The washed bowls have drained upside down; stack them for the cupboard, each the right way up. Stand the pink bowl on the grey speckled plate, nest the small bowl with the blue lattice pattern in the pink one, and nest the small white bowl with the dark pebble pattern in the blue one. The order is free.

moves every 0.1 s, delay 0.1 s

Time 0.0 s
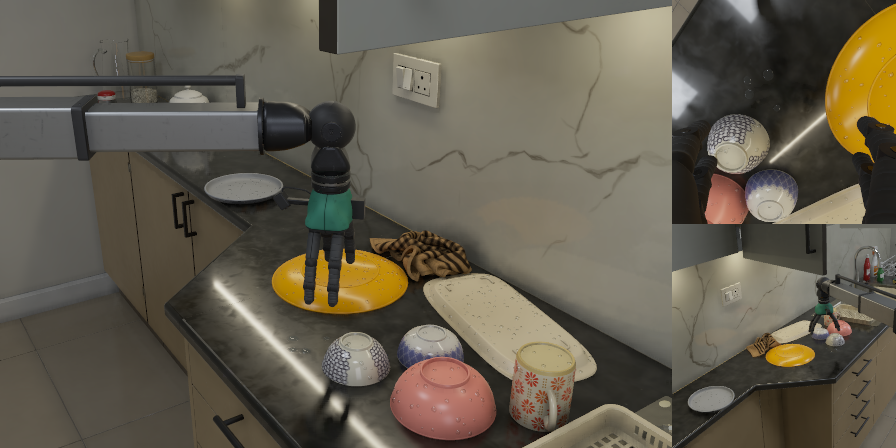C523 R500633512500600500520500598126t518426647i518574647m482574647r482426647e475572512

hold
Rt500498499i500503499m500503499r500497499
Rt500490495i500510495m500510495r500490495
Rt500481488i500520489m500520489r500480489
Rt500476483i500524485m500524485r500476485
Rt500483486i500519487m500519487r500481487
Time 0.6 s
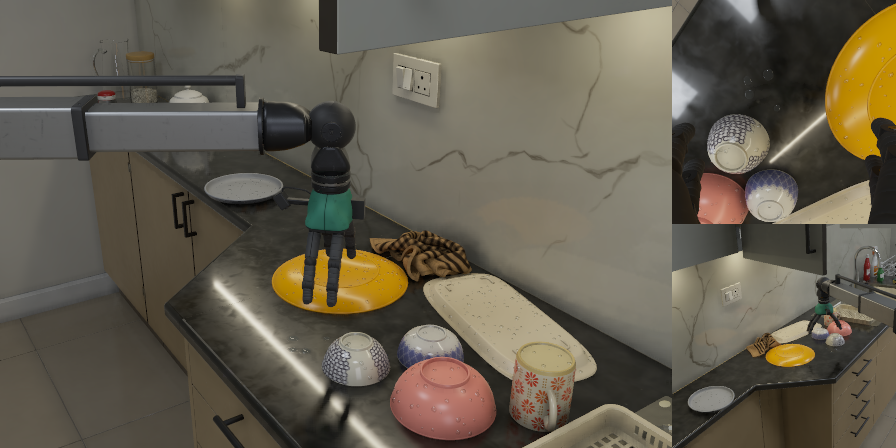C523 R500633512500600500520500598126t518411638i518588640m482588640r482412640e475572512

hold
Rt500498497i500504496m500504496r500496496
hold
Rt500501501i500499500m500499500r500501500
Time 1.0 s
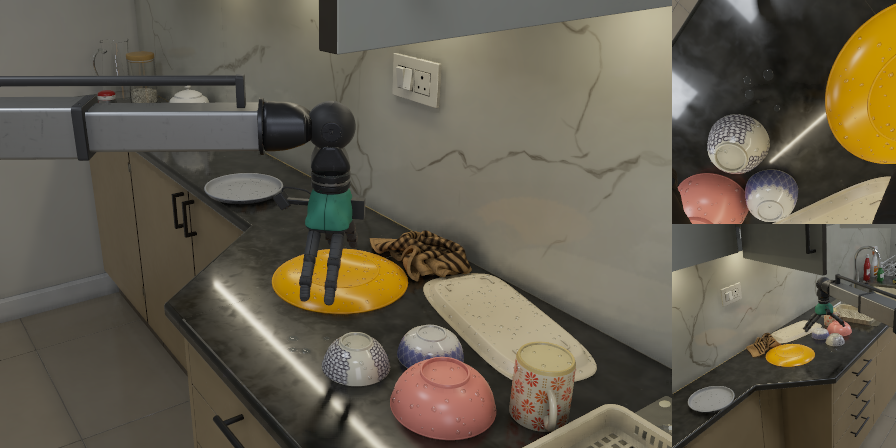C523 R500633512500600500520500598126t518399627i518602629m482602629r482398629e475572512

R501500499500502500500t500509508i500490506m500490506r500510506
R501500498499504499500t500503502i500496503m500496503r500504503
R503500496499508498500t500511507i500483510m500483510r500517510
R505500494498513498500t500505503i500496501m500496501r500504501
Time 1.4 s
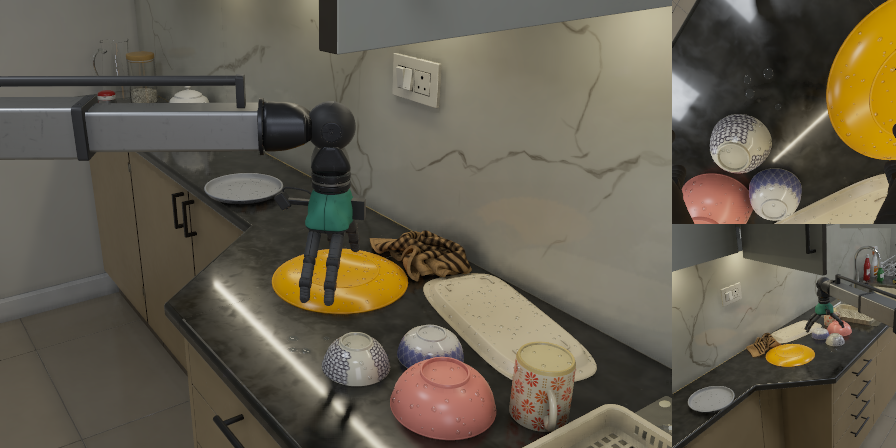C523 R500633512501600499524500597126t518404632i518596633m482596633r482404633e475572511

R507500491497518497500t500503503i500498500m500498500r500502500
R508500489497523496500i500503498m500503498r500497498
R509499486497527494500
R511499484497530493500
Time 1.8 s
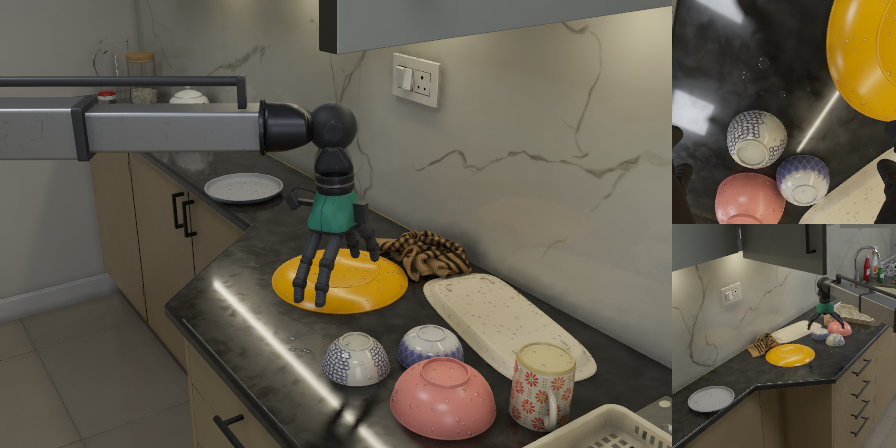C523 R504633507505600494553502585126t518409635i518591635m482591635r482409635e475572510

R512498485498531492500
R512498485498531492500
R511497484498531491500
R511497484499532490500
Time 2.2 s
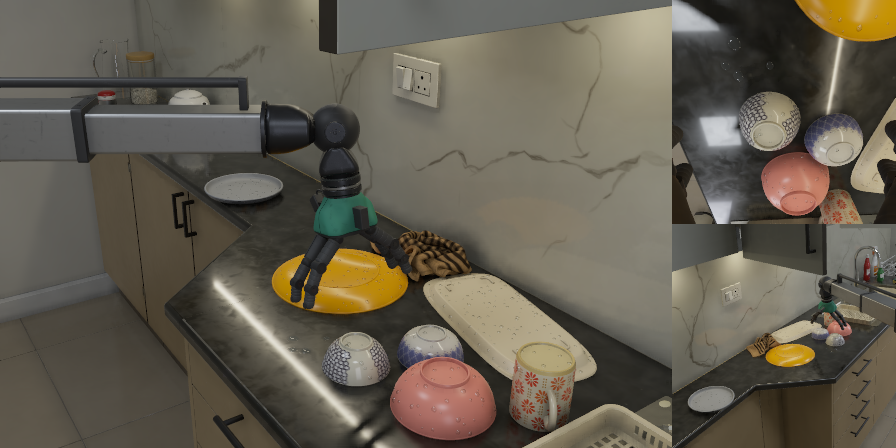C523 R509632500513598487586496551126t518409635i518591635m482591635r482409635e476572508

R511496484500531489500
R511496484500531489500
R511496484501531489500
R511495484501530488500
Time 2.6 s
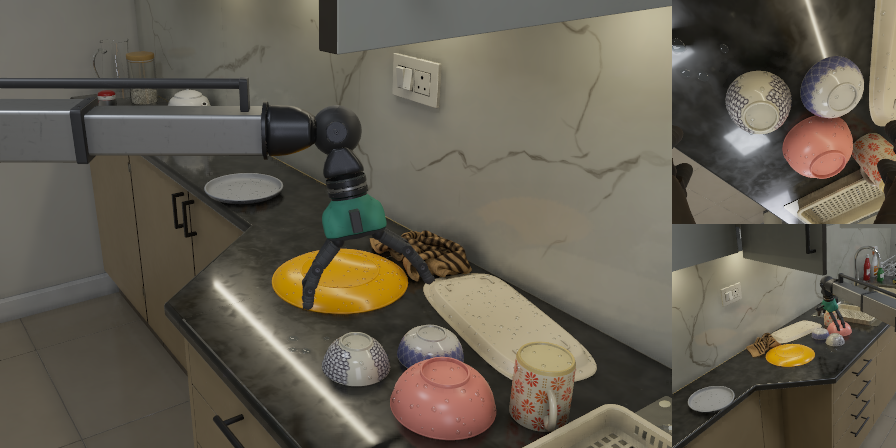C523 R515631493520596479598480505126t518409635i518591635m482591635r482409635e477572506

R511495485502530487500
R511494485503530486500
R511494484503529485500
R510493485503529485500
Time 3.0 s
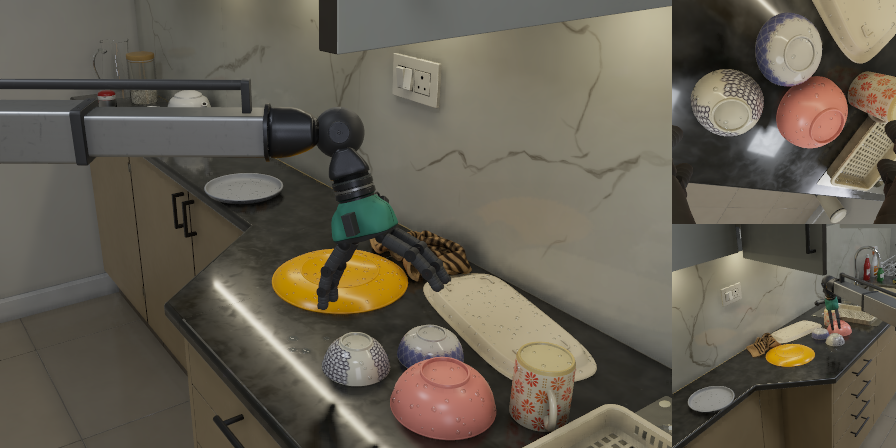C523 R520628486528592472584462461126t518409635i518591636m482591635r482409635e478572504

R510493486504529485500
R511493486505528484500
R511493485506527483500
R510492486506527483500
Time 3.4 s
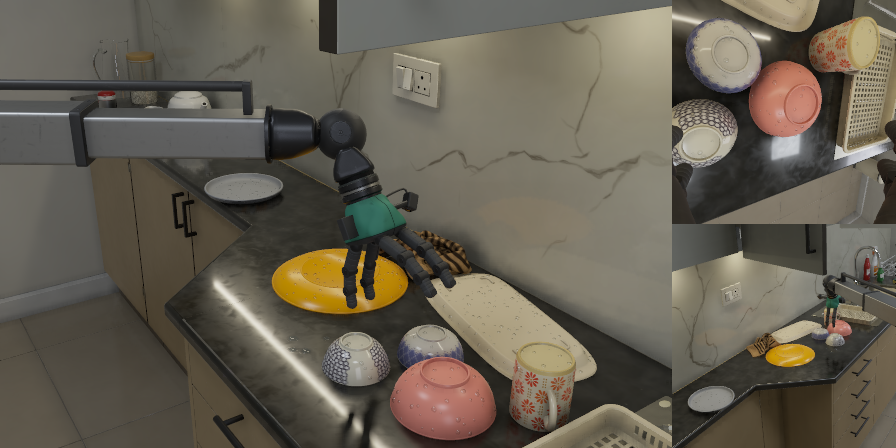C523 R525625479535587464548451428126t518409635i518591636m482591635r482409635e478572502

R510492486506527482500
R511491486507526482500
R511491486508525481500
R510490486508525480500
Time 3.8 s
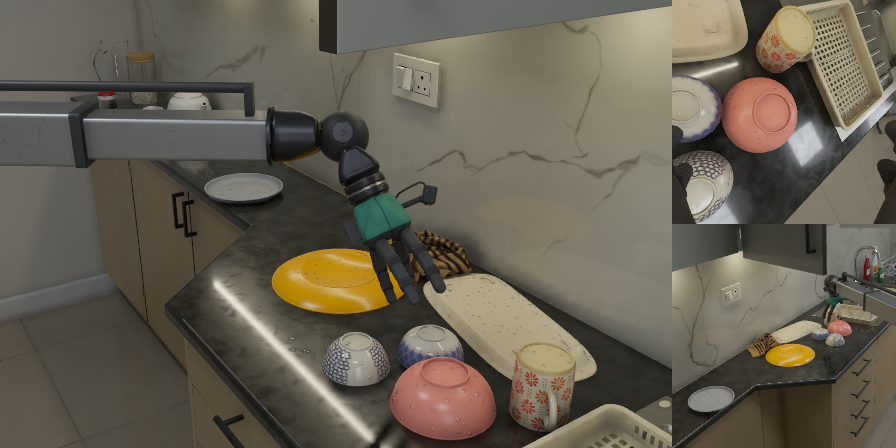C523 R530621472542581458502453412126t518409635i518591636m482591635r482409635e479572499

R509491487509525480500
R510490487510524480500
R510490488509522480500
R509490490509520482500
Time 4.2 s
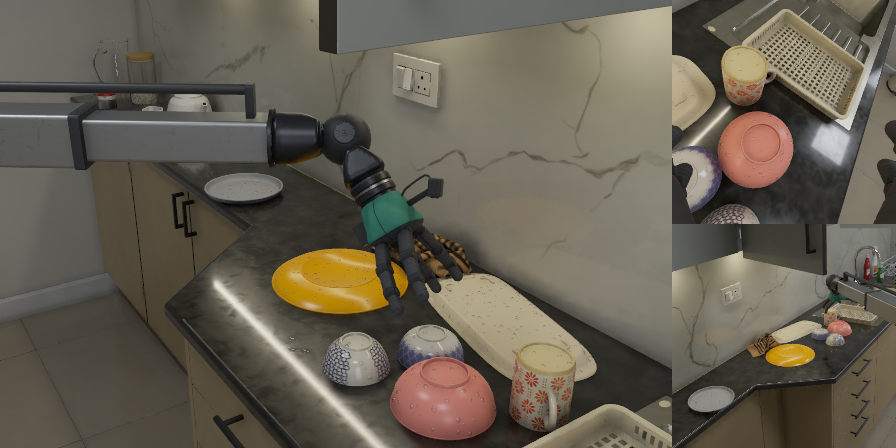C523 R535617466548573452456473414126t518409635i518591636m482591635r482409635e480572497

R507492491508517484500
R506494493507513487500
R504495496505509490500
R502496497503506494500
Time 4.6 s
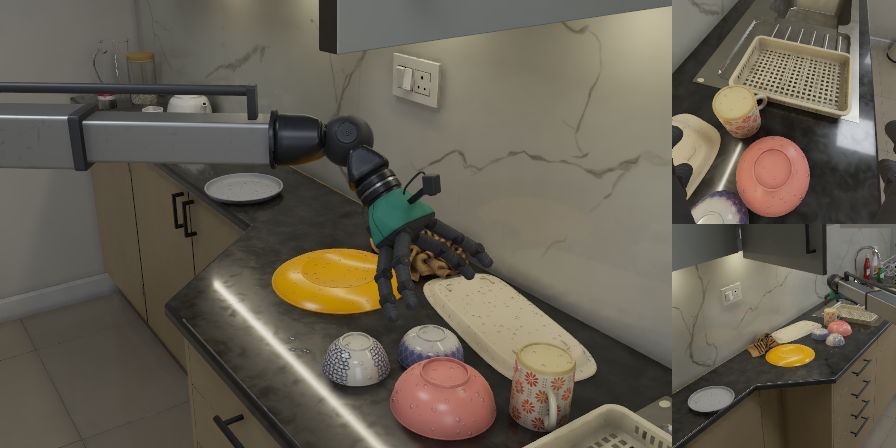C523 R538614463553568449434495425126t518409635i518591636m482591635r482409635e481572495

R501498498502503497500
hold
hold
R500499500500500500500
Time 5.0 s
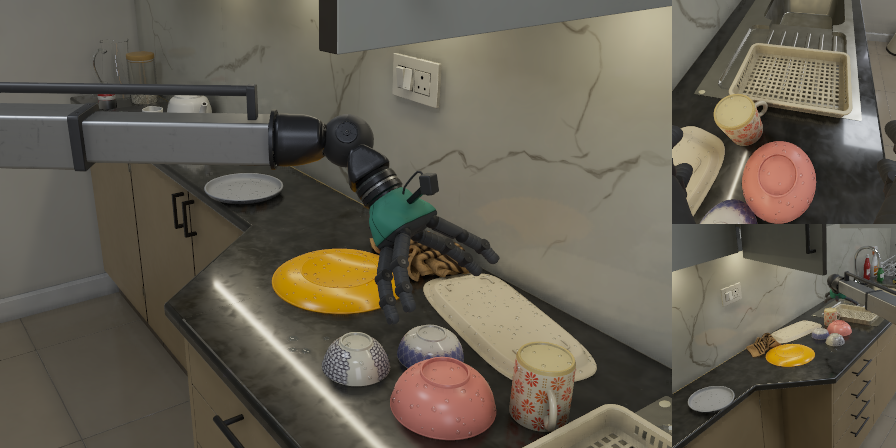C523 R538613462553567448430500428126t518409635i518591636m482591635r482409635e481572495

R500502500
R500508501e500508500
R500516500e500515500
R500523500e501520499
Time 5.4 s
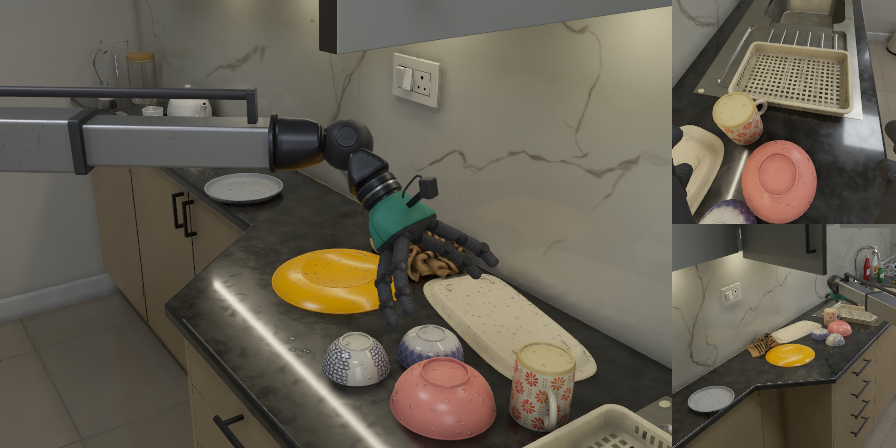C523 R538615462553567448430500428126t518409635i518591636m482591635r482409635e481573495

R500528500e502522498
R501528500e502522498
R500526500e501521499
R500524500e500521500
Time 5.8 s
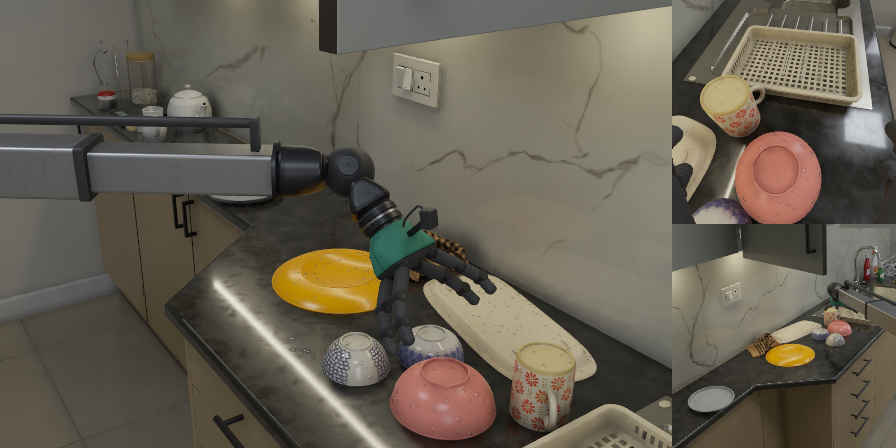C523 R539626462552568449430500428126t518409635i518591636m482591635r482409635e481583495

R500525500e500521500
R500525500e500521499
R500522500e499521501
R500515500e498518502
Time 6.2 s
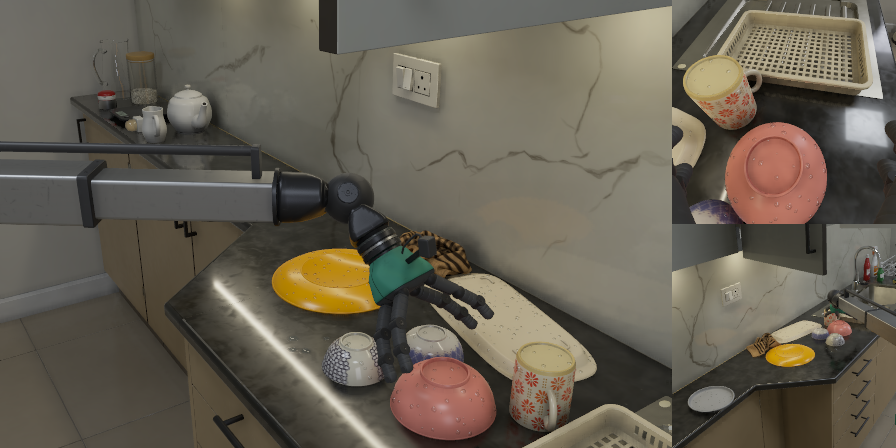C523 R538636462553568449430500428126t518409635i518591636m482591635r482409635e481593495

hold
hold
hold
R503501501
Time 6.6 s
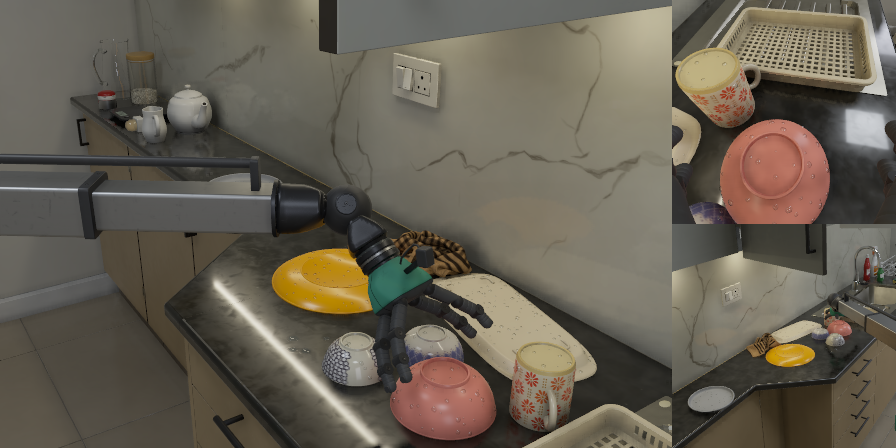C523 R539639462553567448430500428126t518409635i518591636m482591635r482409635e481598495

R505503501501500501500
R507508500504499504500
R508514499506499506500
R506518499509500509500
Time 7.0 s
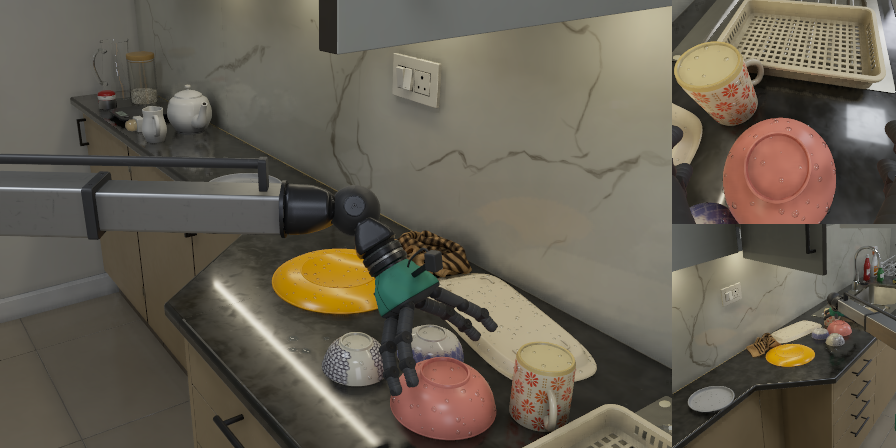C523 R541641462551571451431500428126t518409635i518591636m482591635r482409635e484598494

R504521498512500512500
R503521497512500513500
R503519498512500512500
R502516499511500511500
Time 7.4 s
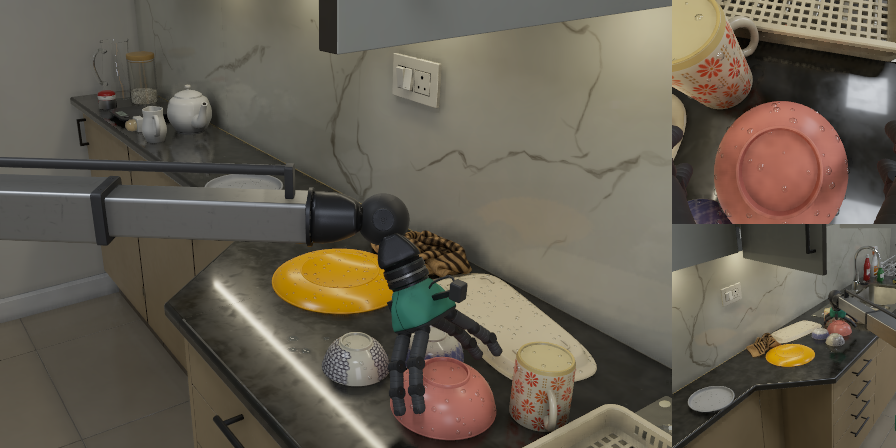C523 R542650462537586464431500428126t518409635i518591636m482591635r482409635e493598487

R501512498510500510500
R501509498507500507500
R501505499505500505500
hold
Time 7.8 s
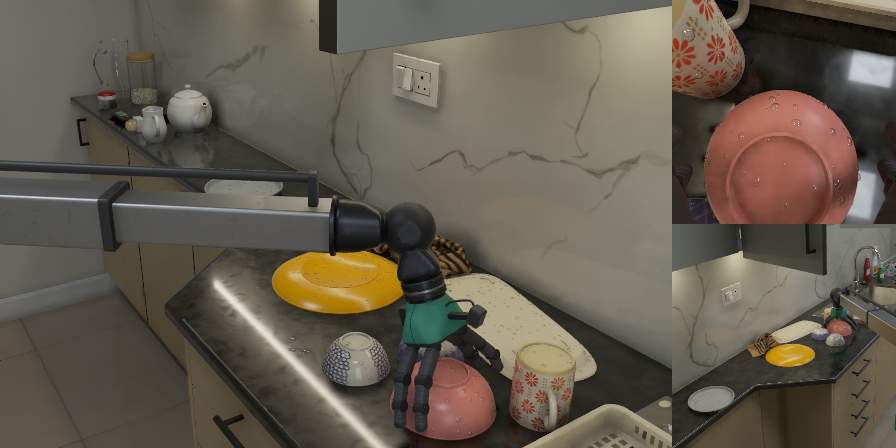C523 R543655462525594476431500428126t518409635i518591636m482591635r482409635e502598480

hold
hold
Rm500496504r500504504
Rm500488507r500512507
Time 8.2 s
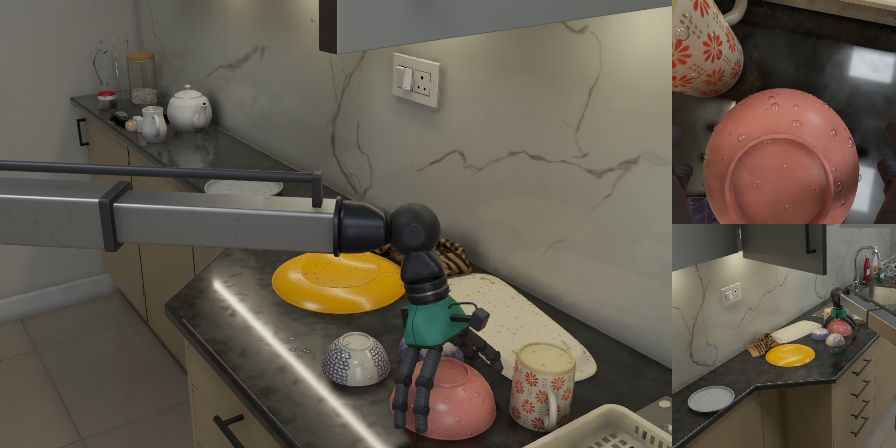C523 R543656462524594477431500428126t518409635i518591636m482591636r482409636e503598479

Rm500488507r500512507
Rm500487506r500513506
Rm500487505r500513505
Rm500487505r500513505
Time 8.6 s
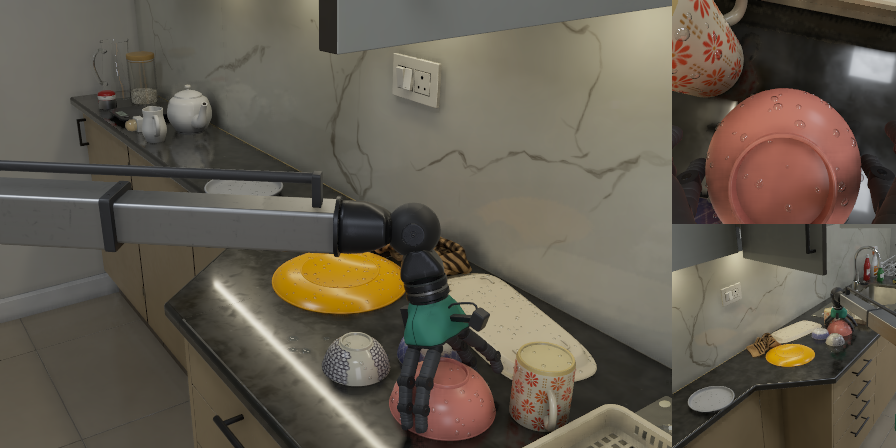C523 R543656462524594477431500428126t518409635i518591636m482578643r482421643e503598479

Rm500487505r500513505
Rm500487505
Rm500487504
Rr500513504
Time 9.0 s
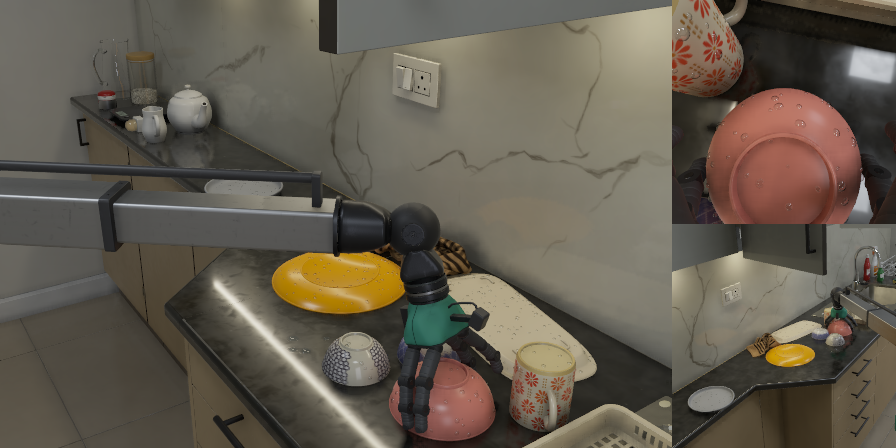C523 R543656462524594477431500428126t518409635i518591636m482577644r482422644e503598479

hold
hold
R500499500499500499500m500492503r500509503
R500497500497500497500
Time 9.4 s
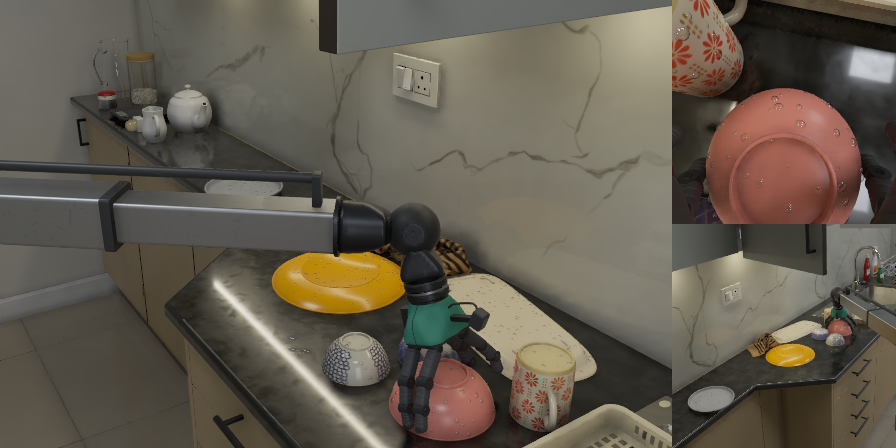C523 R543656462524594477431500428126t518409635i518591636m482576644r482422643e503598479

R499494501494500494500
R498490502492500491500
R497486503489500489500
R497482503488500488500
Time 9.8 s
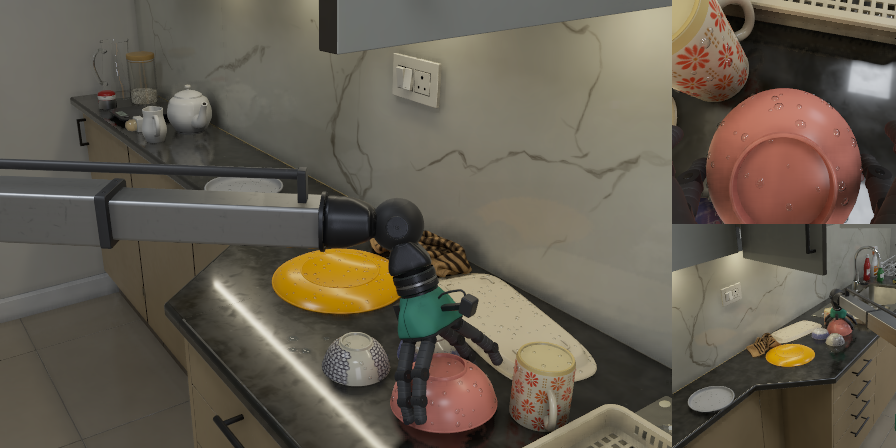C523 R542652462534588468431500428126t518409635i518591636m482577644r482422643e498598483

R497479503487500487500
R497477503487500487500
R497476503488500487500
R497475503488499487500
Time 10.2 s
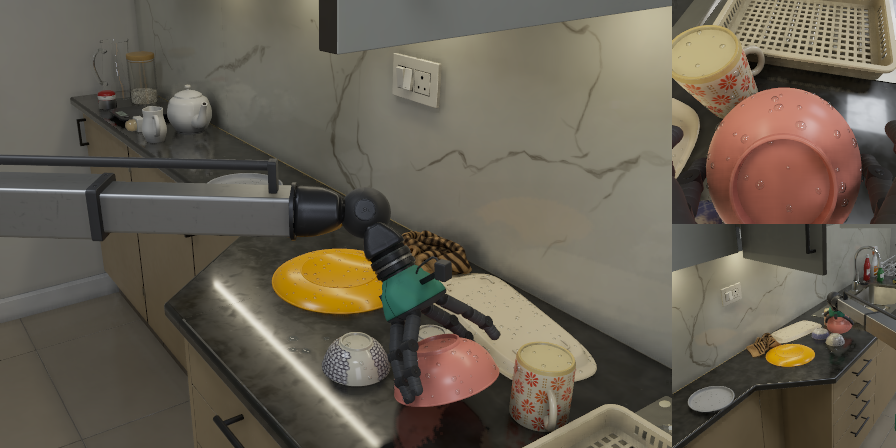C523 R541642463550573453431500428126t518409635i518591636m482577644r482422643e487598492

R496475505489496488500
R495477507490493490500
R494479508492490491500
R494481510493488491500
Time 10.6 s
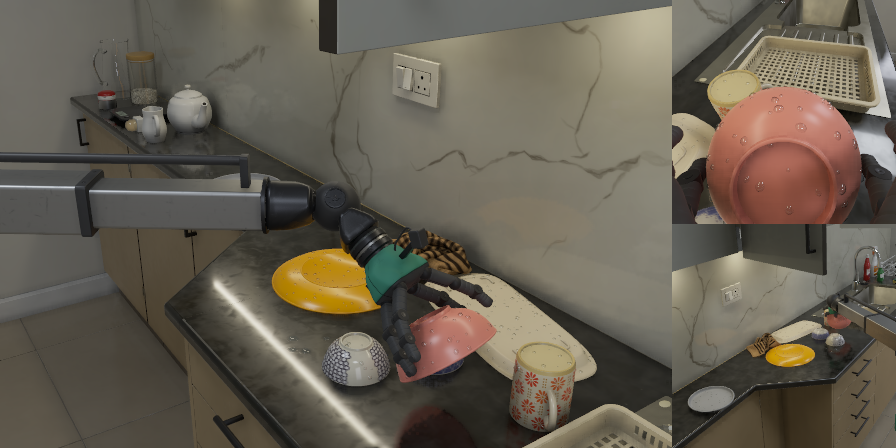C523 R540632465565555447437500422126t518409635i518591636m482577644r482422643e477598498

R493482510494486492500
R494483510495485492500
R494483510496484492500
R493483510496484491500
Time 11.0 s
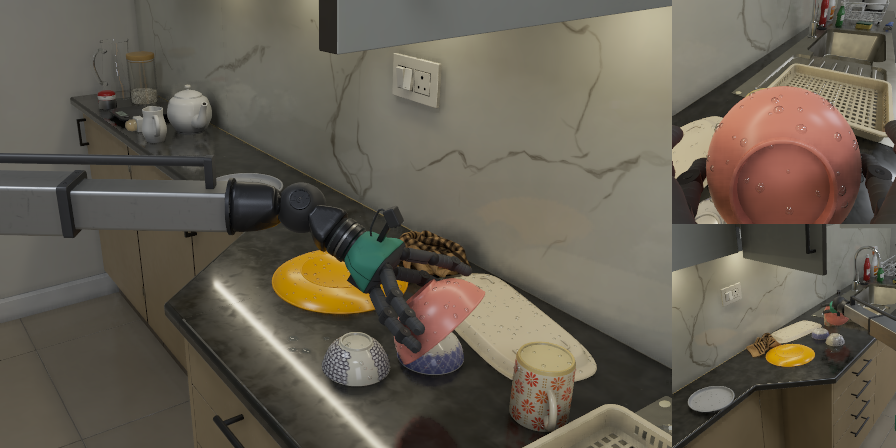C523 R538624470581542459455500411126t518409635i518591636m482577644r482422643e464598497

R493482510497485491500
R493483509497485491500
R494484508498486492500
R494485508498487492500
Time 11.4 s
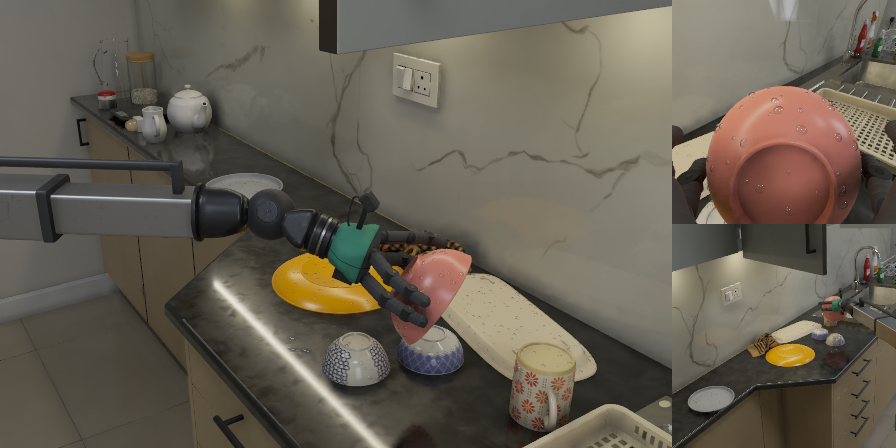C523 R535616475593529478477500403126t518409635i518591636m482577644r482422643e454598491

R495487507499489493500
R496489504499491495500
R498493502499494496500
R499496502
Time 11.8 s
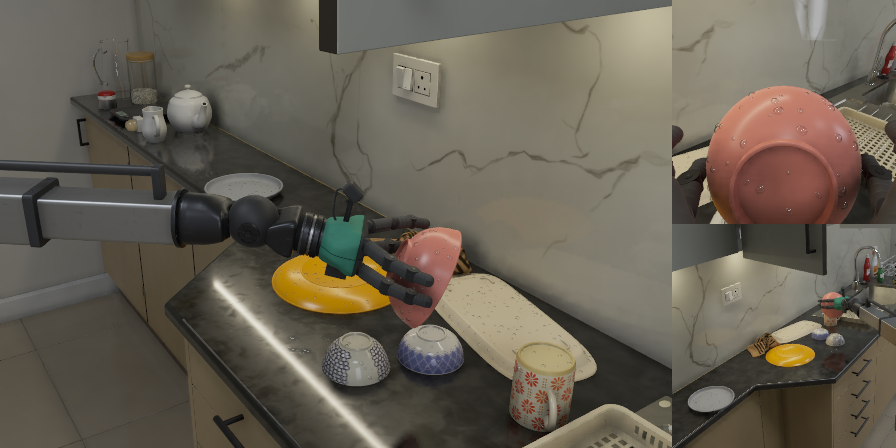C523 R533610477598520492492500400126t518409635i518591636m482577644r482422643e448598486

R500498501500499499500
hold
R500500500
hold
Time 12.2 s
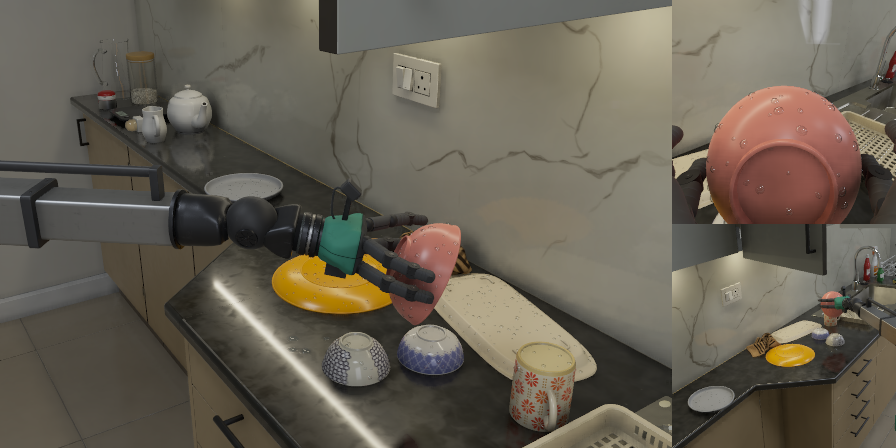C523 R533609478598519493493500400126t518409635i518591636m482577644r482422643e448598485

hold
hold
R498500504500499500500m500495502r500505502
R496500509
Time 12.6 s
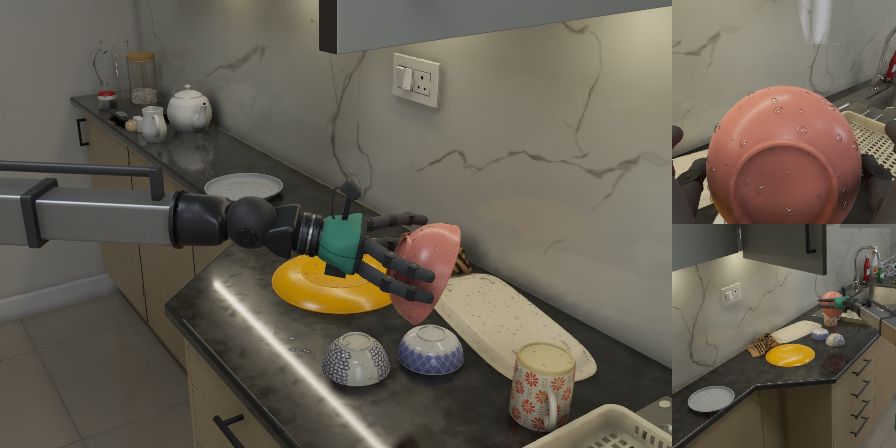C523 R533609478598519494493500400126t518409635i518591636m482577644r482422643e448598485

R493500517500498500500
R490501524500497500500
R487500529500496500500
R486500531500496500500
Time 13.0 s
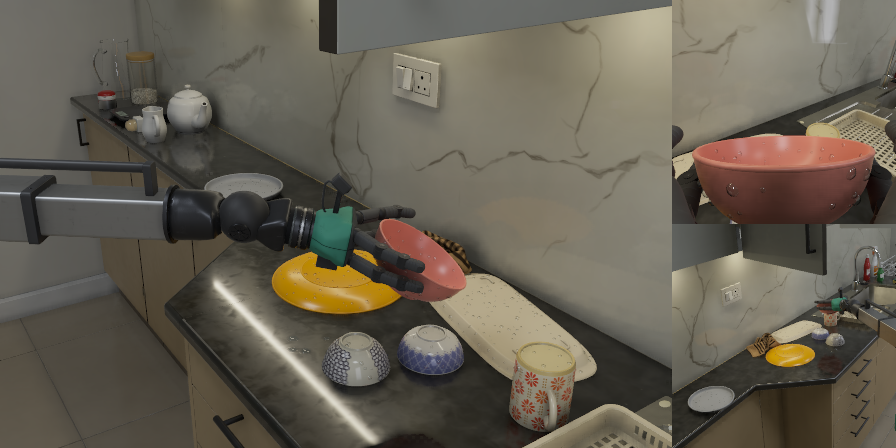C523 R529609487598519497497500400126t518409635i518591636m482576644r482423643e445598490

R485500533500496500500
R485500534500496500500
R485500535500495500500
R485500538500495500500
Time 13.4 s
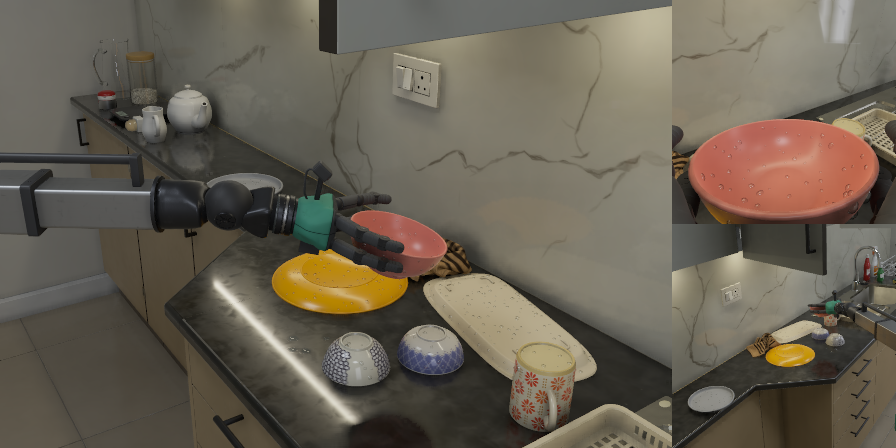C523 R522609502598519503503500400126t518409635i518591636m482576644r482423643e438598499

R483500541500495500500
R482499545500494500500
R481499547500494499500
R481499548500494499500
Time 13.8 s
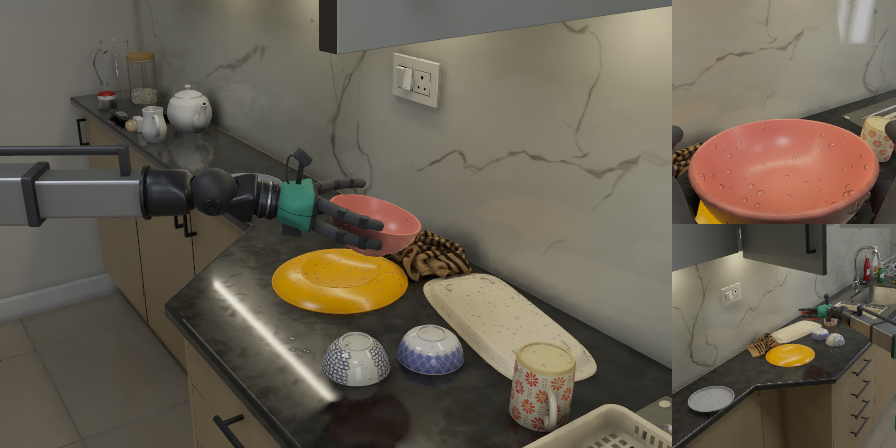C523 R514609520598519511512500401126t518409635i518591636m482576644r482423643e430598511

R481499549500494499500
R481499549500494499500
R481499549501494499500
R481499549501494499500
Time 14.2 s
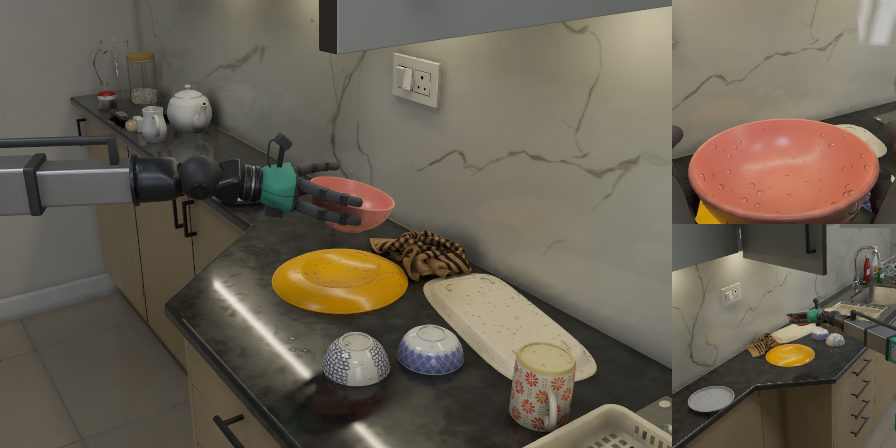C523 R505609542596518520520500402126t518409635i518591636m482576644r482423643e422598525

R482499549500494499500
R481499550500494499500
R481499550500494500500
R481499549500493500500
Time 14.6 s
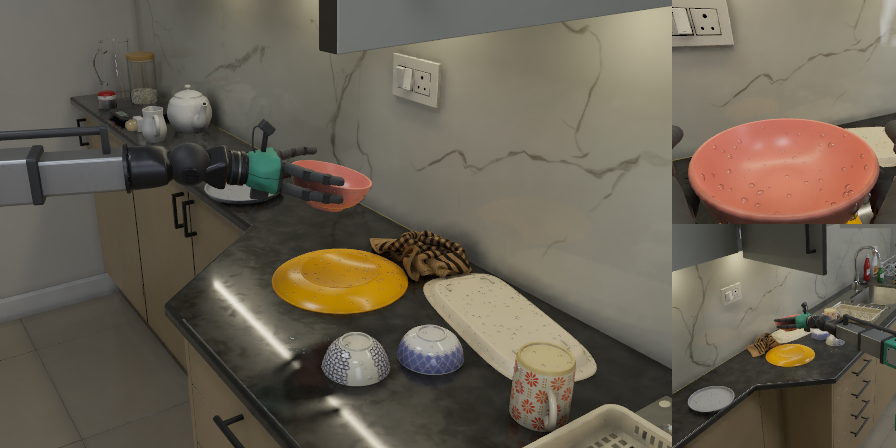C523 R497608564594517528528500404126t518409635i518591636m482576644r482423643e415598539

R481499549500493499500
R481499549501494499500
R481499549501494500500
R481499549500494499500
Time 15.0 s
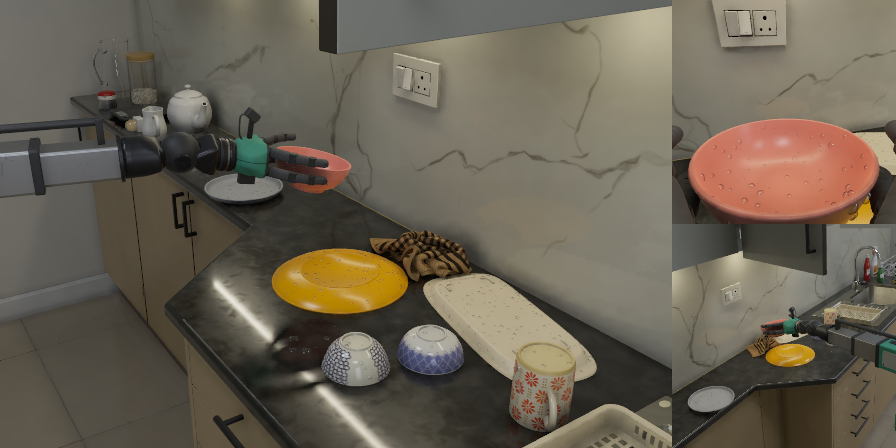C523 R488608586592516537537500407126t518409635i518591636m482576644r482423643e409598553

R481498550500494499500
R481499550501494499500
R481499549501494500500
R481499549500494500500
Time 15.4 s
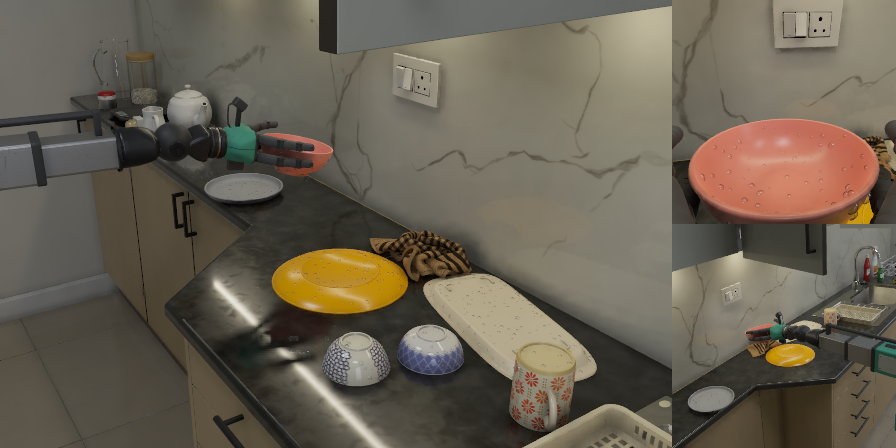C523 R479607608588515545545500411126t518409635i518591636m482576644r482423643e403598568

R481498550500493499500
R481499550500493499500
R481499549500494500500
R481499549501494500500
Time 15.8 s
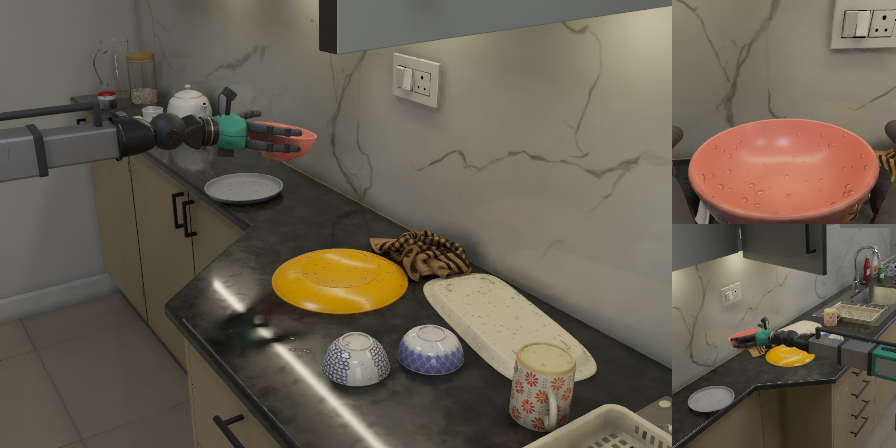C523 R470607630584514553554500416126t518409635i518591636m482576644r482423643e398598582

R481499550501494500500
R481499550500494499500
R480498550500494499500
R481498549501494499500
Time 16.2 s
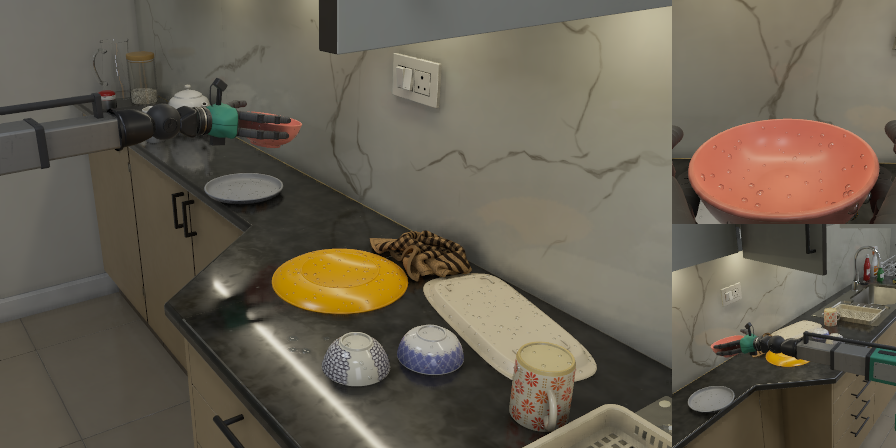C523 R462606652579514560561500421126t518409635i518591636m482576644r482423643e394598598

R481499549501494500500
R481499549501494500500
R482499545500494499500
R485499538500495499500
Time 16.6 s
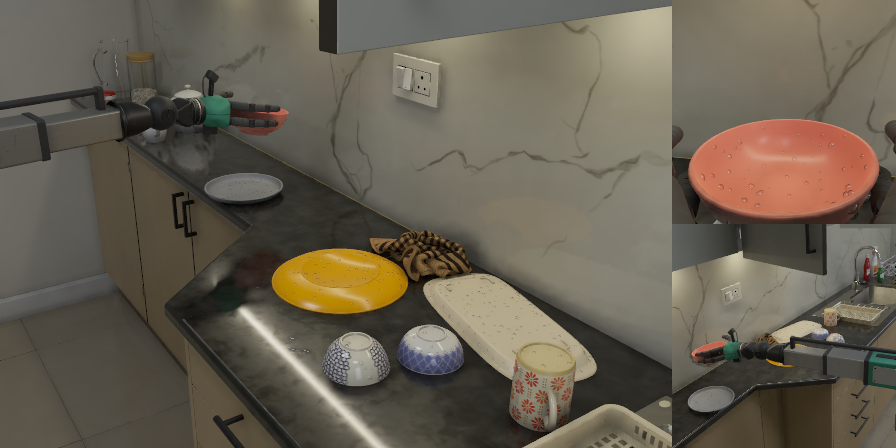C523 R453606673573513567568500426126t518409635i518591636m482576644r482423643e390598613

R489499527501496500500
R493500517
R497500508500499500500
hold
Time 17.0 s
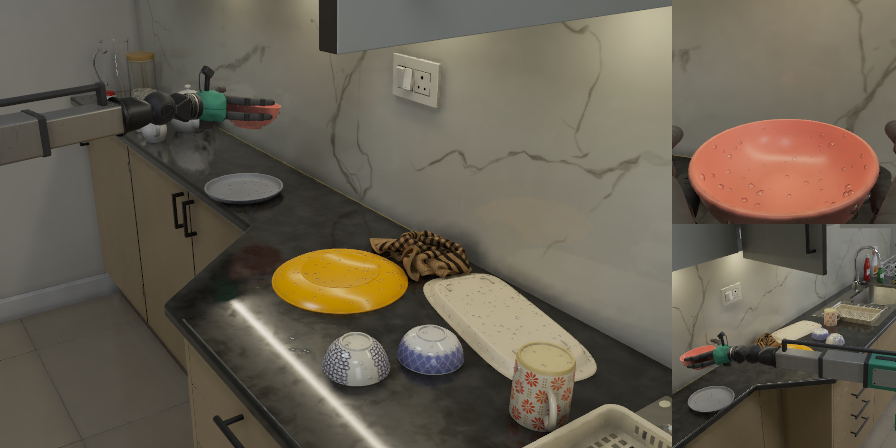C523 R449605684570512570571500429126t518409635i518591636m482576644r482423643e388598623

hold
hold
R500501500
R500506500e500507500
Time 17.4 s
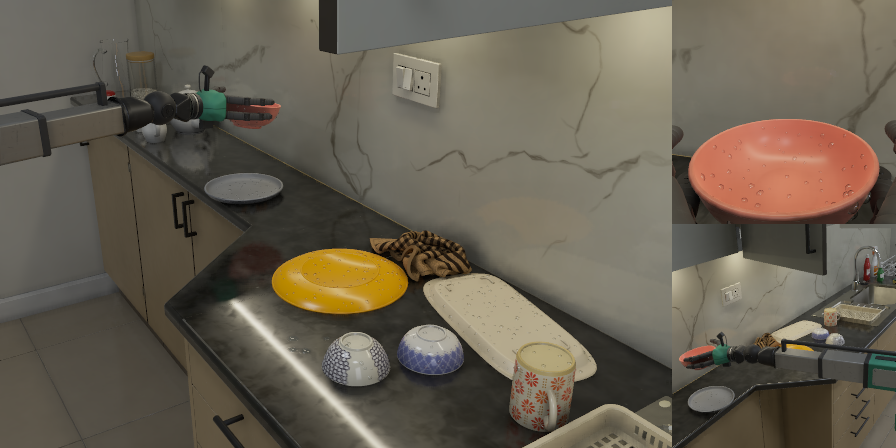C523 R448605684570512570571500430126t518409635i518591636m482576644r482423643e388598623

R500513500e499514500
R500519500e499519500
R500524500e500520500
R500527500e500522500
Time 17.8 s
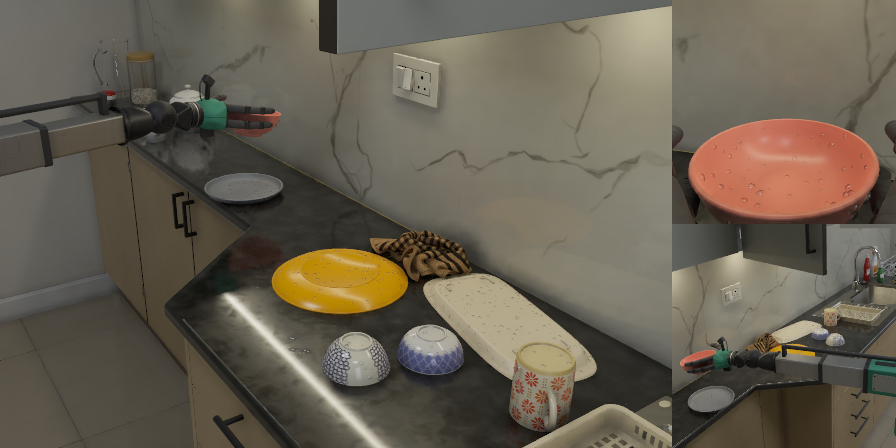C523 R448612684570513570571500430126t518409635i518591636m482576644r482423643e388603623

R500526500e500522500
R500525500e500521500
R500525500e500521500
R500524500e500521500
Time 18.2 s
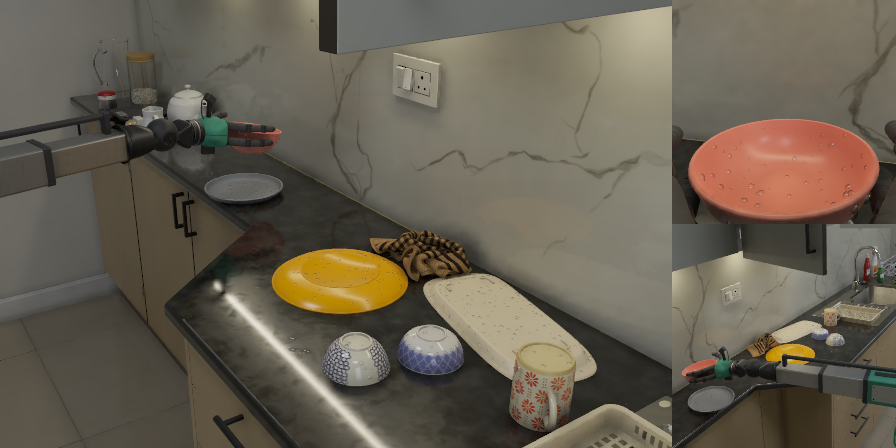C523 R448623684570514570571500430126t518409635i518591636m482576644r482423643e388613623

R500524500e500521500
R500524500e500521500
R500524500e500521500
R500524500e499521500
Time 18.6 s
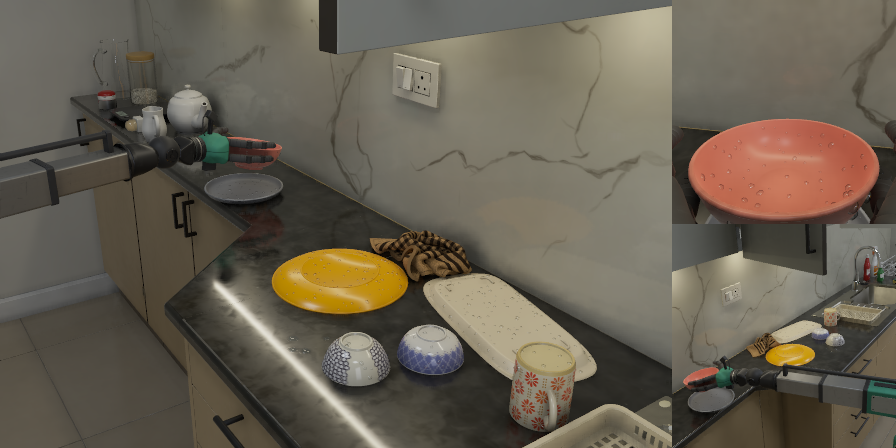C523 R448633684570514570571500430126t518409635i518591636m482576644r482423643e388623623

R500523500e499521500
R500520500e499521500
R499515500e499519499
R500508500e499510499
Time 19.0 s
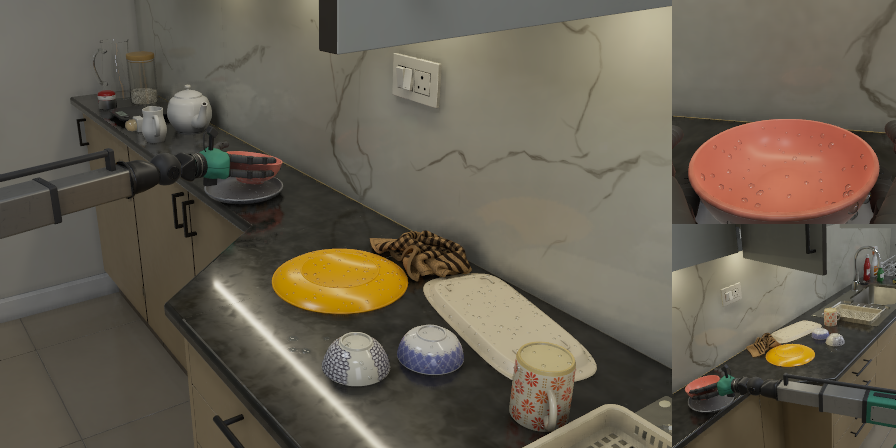C523 R448642684570513570571500430126t518409635i518591636m482576644r482423643e388633623

hold
R500499499
hold
R500500500
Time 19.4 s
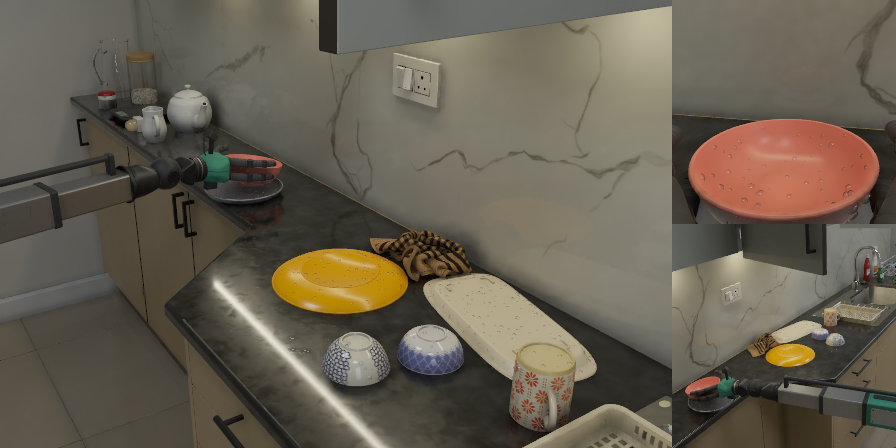C523 R448643684570512570571500430126t518409635i518591636m482576644r482423643e388635623

hold
R499501499
R497502497
R496503494499500501500
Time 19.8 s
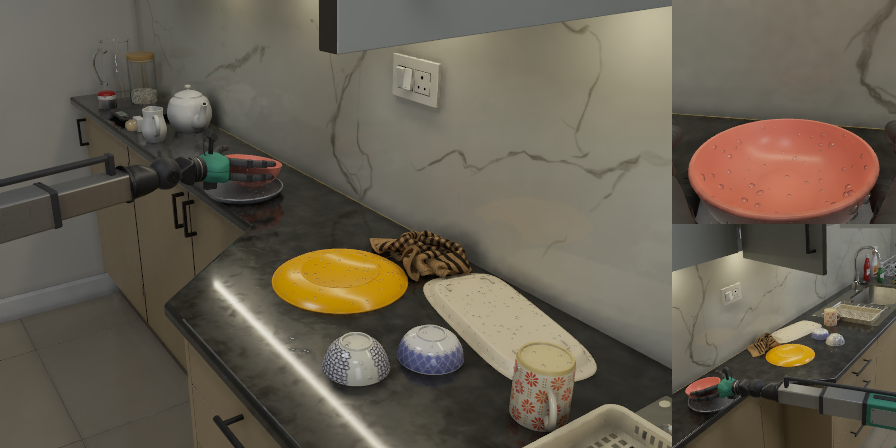C523 R448643684570513570571500430126t518409635i518591636m482576644r482423643e388635623

R495503492
R494503491498500501500
R494505492498500501500
R495504494499500502500
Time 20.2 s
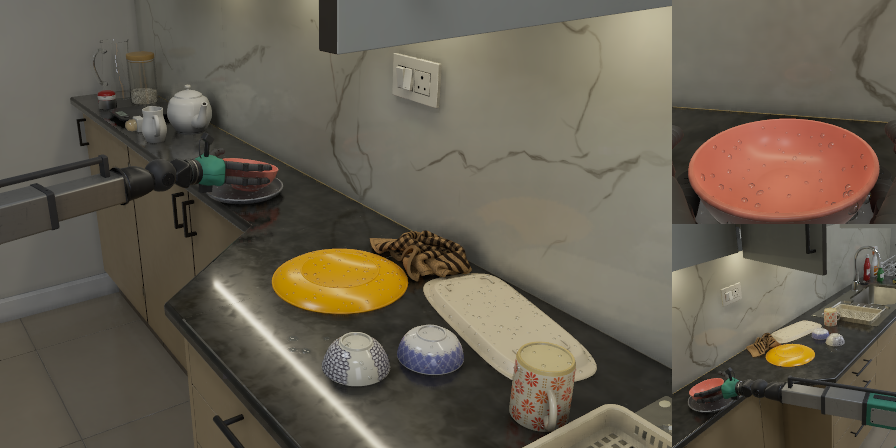C523 R446645680570515570571500430126t518409635i518591636m482576644r482423643e386635620

R496504495499500502500
R497503496
R497502498499500501500
R498502499
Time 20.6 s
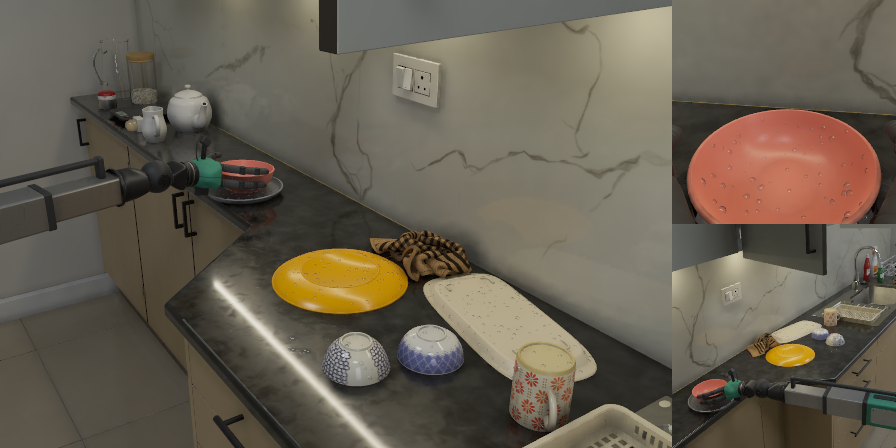C523 R444646678569517570571500430126t518409635i518591636m482576644r482423643e384635618

hold
hold
hold
Rm500498501r500502501
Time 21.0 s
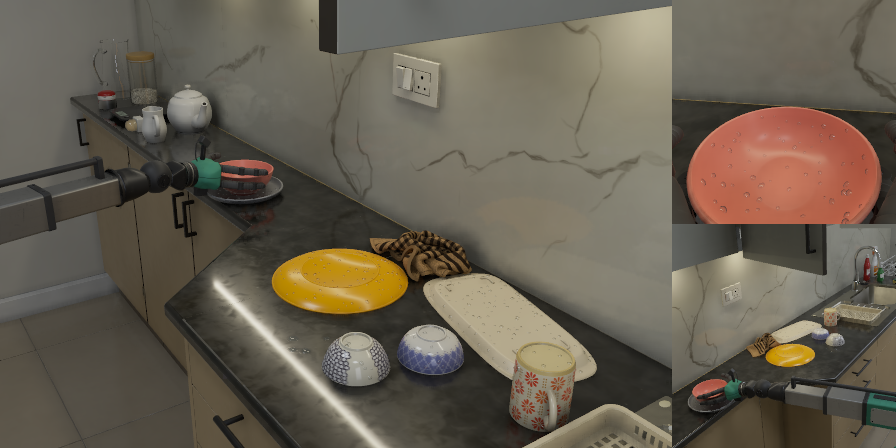C523 R444646678569518570571500430126t518409635i518591636m482576644r482423643e383635618

Rm500501500r500499500
Rt500498499i500502499m500502500r500498500
Rt500497497i500504498m500503500r500497500
Rt500495496i500505497m500503499r500497499
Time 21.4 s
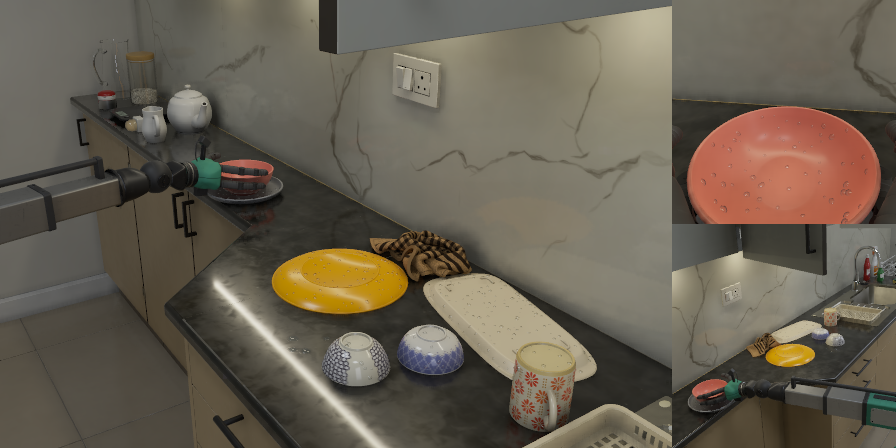C523 R444647678569518570571500430126t518408635i518592635m482578644r482421643e383635618

Ri500504497m500507496r500494496
Rt500501501i500499500m500512492r500489492
Rt500504503i500496502m500510493r500491493
Rt500505504i500494503m500505495r500495496
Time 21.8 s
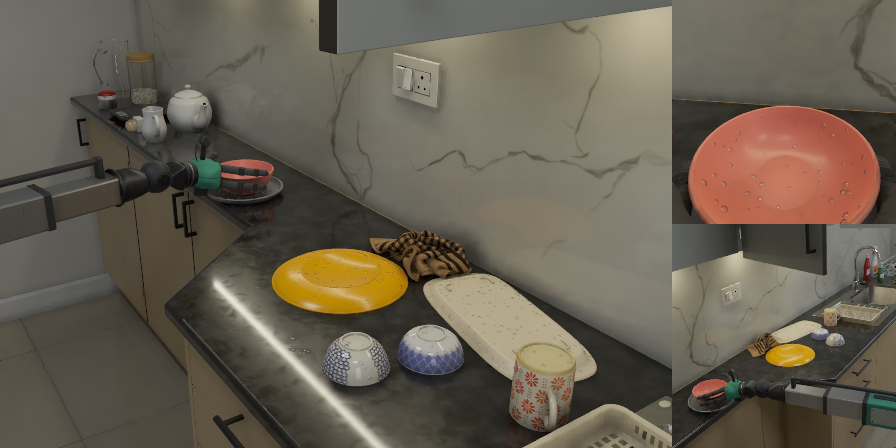C523 R444647678569518570571500430126t518405633i518595633m482588639r482412638e383635618

Rt500504503m500501499r500499499
Ri500498502
hold
hold
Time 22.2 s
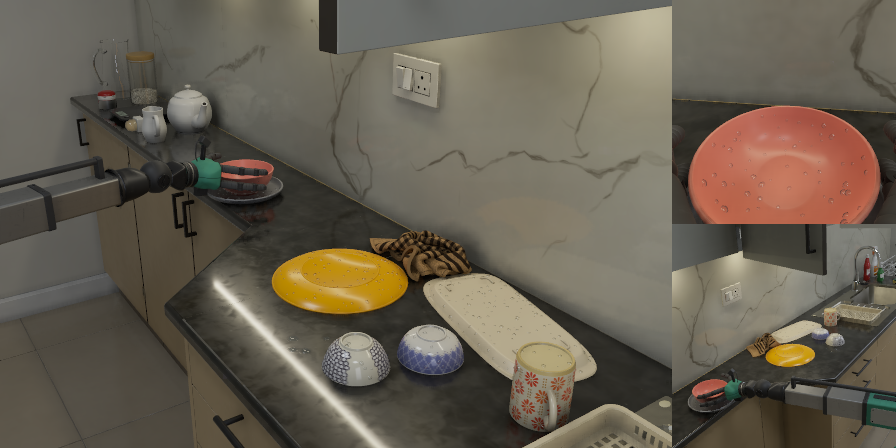C523 R444647678569518570571500430126t518410636i518591636m482590636r482410636e383635618

R500498500
R500494500e500494500
R500487500e500487500
R500481500e500481500
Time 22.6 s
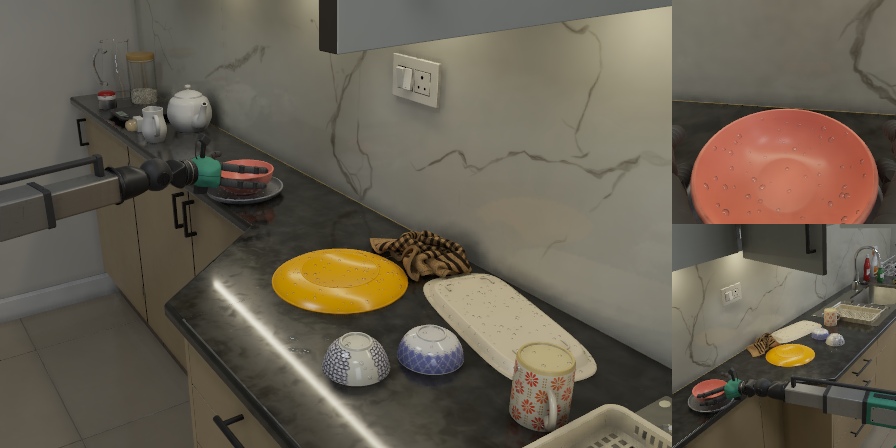C523 R444645678569518570571500430126t518410636i518590636m482590636r482410636e383634618

R500475500e500479500
R500471500e499478499
R500474500e499478500
R500476500e500479500
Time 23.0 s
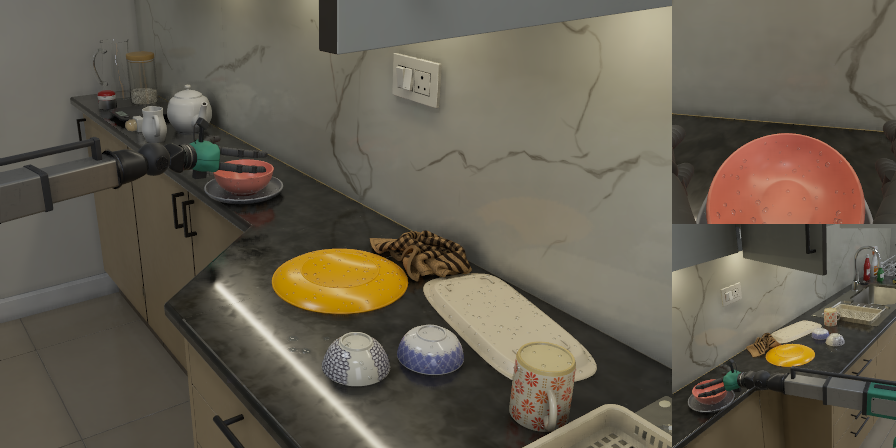C523 R444634678569517570571500430126t518410636i518590636m482590636r482410636e383625617

R500475500e500479500
R500476500e500479500
R500476500e500479500
R500476500e500479500
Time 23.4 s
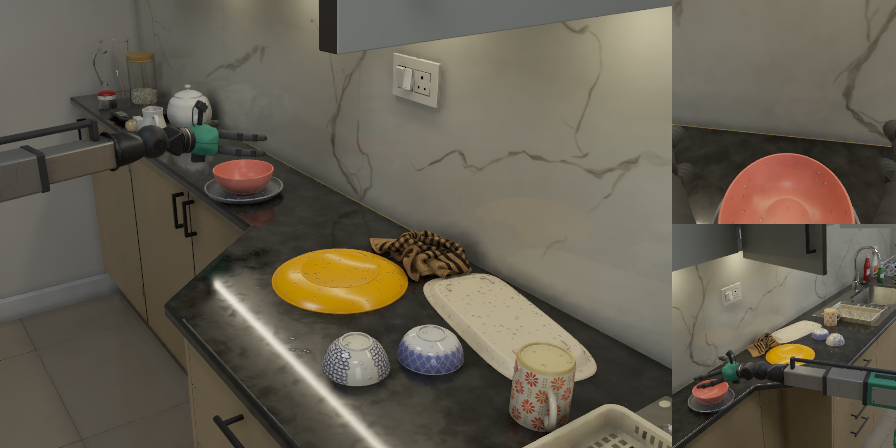C523 R444624678569517570571500430126t518410636i518590636m482590636r482410636e383615617

R500476500e500479500
R500476500e500479500
R500477500e500479500
R500480500e500479500
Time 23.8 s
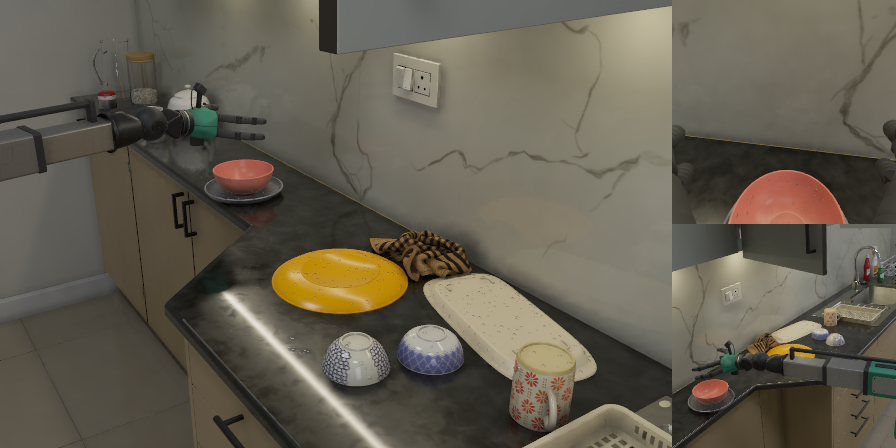C523 R444614678569517570571500430126t518410636i518590636m482590636r482410636e383605617

R500486500e500483500
R500493500e500492500
hold
hold
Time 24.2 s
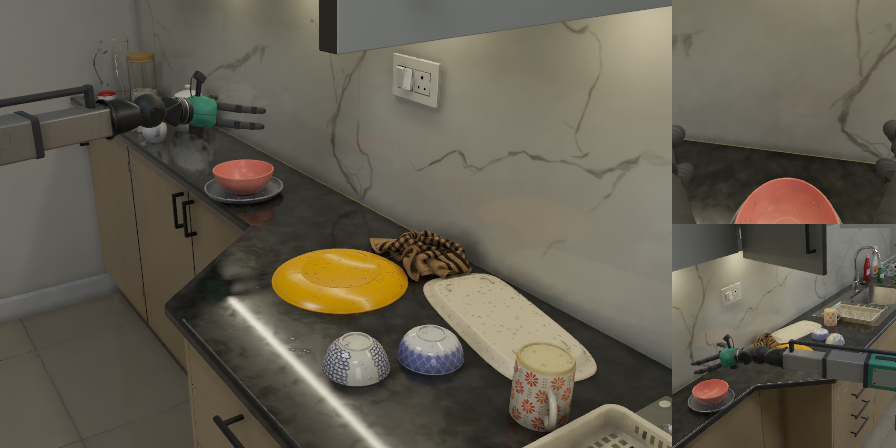C523 R444609678569518570571500430126t518410636i518590636m482590636r482410636e383598618

hold
hold
R502504496499500501500t500507505i500491506m500491506r500506505
R505508491497501503500t500512508i500486509m500486509r500512508
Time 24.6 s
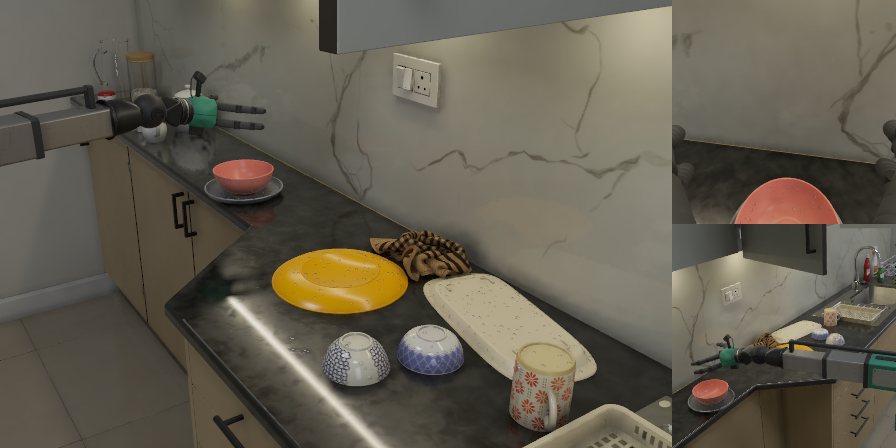C523 R444609678569519570571500430126t518410636i518590637m482590637r482410636e383598618

R509514485495501505500t500512507i500486508m500486508r500512508
R513520479493501507500t500510506i500487506m500487506r500513507
R516525473491501509500t500508503i500494503m500494503r500512504
R519527468491502510500t500506502i500497501m500497501r500505502
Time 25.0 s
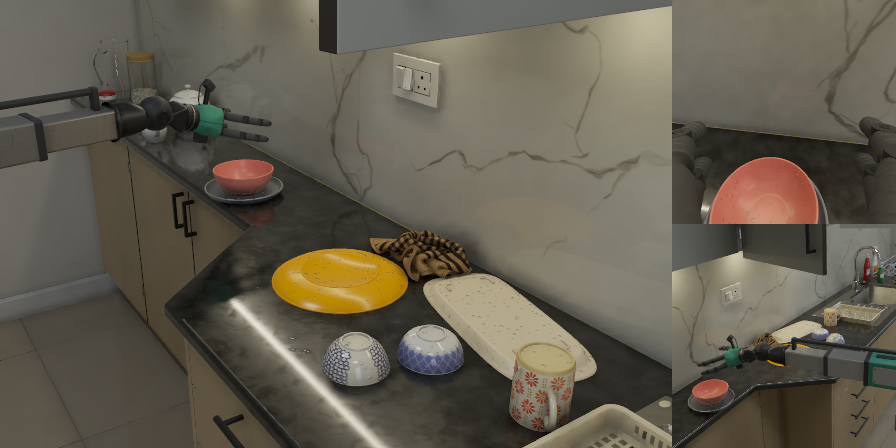C523 R449617670568531567570500428126t518425646i518574646m482574646r482424645e387598613

R520523465492503509500t500505500i500496500m500496500r500505500
R521518462493503507500t500498500i500490503m500490503r500510503
R521512459496502504500t500497500i500498500m500498500r500502500
R522506456498503502500t500503501i500497501m500497501r500504501
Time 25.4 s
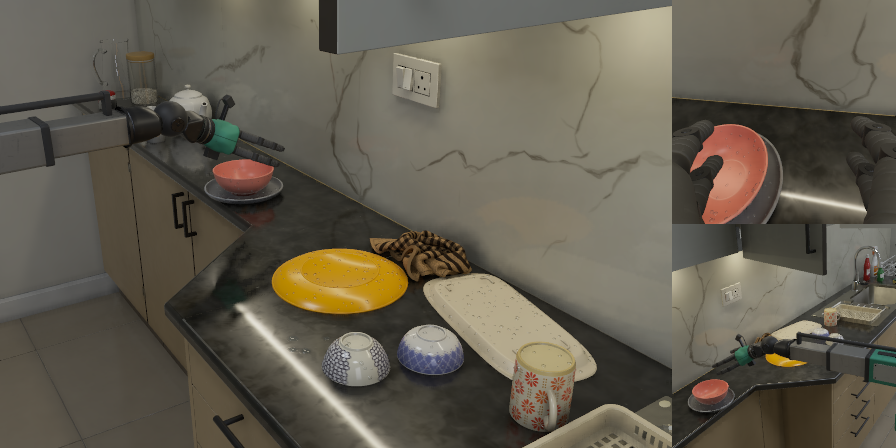C523 R458626654566546560567500426122t518428647i518567648m482567648r482434648e396598604

R523502454499503501500t500513503i500486502m500486502r500515502
R523500454499503501500t500503500i500498500m500498500r500502500
R523500454499503501500i500506498m500506498r500493498
R523500454500503500500t500495498
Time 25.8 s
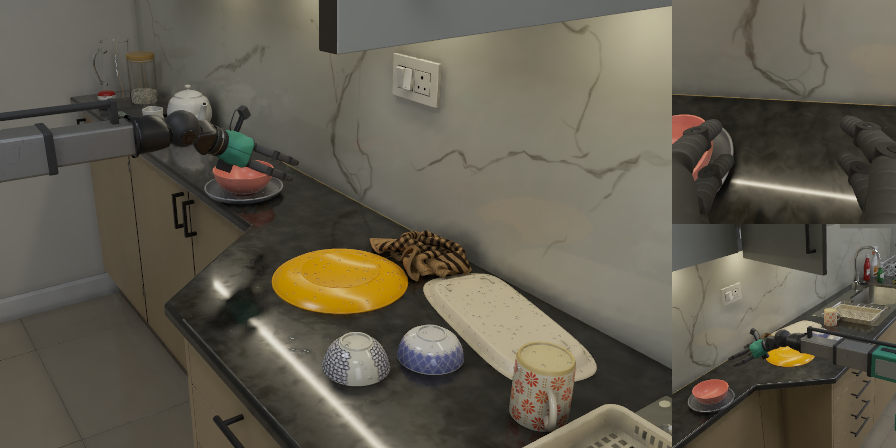C523 R468627634567547557564500423110t518434648i518561649m482561649r482440649e404598588

R524500453500503500500
R524500453500504500500
R523500454500504500500r500499500
R523500454500503499500
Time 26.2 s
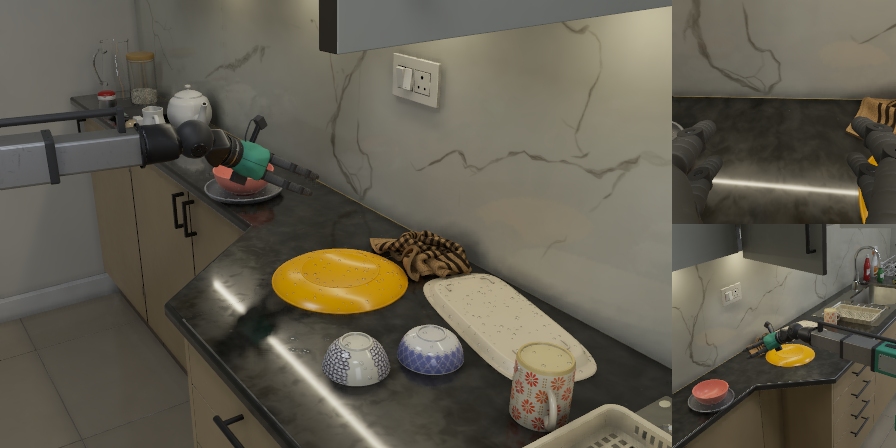C523 R479627613570547553561501420121t518431647i518569647m482569647r482432646e412598572

R523500454500503499500
R523501454499503500500
R523500454499503500500
R523500453500503500500
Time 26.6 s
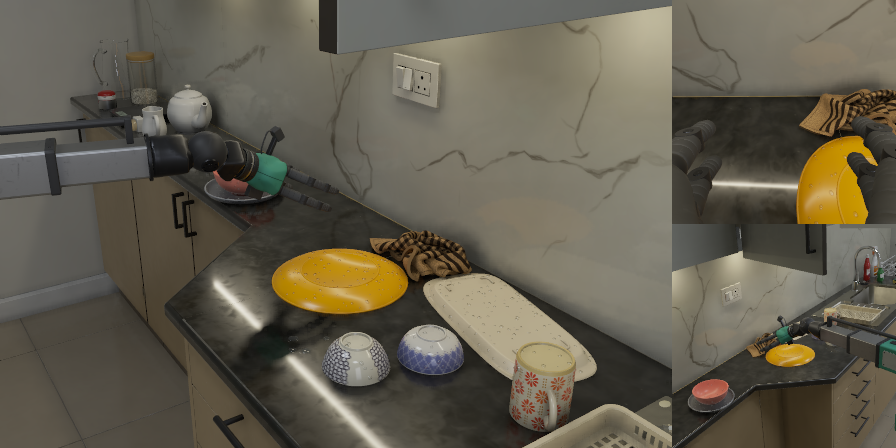C523 R490627592572547550557500418122t518431647i518569647m482569647r482431647e420598556

R523500453500503500500
R524500454500503500500
R524500454500504500500
R523500453500504500500
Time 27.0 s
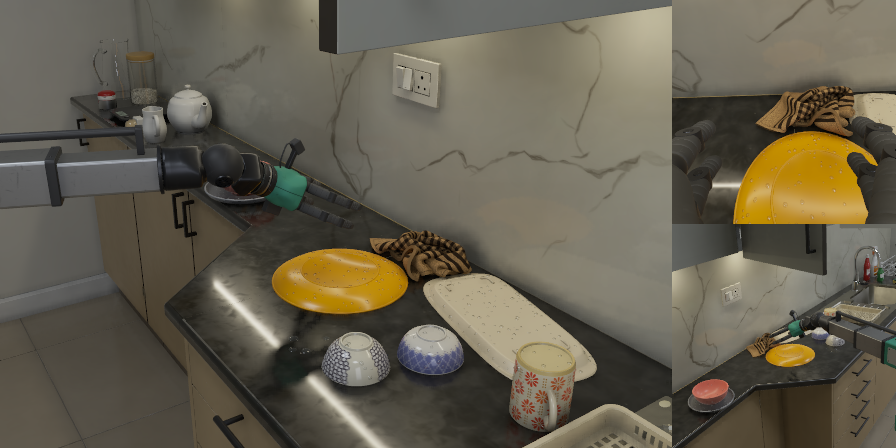C523 R501627572575547547554500416122t518431647i518569647m482569647r482431647e429598540

R522500454500503500500
R523500454500503500500
R523500454500503500500
R523500454499503500500
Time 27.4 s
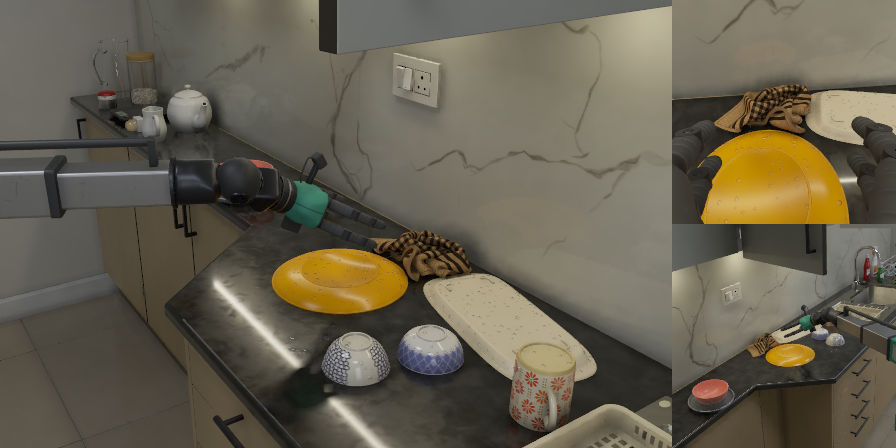C523 R511627551577547544549500413122t518431647i518569647m482569647r482431647e438598524

R523500453499503500500
R523500453500503500500
R523500454500503501500
R523501455499504501500
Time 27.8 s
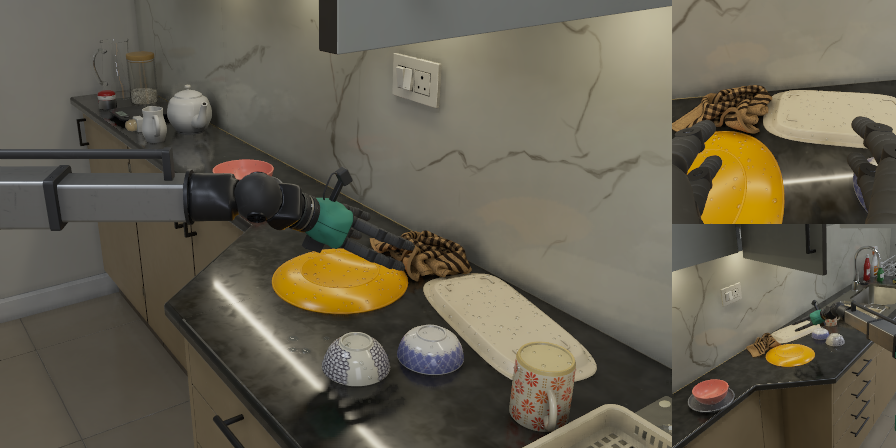C523 R522627530578547541546500411122t518431647i518569647m482569647r482431647e447598507

R523503456499503501500
R522505457499503502500
R521508459498503504500
R519511461498502505500
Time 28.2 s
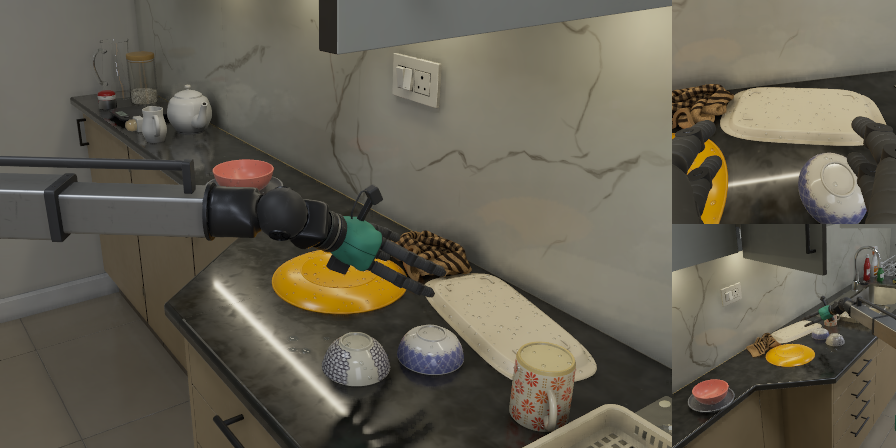C523 R532629511579550536542500409122t518431647i518569647m482569647r482431647e458598492

R517514468497502507500
R514517475496502509500
R510518486495501511500
R506518492495501511500
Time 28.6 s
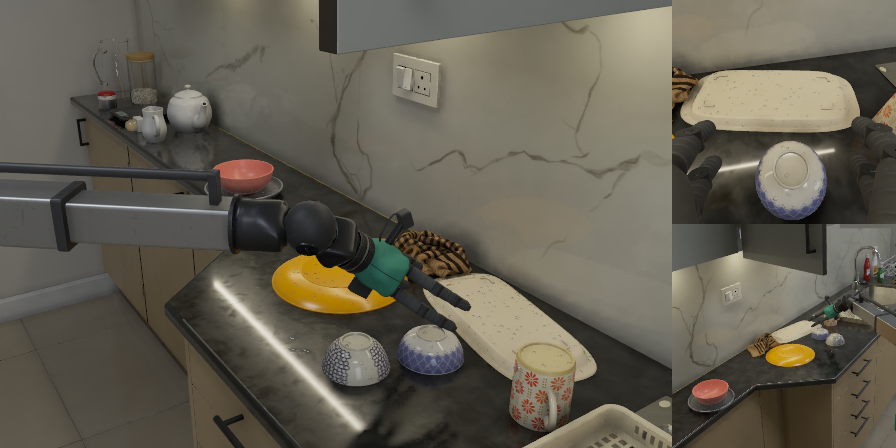C523 R539635498573561531539500408122t518431647i518569647m482569647r482431647e468598482

R503514498496501509500
R501510500498500506500
R501505500499500503500
hold
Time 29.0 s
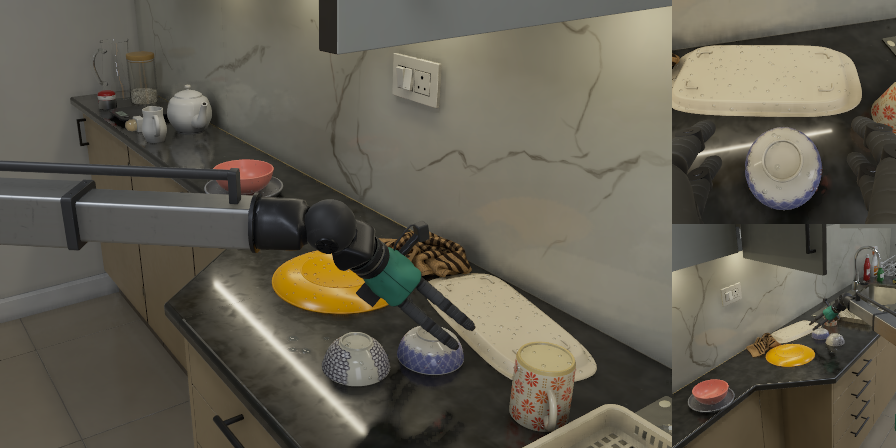C523 R540641496565570528539500408122t518431647i518569647m482569647r482431647e475598482

hold
hold
R500503501499500502500
R501507501498500504500
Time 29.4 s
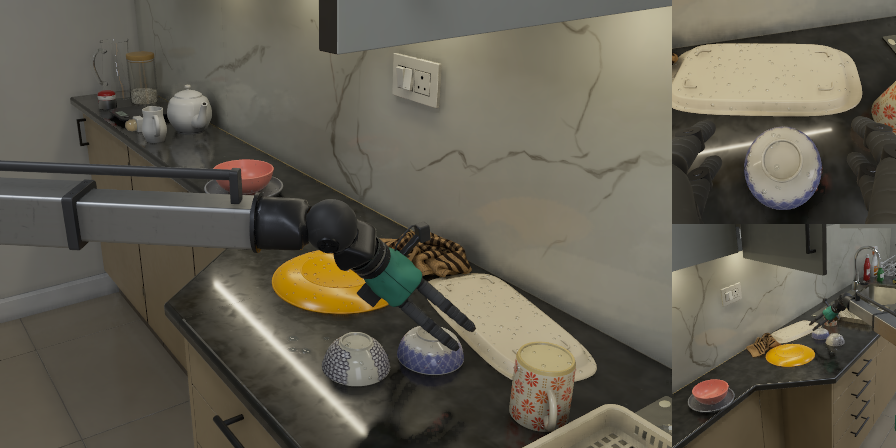C523 R540641497565571528539500408122t518431647i518569647m482569647r482431647e475598482

R503512501497500508500
R503517501496500511500
R504519501494500514500
R504519500494500515500
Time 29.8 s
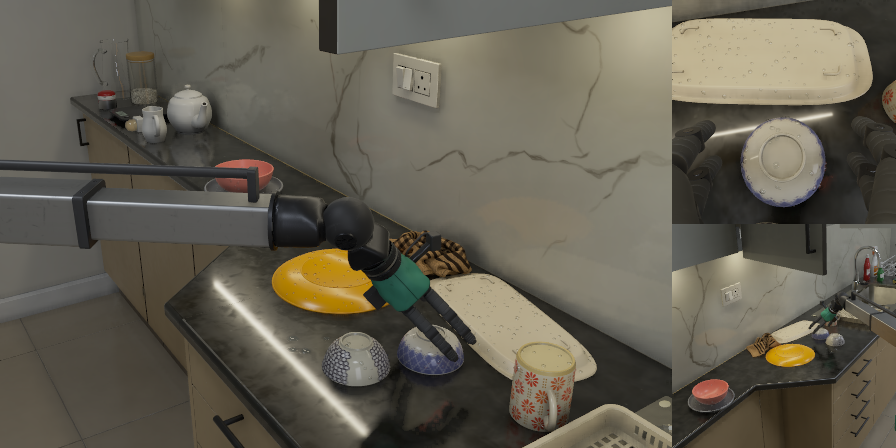C523 R541648497555580523539500408122t518431647i518569647m482569647r482431647e481598485

R504516500494500514500
R502513501495500513500
R502508502496500510500
R501505501498500506500
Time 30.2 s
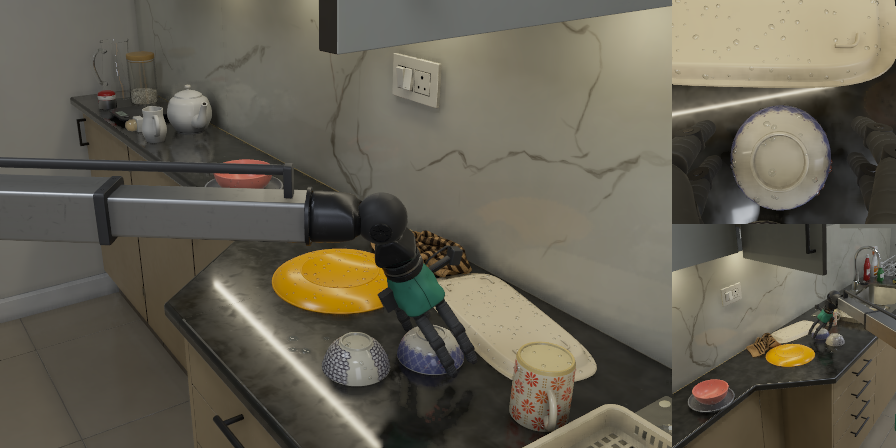C523 R542654497537591516539500408122t518431647i518569647m482569647r482431647e493598489

R500502500499500503500
hold
hold
Rm500493501r500508501
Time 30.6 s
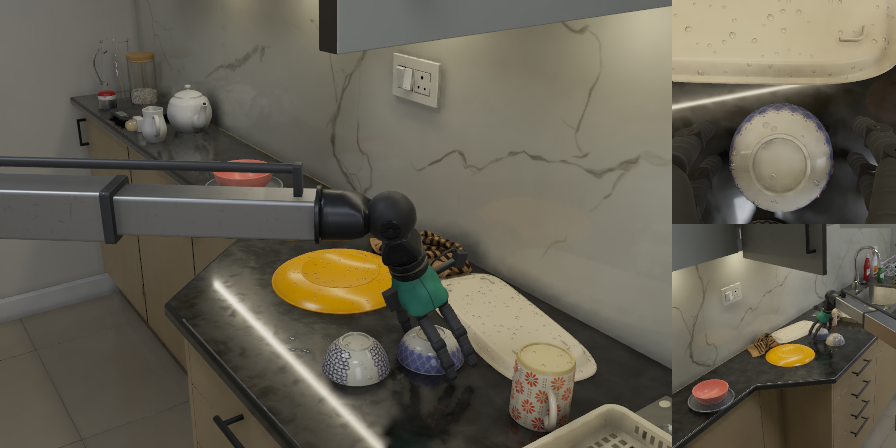C523 R542655497534593515539500408122t518431647i518569647m482569647r482431647e496598490

Rm500486503r500514503
Rm500486503r500514503
Rm500486502r500514502
Rm500486501r500514501
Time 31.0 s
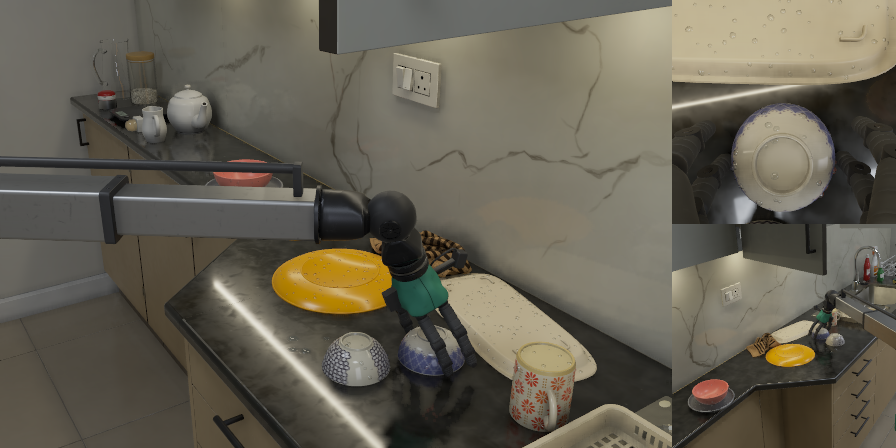C523 R542655497534593515539500408122t518431647i518569647m482556649r482442649e496598490

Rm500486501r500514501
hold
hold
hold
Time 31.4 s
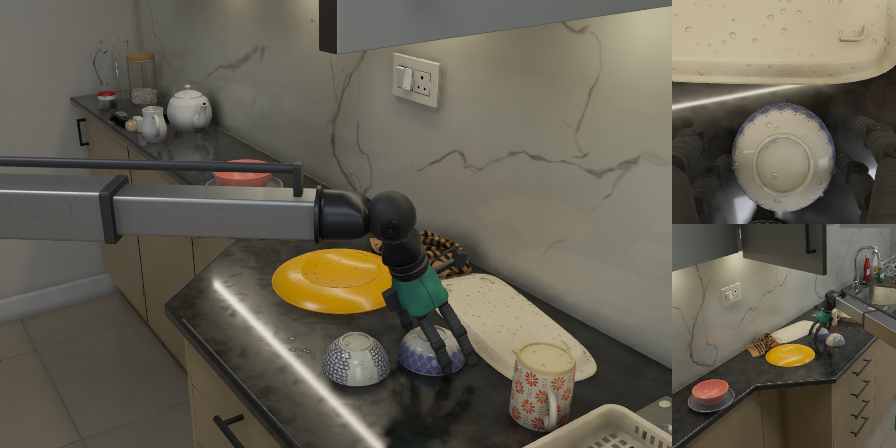C523 R542655497534593515539500408121t518431647i518569647m482555649r482443649e496598490

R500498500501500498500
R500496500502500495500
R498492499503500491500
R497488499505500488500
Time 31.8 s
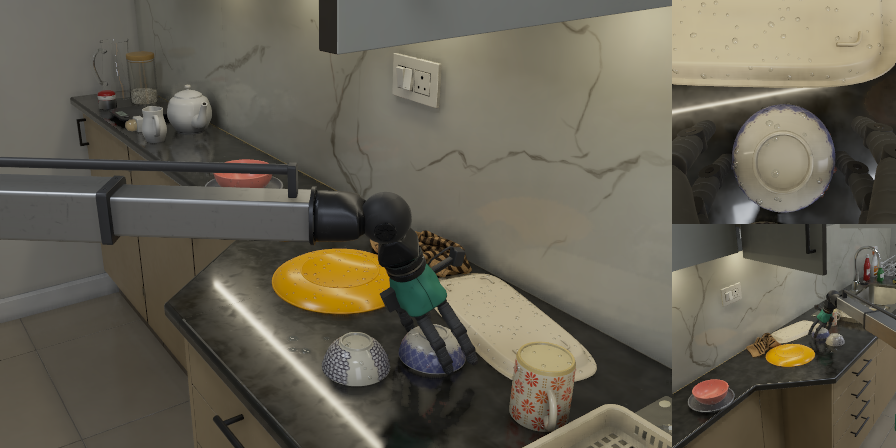C523 R542654497539591517539500408121t518431647i518569647m482555649r482443649e494598489

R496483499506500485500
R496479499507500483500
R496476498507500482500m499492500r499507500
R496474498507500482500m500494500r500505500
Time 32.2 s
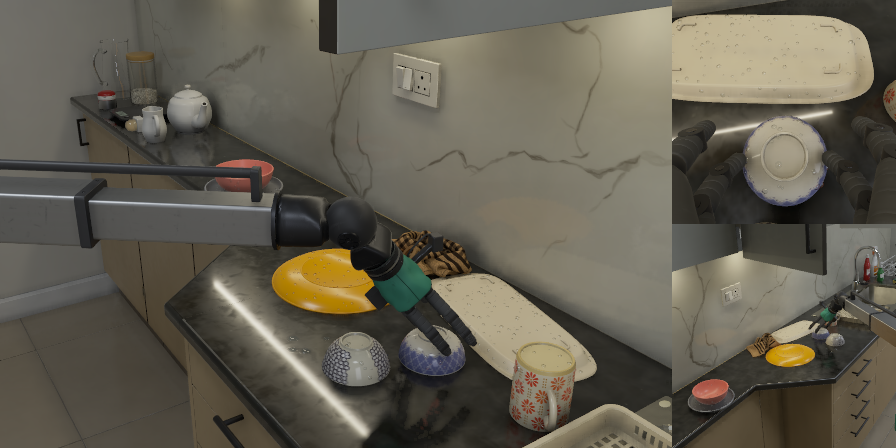C523 R541646497558577525539500408122t518431647i518569647m482544650r482455650e482598485

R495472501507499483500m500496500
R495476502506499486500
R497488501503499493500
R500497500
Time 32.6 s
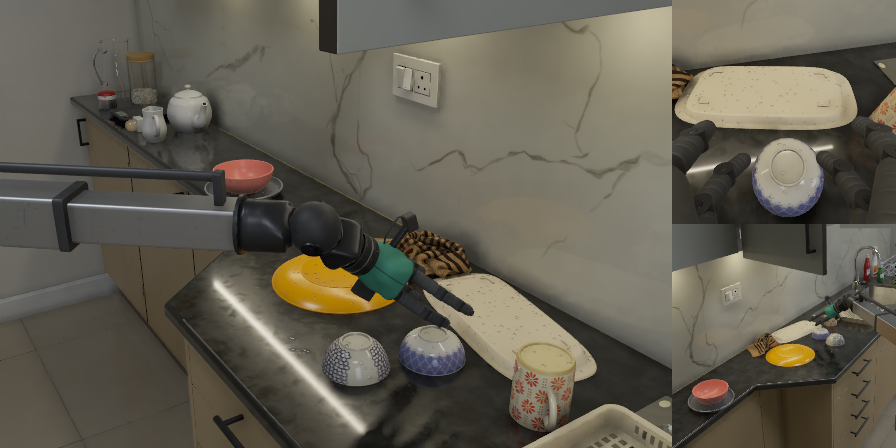C523 R539635497573560532540500408122t518431647i518569647m482539650r482459650e470598481

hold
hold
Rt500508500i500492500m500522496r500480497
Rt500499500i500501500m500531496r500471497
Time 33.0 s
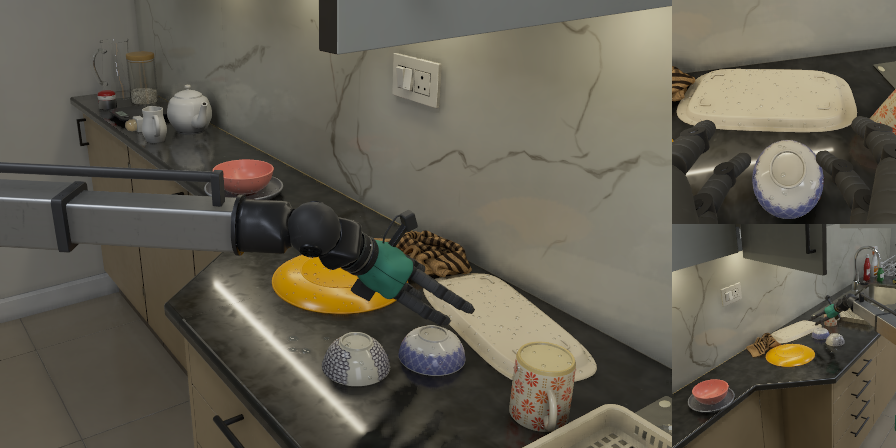C523 R539635497574560532540500408121t518432647i518568647m482540650r482458650e469598480

Rt500495500i500505500m500528497r500474497
Rt500494500m500515498r500486498
hold
hold
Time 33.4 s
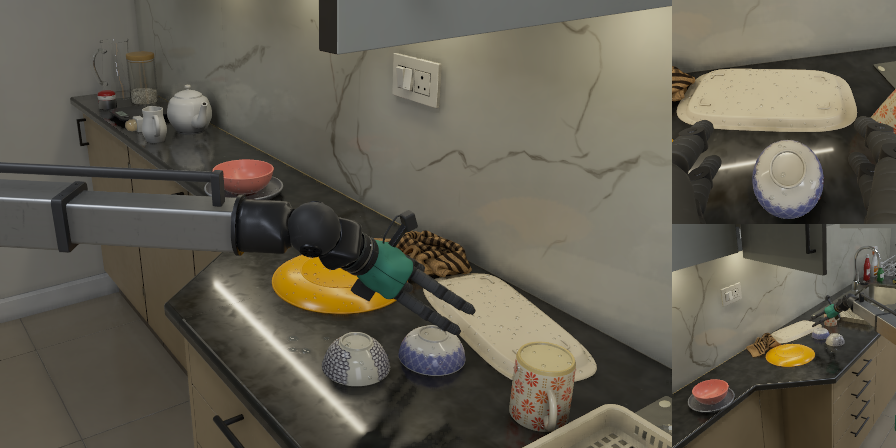C523 R539635497574560532540500408126t518429647i518572647m482571647r482430647e469598480

hold
hold
hold
hold
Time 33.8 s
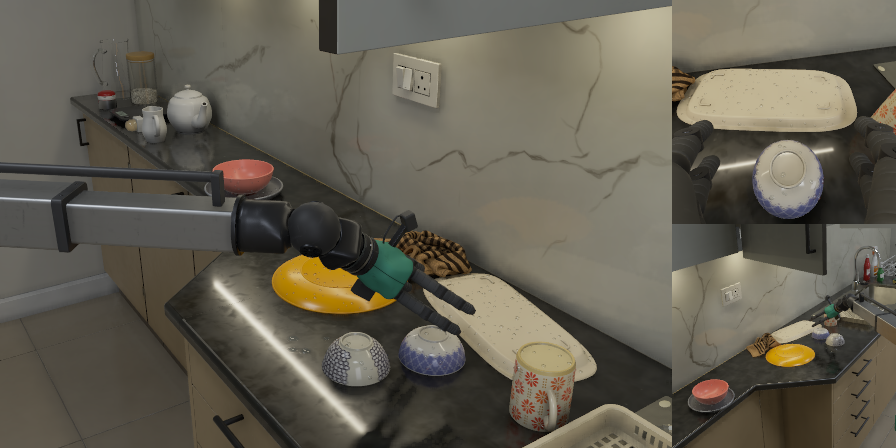C523 R539635497574560532540500408126t518429647i518572647m482571647r482429647e469598480

R501503500499500502500t500501500m500499500r500501500
R502506499498500504500t500506501i500492502m500491502r500508502
R504511499497501506500t500502500i500497500m500498500r500502500
R505516498496501510500t500505501i500492502m500492502r500508502
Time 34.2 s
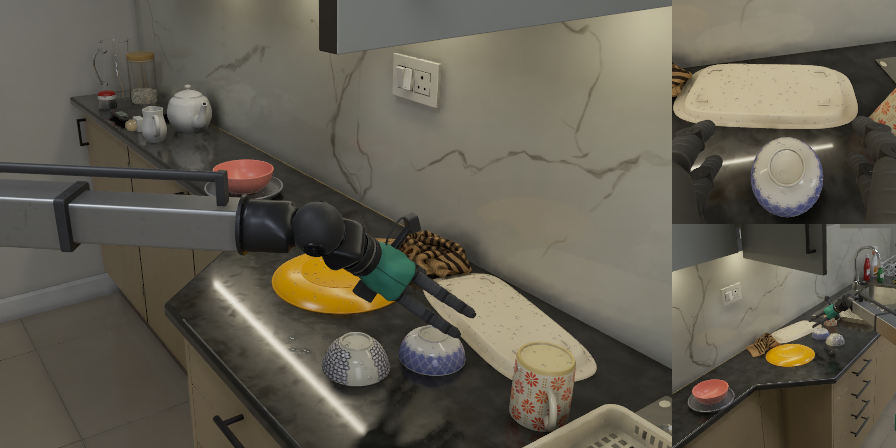C523 R540637497571563531540500408119t518432647i518568648m482567648r482433648e471598481

R505520499495501513500t500498499i500502499m500503499r500497499
R505522500494501514500r500497499
R505521501494500515500
R504519501494500515500
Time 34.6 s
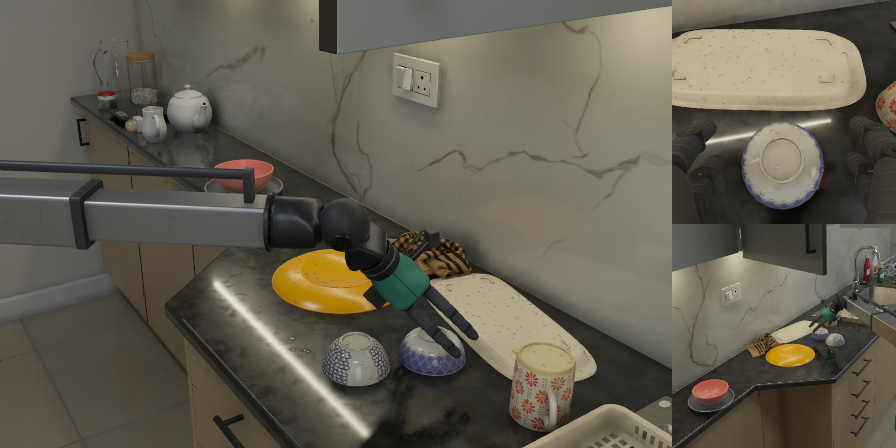C523 R542646496558578524539500408120t518431647i518568647m482568647r482432647e480598483

R503517500494500514500
R503515501495500514500
R503513501495500513500
R503510501495500511500
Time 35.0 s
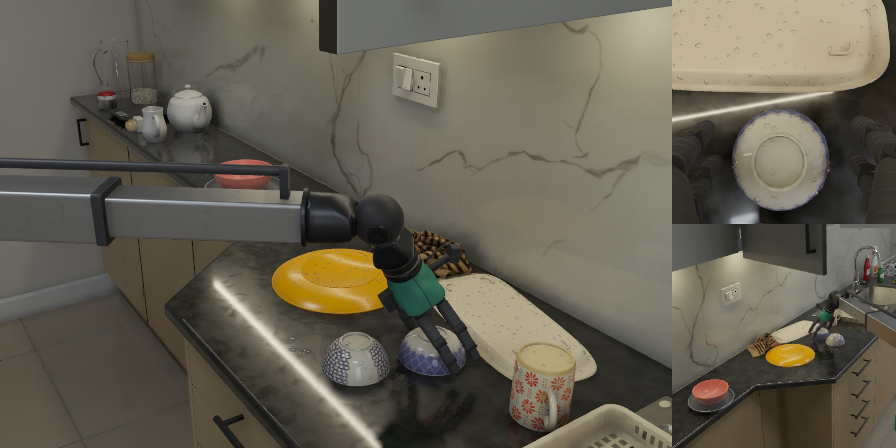C523 R543653496540590517539500408122t518431646i518569647m482569647r482431647e492598487

R501506501497500508500
R501504501498500505500
hold
hold
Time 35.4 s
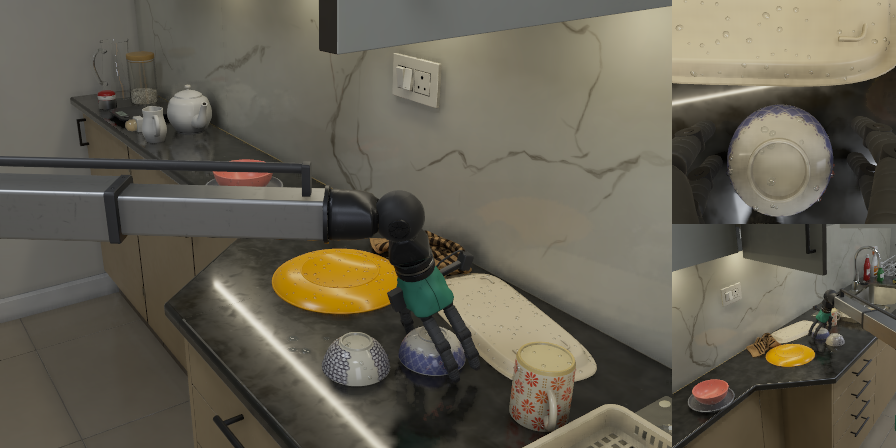C523 R543656497531594513539500408122t518431646i518569647m482569647r482431647e499598490

hold
Rm500493501r500507501
Rm500485503r500515503
Rm500485503r500515503
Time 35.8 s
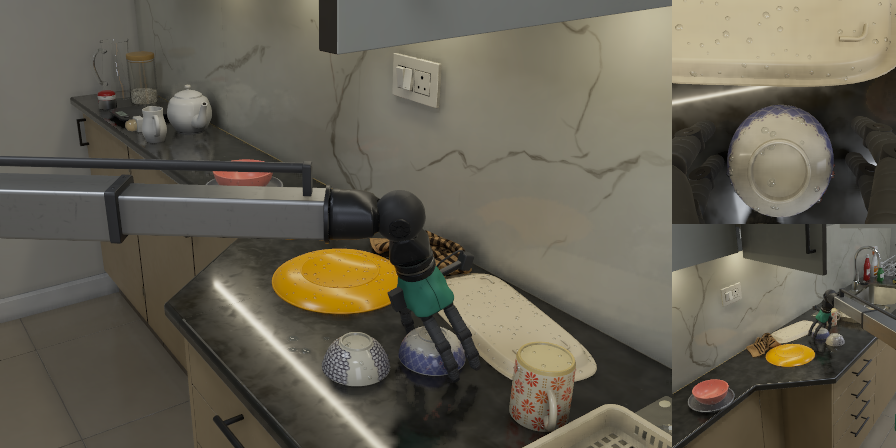C523 R543656497531594513539500408122t518431646i518569647m482565647r482435648e499598491

Rm500485502r500515502
Rm500485502r500515502
Rm500485501r500515501
Rm500485501
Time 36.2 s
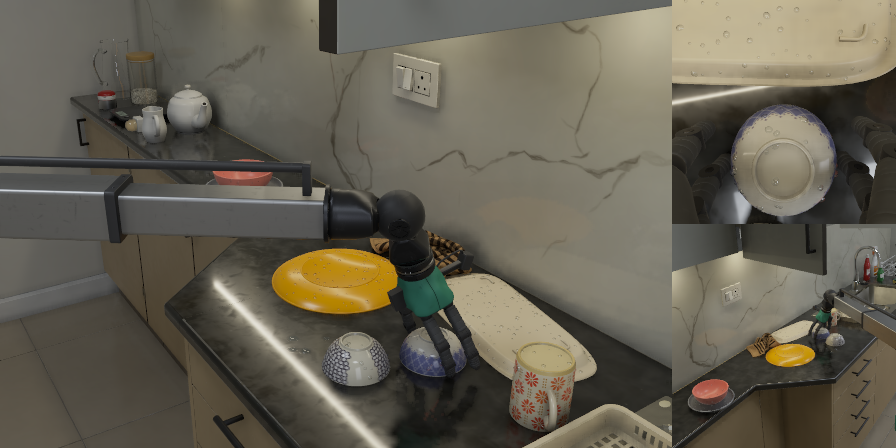C523 R543656497531594513539500408122t518431646i518569647m482556649r482443649e499598490

Rr500515501
hold
hold
R500499500501500498500
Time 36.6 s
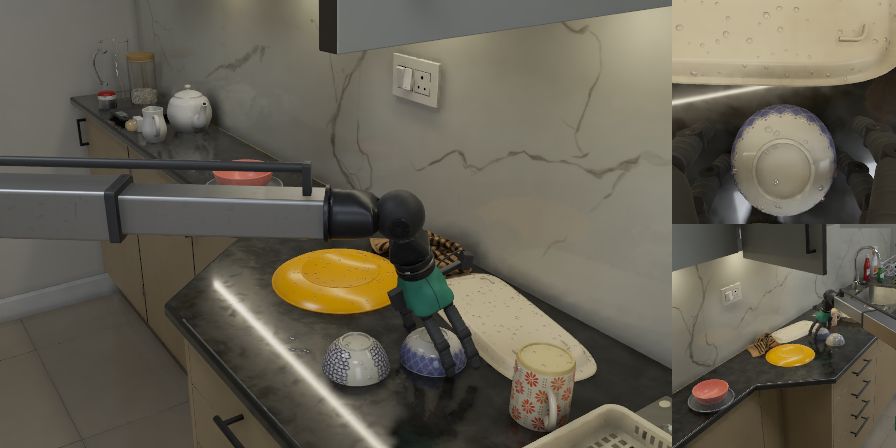C523 R543656497531594513539500408122t518431646i518569647m482556649r482443649e499598491

R500497500502500496500
R499494499503500492500
R497490499504500489500
R496486499506500487500
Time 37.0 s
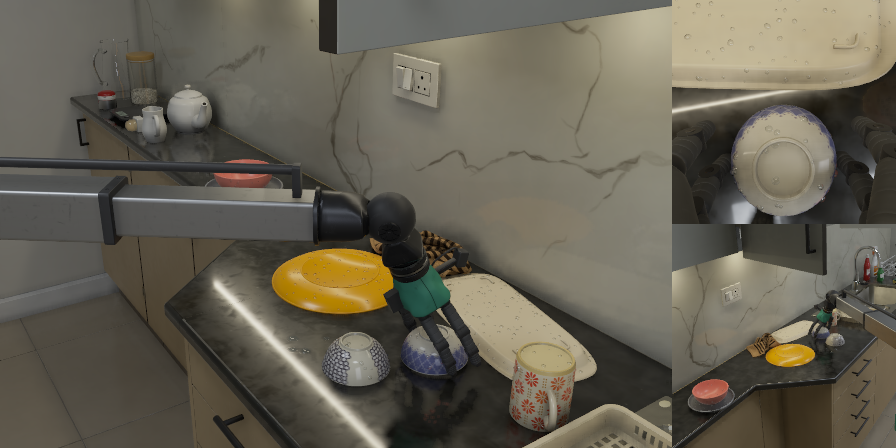C523 R543654496539591516539500408122t518431646i518569647m482555649r482443649e496598489

R496483499507500485500
R496480499507500484500
R496477498506500483500
R496476498506500483500
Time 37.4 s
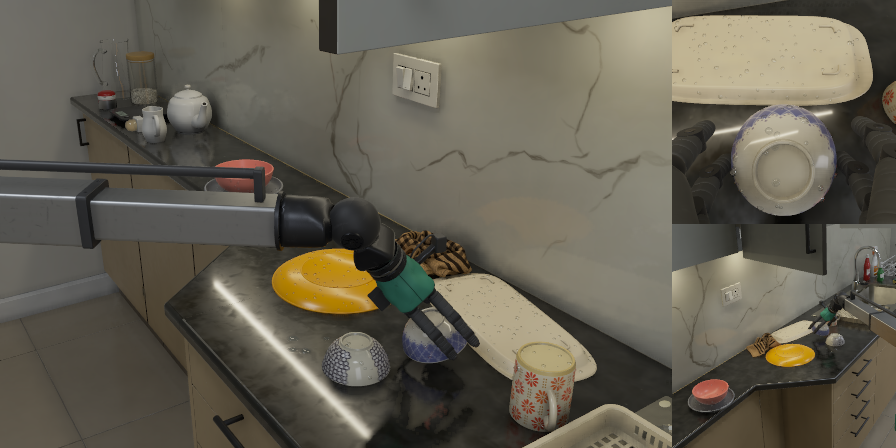C523 R542646496558578525539500408122t518431646i518569647m482555649r482443649e483598484

R496474500507500484500
R495473503507499484500
R493472505506497484500
R491471509507495484500
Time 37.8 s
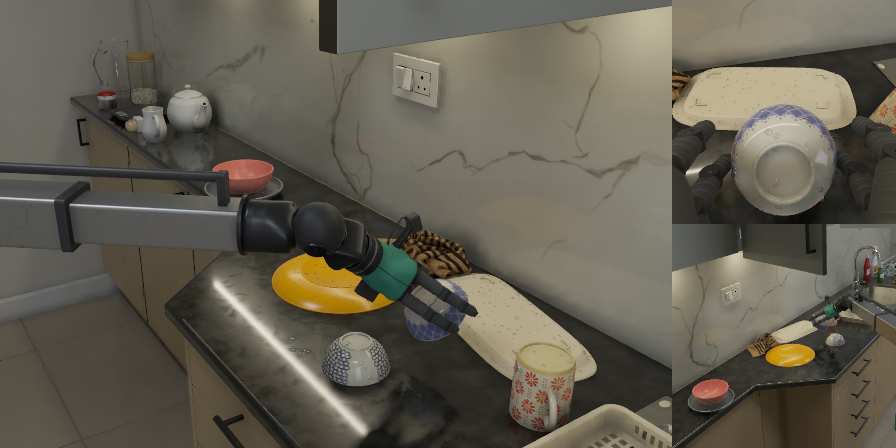C523 R540634497574558532540500408122t518431646i518569647m482555649r482443649e471598481

R489470512507494485500
R488469514507494485500
R489469516508494486500
R490472515507494487500
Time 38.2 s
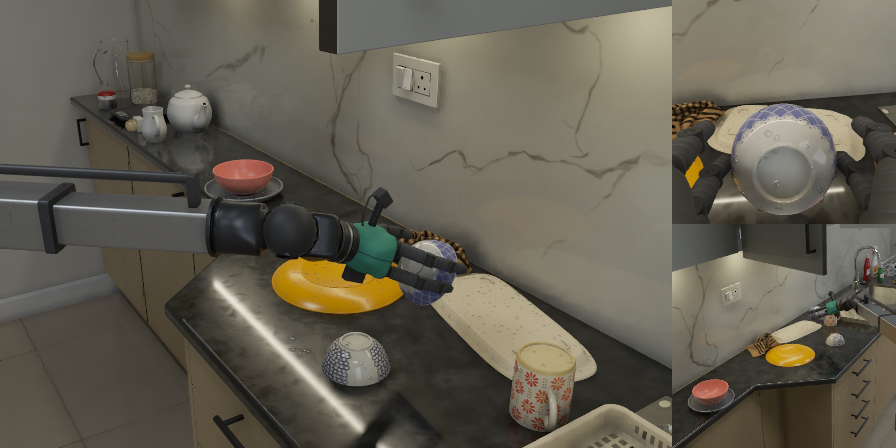C523 R536620503582536544548500412122t518431646i518569647m482555649r482443649e461598479

R492475512506494489500
R494481508505496492500
R497488505503498495500
R498494503
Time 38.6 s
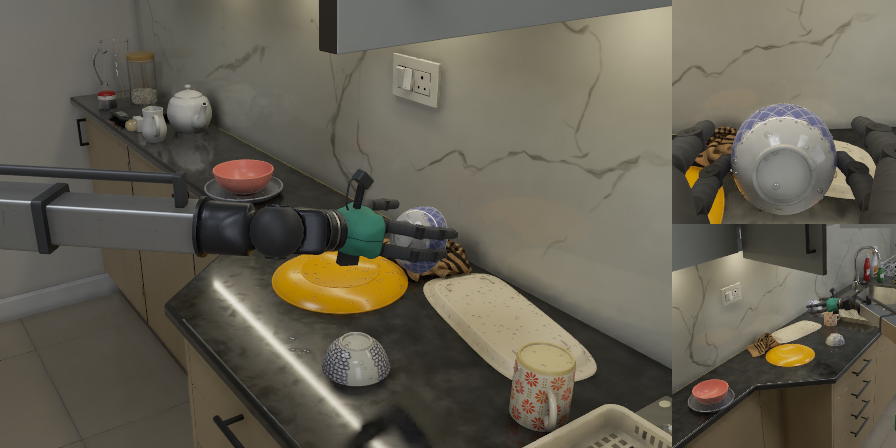C523 R533611508583521552554500416122t518431646i518569647m482555649r482443649e457598479

hold
hold
R498500504500499500500
R496500508m500491501r500509501
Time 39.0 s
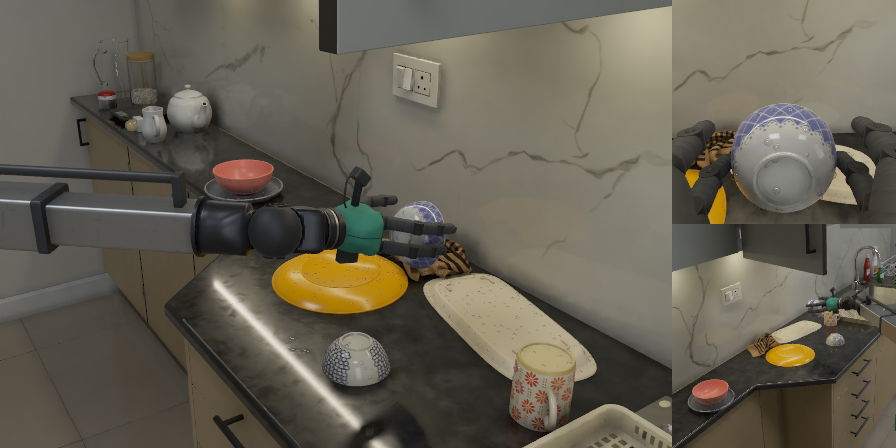C523 R532610508583519553554500416122t518431646i518569647m482555649r482443649e457598479

R493500515
R489500522
R486500527500499500500
R485500530
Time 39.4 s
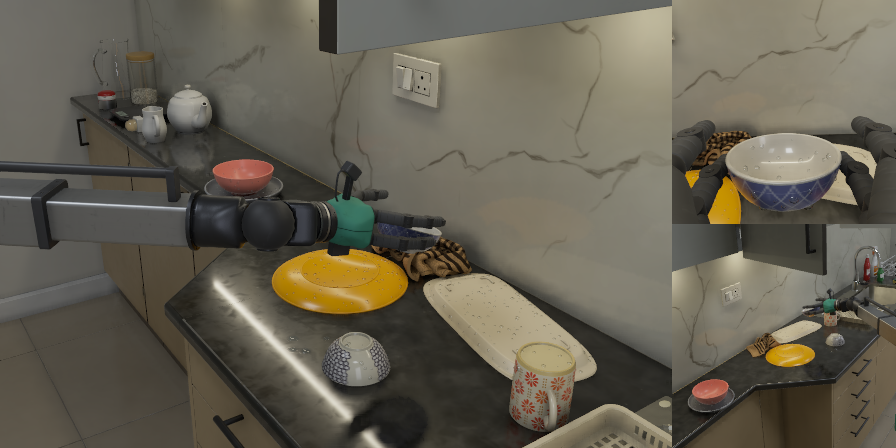C523 R528610516582519554555500416122t518431646i518569647m482555649r482443649e454598485

R484500532500499500500
R484500532500498500500
R483500533
R483501534500499501500
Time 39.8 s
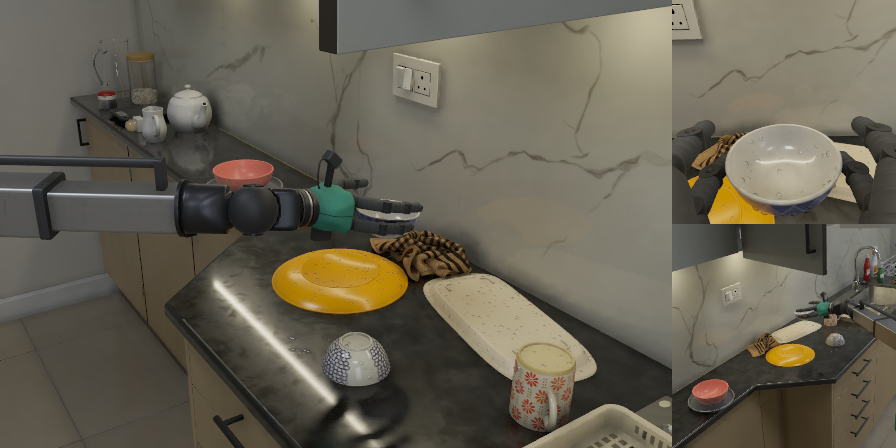C523 R521610530581519556557500418122t518431646i518569647m482555649r482443649e447598496

R481502538500498501500
R480503540499498501500
R479503543499498502500
R478504546499498502500
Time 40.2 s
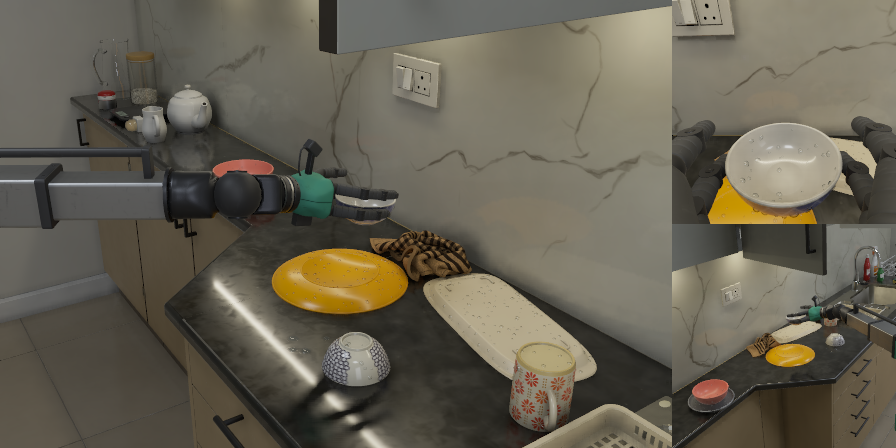C523 R512611547579521557559500419122t518431646i518569647m482555649r482443649e439598509

R478505546499498502500
R478504545498499502500
R478504545498498502500
R477504546499498502500
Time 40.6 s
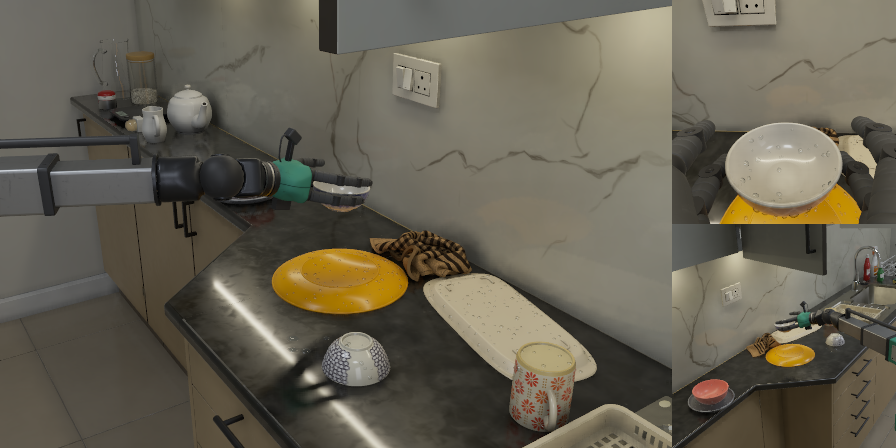C523 R502613568577524558560500420122t518431646i518569647m482555649r482443649e431598526

R477505546499498502500
R477505546498498502500
R478505546498498502500
R478504546499498502500
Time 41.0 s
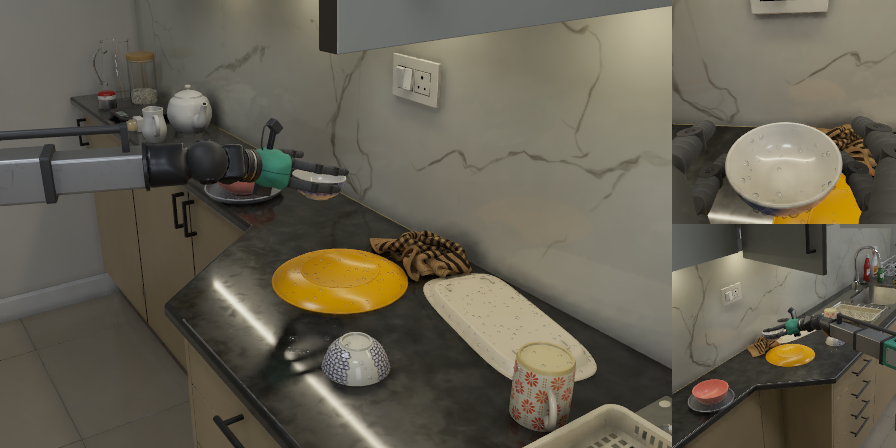C523 R491615588575528560563500422122t518431646i518569647m482555649r482443649e422598543

R478504545499498502500
R478504545499498502500
R478504546498498502500
R477505546498498502500
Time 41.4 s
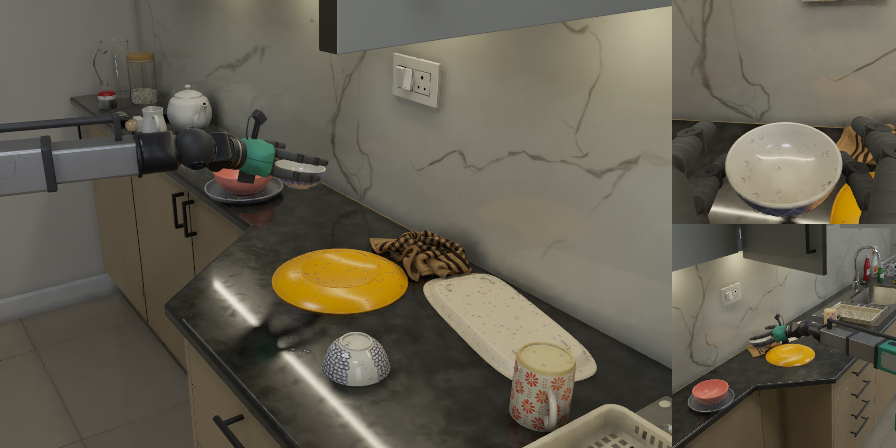C523 R481617608573531561565500424122t518431646i518569647m482555649r482443649e414598559

R477504545499498502500
R478504545499498502500
R478505546498498502500
R478505546498498502500
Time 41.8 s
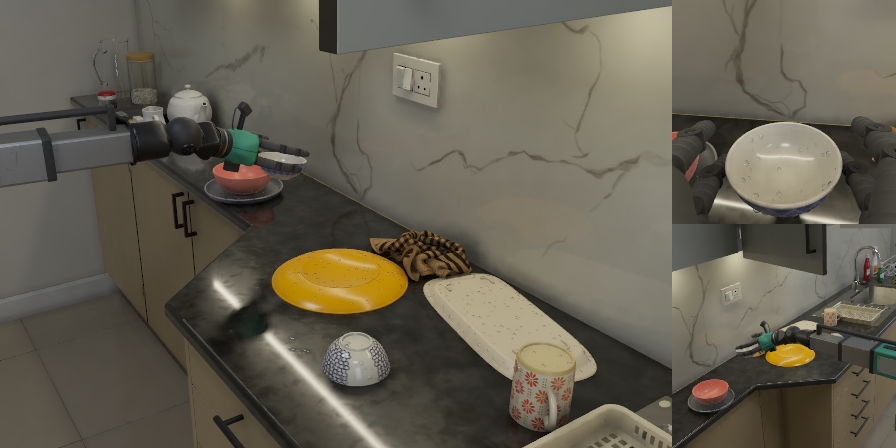C523 R471619629570535562566500425122t518431646i518569647m482555649r482443649e407598576

R478504546499498502500
R478504546499498502500
R477504545498498502500
R477504545498498502500
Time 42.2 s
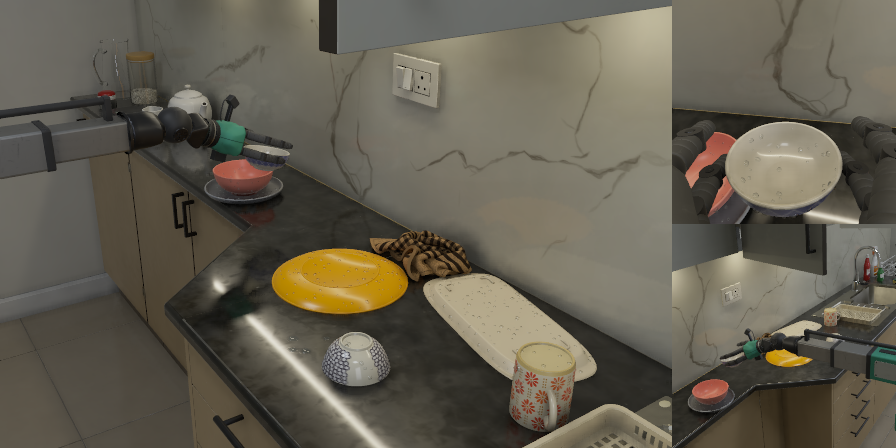C523 R461621649567538563568500427122t518431646i518569647m482555649r482443649e400598594

R478504546
R479504545499498502500
R480504541499498502500
R483503534498498501500
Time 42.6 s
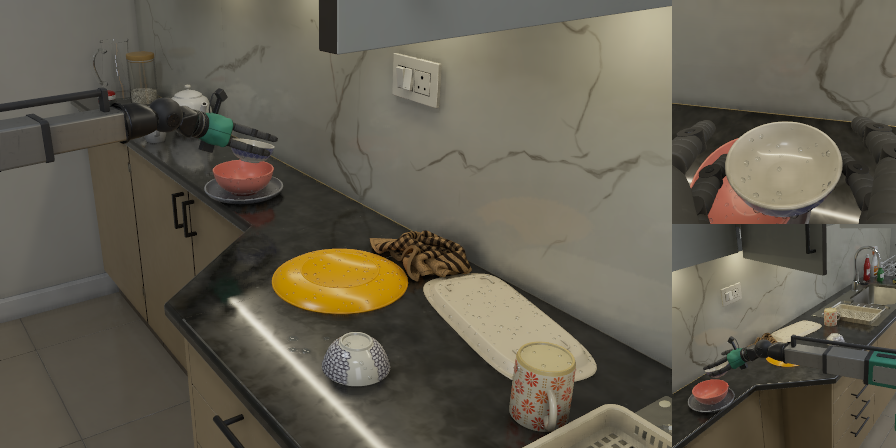C523 R451623669565541564570500429122t518431646i518569647m482555649r482443649e393598611

R487502524499499501500
R492502515
R496501507
R499500502
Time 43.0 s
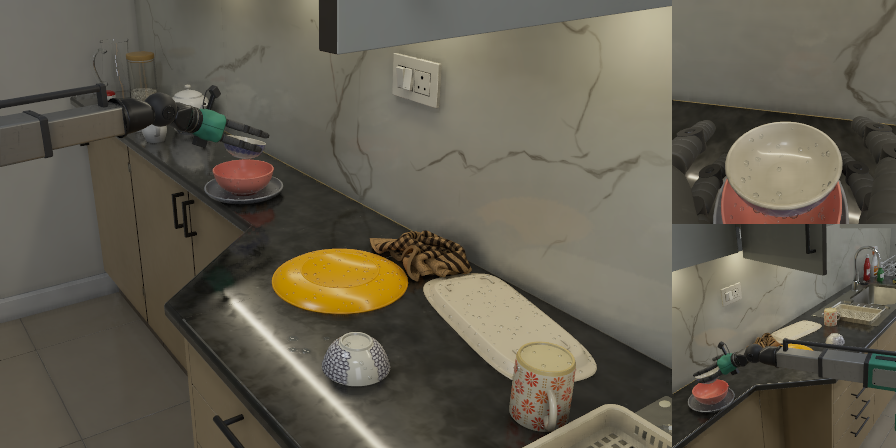C523 R445624679564543564571500429122t518431646i518569647m482555649r482443649e389598621

hold
hold
R501503500498500501500
R501508501497500503500
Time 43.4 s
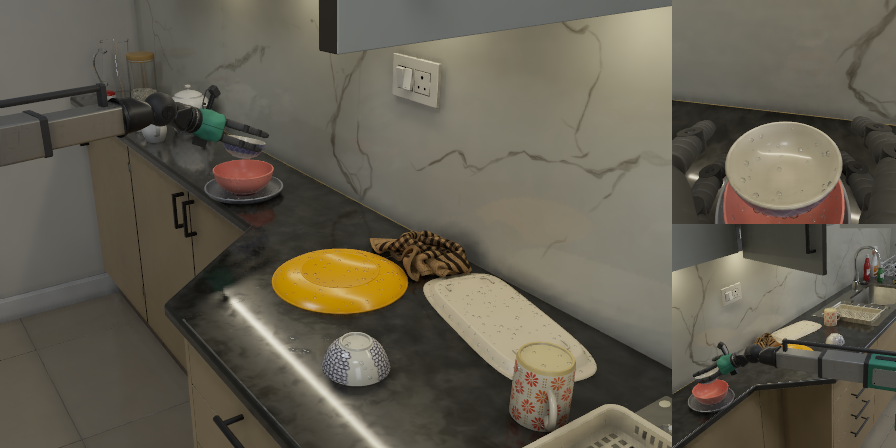C523 R445625679564543564571500429122t518431646i518569647m482555649r482443649e388598622

R501513502495500506500
R501518502493500508500m500495501r500505501
R501522502491500509500
R502522503490500509500
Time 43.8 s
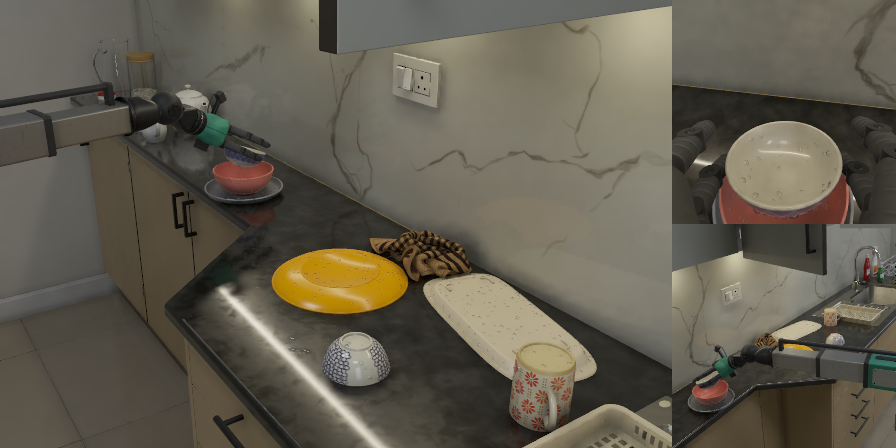C523 R446631679559554560571500429122t518431646i518569647m482556650r482443649e391598624

R502520503491500509500
R501517502493500508500
R501512501494500506500
R501509501496500504500
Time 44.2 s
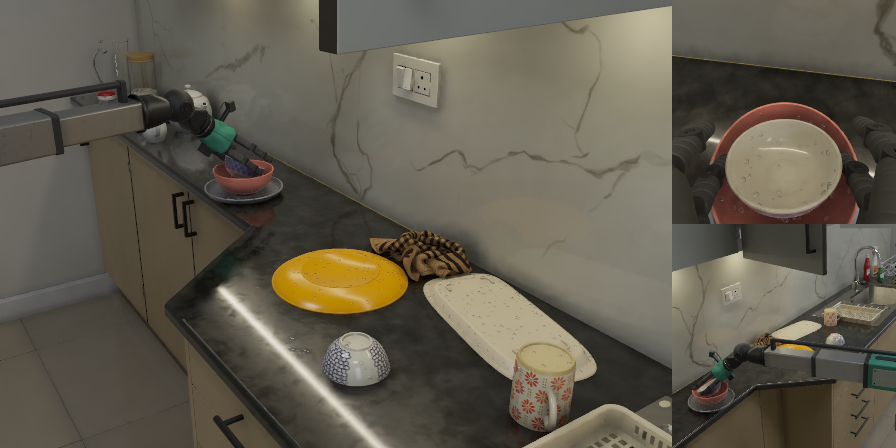C523 R446640680552568552571500429122t518431646i518569647m482556650r482443649e396598630

R500506500497500503500
R500504500498500502500
hold
hold
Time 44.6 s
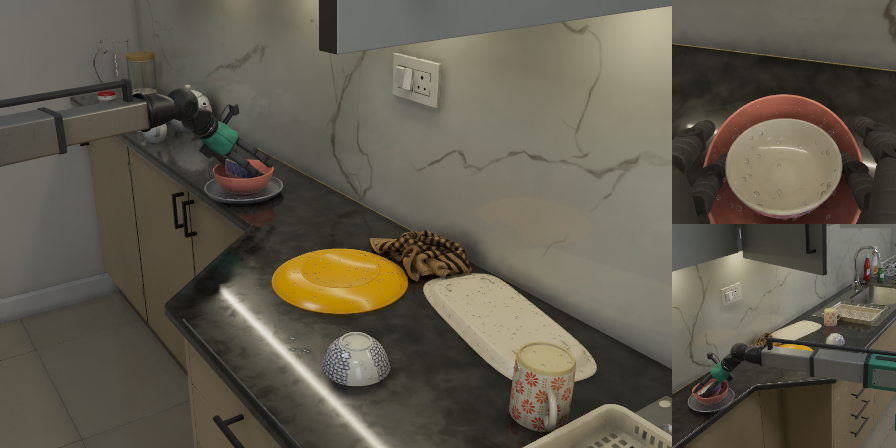C523 R446642680549572549571500429122t518431646i518569647m482556650r482443649e398598632

hold
Rt500507500i500497499m500510497r500492497
Ri500496499
Ri500496500
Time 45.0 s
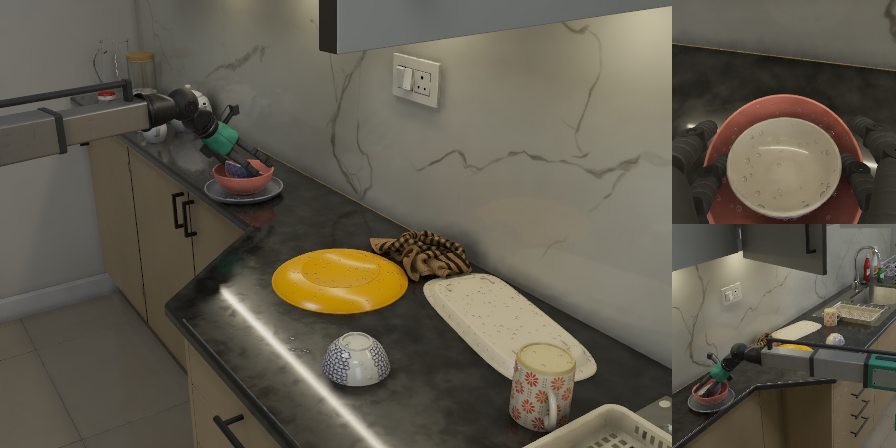C523 R446642680549572549571500429115t518435647i518566647m482560649r482440648e399598633

Rt500503501i500497501m500500499r500501500
Rt500507501i500490502m500492501r500509501
Rt500512502i500484503m500485502r500516502
Rt500510501i500485502m500485502r500515502
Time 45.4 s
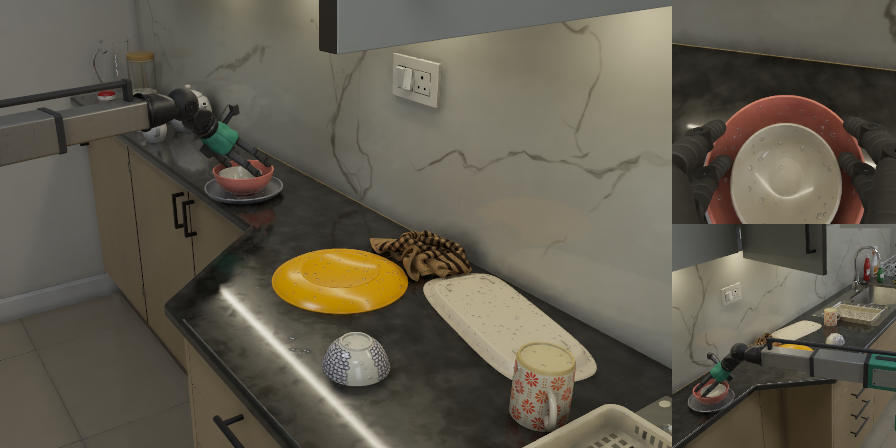C523 R446642680549572549571500429100t518442647i518559648m482559648r482443648e399598633

Rt500493498i500506498m500505498r500494498
Rt500489498m500506498r500492498
Rt500489499i500513498m500509498r500490498
Rt500494500i500508499
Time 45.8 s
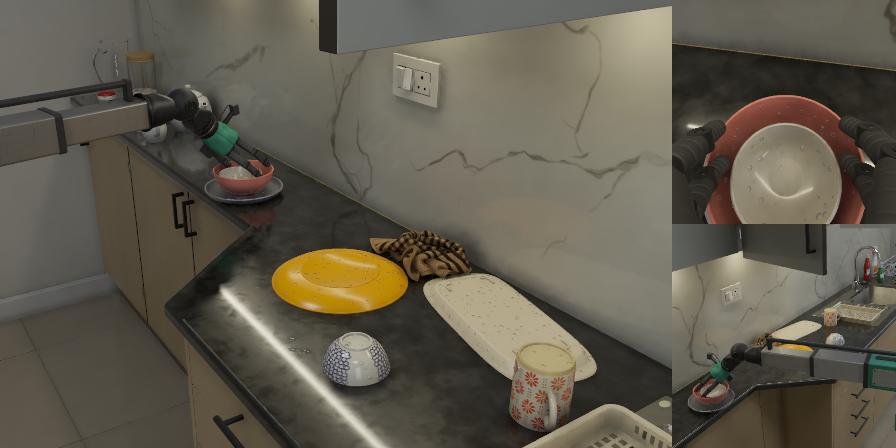C523 R446642680549572549571500429104t518439647i518559647m482561647r482438647e399598633

hold
Rm500506499
Rm500507499r500494499
Rm500508499r500493499
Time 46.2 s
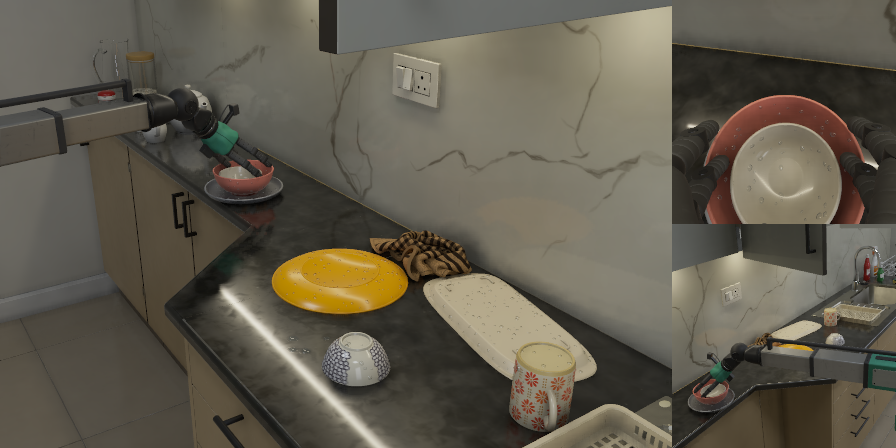C523 R446642680549572549571500429115t518434647i518565647m482562647r482438647e399598633

Rm500508498r500492499
Rm500509497r500491498
hold
Rm500510497r500490497
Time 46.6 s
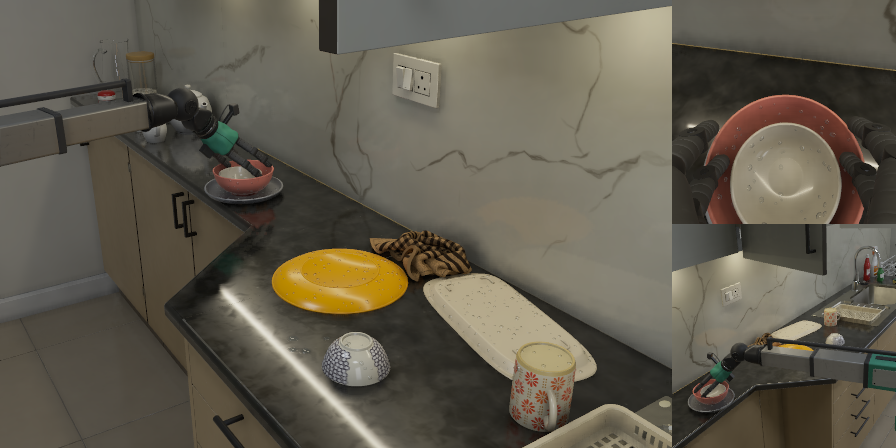C523 R446642680549572549571500429115t518434647i518565647m482562648r482438648e399598633

Rm500511497r500489497
Rt500504500i500497500m500504498r500496498
R500498500501500499500t500507501i500492502m500495501r500504501
R500495499503500497500t500514502i500481503m500482502r500517502
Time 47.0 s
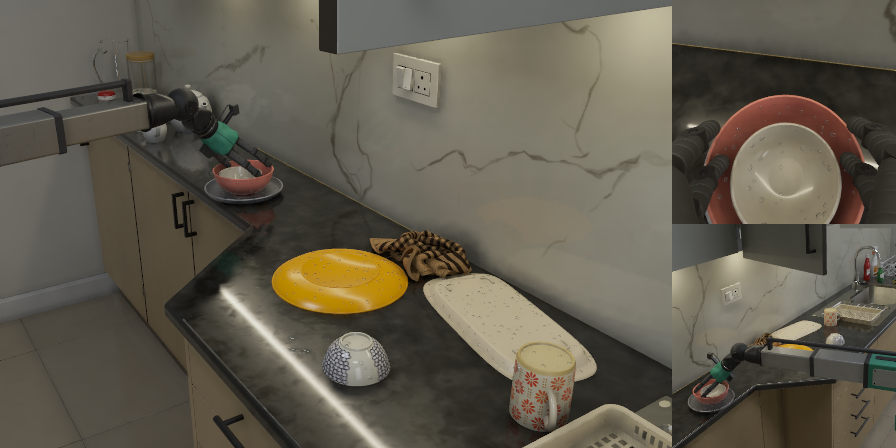C523 R446642680549572549571500430110t518437647i518563647m482562647r482438647e399598633

R499490498505500495500t500520501i500472501m500471501r500528501
R499486496506500493500t500514500i500480500m500480500r500520500
R501483490507501492500t500488498i500515497m500516497r500484497
R504482481508502492500i500523498m500524498r500477498
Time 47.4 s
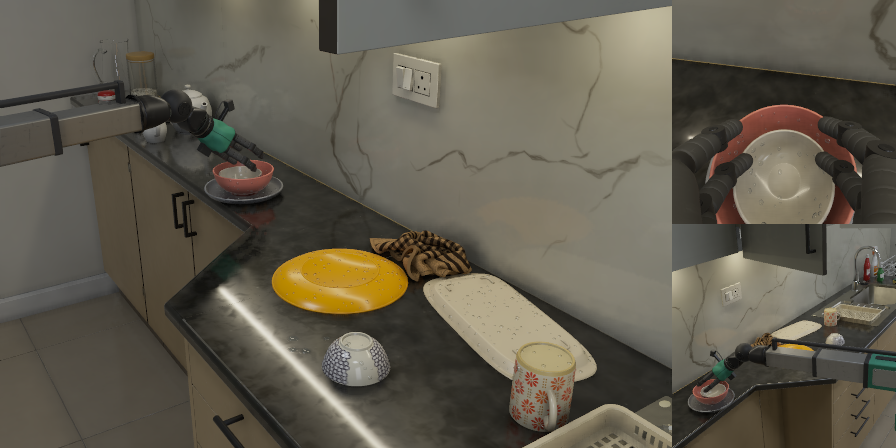C523 R446637679555564554571500429068t518455648i518539649m482538648r482461649e396598629

R507483472507503493500
R509485464506504493500
R512487459505505494500
R513489456504506495500
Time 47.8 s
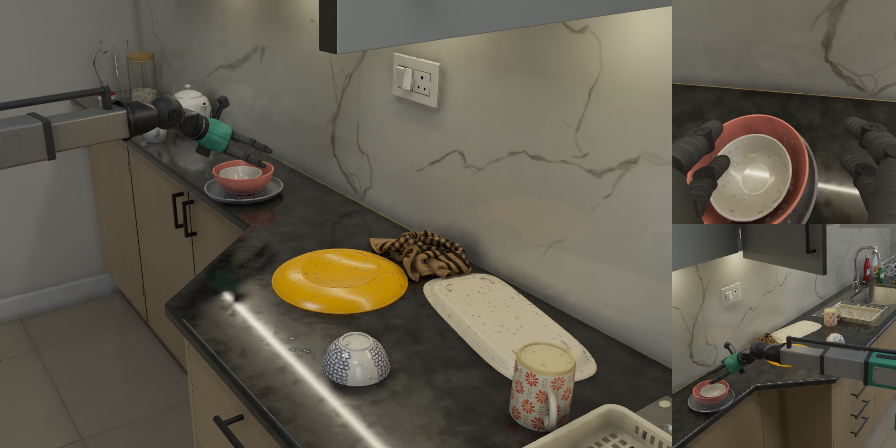C523 R450630666564552557567500426107t518438647i518561647m482561647r482439647e393598616

R514493454503506497500
R514496453501506498500
R515498452500506499500
R516500452500507500500
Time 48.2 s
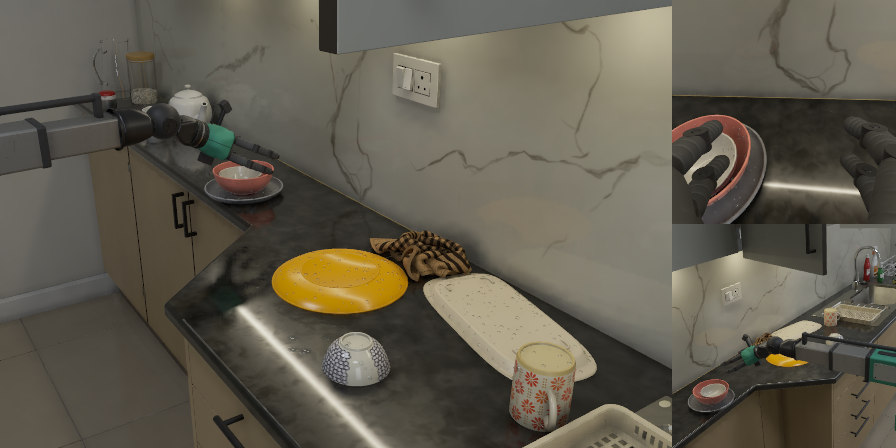C523 R457627645571547553560500420108t518438646i518561647m482561647r482439647e393598599

R516500451500507500500
R515500452500507500500
R515500451500507500500
R516500451500507500500
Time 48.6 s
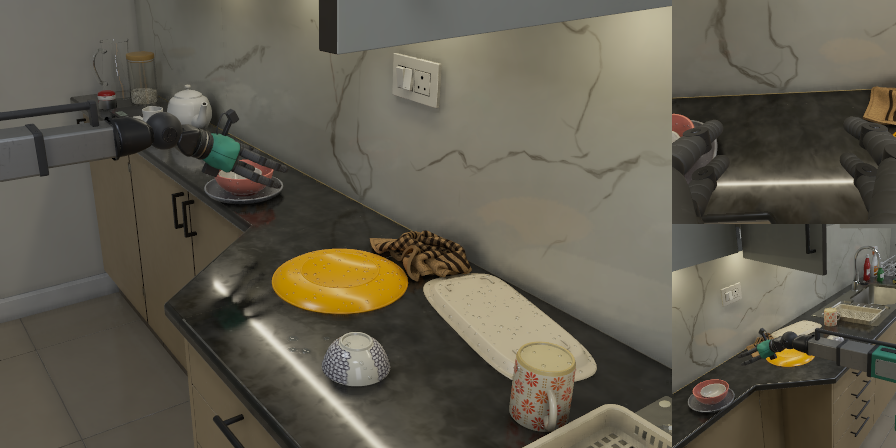C523 R464627623575547546552500414108t518438646i518561647m482562647r482438647e396598584

R516500452500507500500
R515500452499507500500
R515500451499507500500
R516500451500507500500
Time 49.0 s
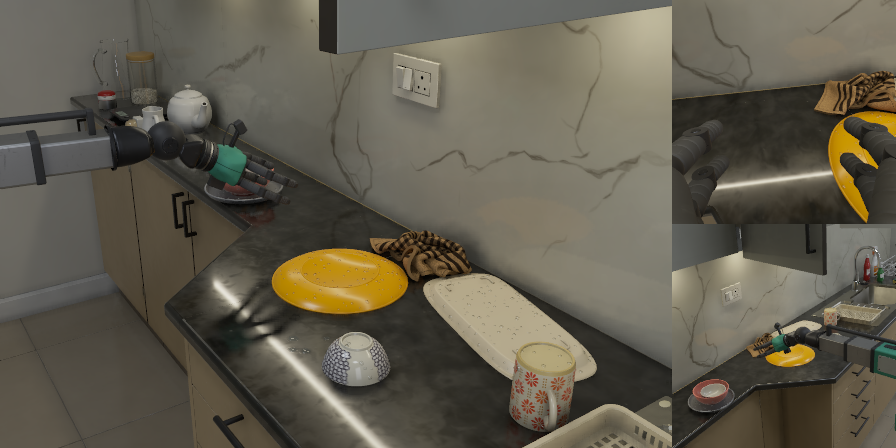C523 R472627601580547538543500410108t518438646i518561647m482562647r482438647e400598569

R516500452500507500500
R516500452500507500500
R515500451500507500500
R516500451499507500500
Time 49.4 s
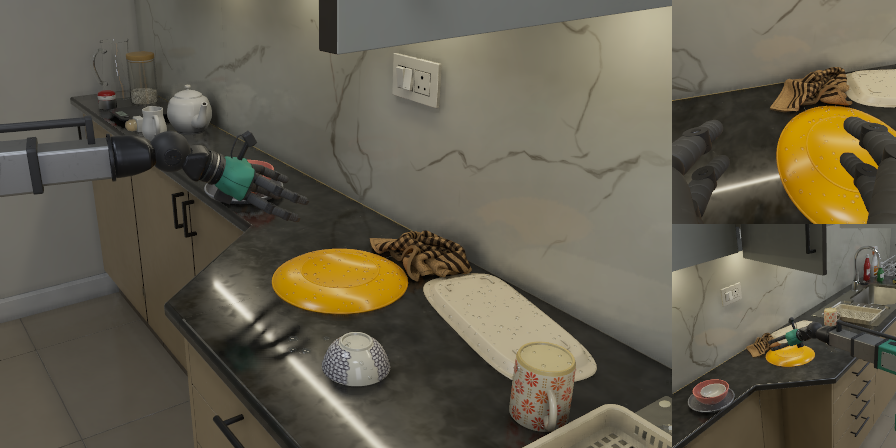C523 R479627579583547530533501406108t518438646i518561647m482562647r482438647e404598555

R516500452499507500500
R516500452500507500500
R515500451500507500500
R515500451500507500500
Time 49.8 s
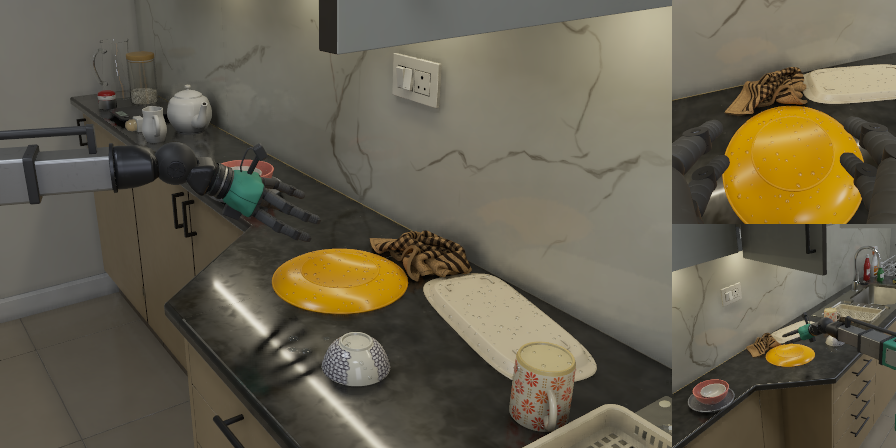C523 R487627558586547521524500403108t518438646i518561647m482562647r482438647e409598541

R516500451500507500500
R516500452500507500500
R516500452499507500500
R515500451499507500500
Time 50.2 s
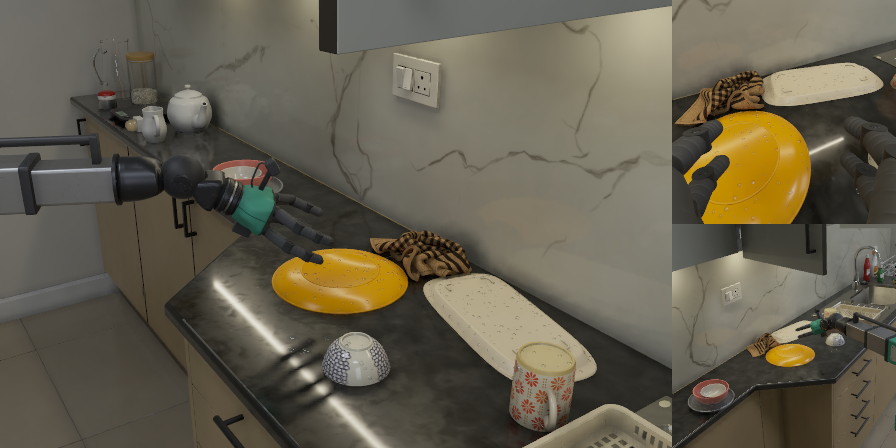C523 R494627536587547512514501401108t518438646i518561647m482562647r482438647e415598527

R515500451500507500500
R516501452500507501500
R516503454500506502500
R515505455500506503500
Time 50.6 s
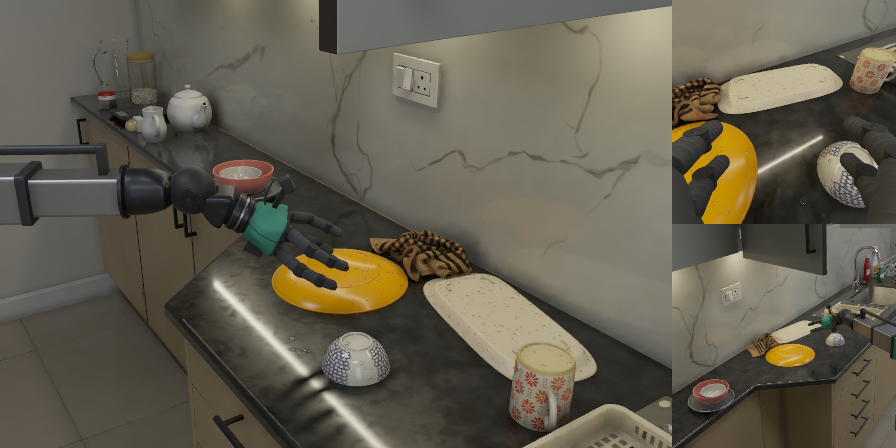C523 R502627514588548503504500400108t518438646i518561647m482562647r482438647e422598513

R514507457500506504500
R513510460500505506500
R512514466500504508500
R510517473500504510500
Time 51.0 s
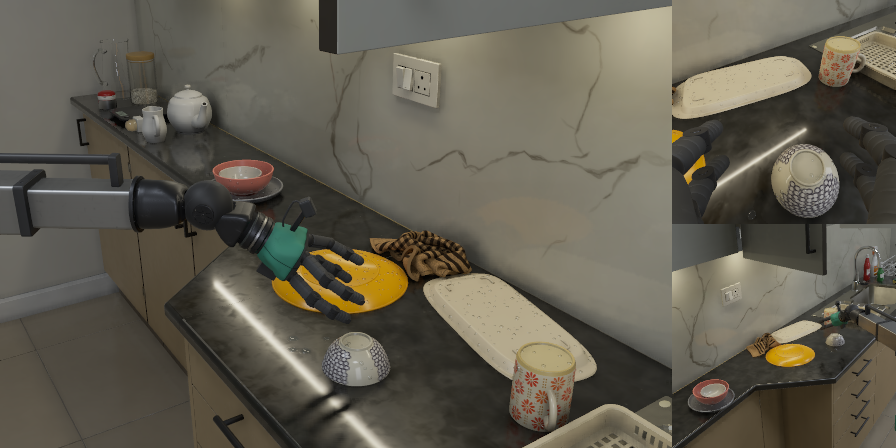C523 R508631495584554497496501400108t518438646i518561647m482562647r482438647e430598500

R507519484500502512500
R505519492501501512500
R503514497501501509500
R501509499500500506500
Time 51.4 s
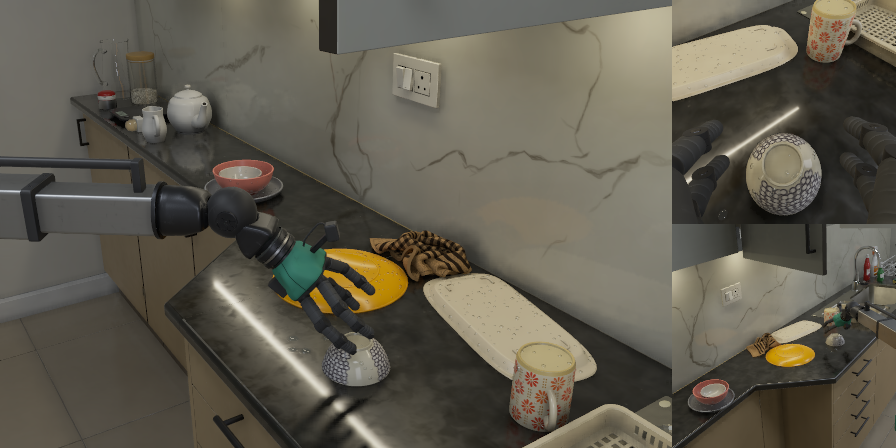C523 R511640489574568495493500400108t518438646i518561647m482562647r482438647e440598494

R500505500500500504500
hold
hold
hold
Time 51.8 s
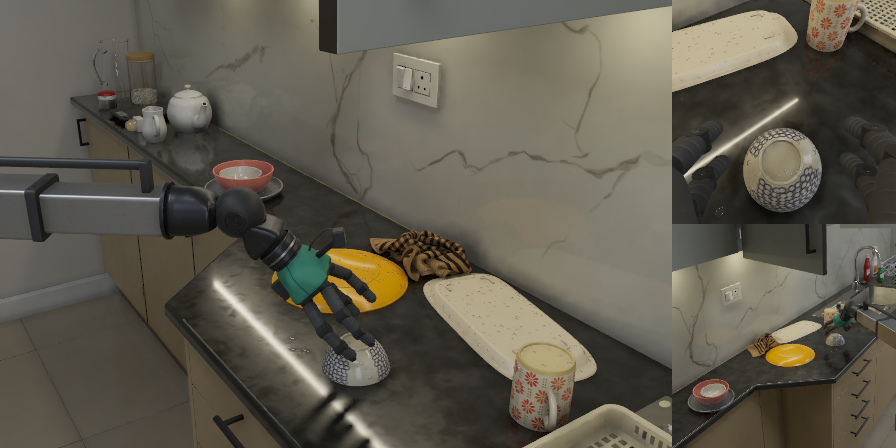C523 R511642489570571495493500400108t518438646i518561647m482562647r482438647e442598494

R501502500500500501500t500493500i500508500m500507500r500493500
R501505500500500503500
R502509500501500506500i500505500
R502512500501500509500m500502500r500498500
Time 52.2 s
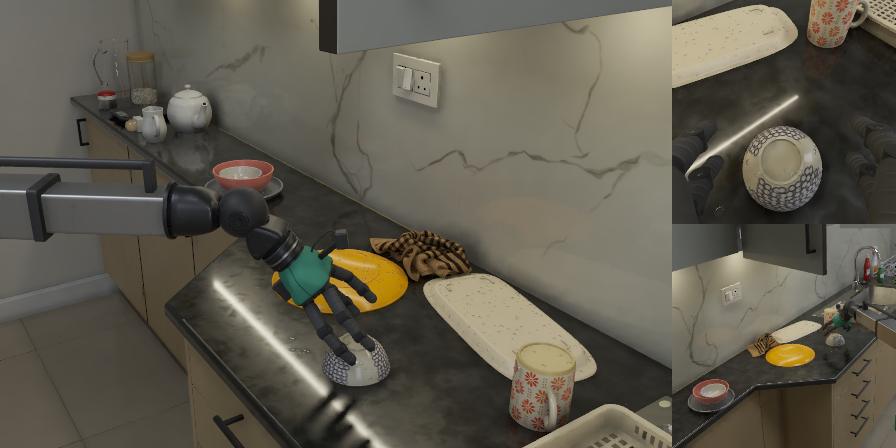C523 R511643489568573495493500400121t518431646i518569647m482568647r482432647e444598494

R503515500501500512500
R503517500501500514500
R504516499501500514500
R504514499501500514500
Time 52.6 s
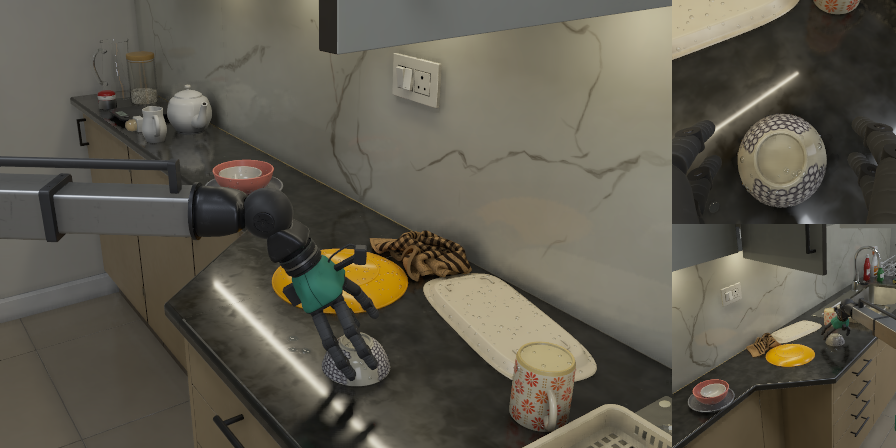C523 R512650489553585496493500400122t518431646i518569647m482569646r482431647e452598493

R503512500501500513500
R502509500501500511500
R501506500501500508500
R501503500501500505500
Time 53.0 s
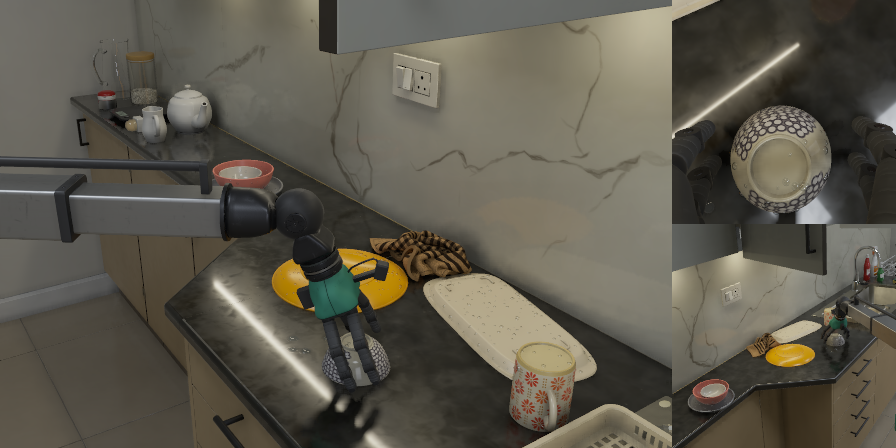C523 R512655489538593497493500400122t518431646i518569647m482569646r482431647e464598492

R501502500500500502500
hold
R500500500
hold
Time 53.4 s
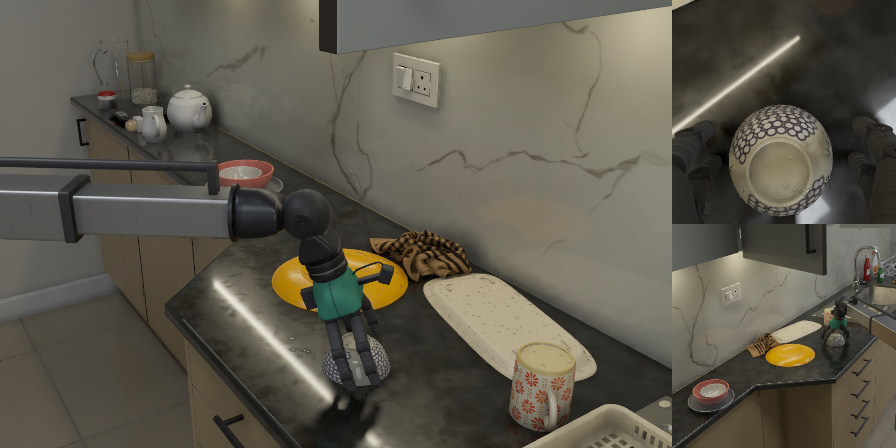C523 R513656489535594497493500400122t518431646i518569647m482569646r482431647e466598492

Rm500496500r500503500
Rm500486503r500513503
Rm500485503r500515503
Rm500485503r500515503
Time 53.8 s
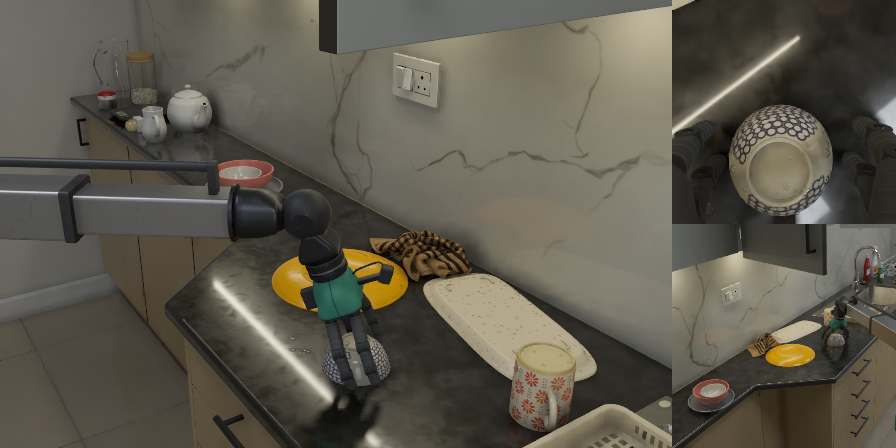C523 R513656489535594497493500400122t518431646i518569647m482561648r482438648e466598492

Rm500485502r500515502
Rm500485501r500515501
Rm500485501r500515501
hold
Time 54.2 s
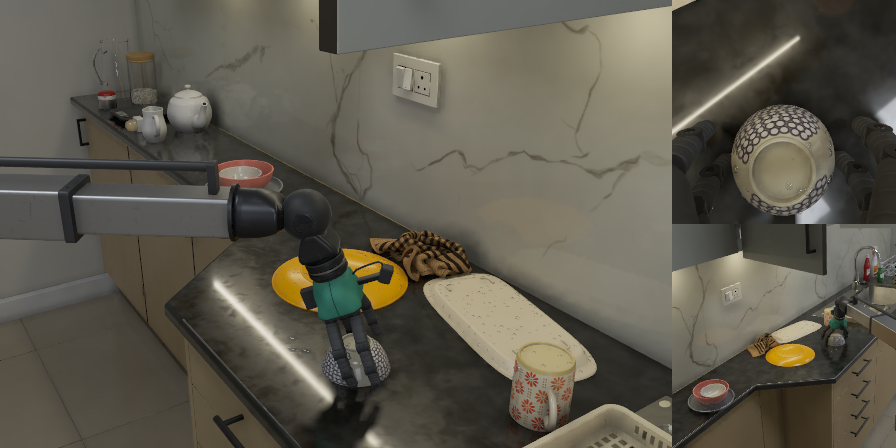C523 R513656489535594497493500400122t518431647i518569647m482555649r482443649e466598492

hold
hold
R499498500500500498500
R499496500500500495500
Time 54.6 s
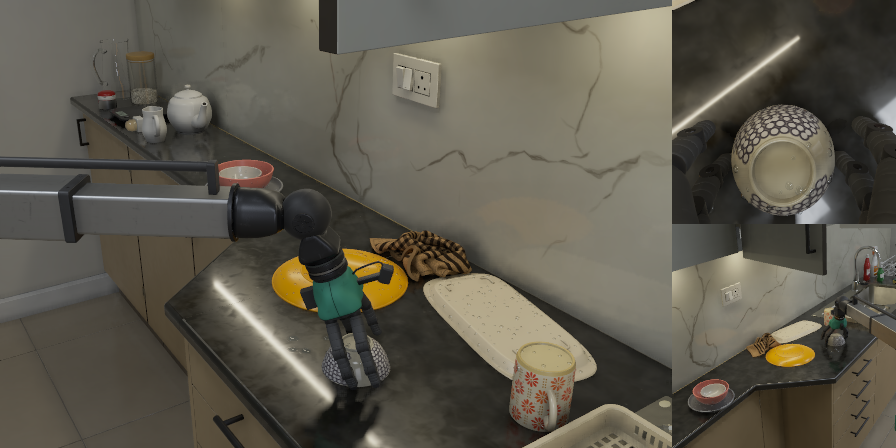C523 R513656489535594497493500400122t518431647i518569647m482555649r482443649e466598492

R498492500499500491500
R497488500499500487500
R496483501499500484500
R495480500498500482500
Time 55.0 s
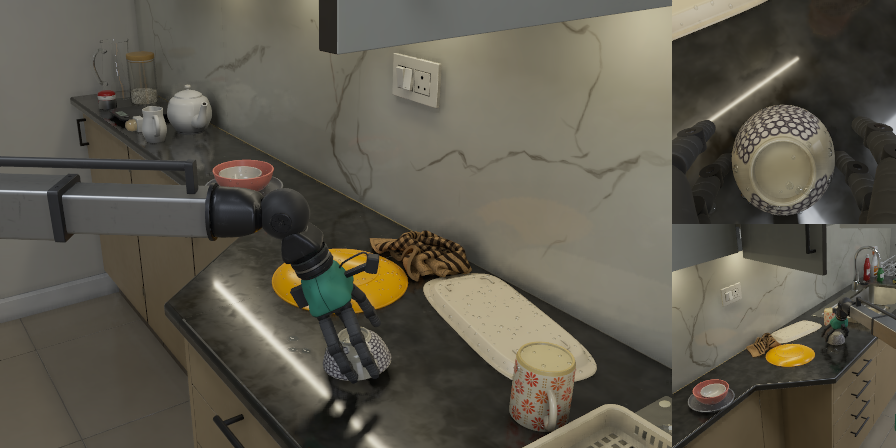C523 R512651489550587497493500400122t518431647i518569647m482555649r482443649e458598492

R495477500498500481500
R496475501499500481500
R496473502499499482500
R495472503498498482500
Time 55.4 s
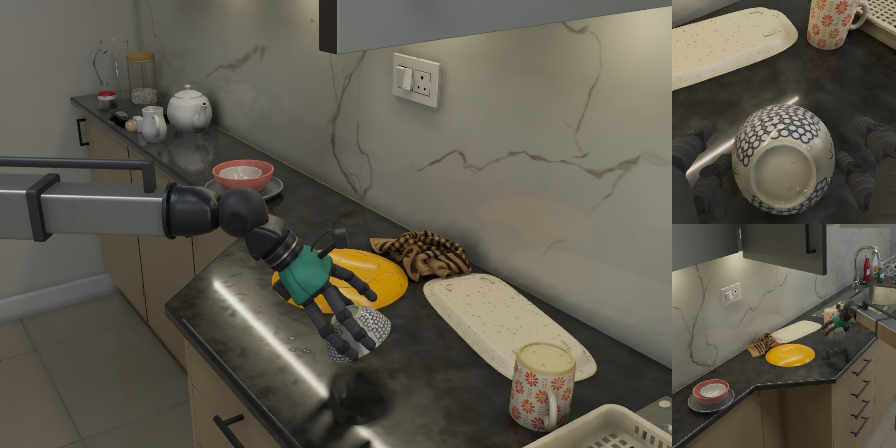C523 R511641489572569495493500400122t518431647i518569647m482555649r482443649e443598494

R493472506499495483500
R493473510500492484500
R493474513500489485500
R492474515500488486500
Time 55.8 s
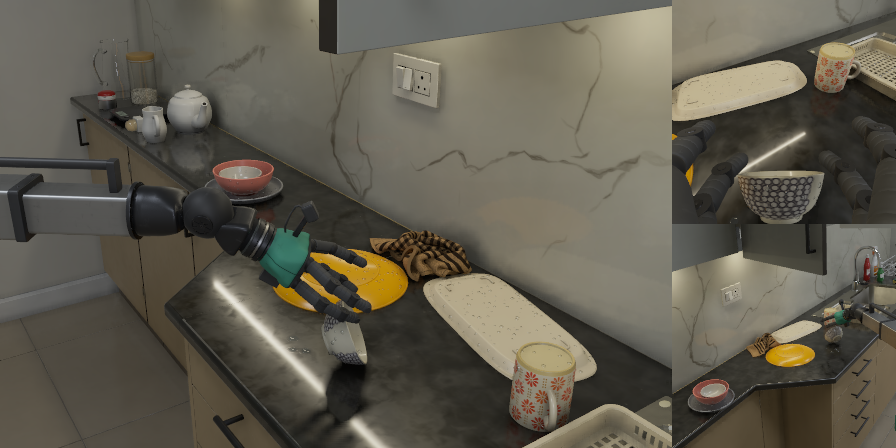C523 R508628493587549502503500400122t518431647i518569647m482541650r482457650e431598493

R493479512501490489500
R497489505501495494500
hold
hold
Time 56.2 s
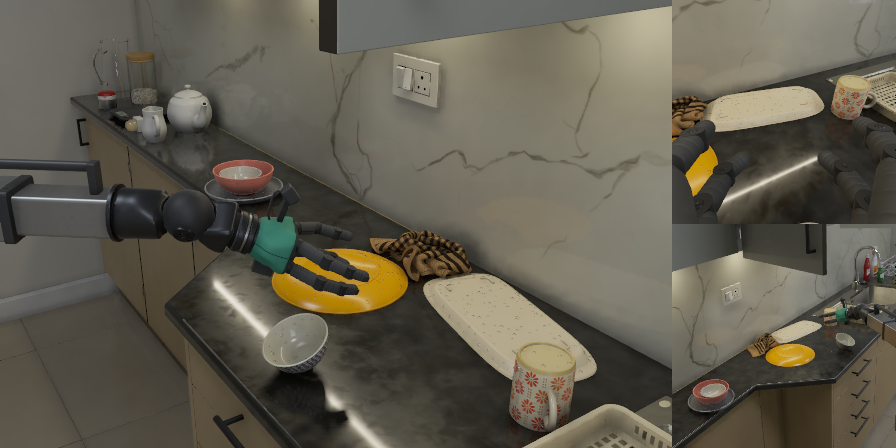C523 R506621497592537513514500401122t518431646i518569647m482541650r482457650e425598491

R500500500
hold
hold
hold
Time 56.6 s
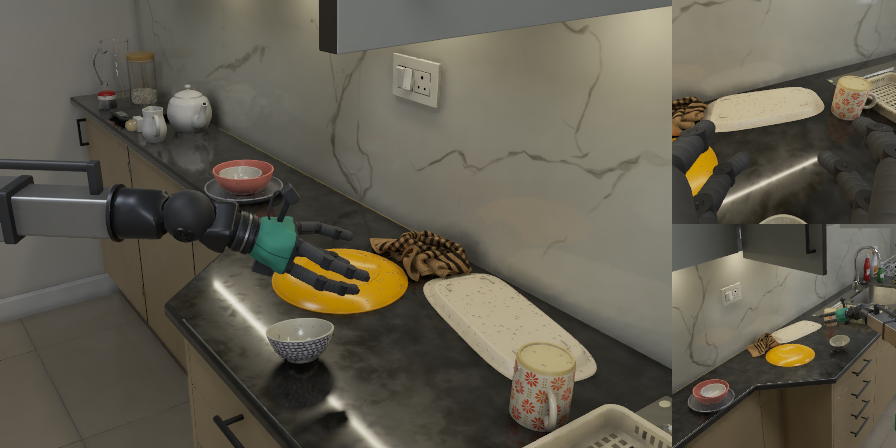C523 R506621497592537513514500401122t518431646i518569647m482541650r482457650e425598491

hold
hold
hold
hold
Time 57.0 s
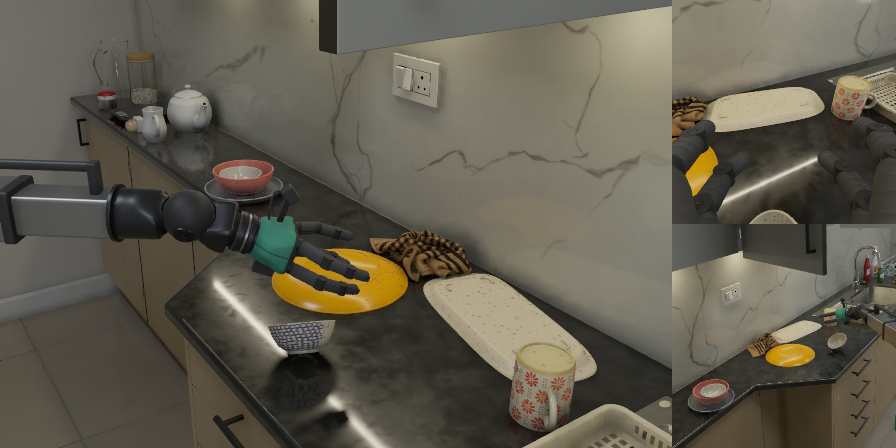C523 R506621497592537513514500401122t518431646i518569647m482541650r482457650e425598491

hold
hold
hold
hold
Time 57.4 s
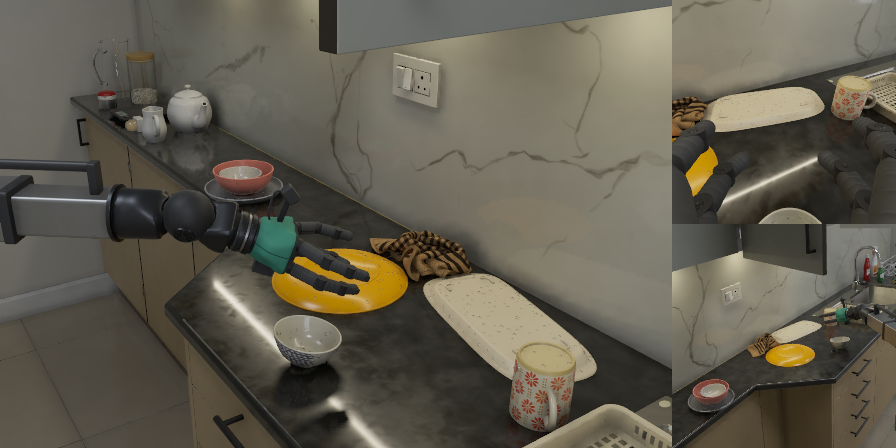C523 R506621497592537513514500401122t518431646i518569647m482541650r482457650e425598491

hold
hold
hold
hold
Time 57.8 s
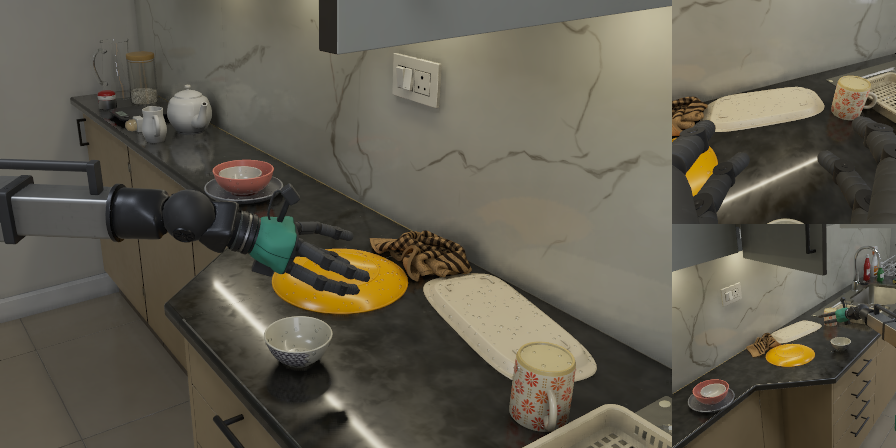C523 R506621497592537513514500401122t518431646i518569647m482541650r482457650e425598491

hold
R498502500500500501500t500505500i500494500m500509499r500491499
R495505499499500502500t500499500i500501500m500529496r500473496
R491508498499500504500
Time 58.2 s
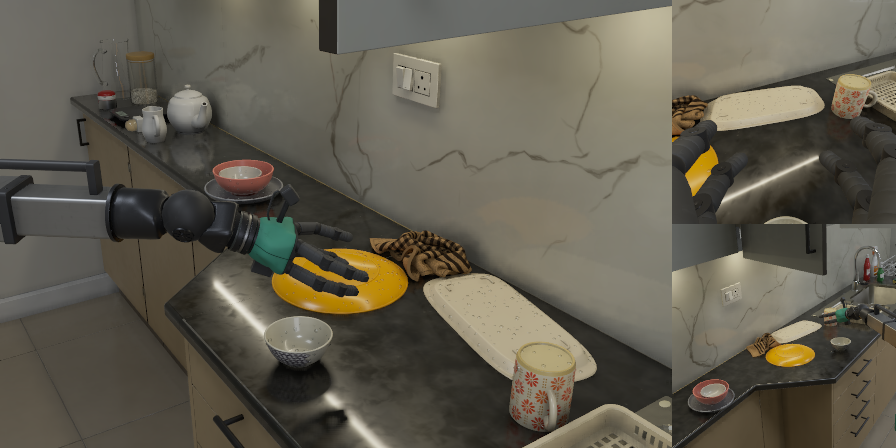C523 R506622497591538513514500401116t518434647i518566647m482546650r482452650e425598491

R487512498500501506500t500496500r500483497
R483515498499501508500t500498500
R481518498499500510500
R480519497499501511500t500501500
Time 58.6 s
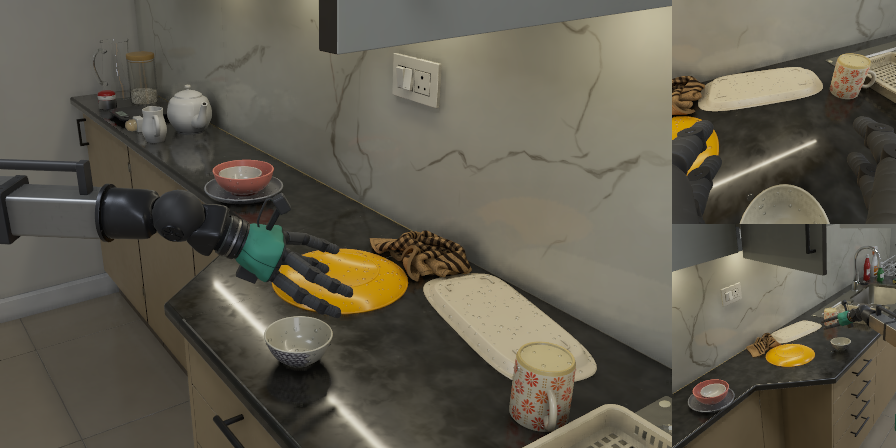C523 R499627496587548512513500401125t518429646i518570647m482569647r482430647e421598491

R480518497499501510500m500501500
R482516498499500509500
R485513498499500508500
R489509498499501506500
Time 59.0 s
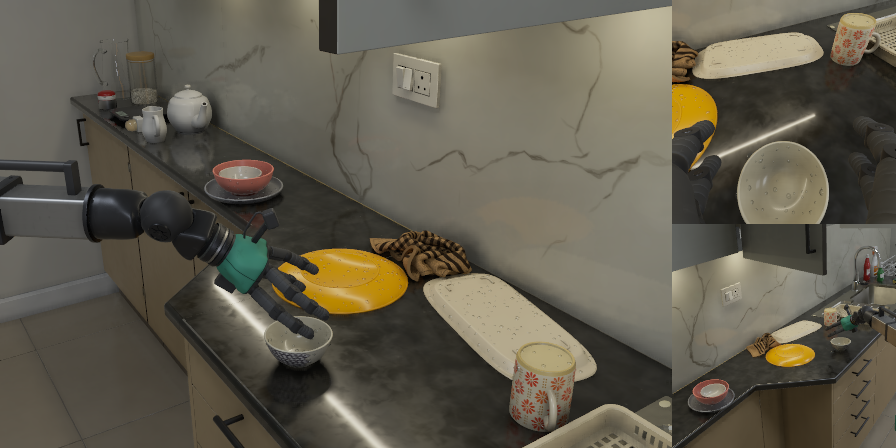C523 R491635494579560510512500401124t518430647i518570647m482570646r482430647e417598491

R493506499
R497503500500500502500
hold
hold
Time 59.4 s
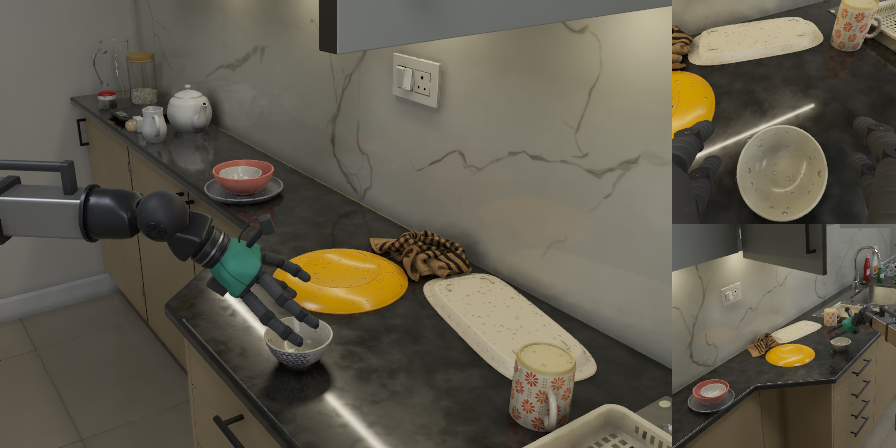C523 R488637494577564509512500401124t518430647i518570647m482570646r482430647e416598491

hold
R501503500500500502500t500501500i500499500m500499500r500501500
R501506500499500504500
R502509500499500506500
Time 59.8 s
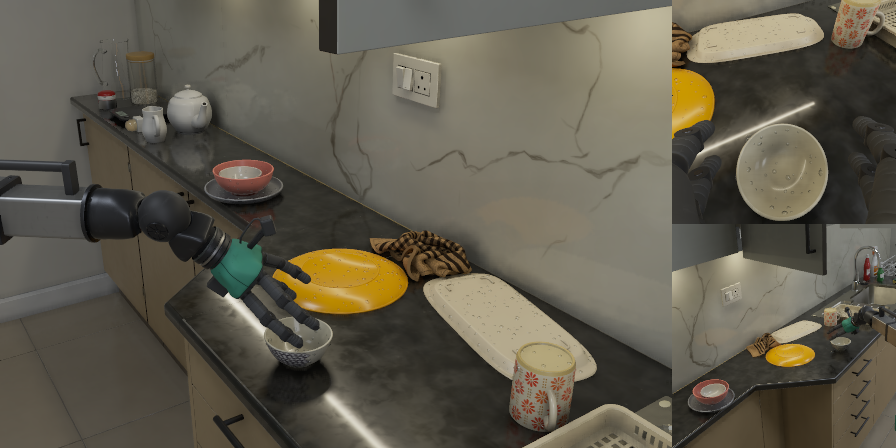C523 R488638494575565509512500401123t518431647i518569647m482570647r482431647e417598491

R501512500499500508500
R502515500499500510500
R502515500499500511500
R502513500499500510500
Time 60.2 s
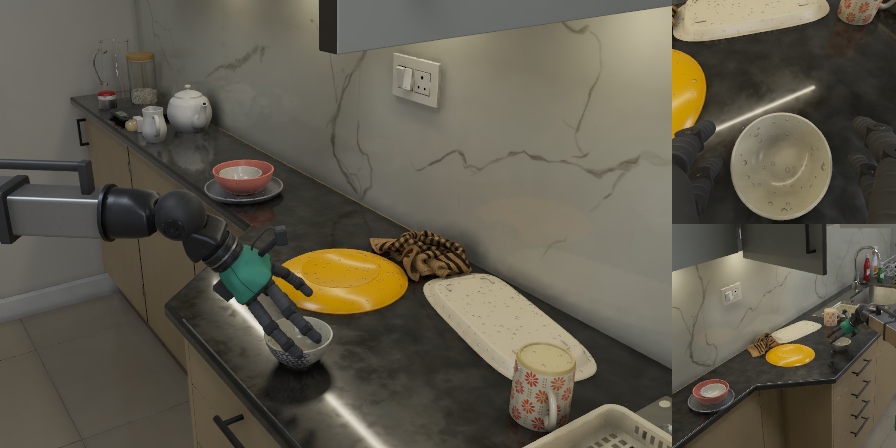C523 R489644494566575508512500401122t518431647i518569647m482569647r482431647e422598491

R502510500499500508500
R501507500500500506500
R500504500500500504500
R500502500
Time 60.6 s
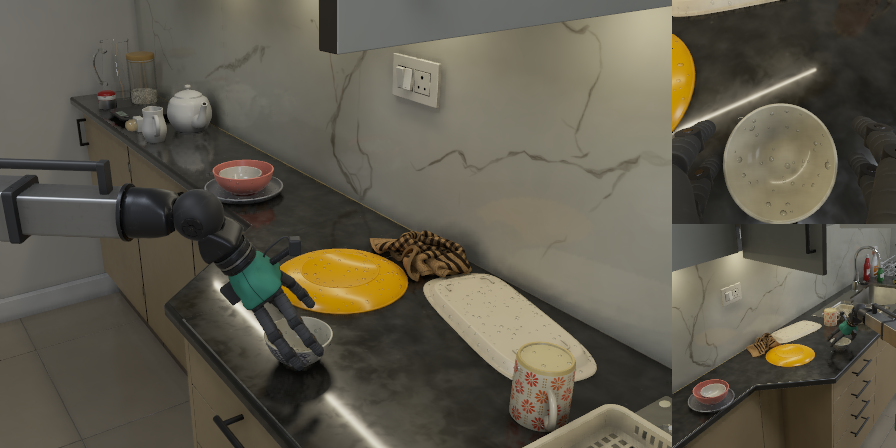C523 R489648494558581507512500401122t518431647i518569647m482569647r482431647e428598492

hold
hold
Rm500496500r500503500
Rm500486503r500513503
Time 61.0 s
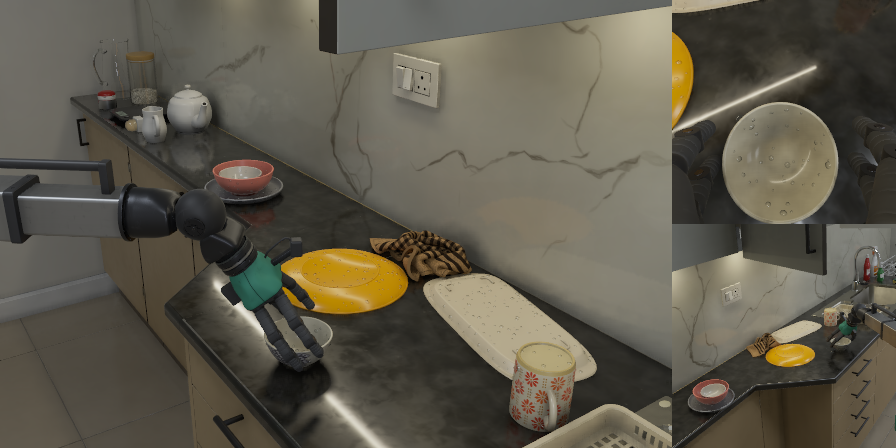C523 R489648494557582507512500401122t518431647i518569647m482569647r482432647e429598492

Rm500486503r500514503
Rm500486502r500514502
Rm500486502r500514502
Rm500486501r500514501
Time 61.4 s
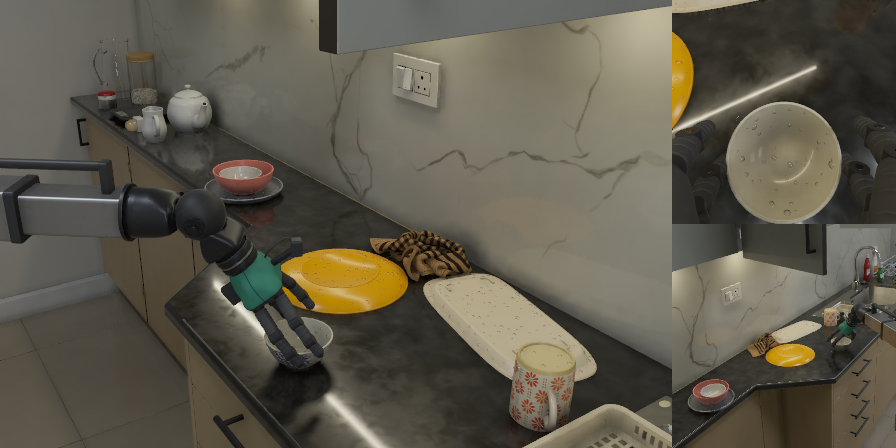C523 R489648494557582507512500401122t518431647i518569647m482556649r482443649e429598492

hold
hold
hold
R500497500500500498500m500492501r500508501
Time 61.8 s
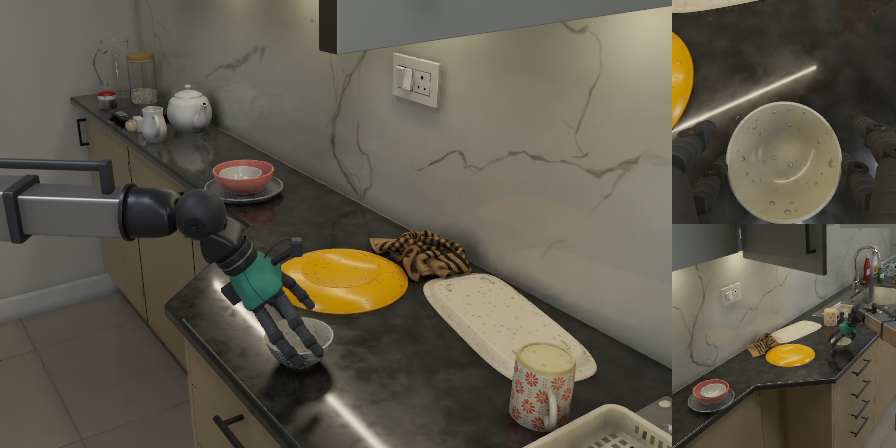C523 R489648494557582507512500401122t518431647i518569647m482555649r482444649e429598492

R499494500500500495500
R497490502501500492500
R496485505502499489500
R494481512502499486500
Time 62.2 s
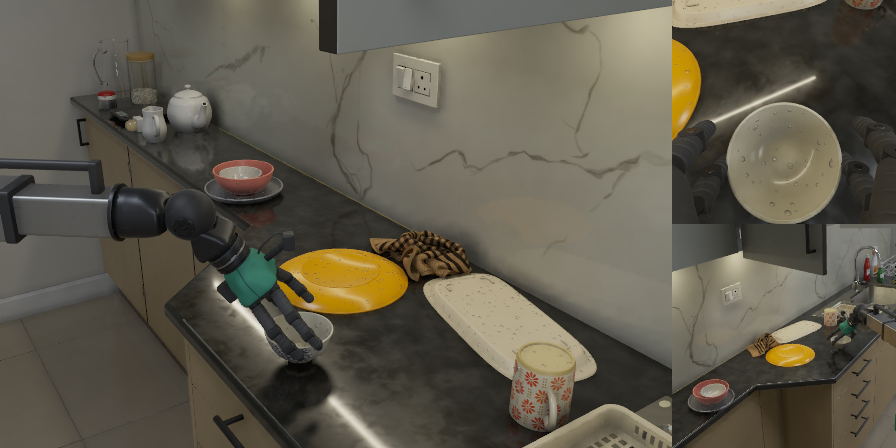C523 R489645495564576508512500401122t518431647i518569647m482556649r482444649e425598492

R492478519501498485500m500493501r500506501
R491477526501497485500
R490477531502497486500
R489479535502496488500
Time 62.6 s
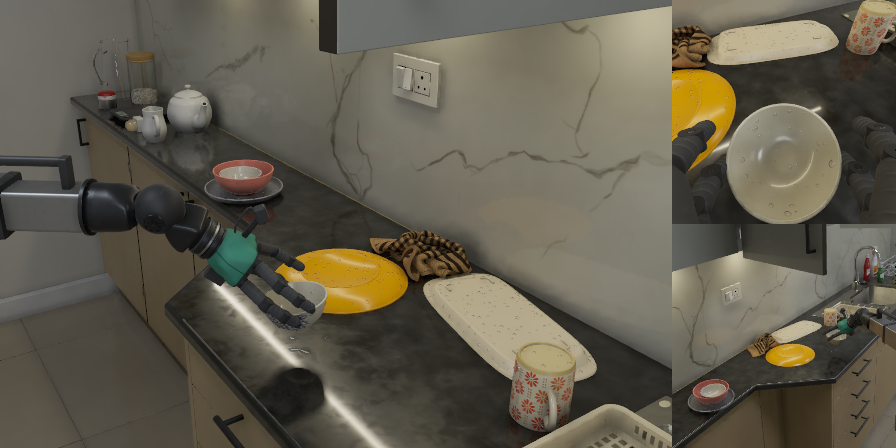C523 R485635504579560512515500401122t518431647i518569647m482556649r482444649e413598497

R489482538502495490500
R489487541502495493500
R489491546501495495500
R489494548501495497500
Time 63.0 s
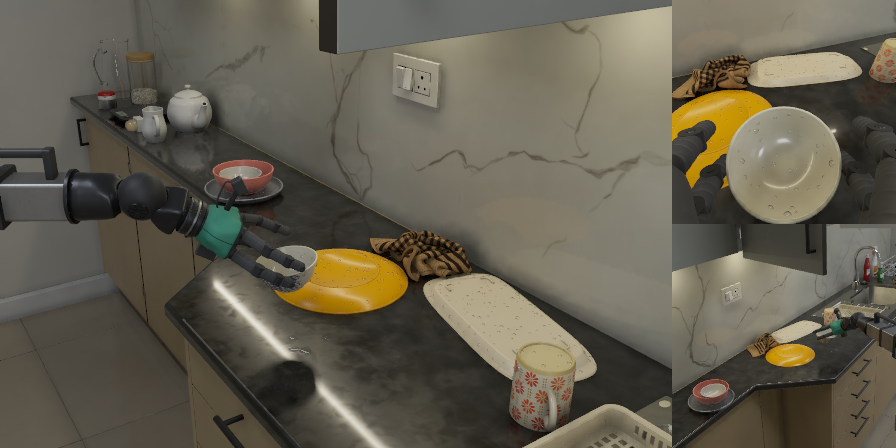C523 R480628522585549519522500402122t518431647i518569647m482556649r482444649e404598508

R489496549501495498500
R489497549501495498500
R489496549501494498500
R488496549501494498500
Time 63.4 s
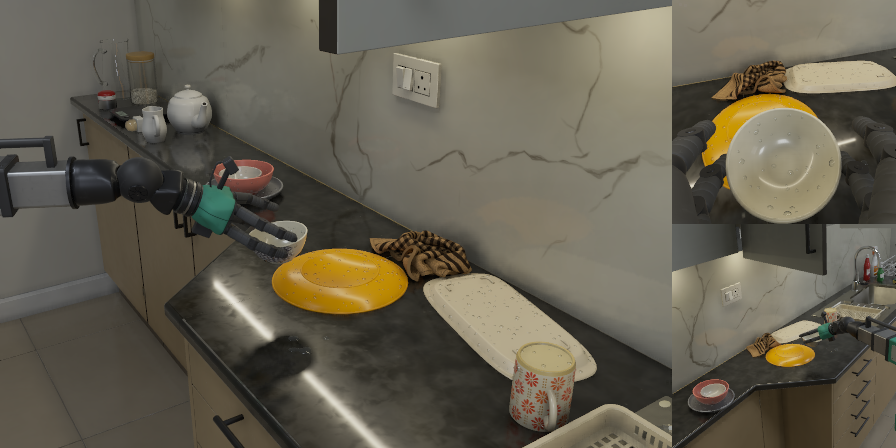C523 R475626544585546526529500404122t518431647i518569647m482555649r482444649e399598522

R488497549501494498500
R489497549500494498500
R489497549501495498500
R489496550501495499500
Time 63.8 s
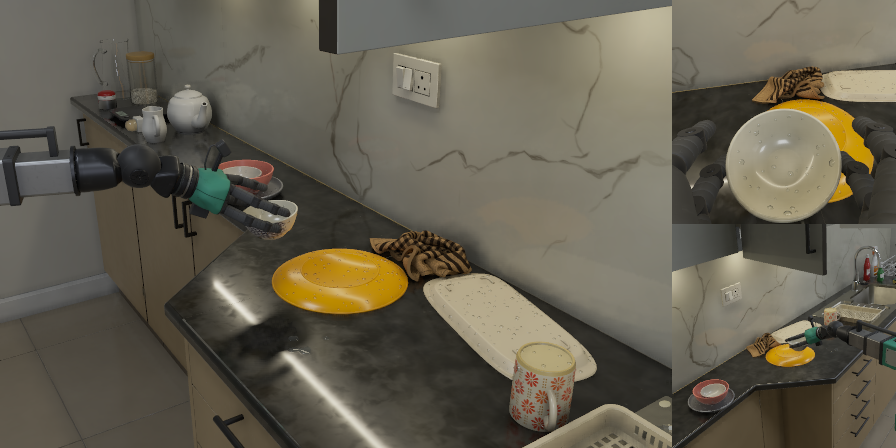C523 R470625566584543533537500407122t518431647i518569647m482555649r482444649e394598537

R489496550501494498500
R489496549501494498500
R488497549501494499500
R488496550501494499500
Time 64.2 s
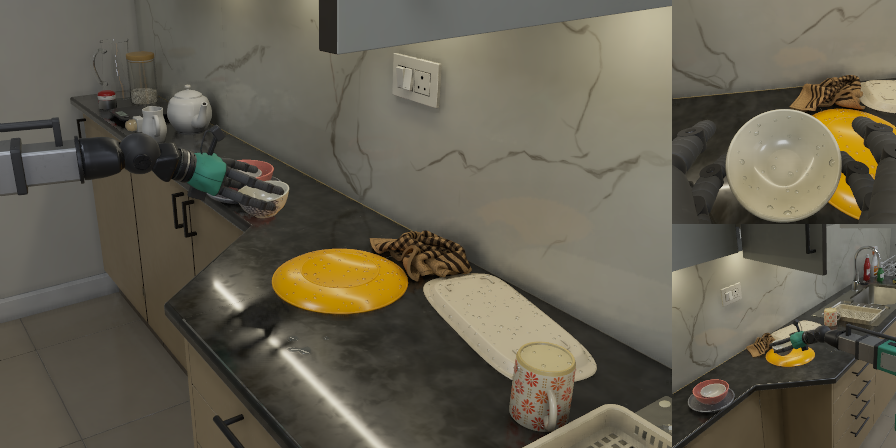C523 R464623588582541541544500410122t518431647i518569647m482555649r482444649e391598552

R489496549501494498500
R489496549501494499500
R489496549501495499500
R489497549501495499500
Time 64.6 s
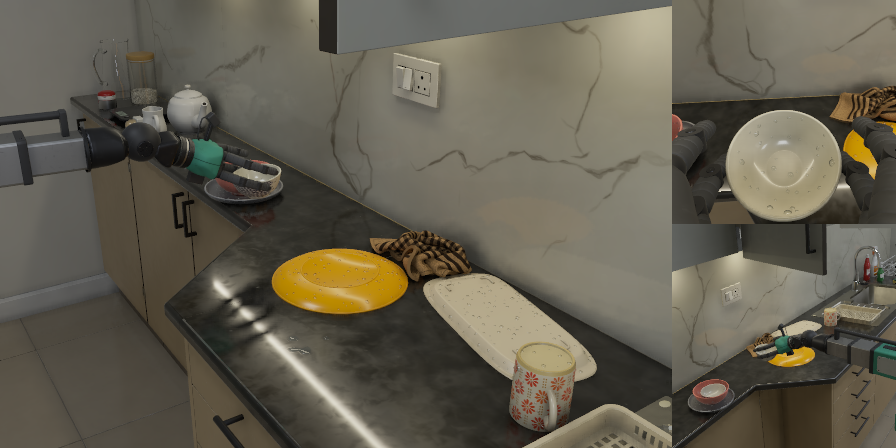C523 R459622610579538548552500414122t518431647i518569647m482555649r482444649e389598567

R489497547501494499500
R490498546501494499500
R490498546500495500500
R490499546500495500500
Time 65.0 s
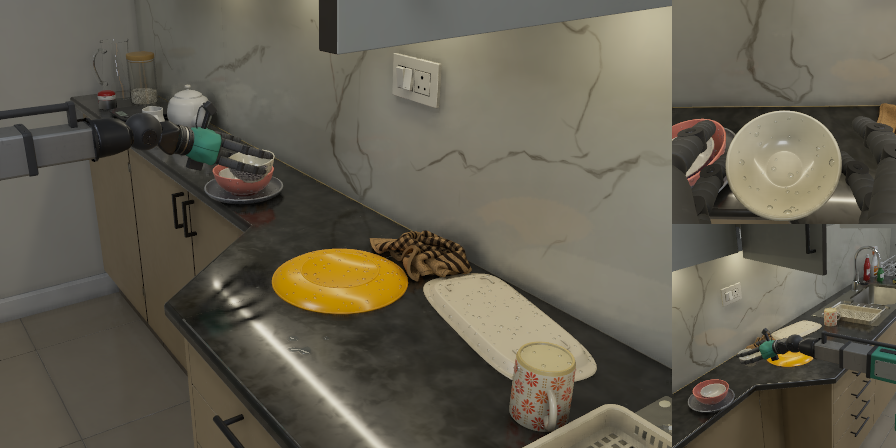C523 R454621632576537554558500419122t518431647i518569647m482555649r482444649e387598582

R490499545501495499500
R490499544501495499500
R489499545500495500500
R490499545500495500500
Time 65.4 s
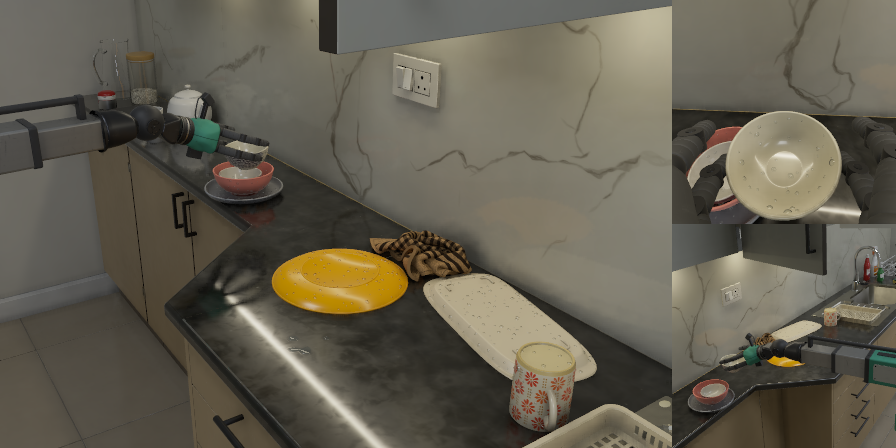C523 R449620652572536560564500423122t518431647i518569647m482555649r482444649e386598597

R491499544500495500500
R491500540501495500500
R492499534501496500500
R494499524500497499500
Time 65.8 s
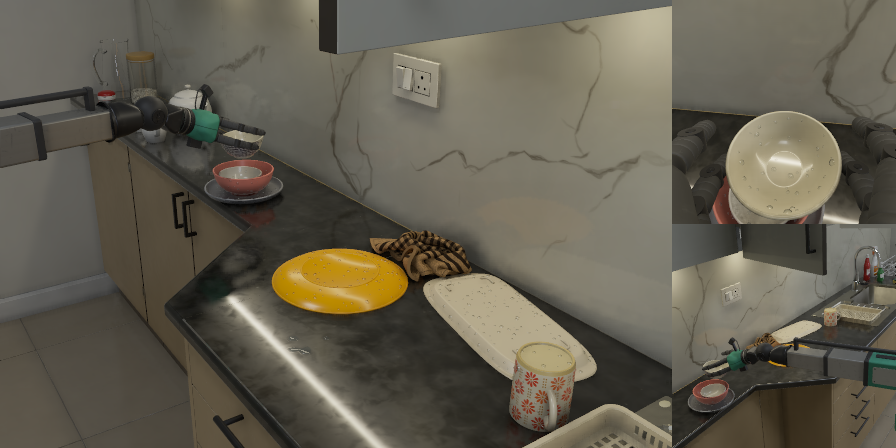C523 R444620671567536565569500428122t518431647i518569647m482555649r482444649e385598612

R496500515500498500500
R498500507501499500500
hold
hold
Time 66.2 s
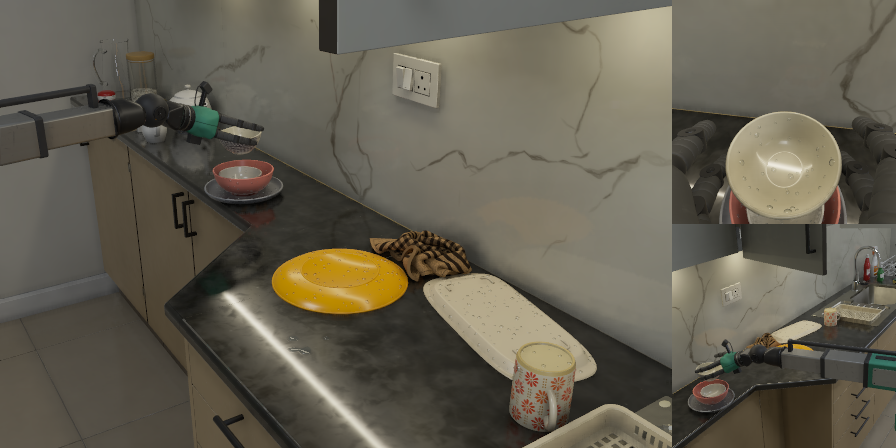C523 R443620676566536566571500429122t518431647i518569647m482555649r482444649e385598618

R500504499499500501500
R501509500497500503500m500496501r500504501
R501516501494500506500
R501522502492500508500
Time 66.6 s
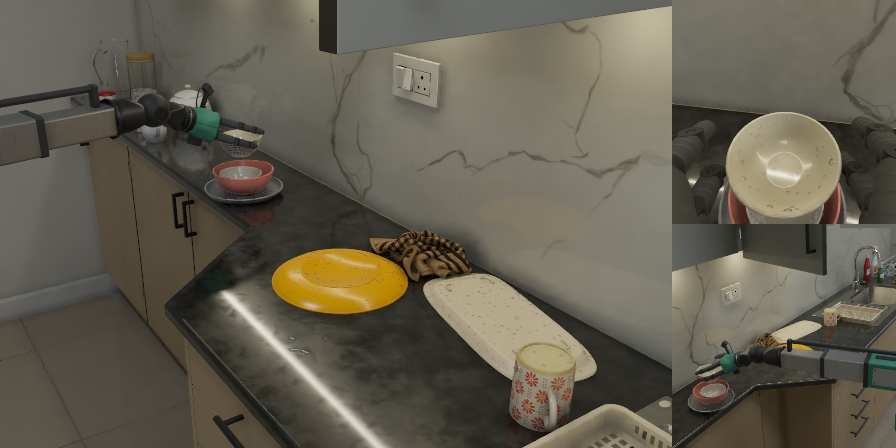C523 R443623676565541565571500429122t518431647i518569647m482556650r482443650e385598619

R502526502490500510500
R502527502490500511500
R502524502490500510500
R501520501491500509500
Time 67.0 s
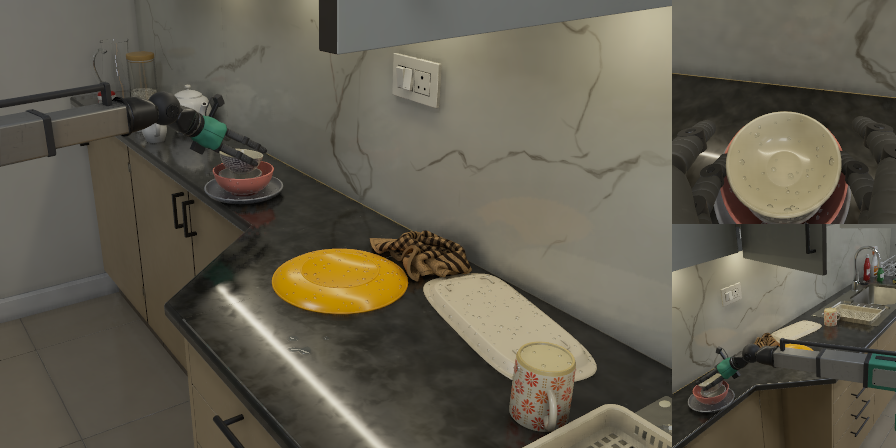C523 R444634677557559557571500429122t518431647i518569647m482556650r482443650e390598623

R501514501493500507500
R501510500495500505500
R500507500497500503500
R500505501498500502500
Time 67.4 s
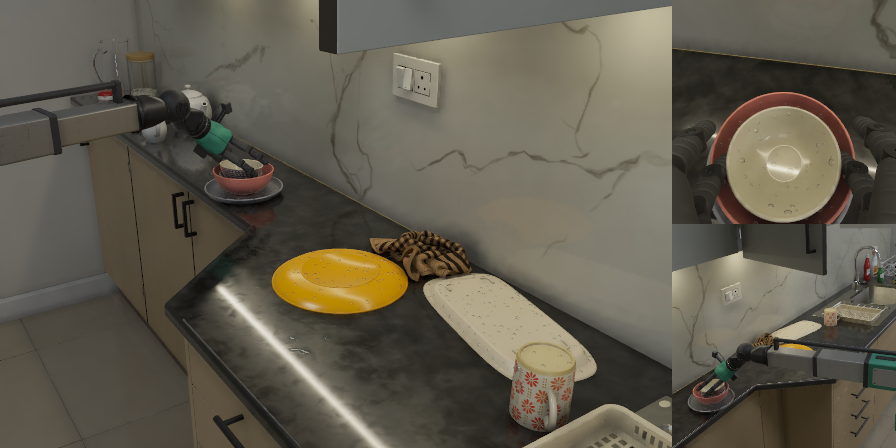C523 R444640677551569551571500429122t518431647i518569647m482556650r482443650e394598628

hold
hold
hold
Rt500506500i500495500m500511497r500490497
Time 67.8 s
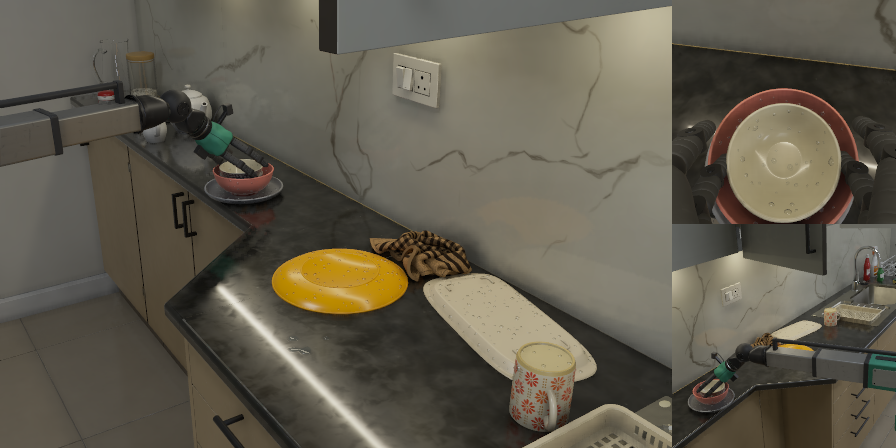C523 R444641677551570551571500429122t518431647i518569647m482556650r482443650e395598629

hold
Ri500496500m500509497
Rt500505501i500495502m500498500r500502500
Rt500510502i500488503m500490501r500511501
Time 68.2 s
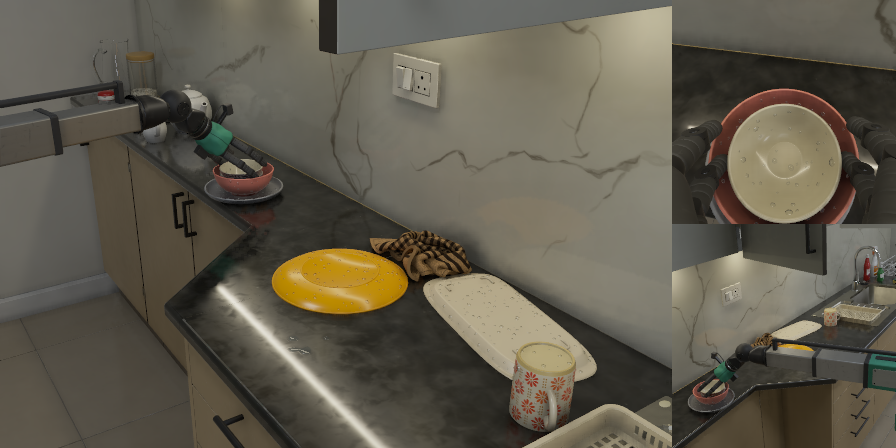C523 R444641678551570551571500429110t518437647i518564647m482560648r482439648e395598629

Rt500499499i500500499m500503498r500498498
Rt500495499r500495498
Rt500494499i500506498m500507498r500493498
Rm500504499r500497499
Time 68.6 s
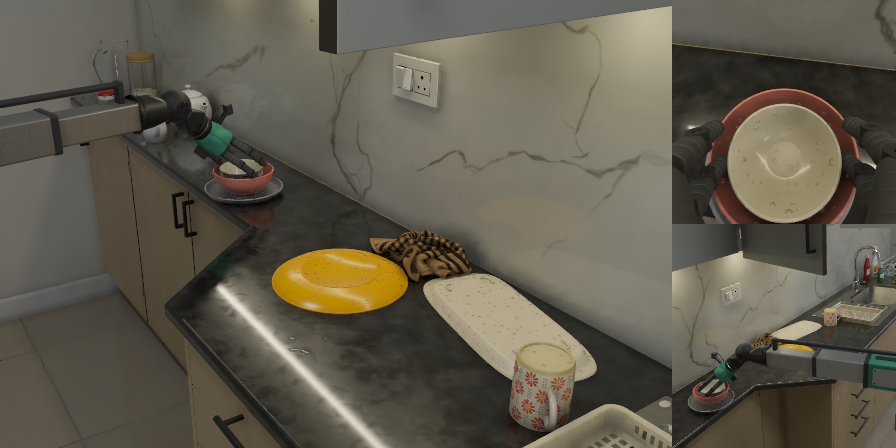C523 R444641678551570551571500429108t518438647i518561647m482560647r482439647e395598629

hold
R500498499501500500500t500497500i500503500m500508499r500494499
R500495499502500498500i500503500m500509499r500493499
R498490497504500495500m500510498r500492499
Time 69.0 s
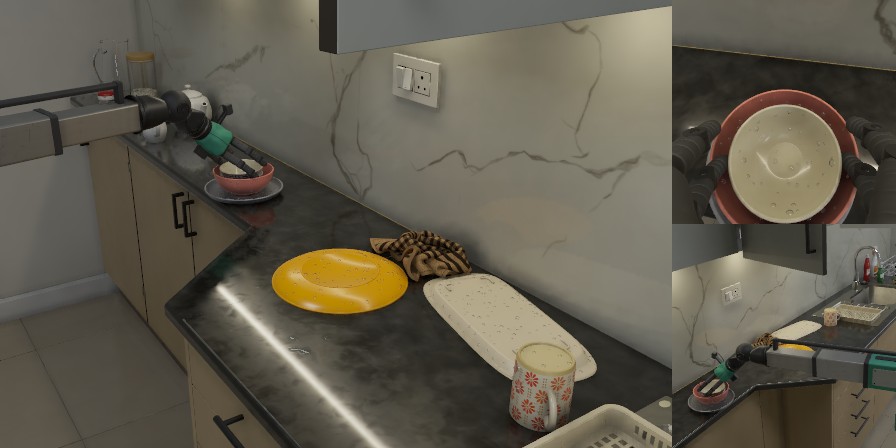C523 R444641677551569551571500429113t518435647i518564647m482561647r482439647e395598628

R494485494507500493500r500492499
R489480489509500491500
R482477483510500490500m500498500r500501500
R477477479509500490500m500496501r500503500
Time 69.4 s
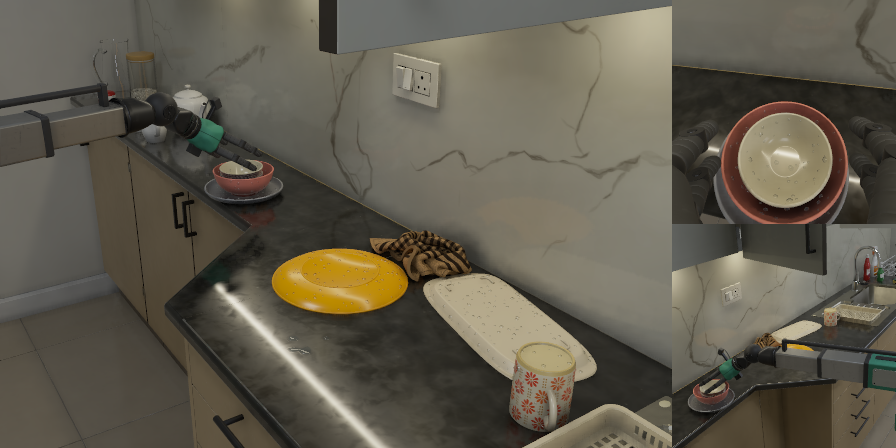C523 R441633674558557558571500429116t518434647i518566647m482570645r482430646e389598622

R477479477508500491500
R481483481507500493500
R487488487505500496500
R493494493502500498500
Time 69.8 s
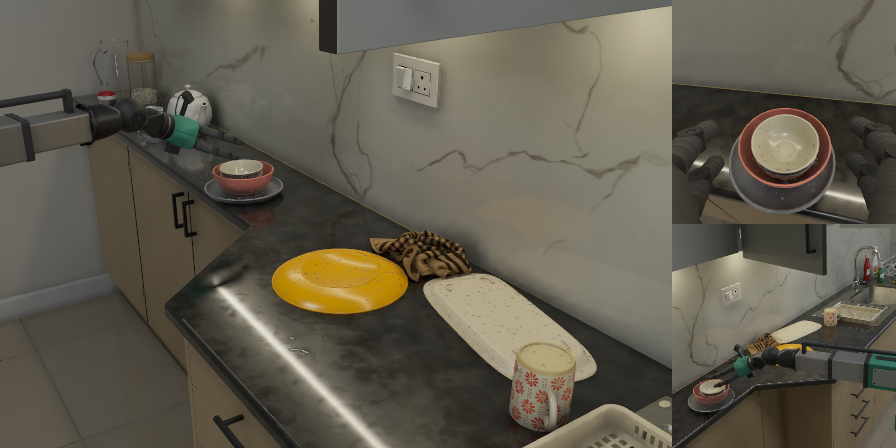C523 R432624665564543564571500429116t518434647i518566647m482566646r482434646e376598609

R498498498501500499500
R500499500
hold
hold
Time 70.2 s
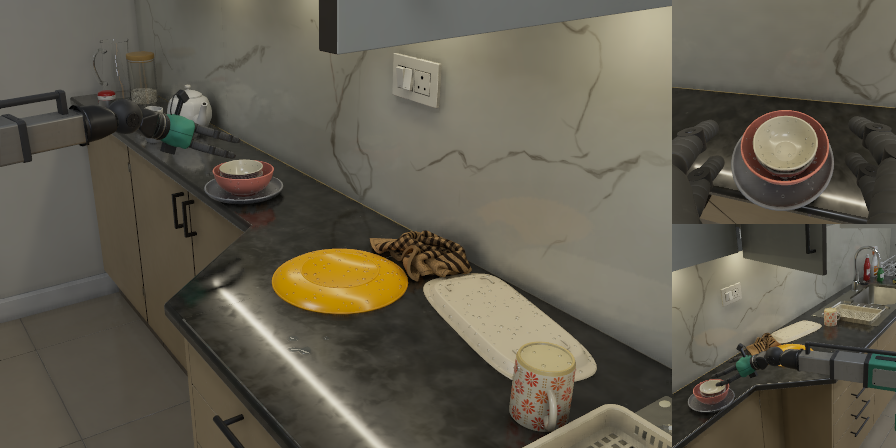C523 R431623664564541565571500429116t518434647i518566647m482566646r482434646e373598607

hold
hold
hold
hold
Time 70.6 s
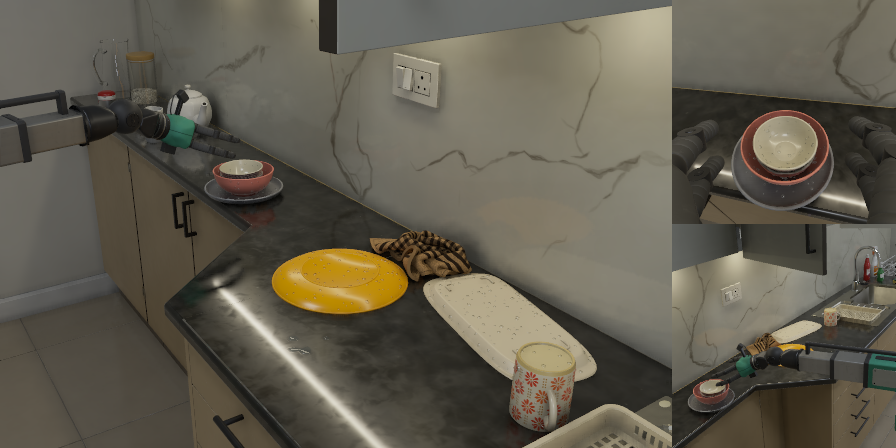C523 R431623664564541565571500429116t518434647i518566647m482566646r482434646e373598607

hold
hold
hold
hold
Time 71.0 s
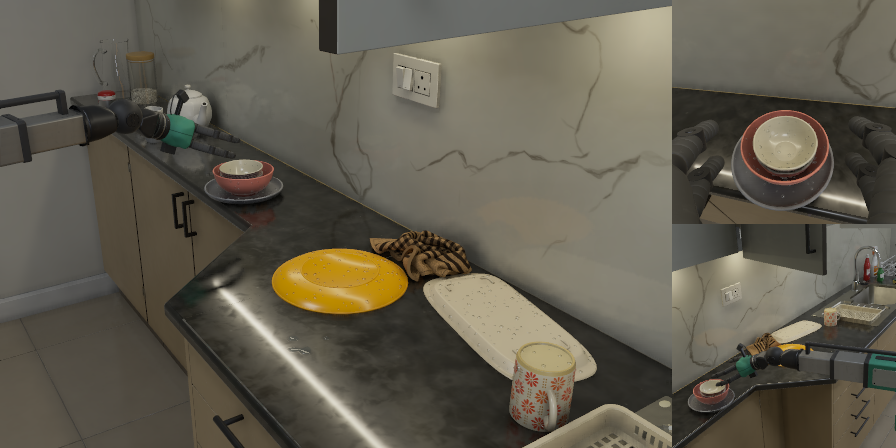C523 R431623664564541565571500429116t518434647i518566647m482566646r482434646e373598607

hold
hold
hold
hold
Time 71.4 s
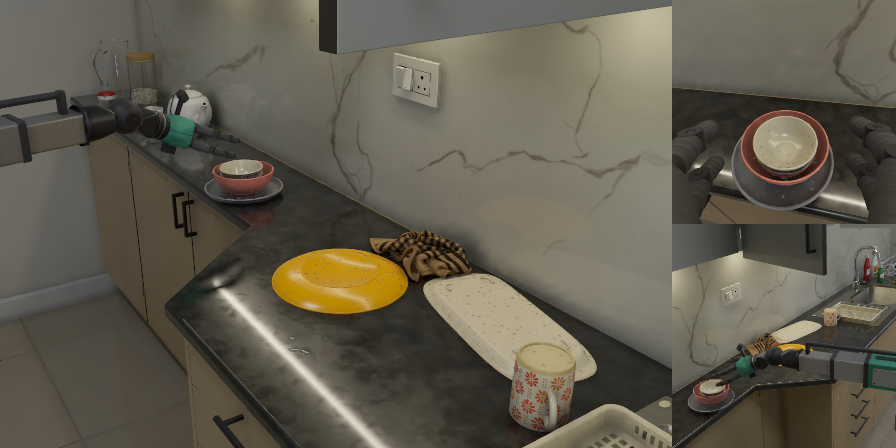C523 R431623664564541565571500429116t518434647i518566647m482566646r482434646e373598607

done
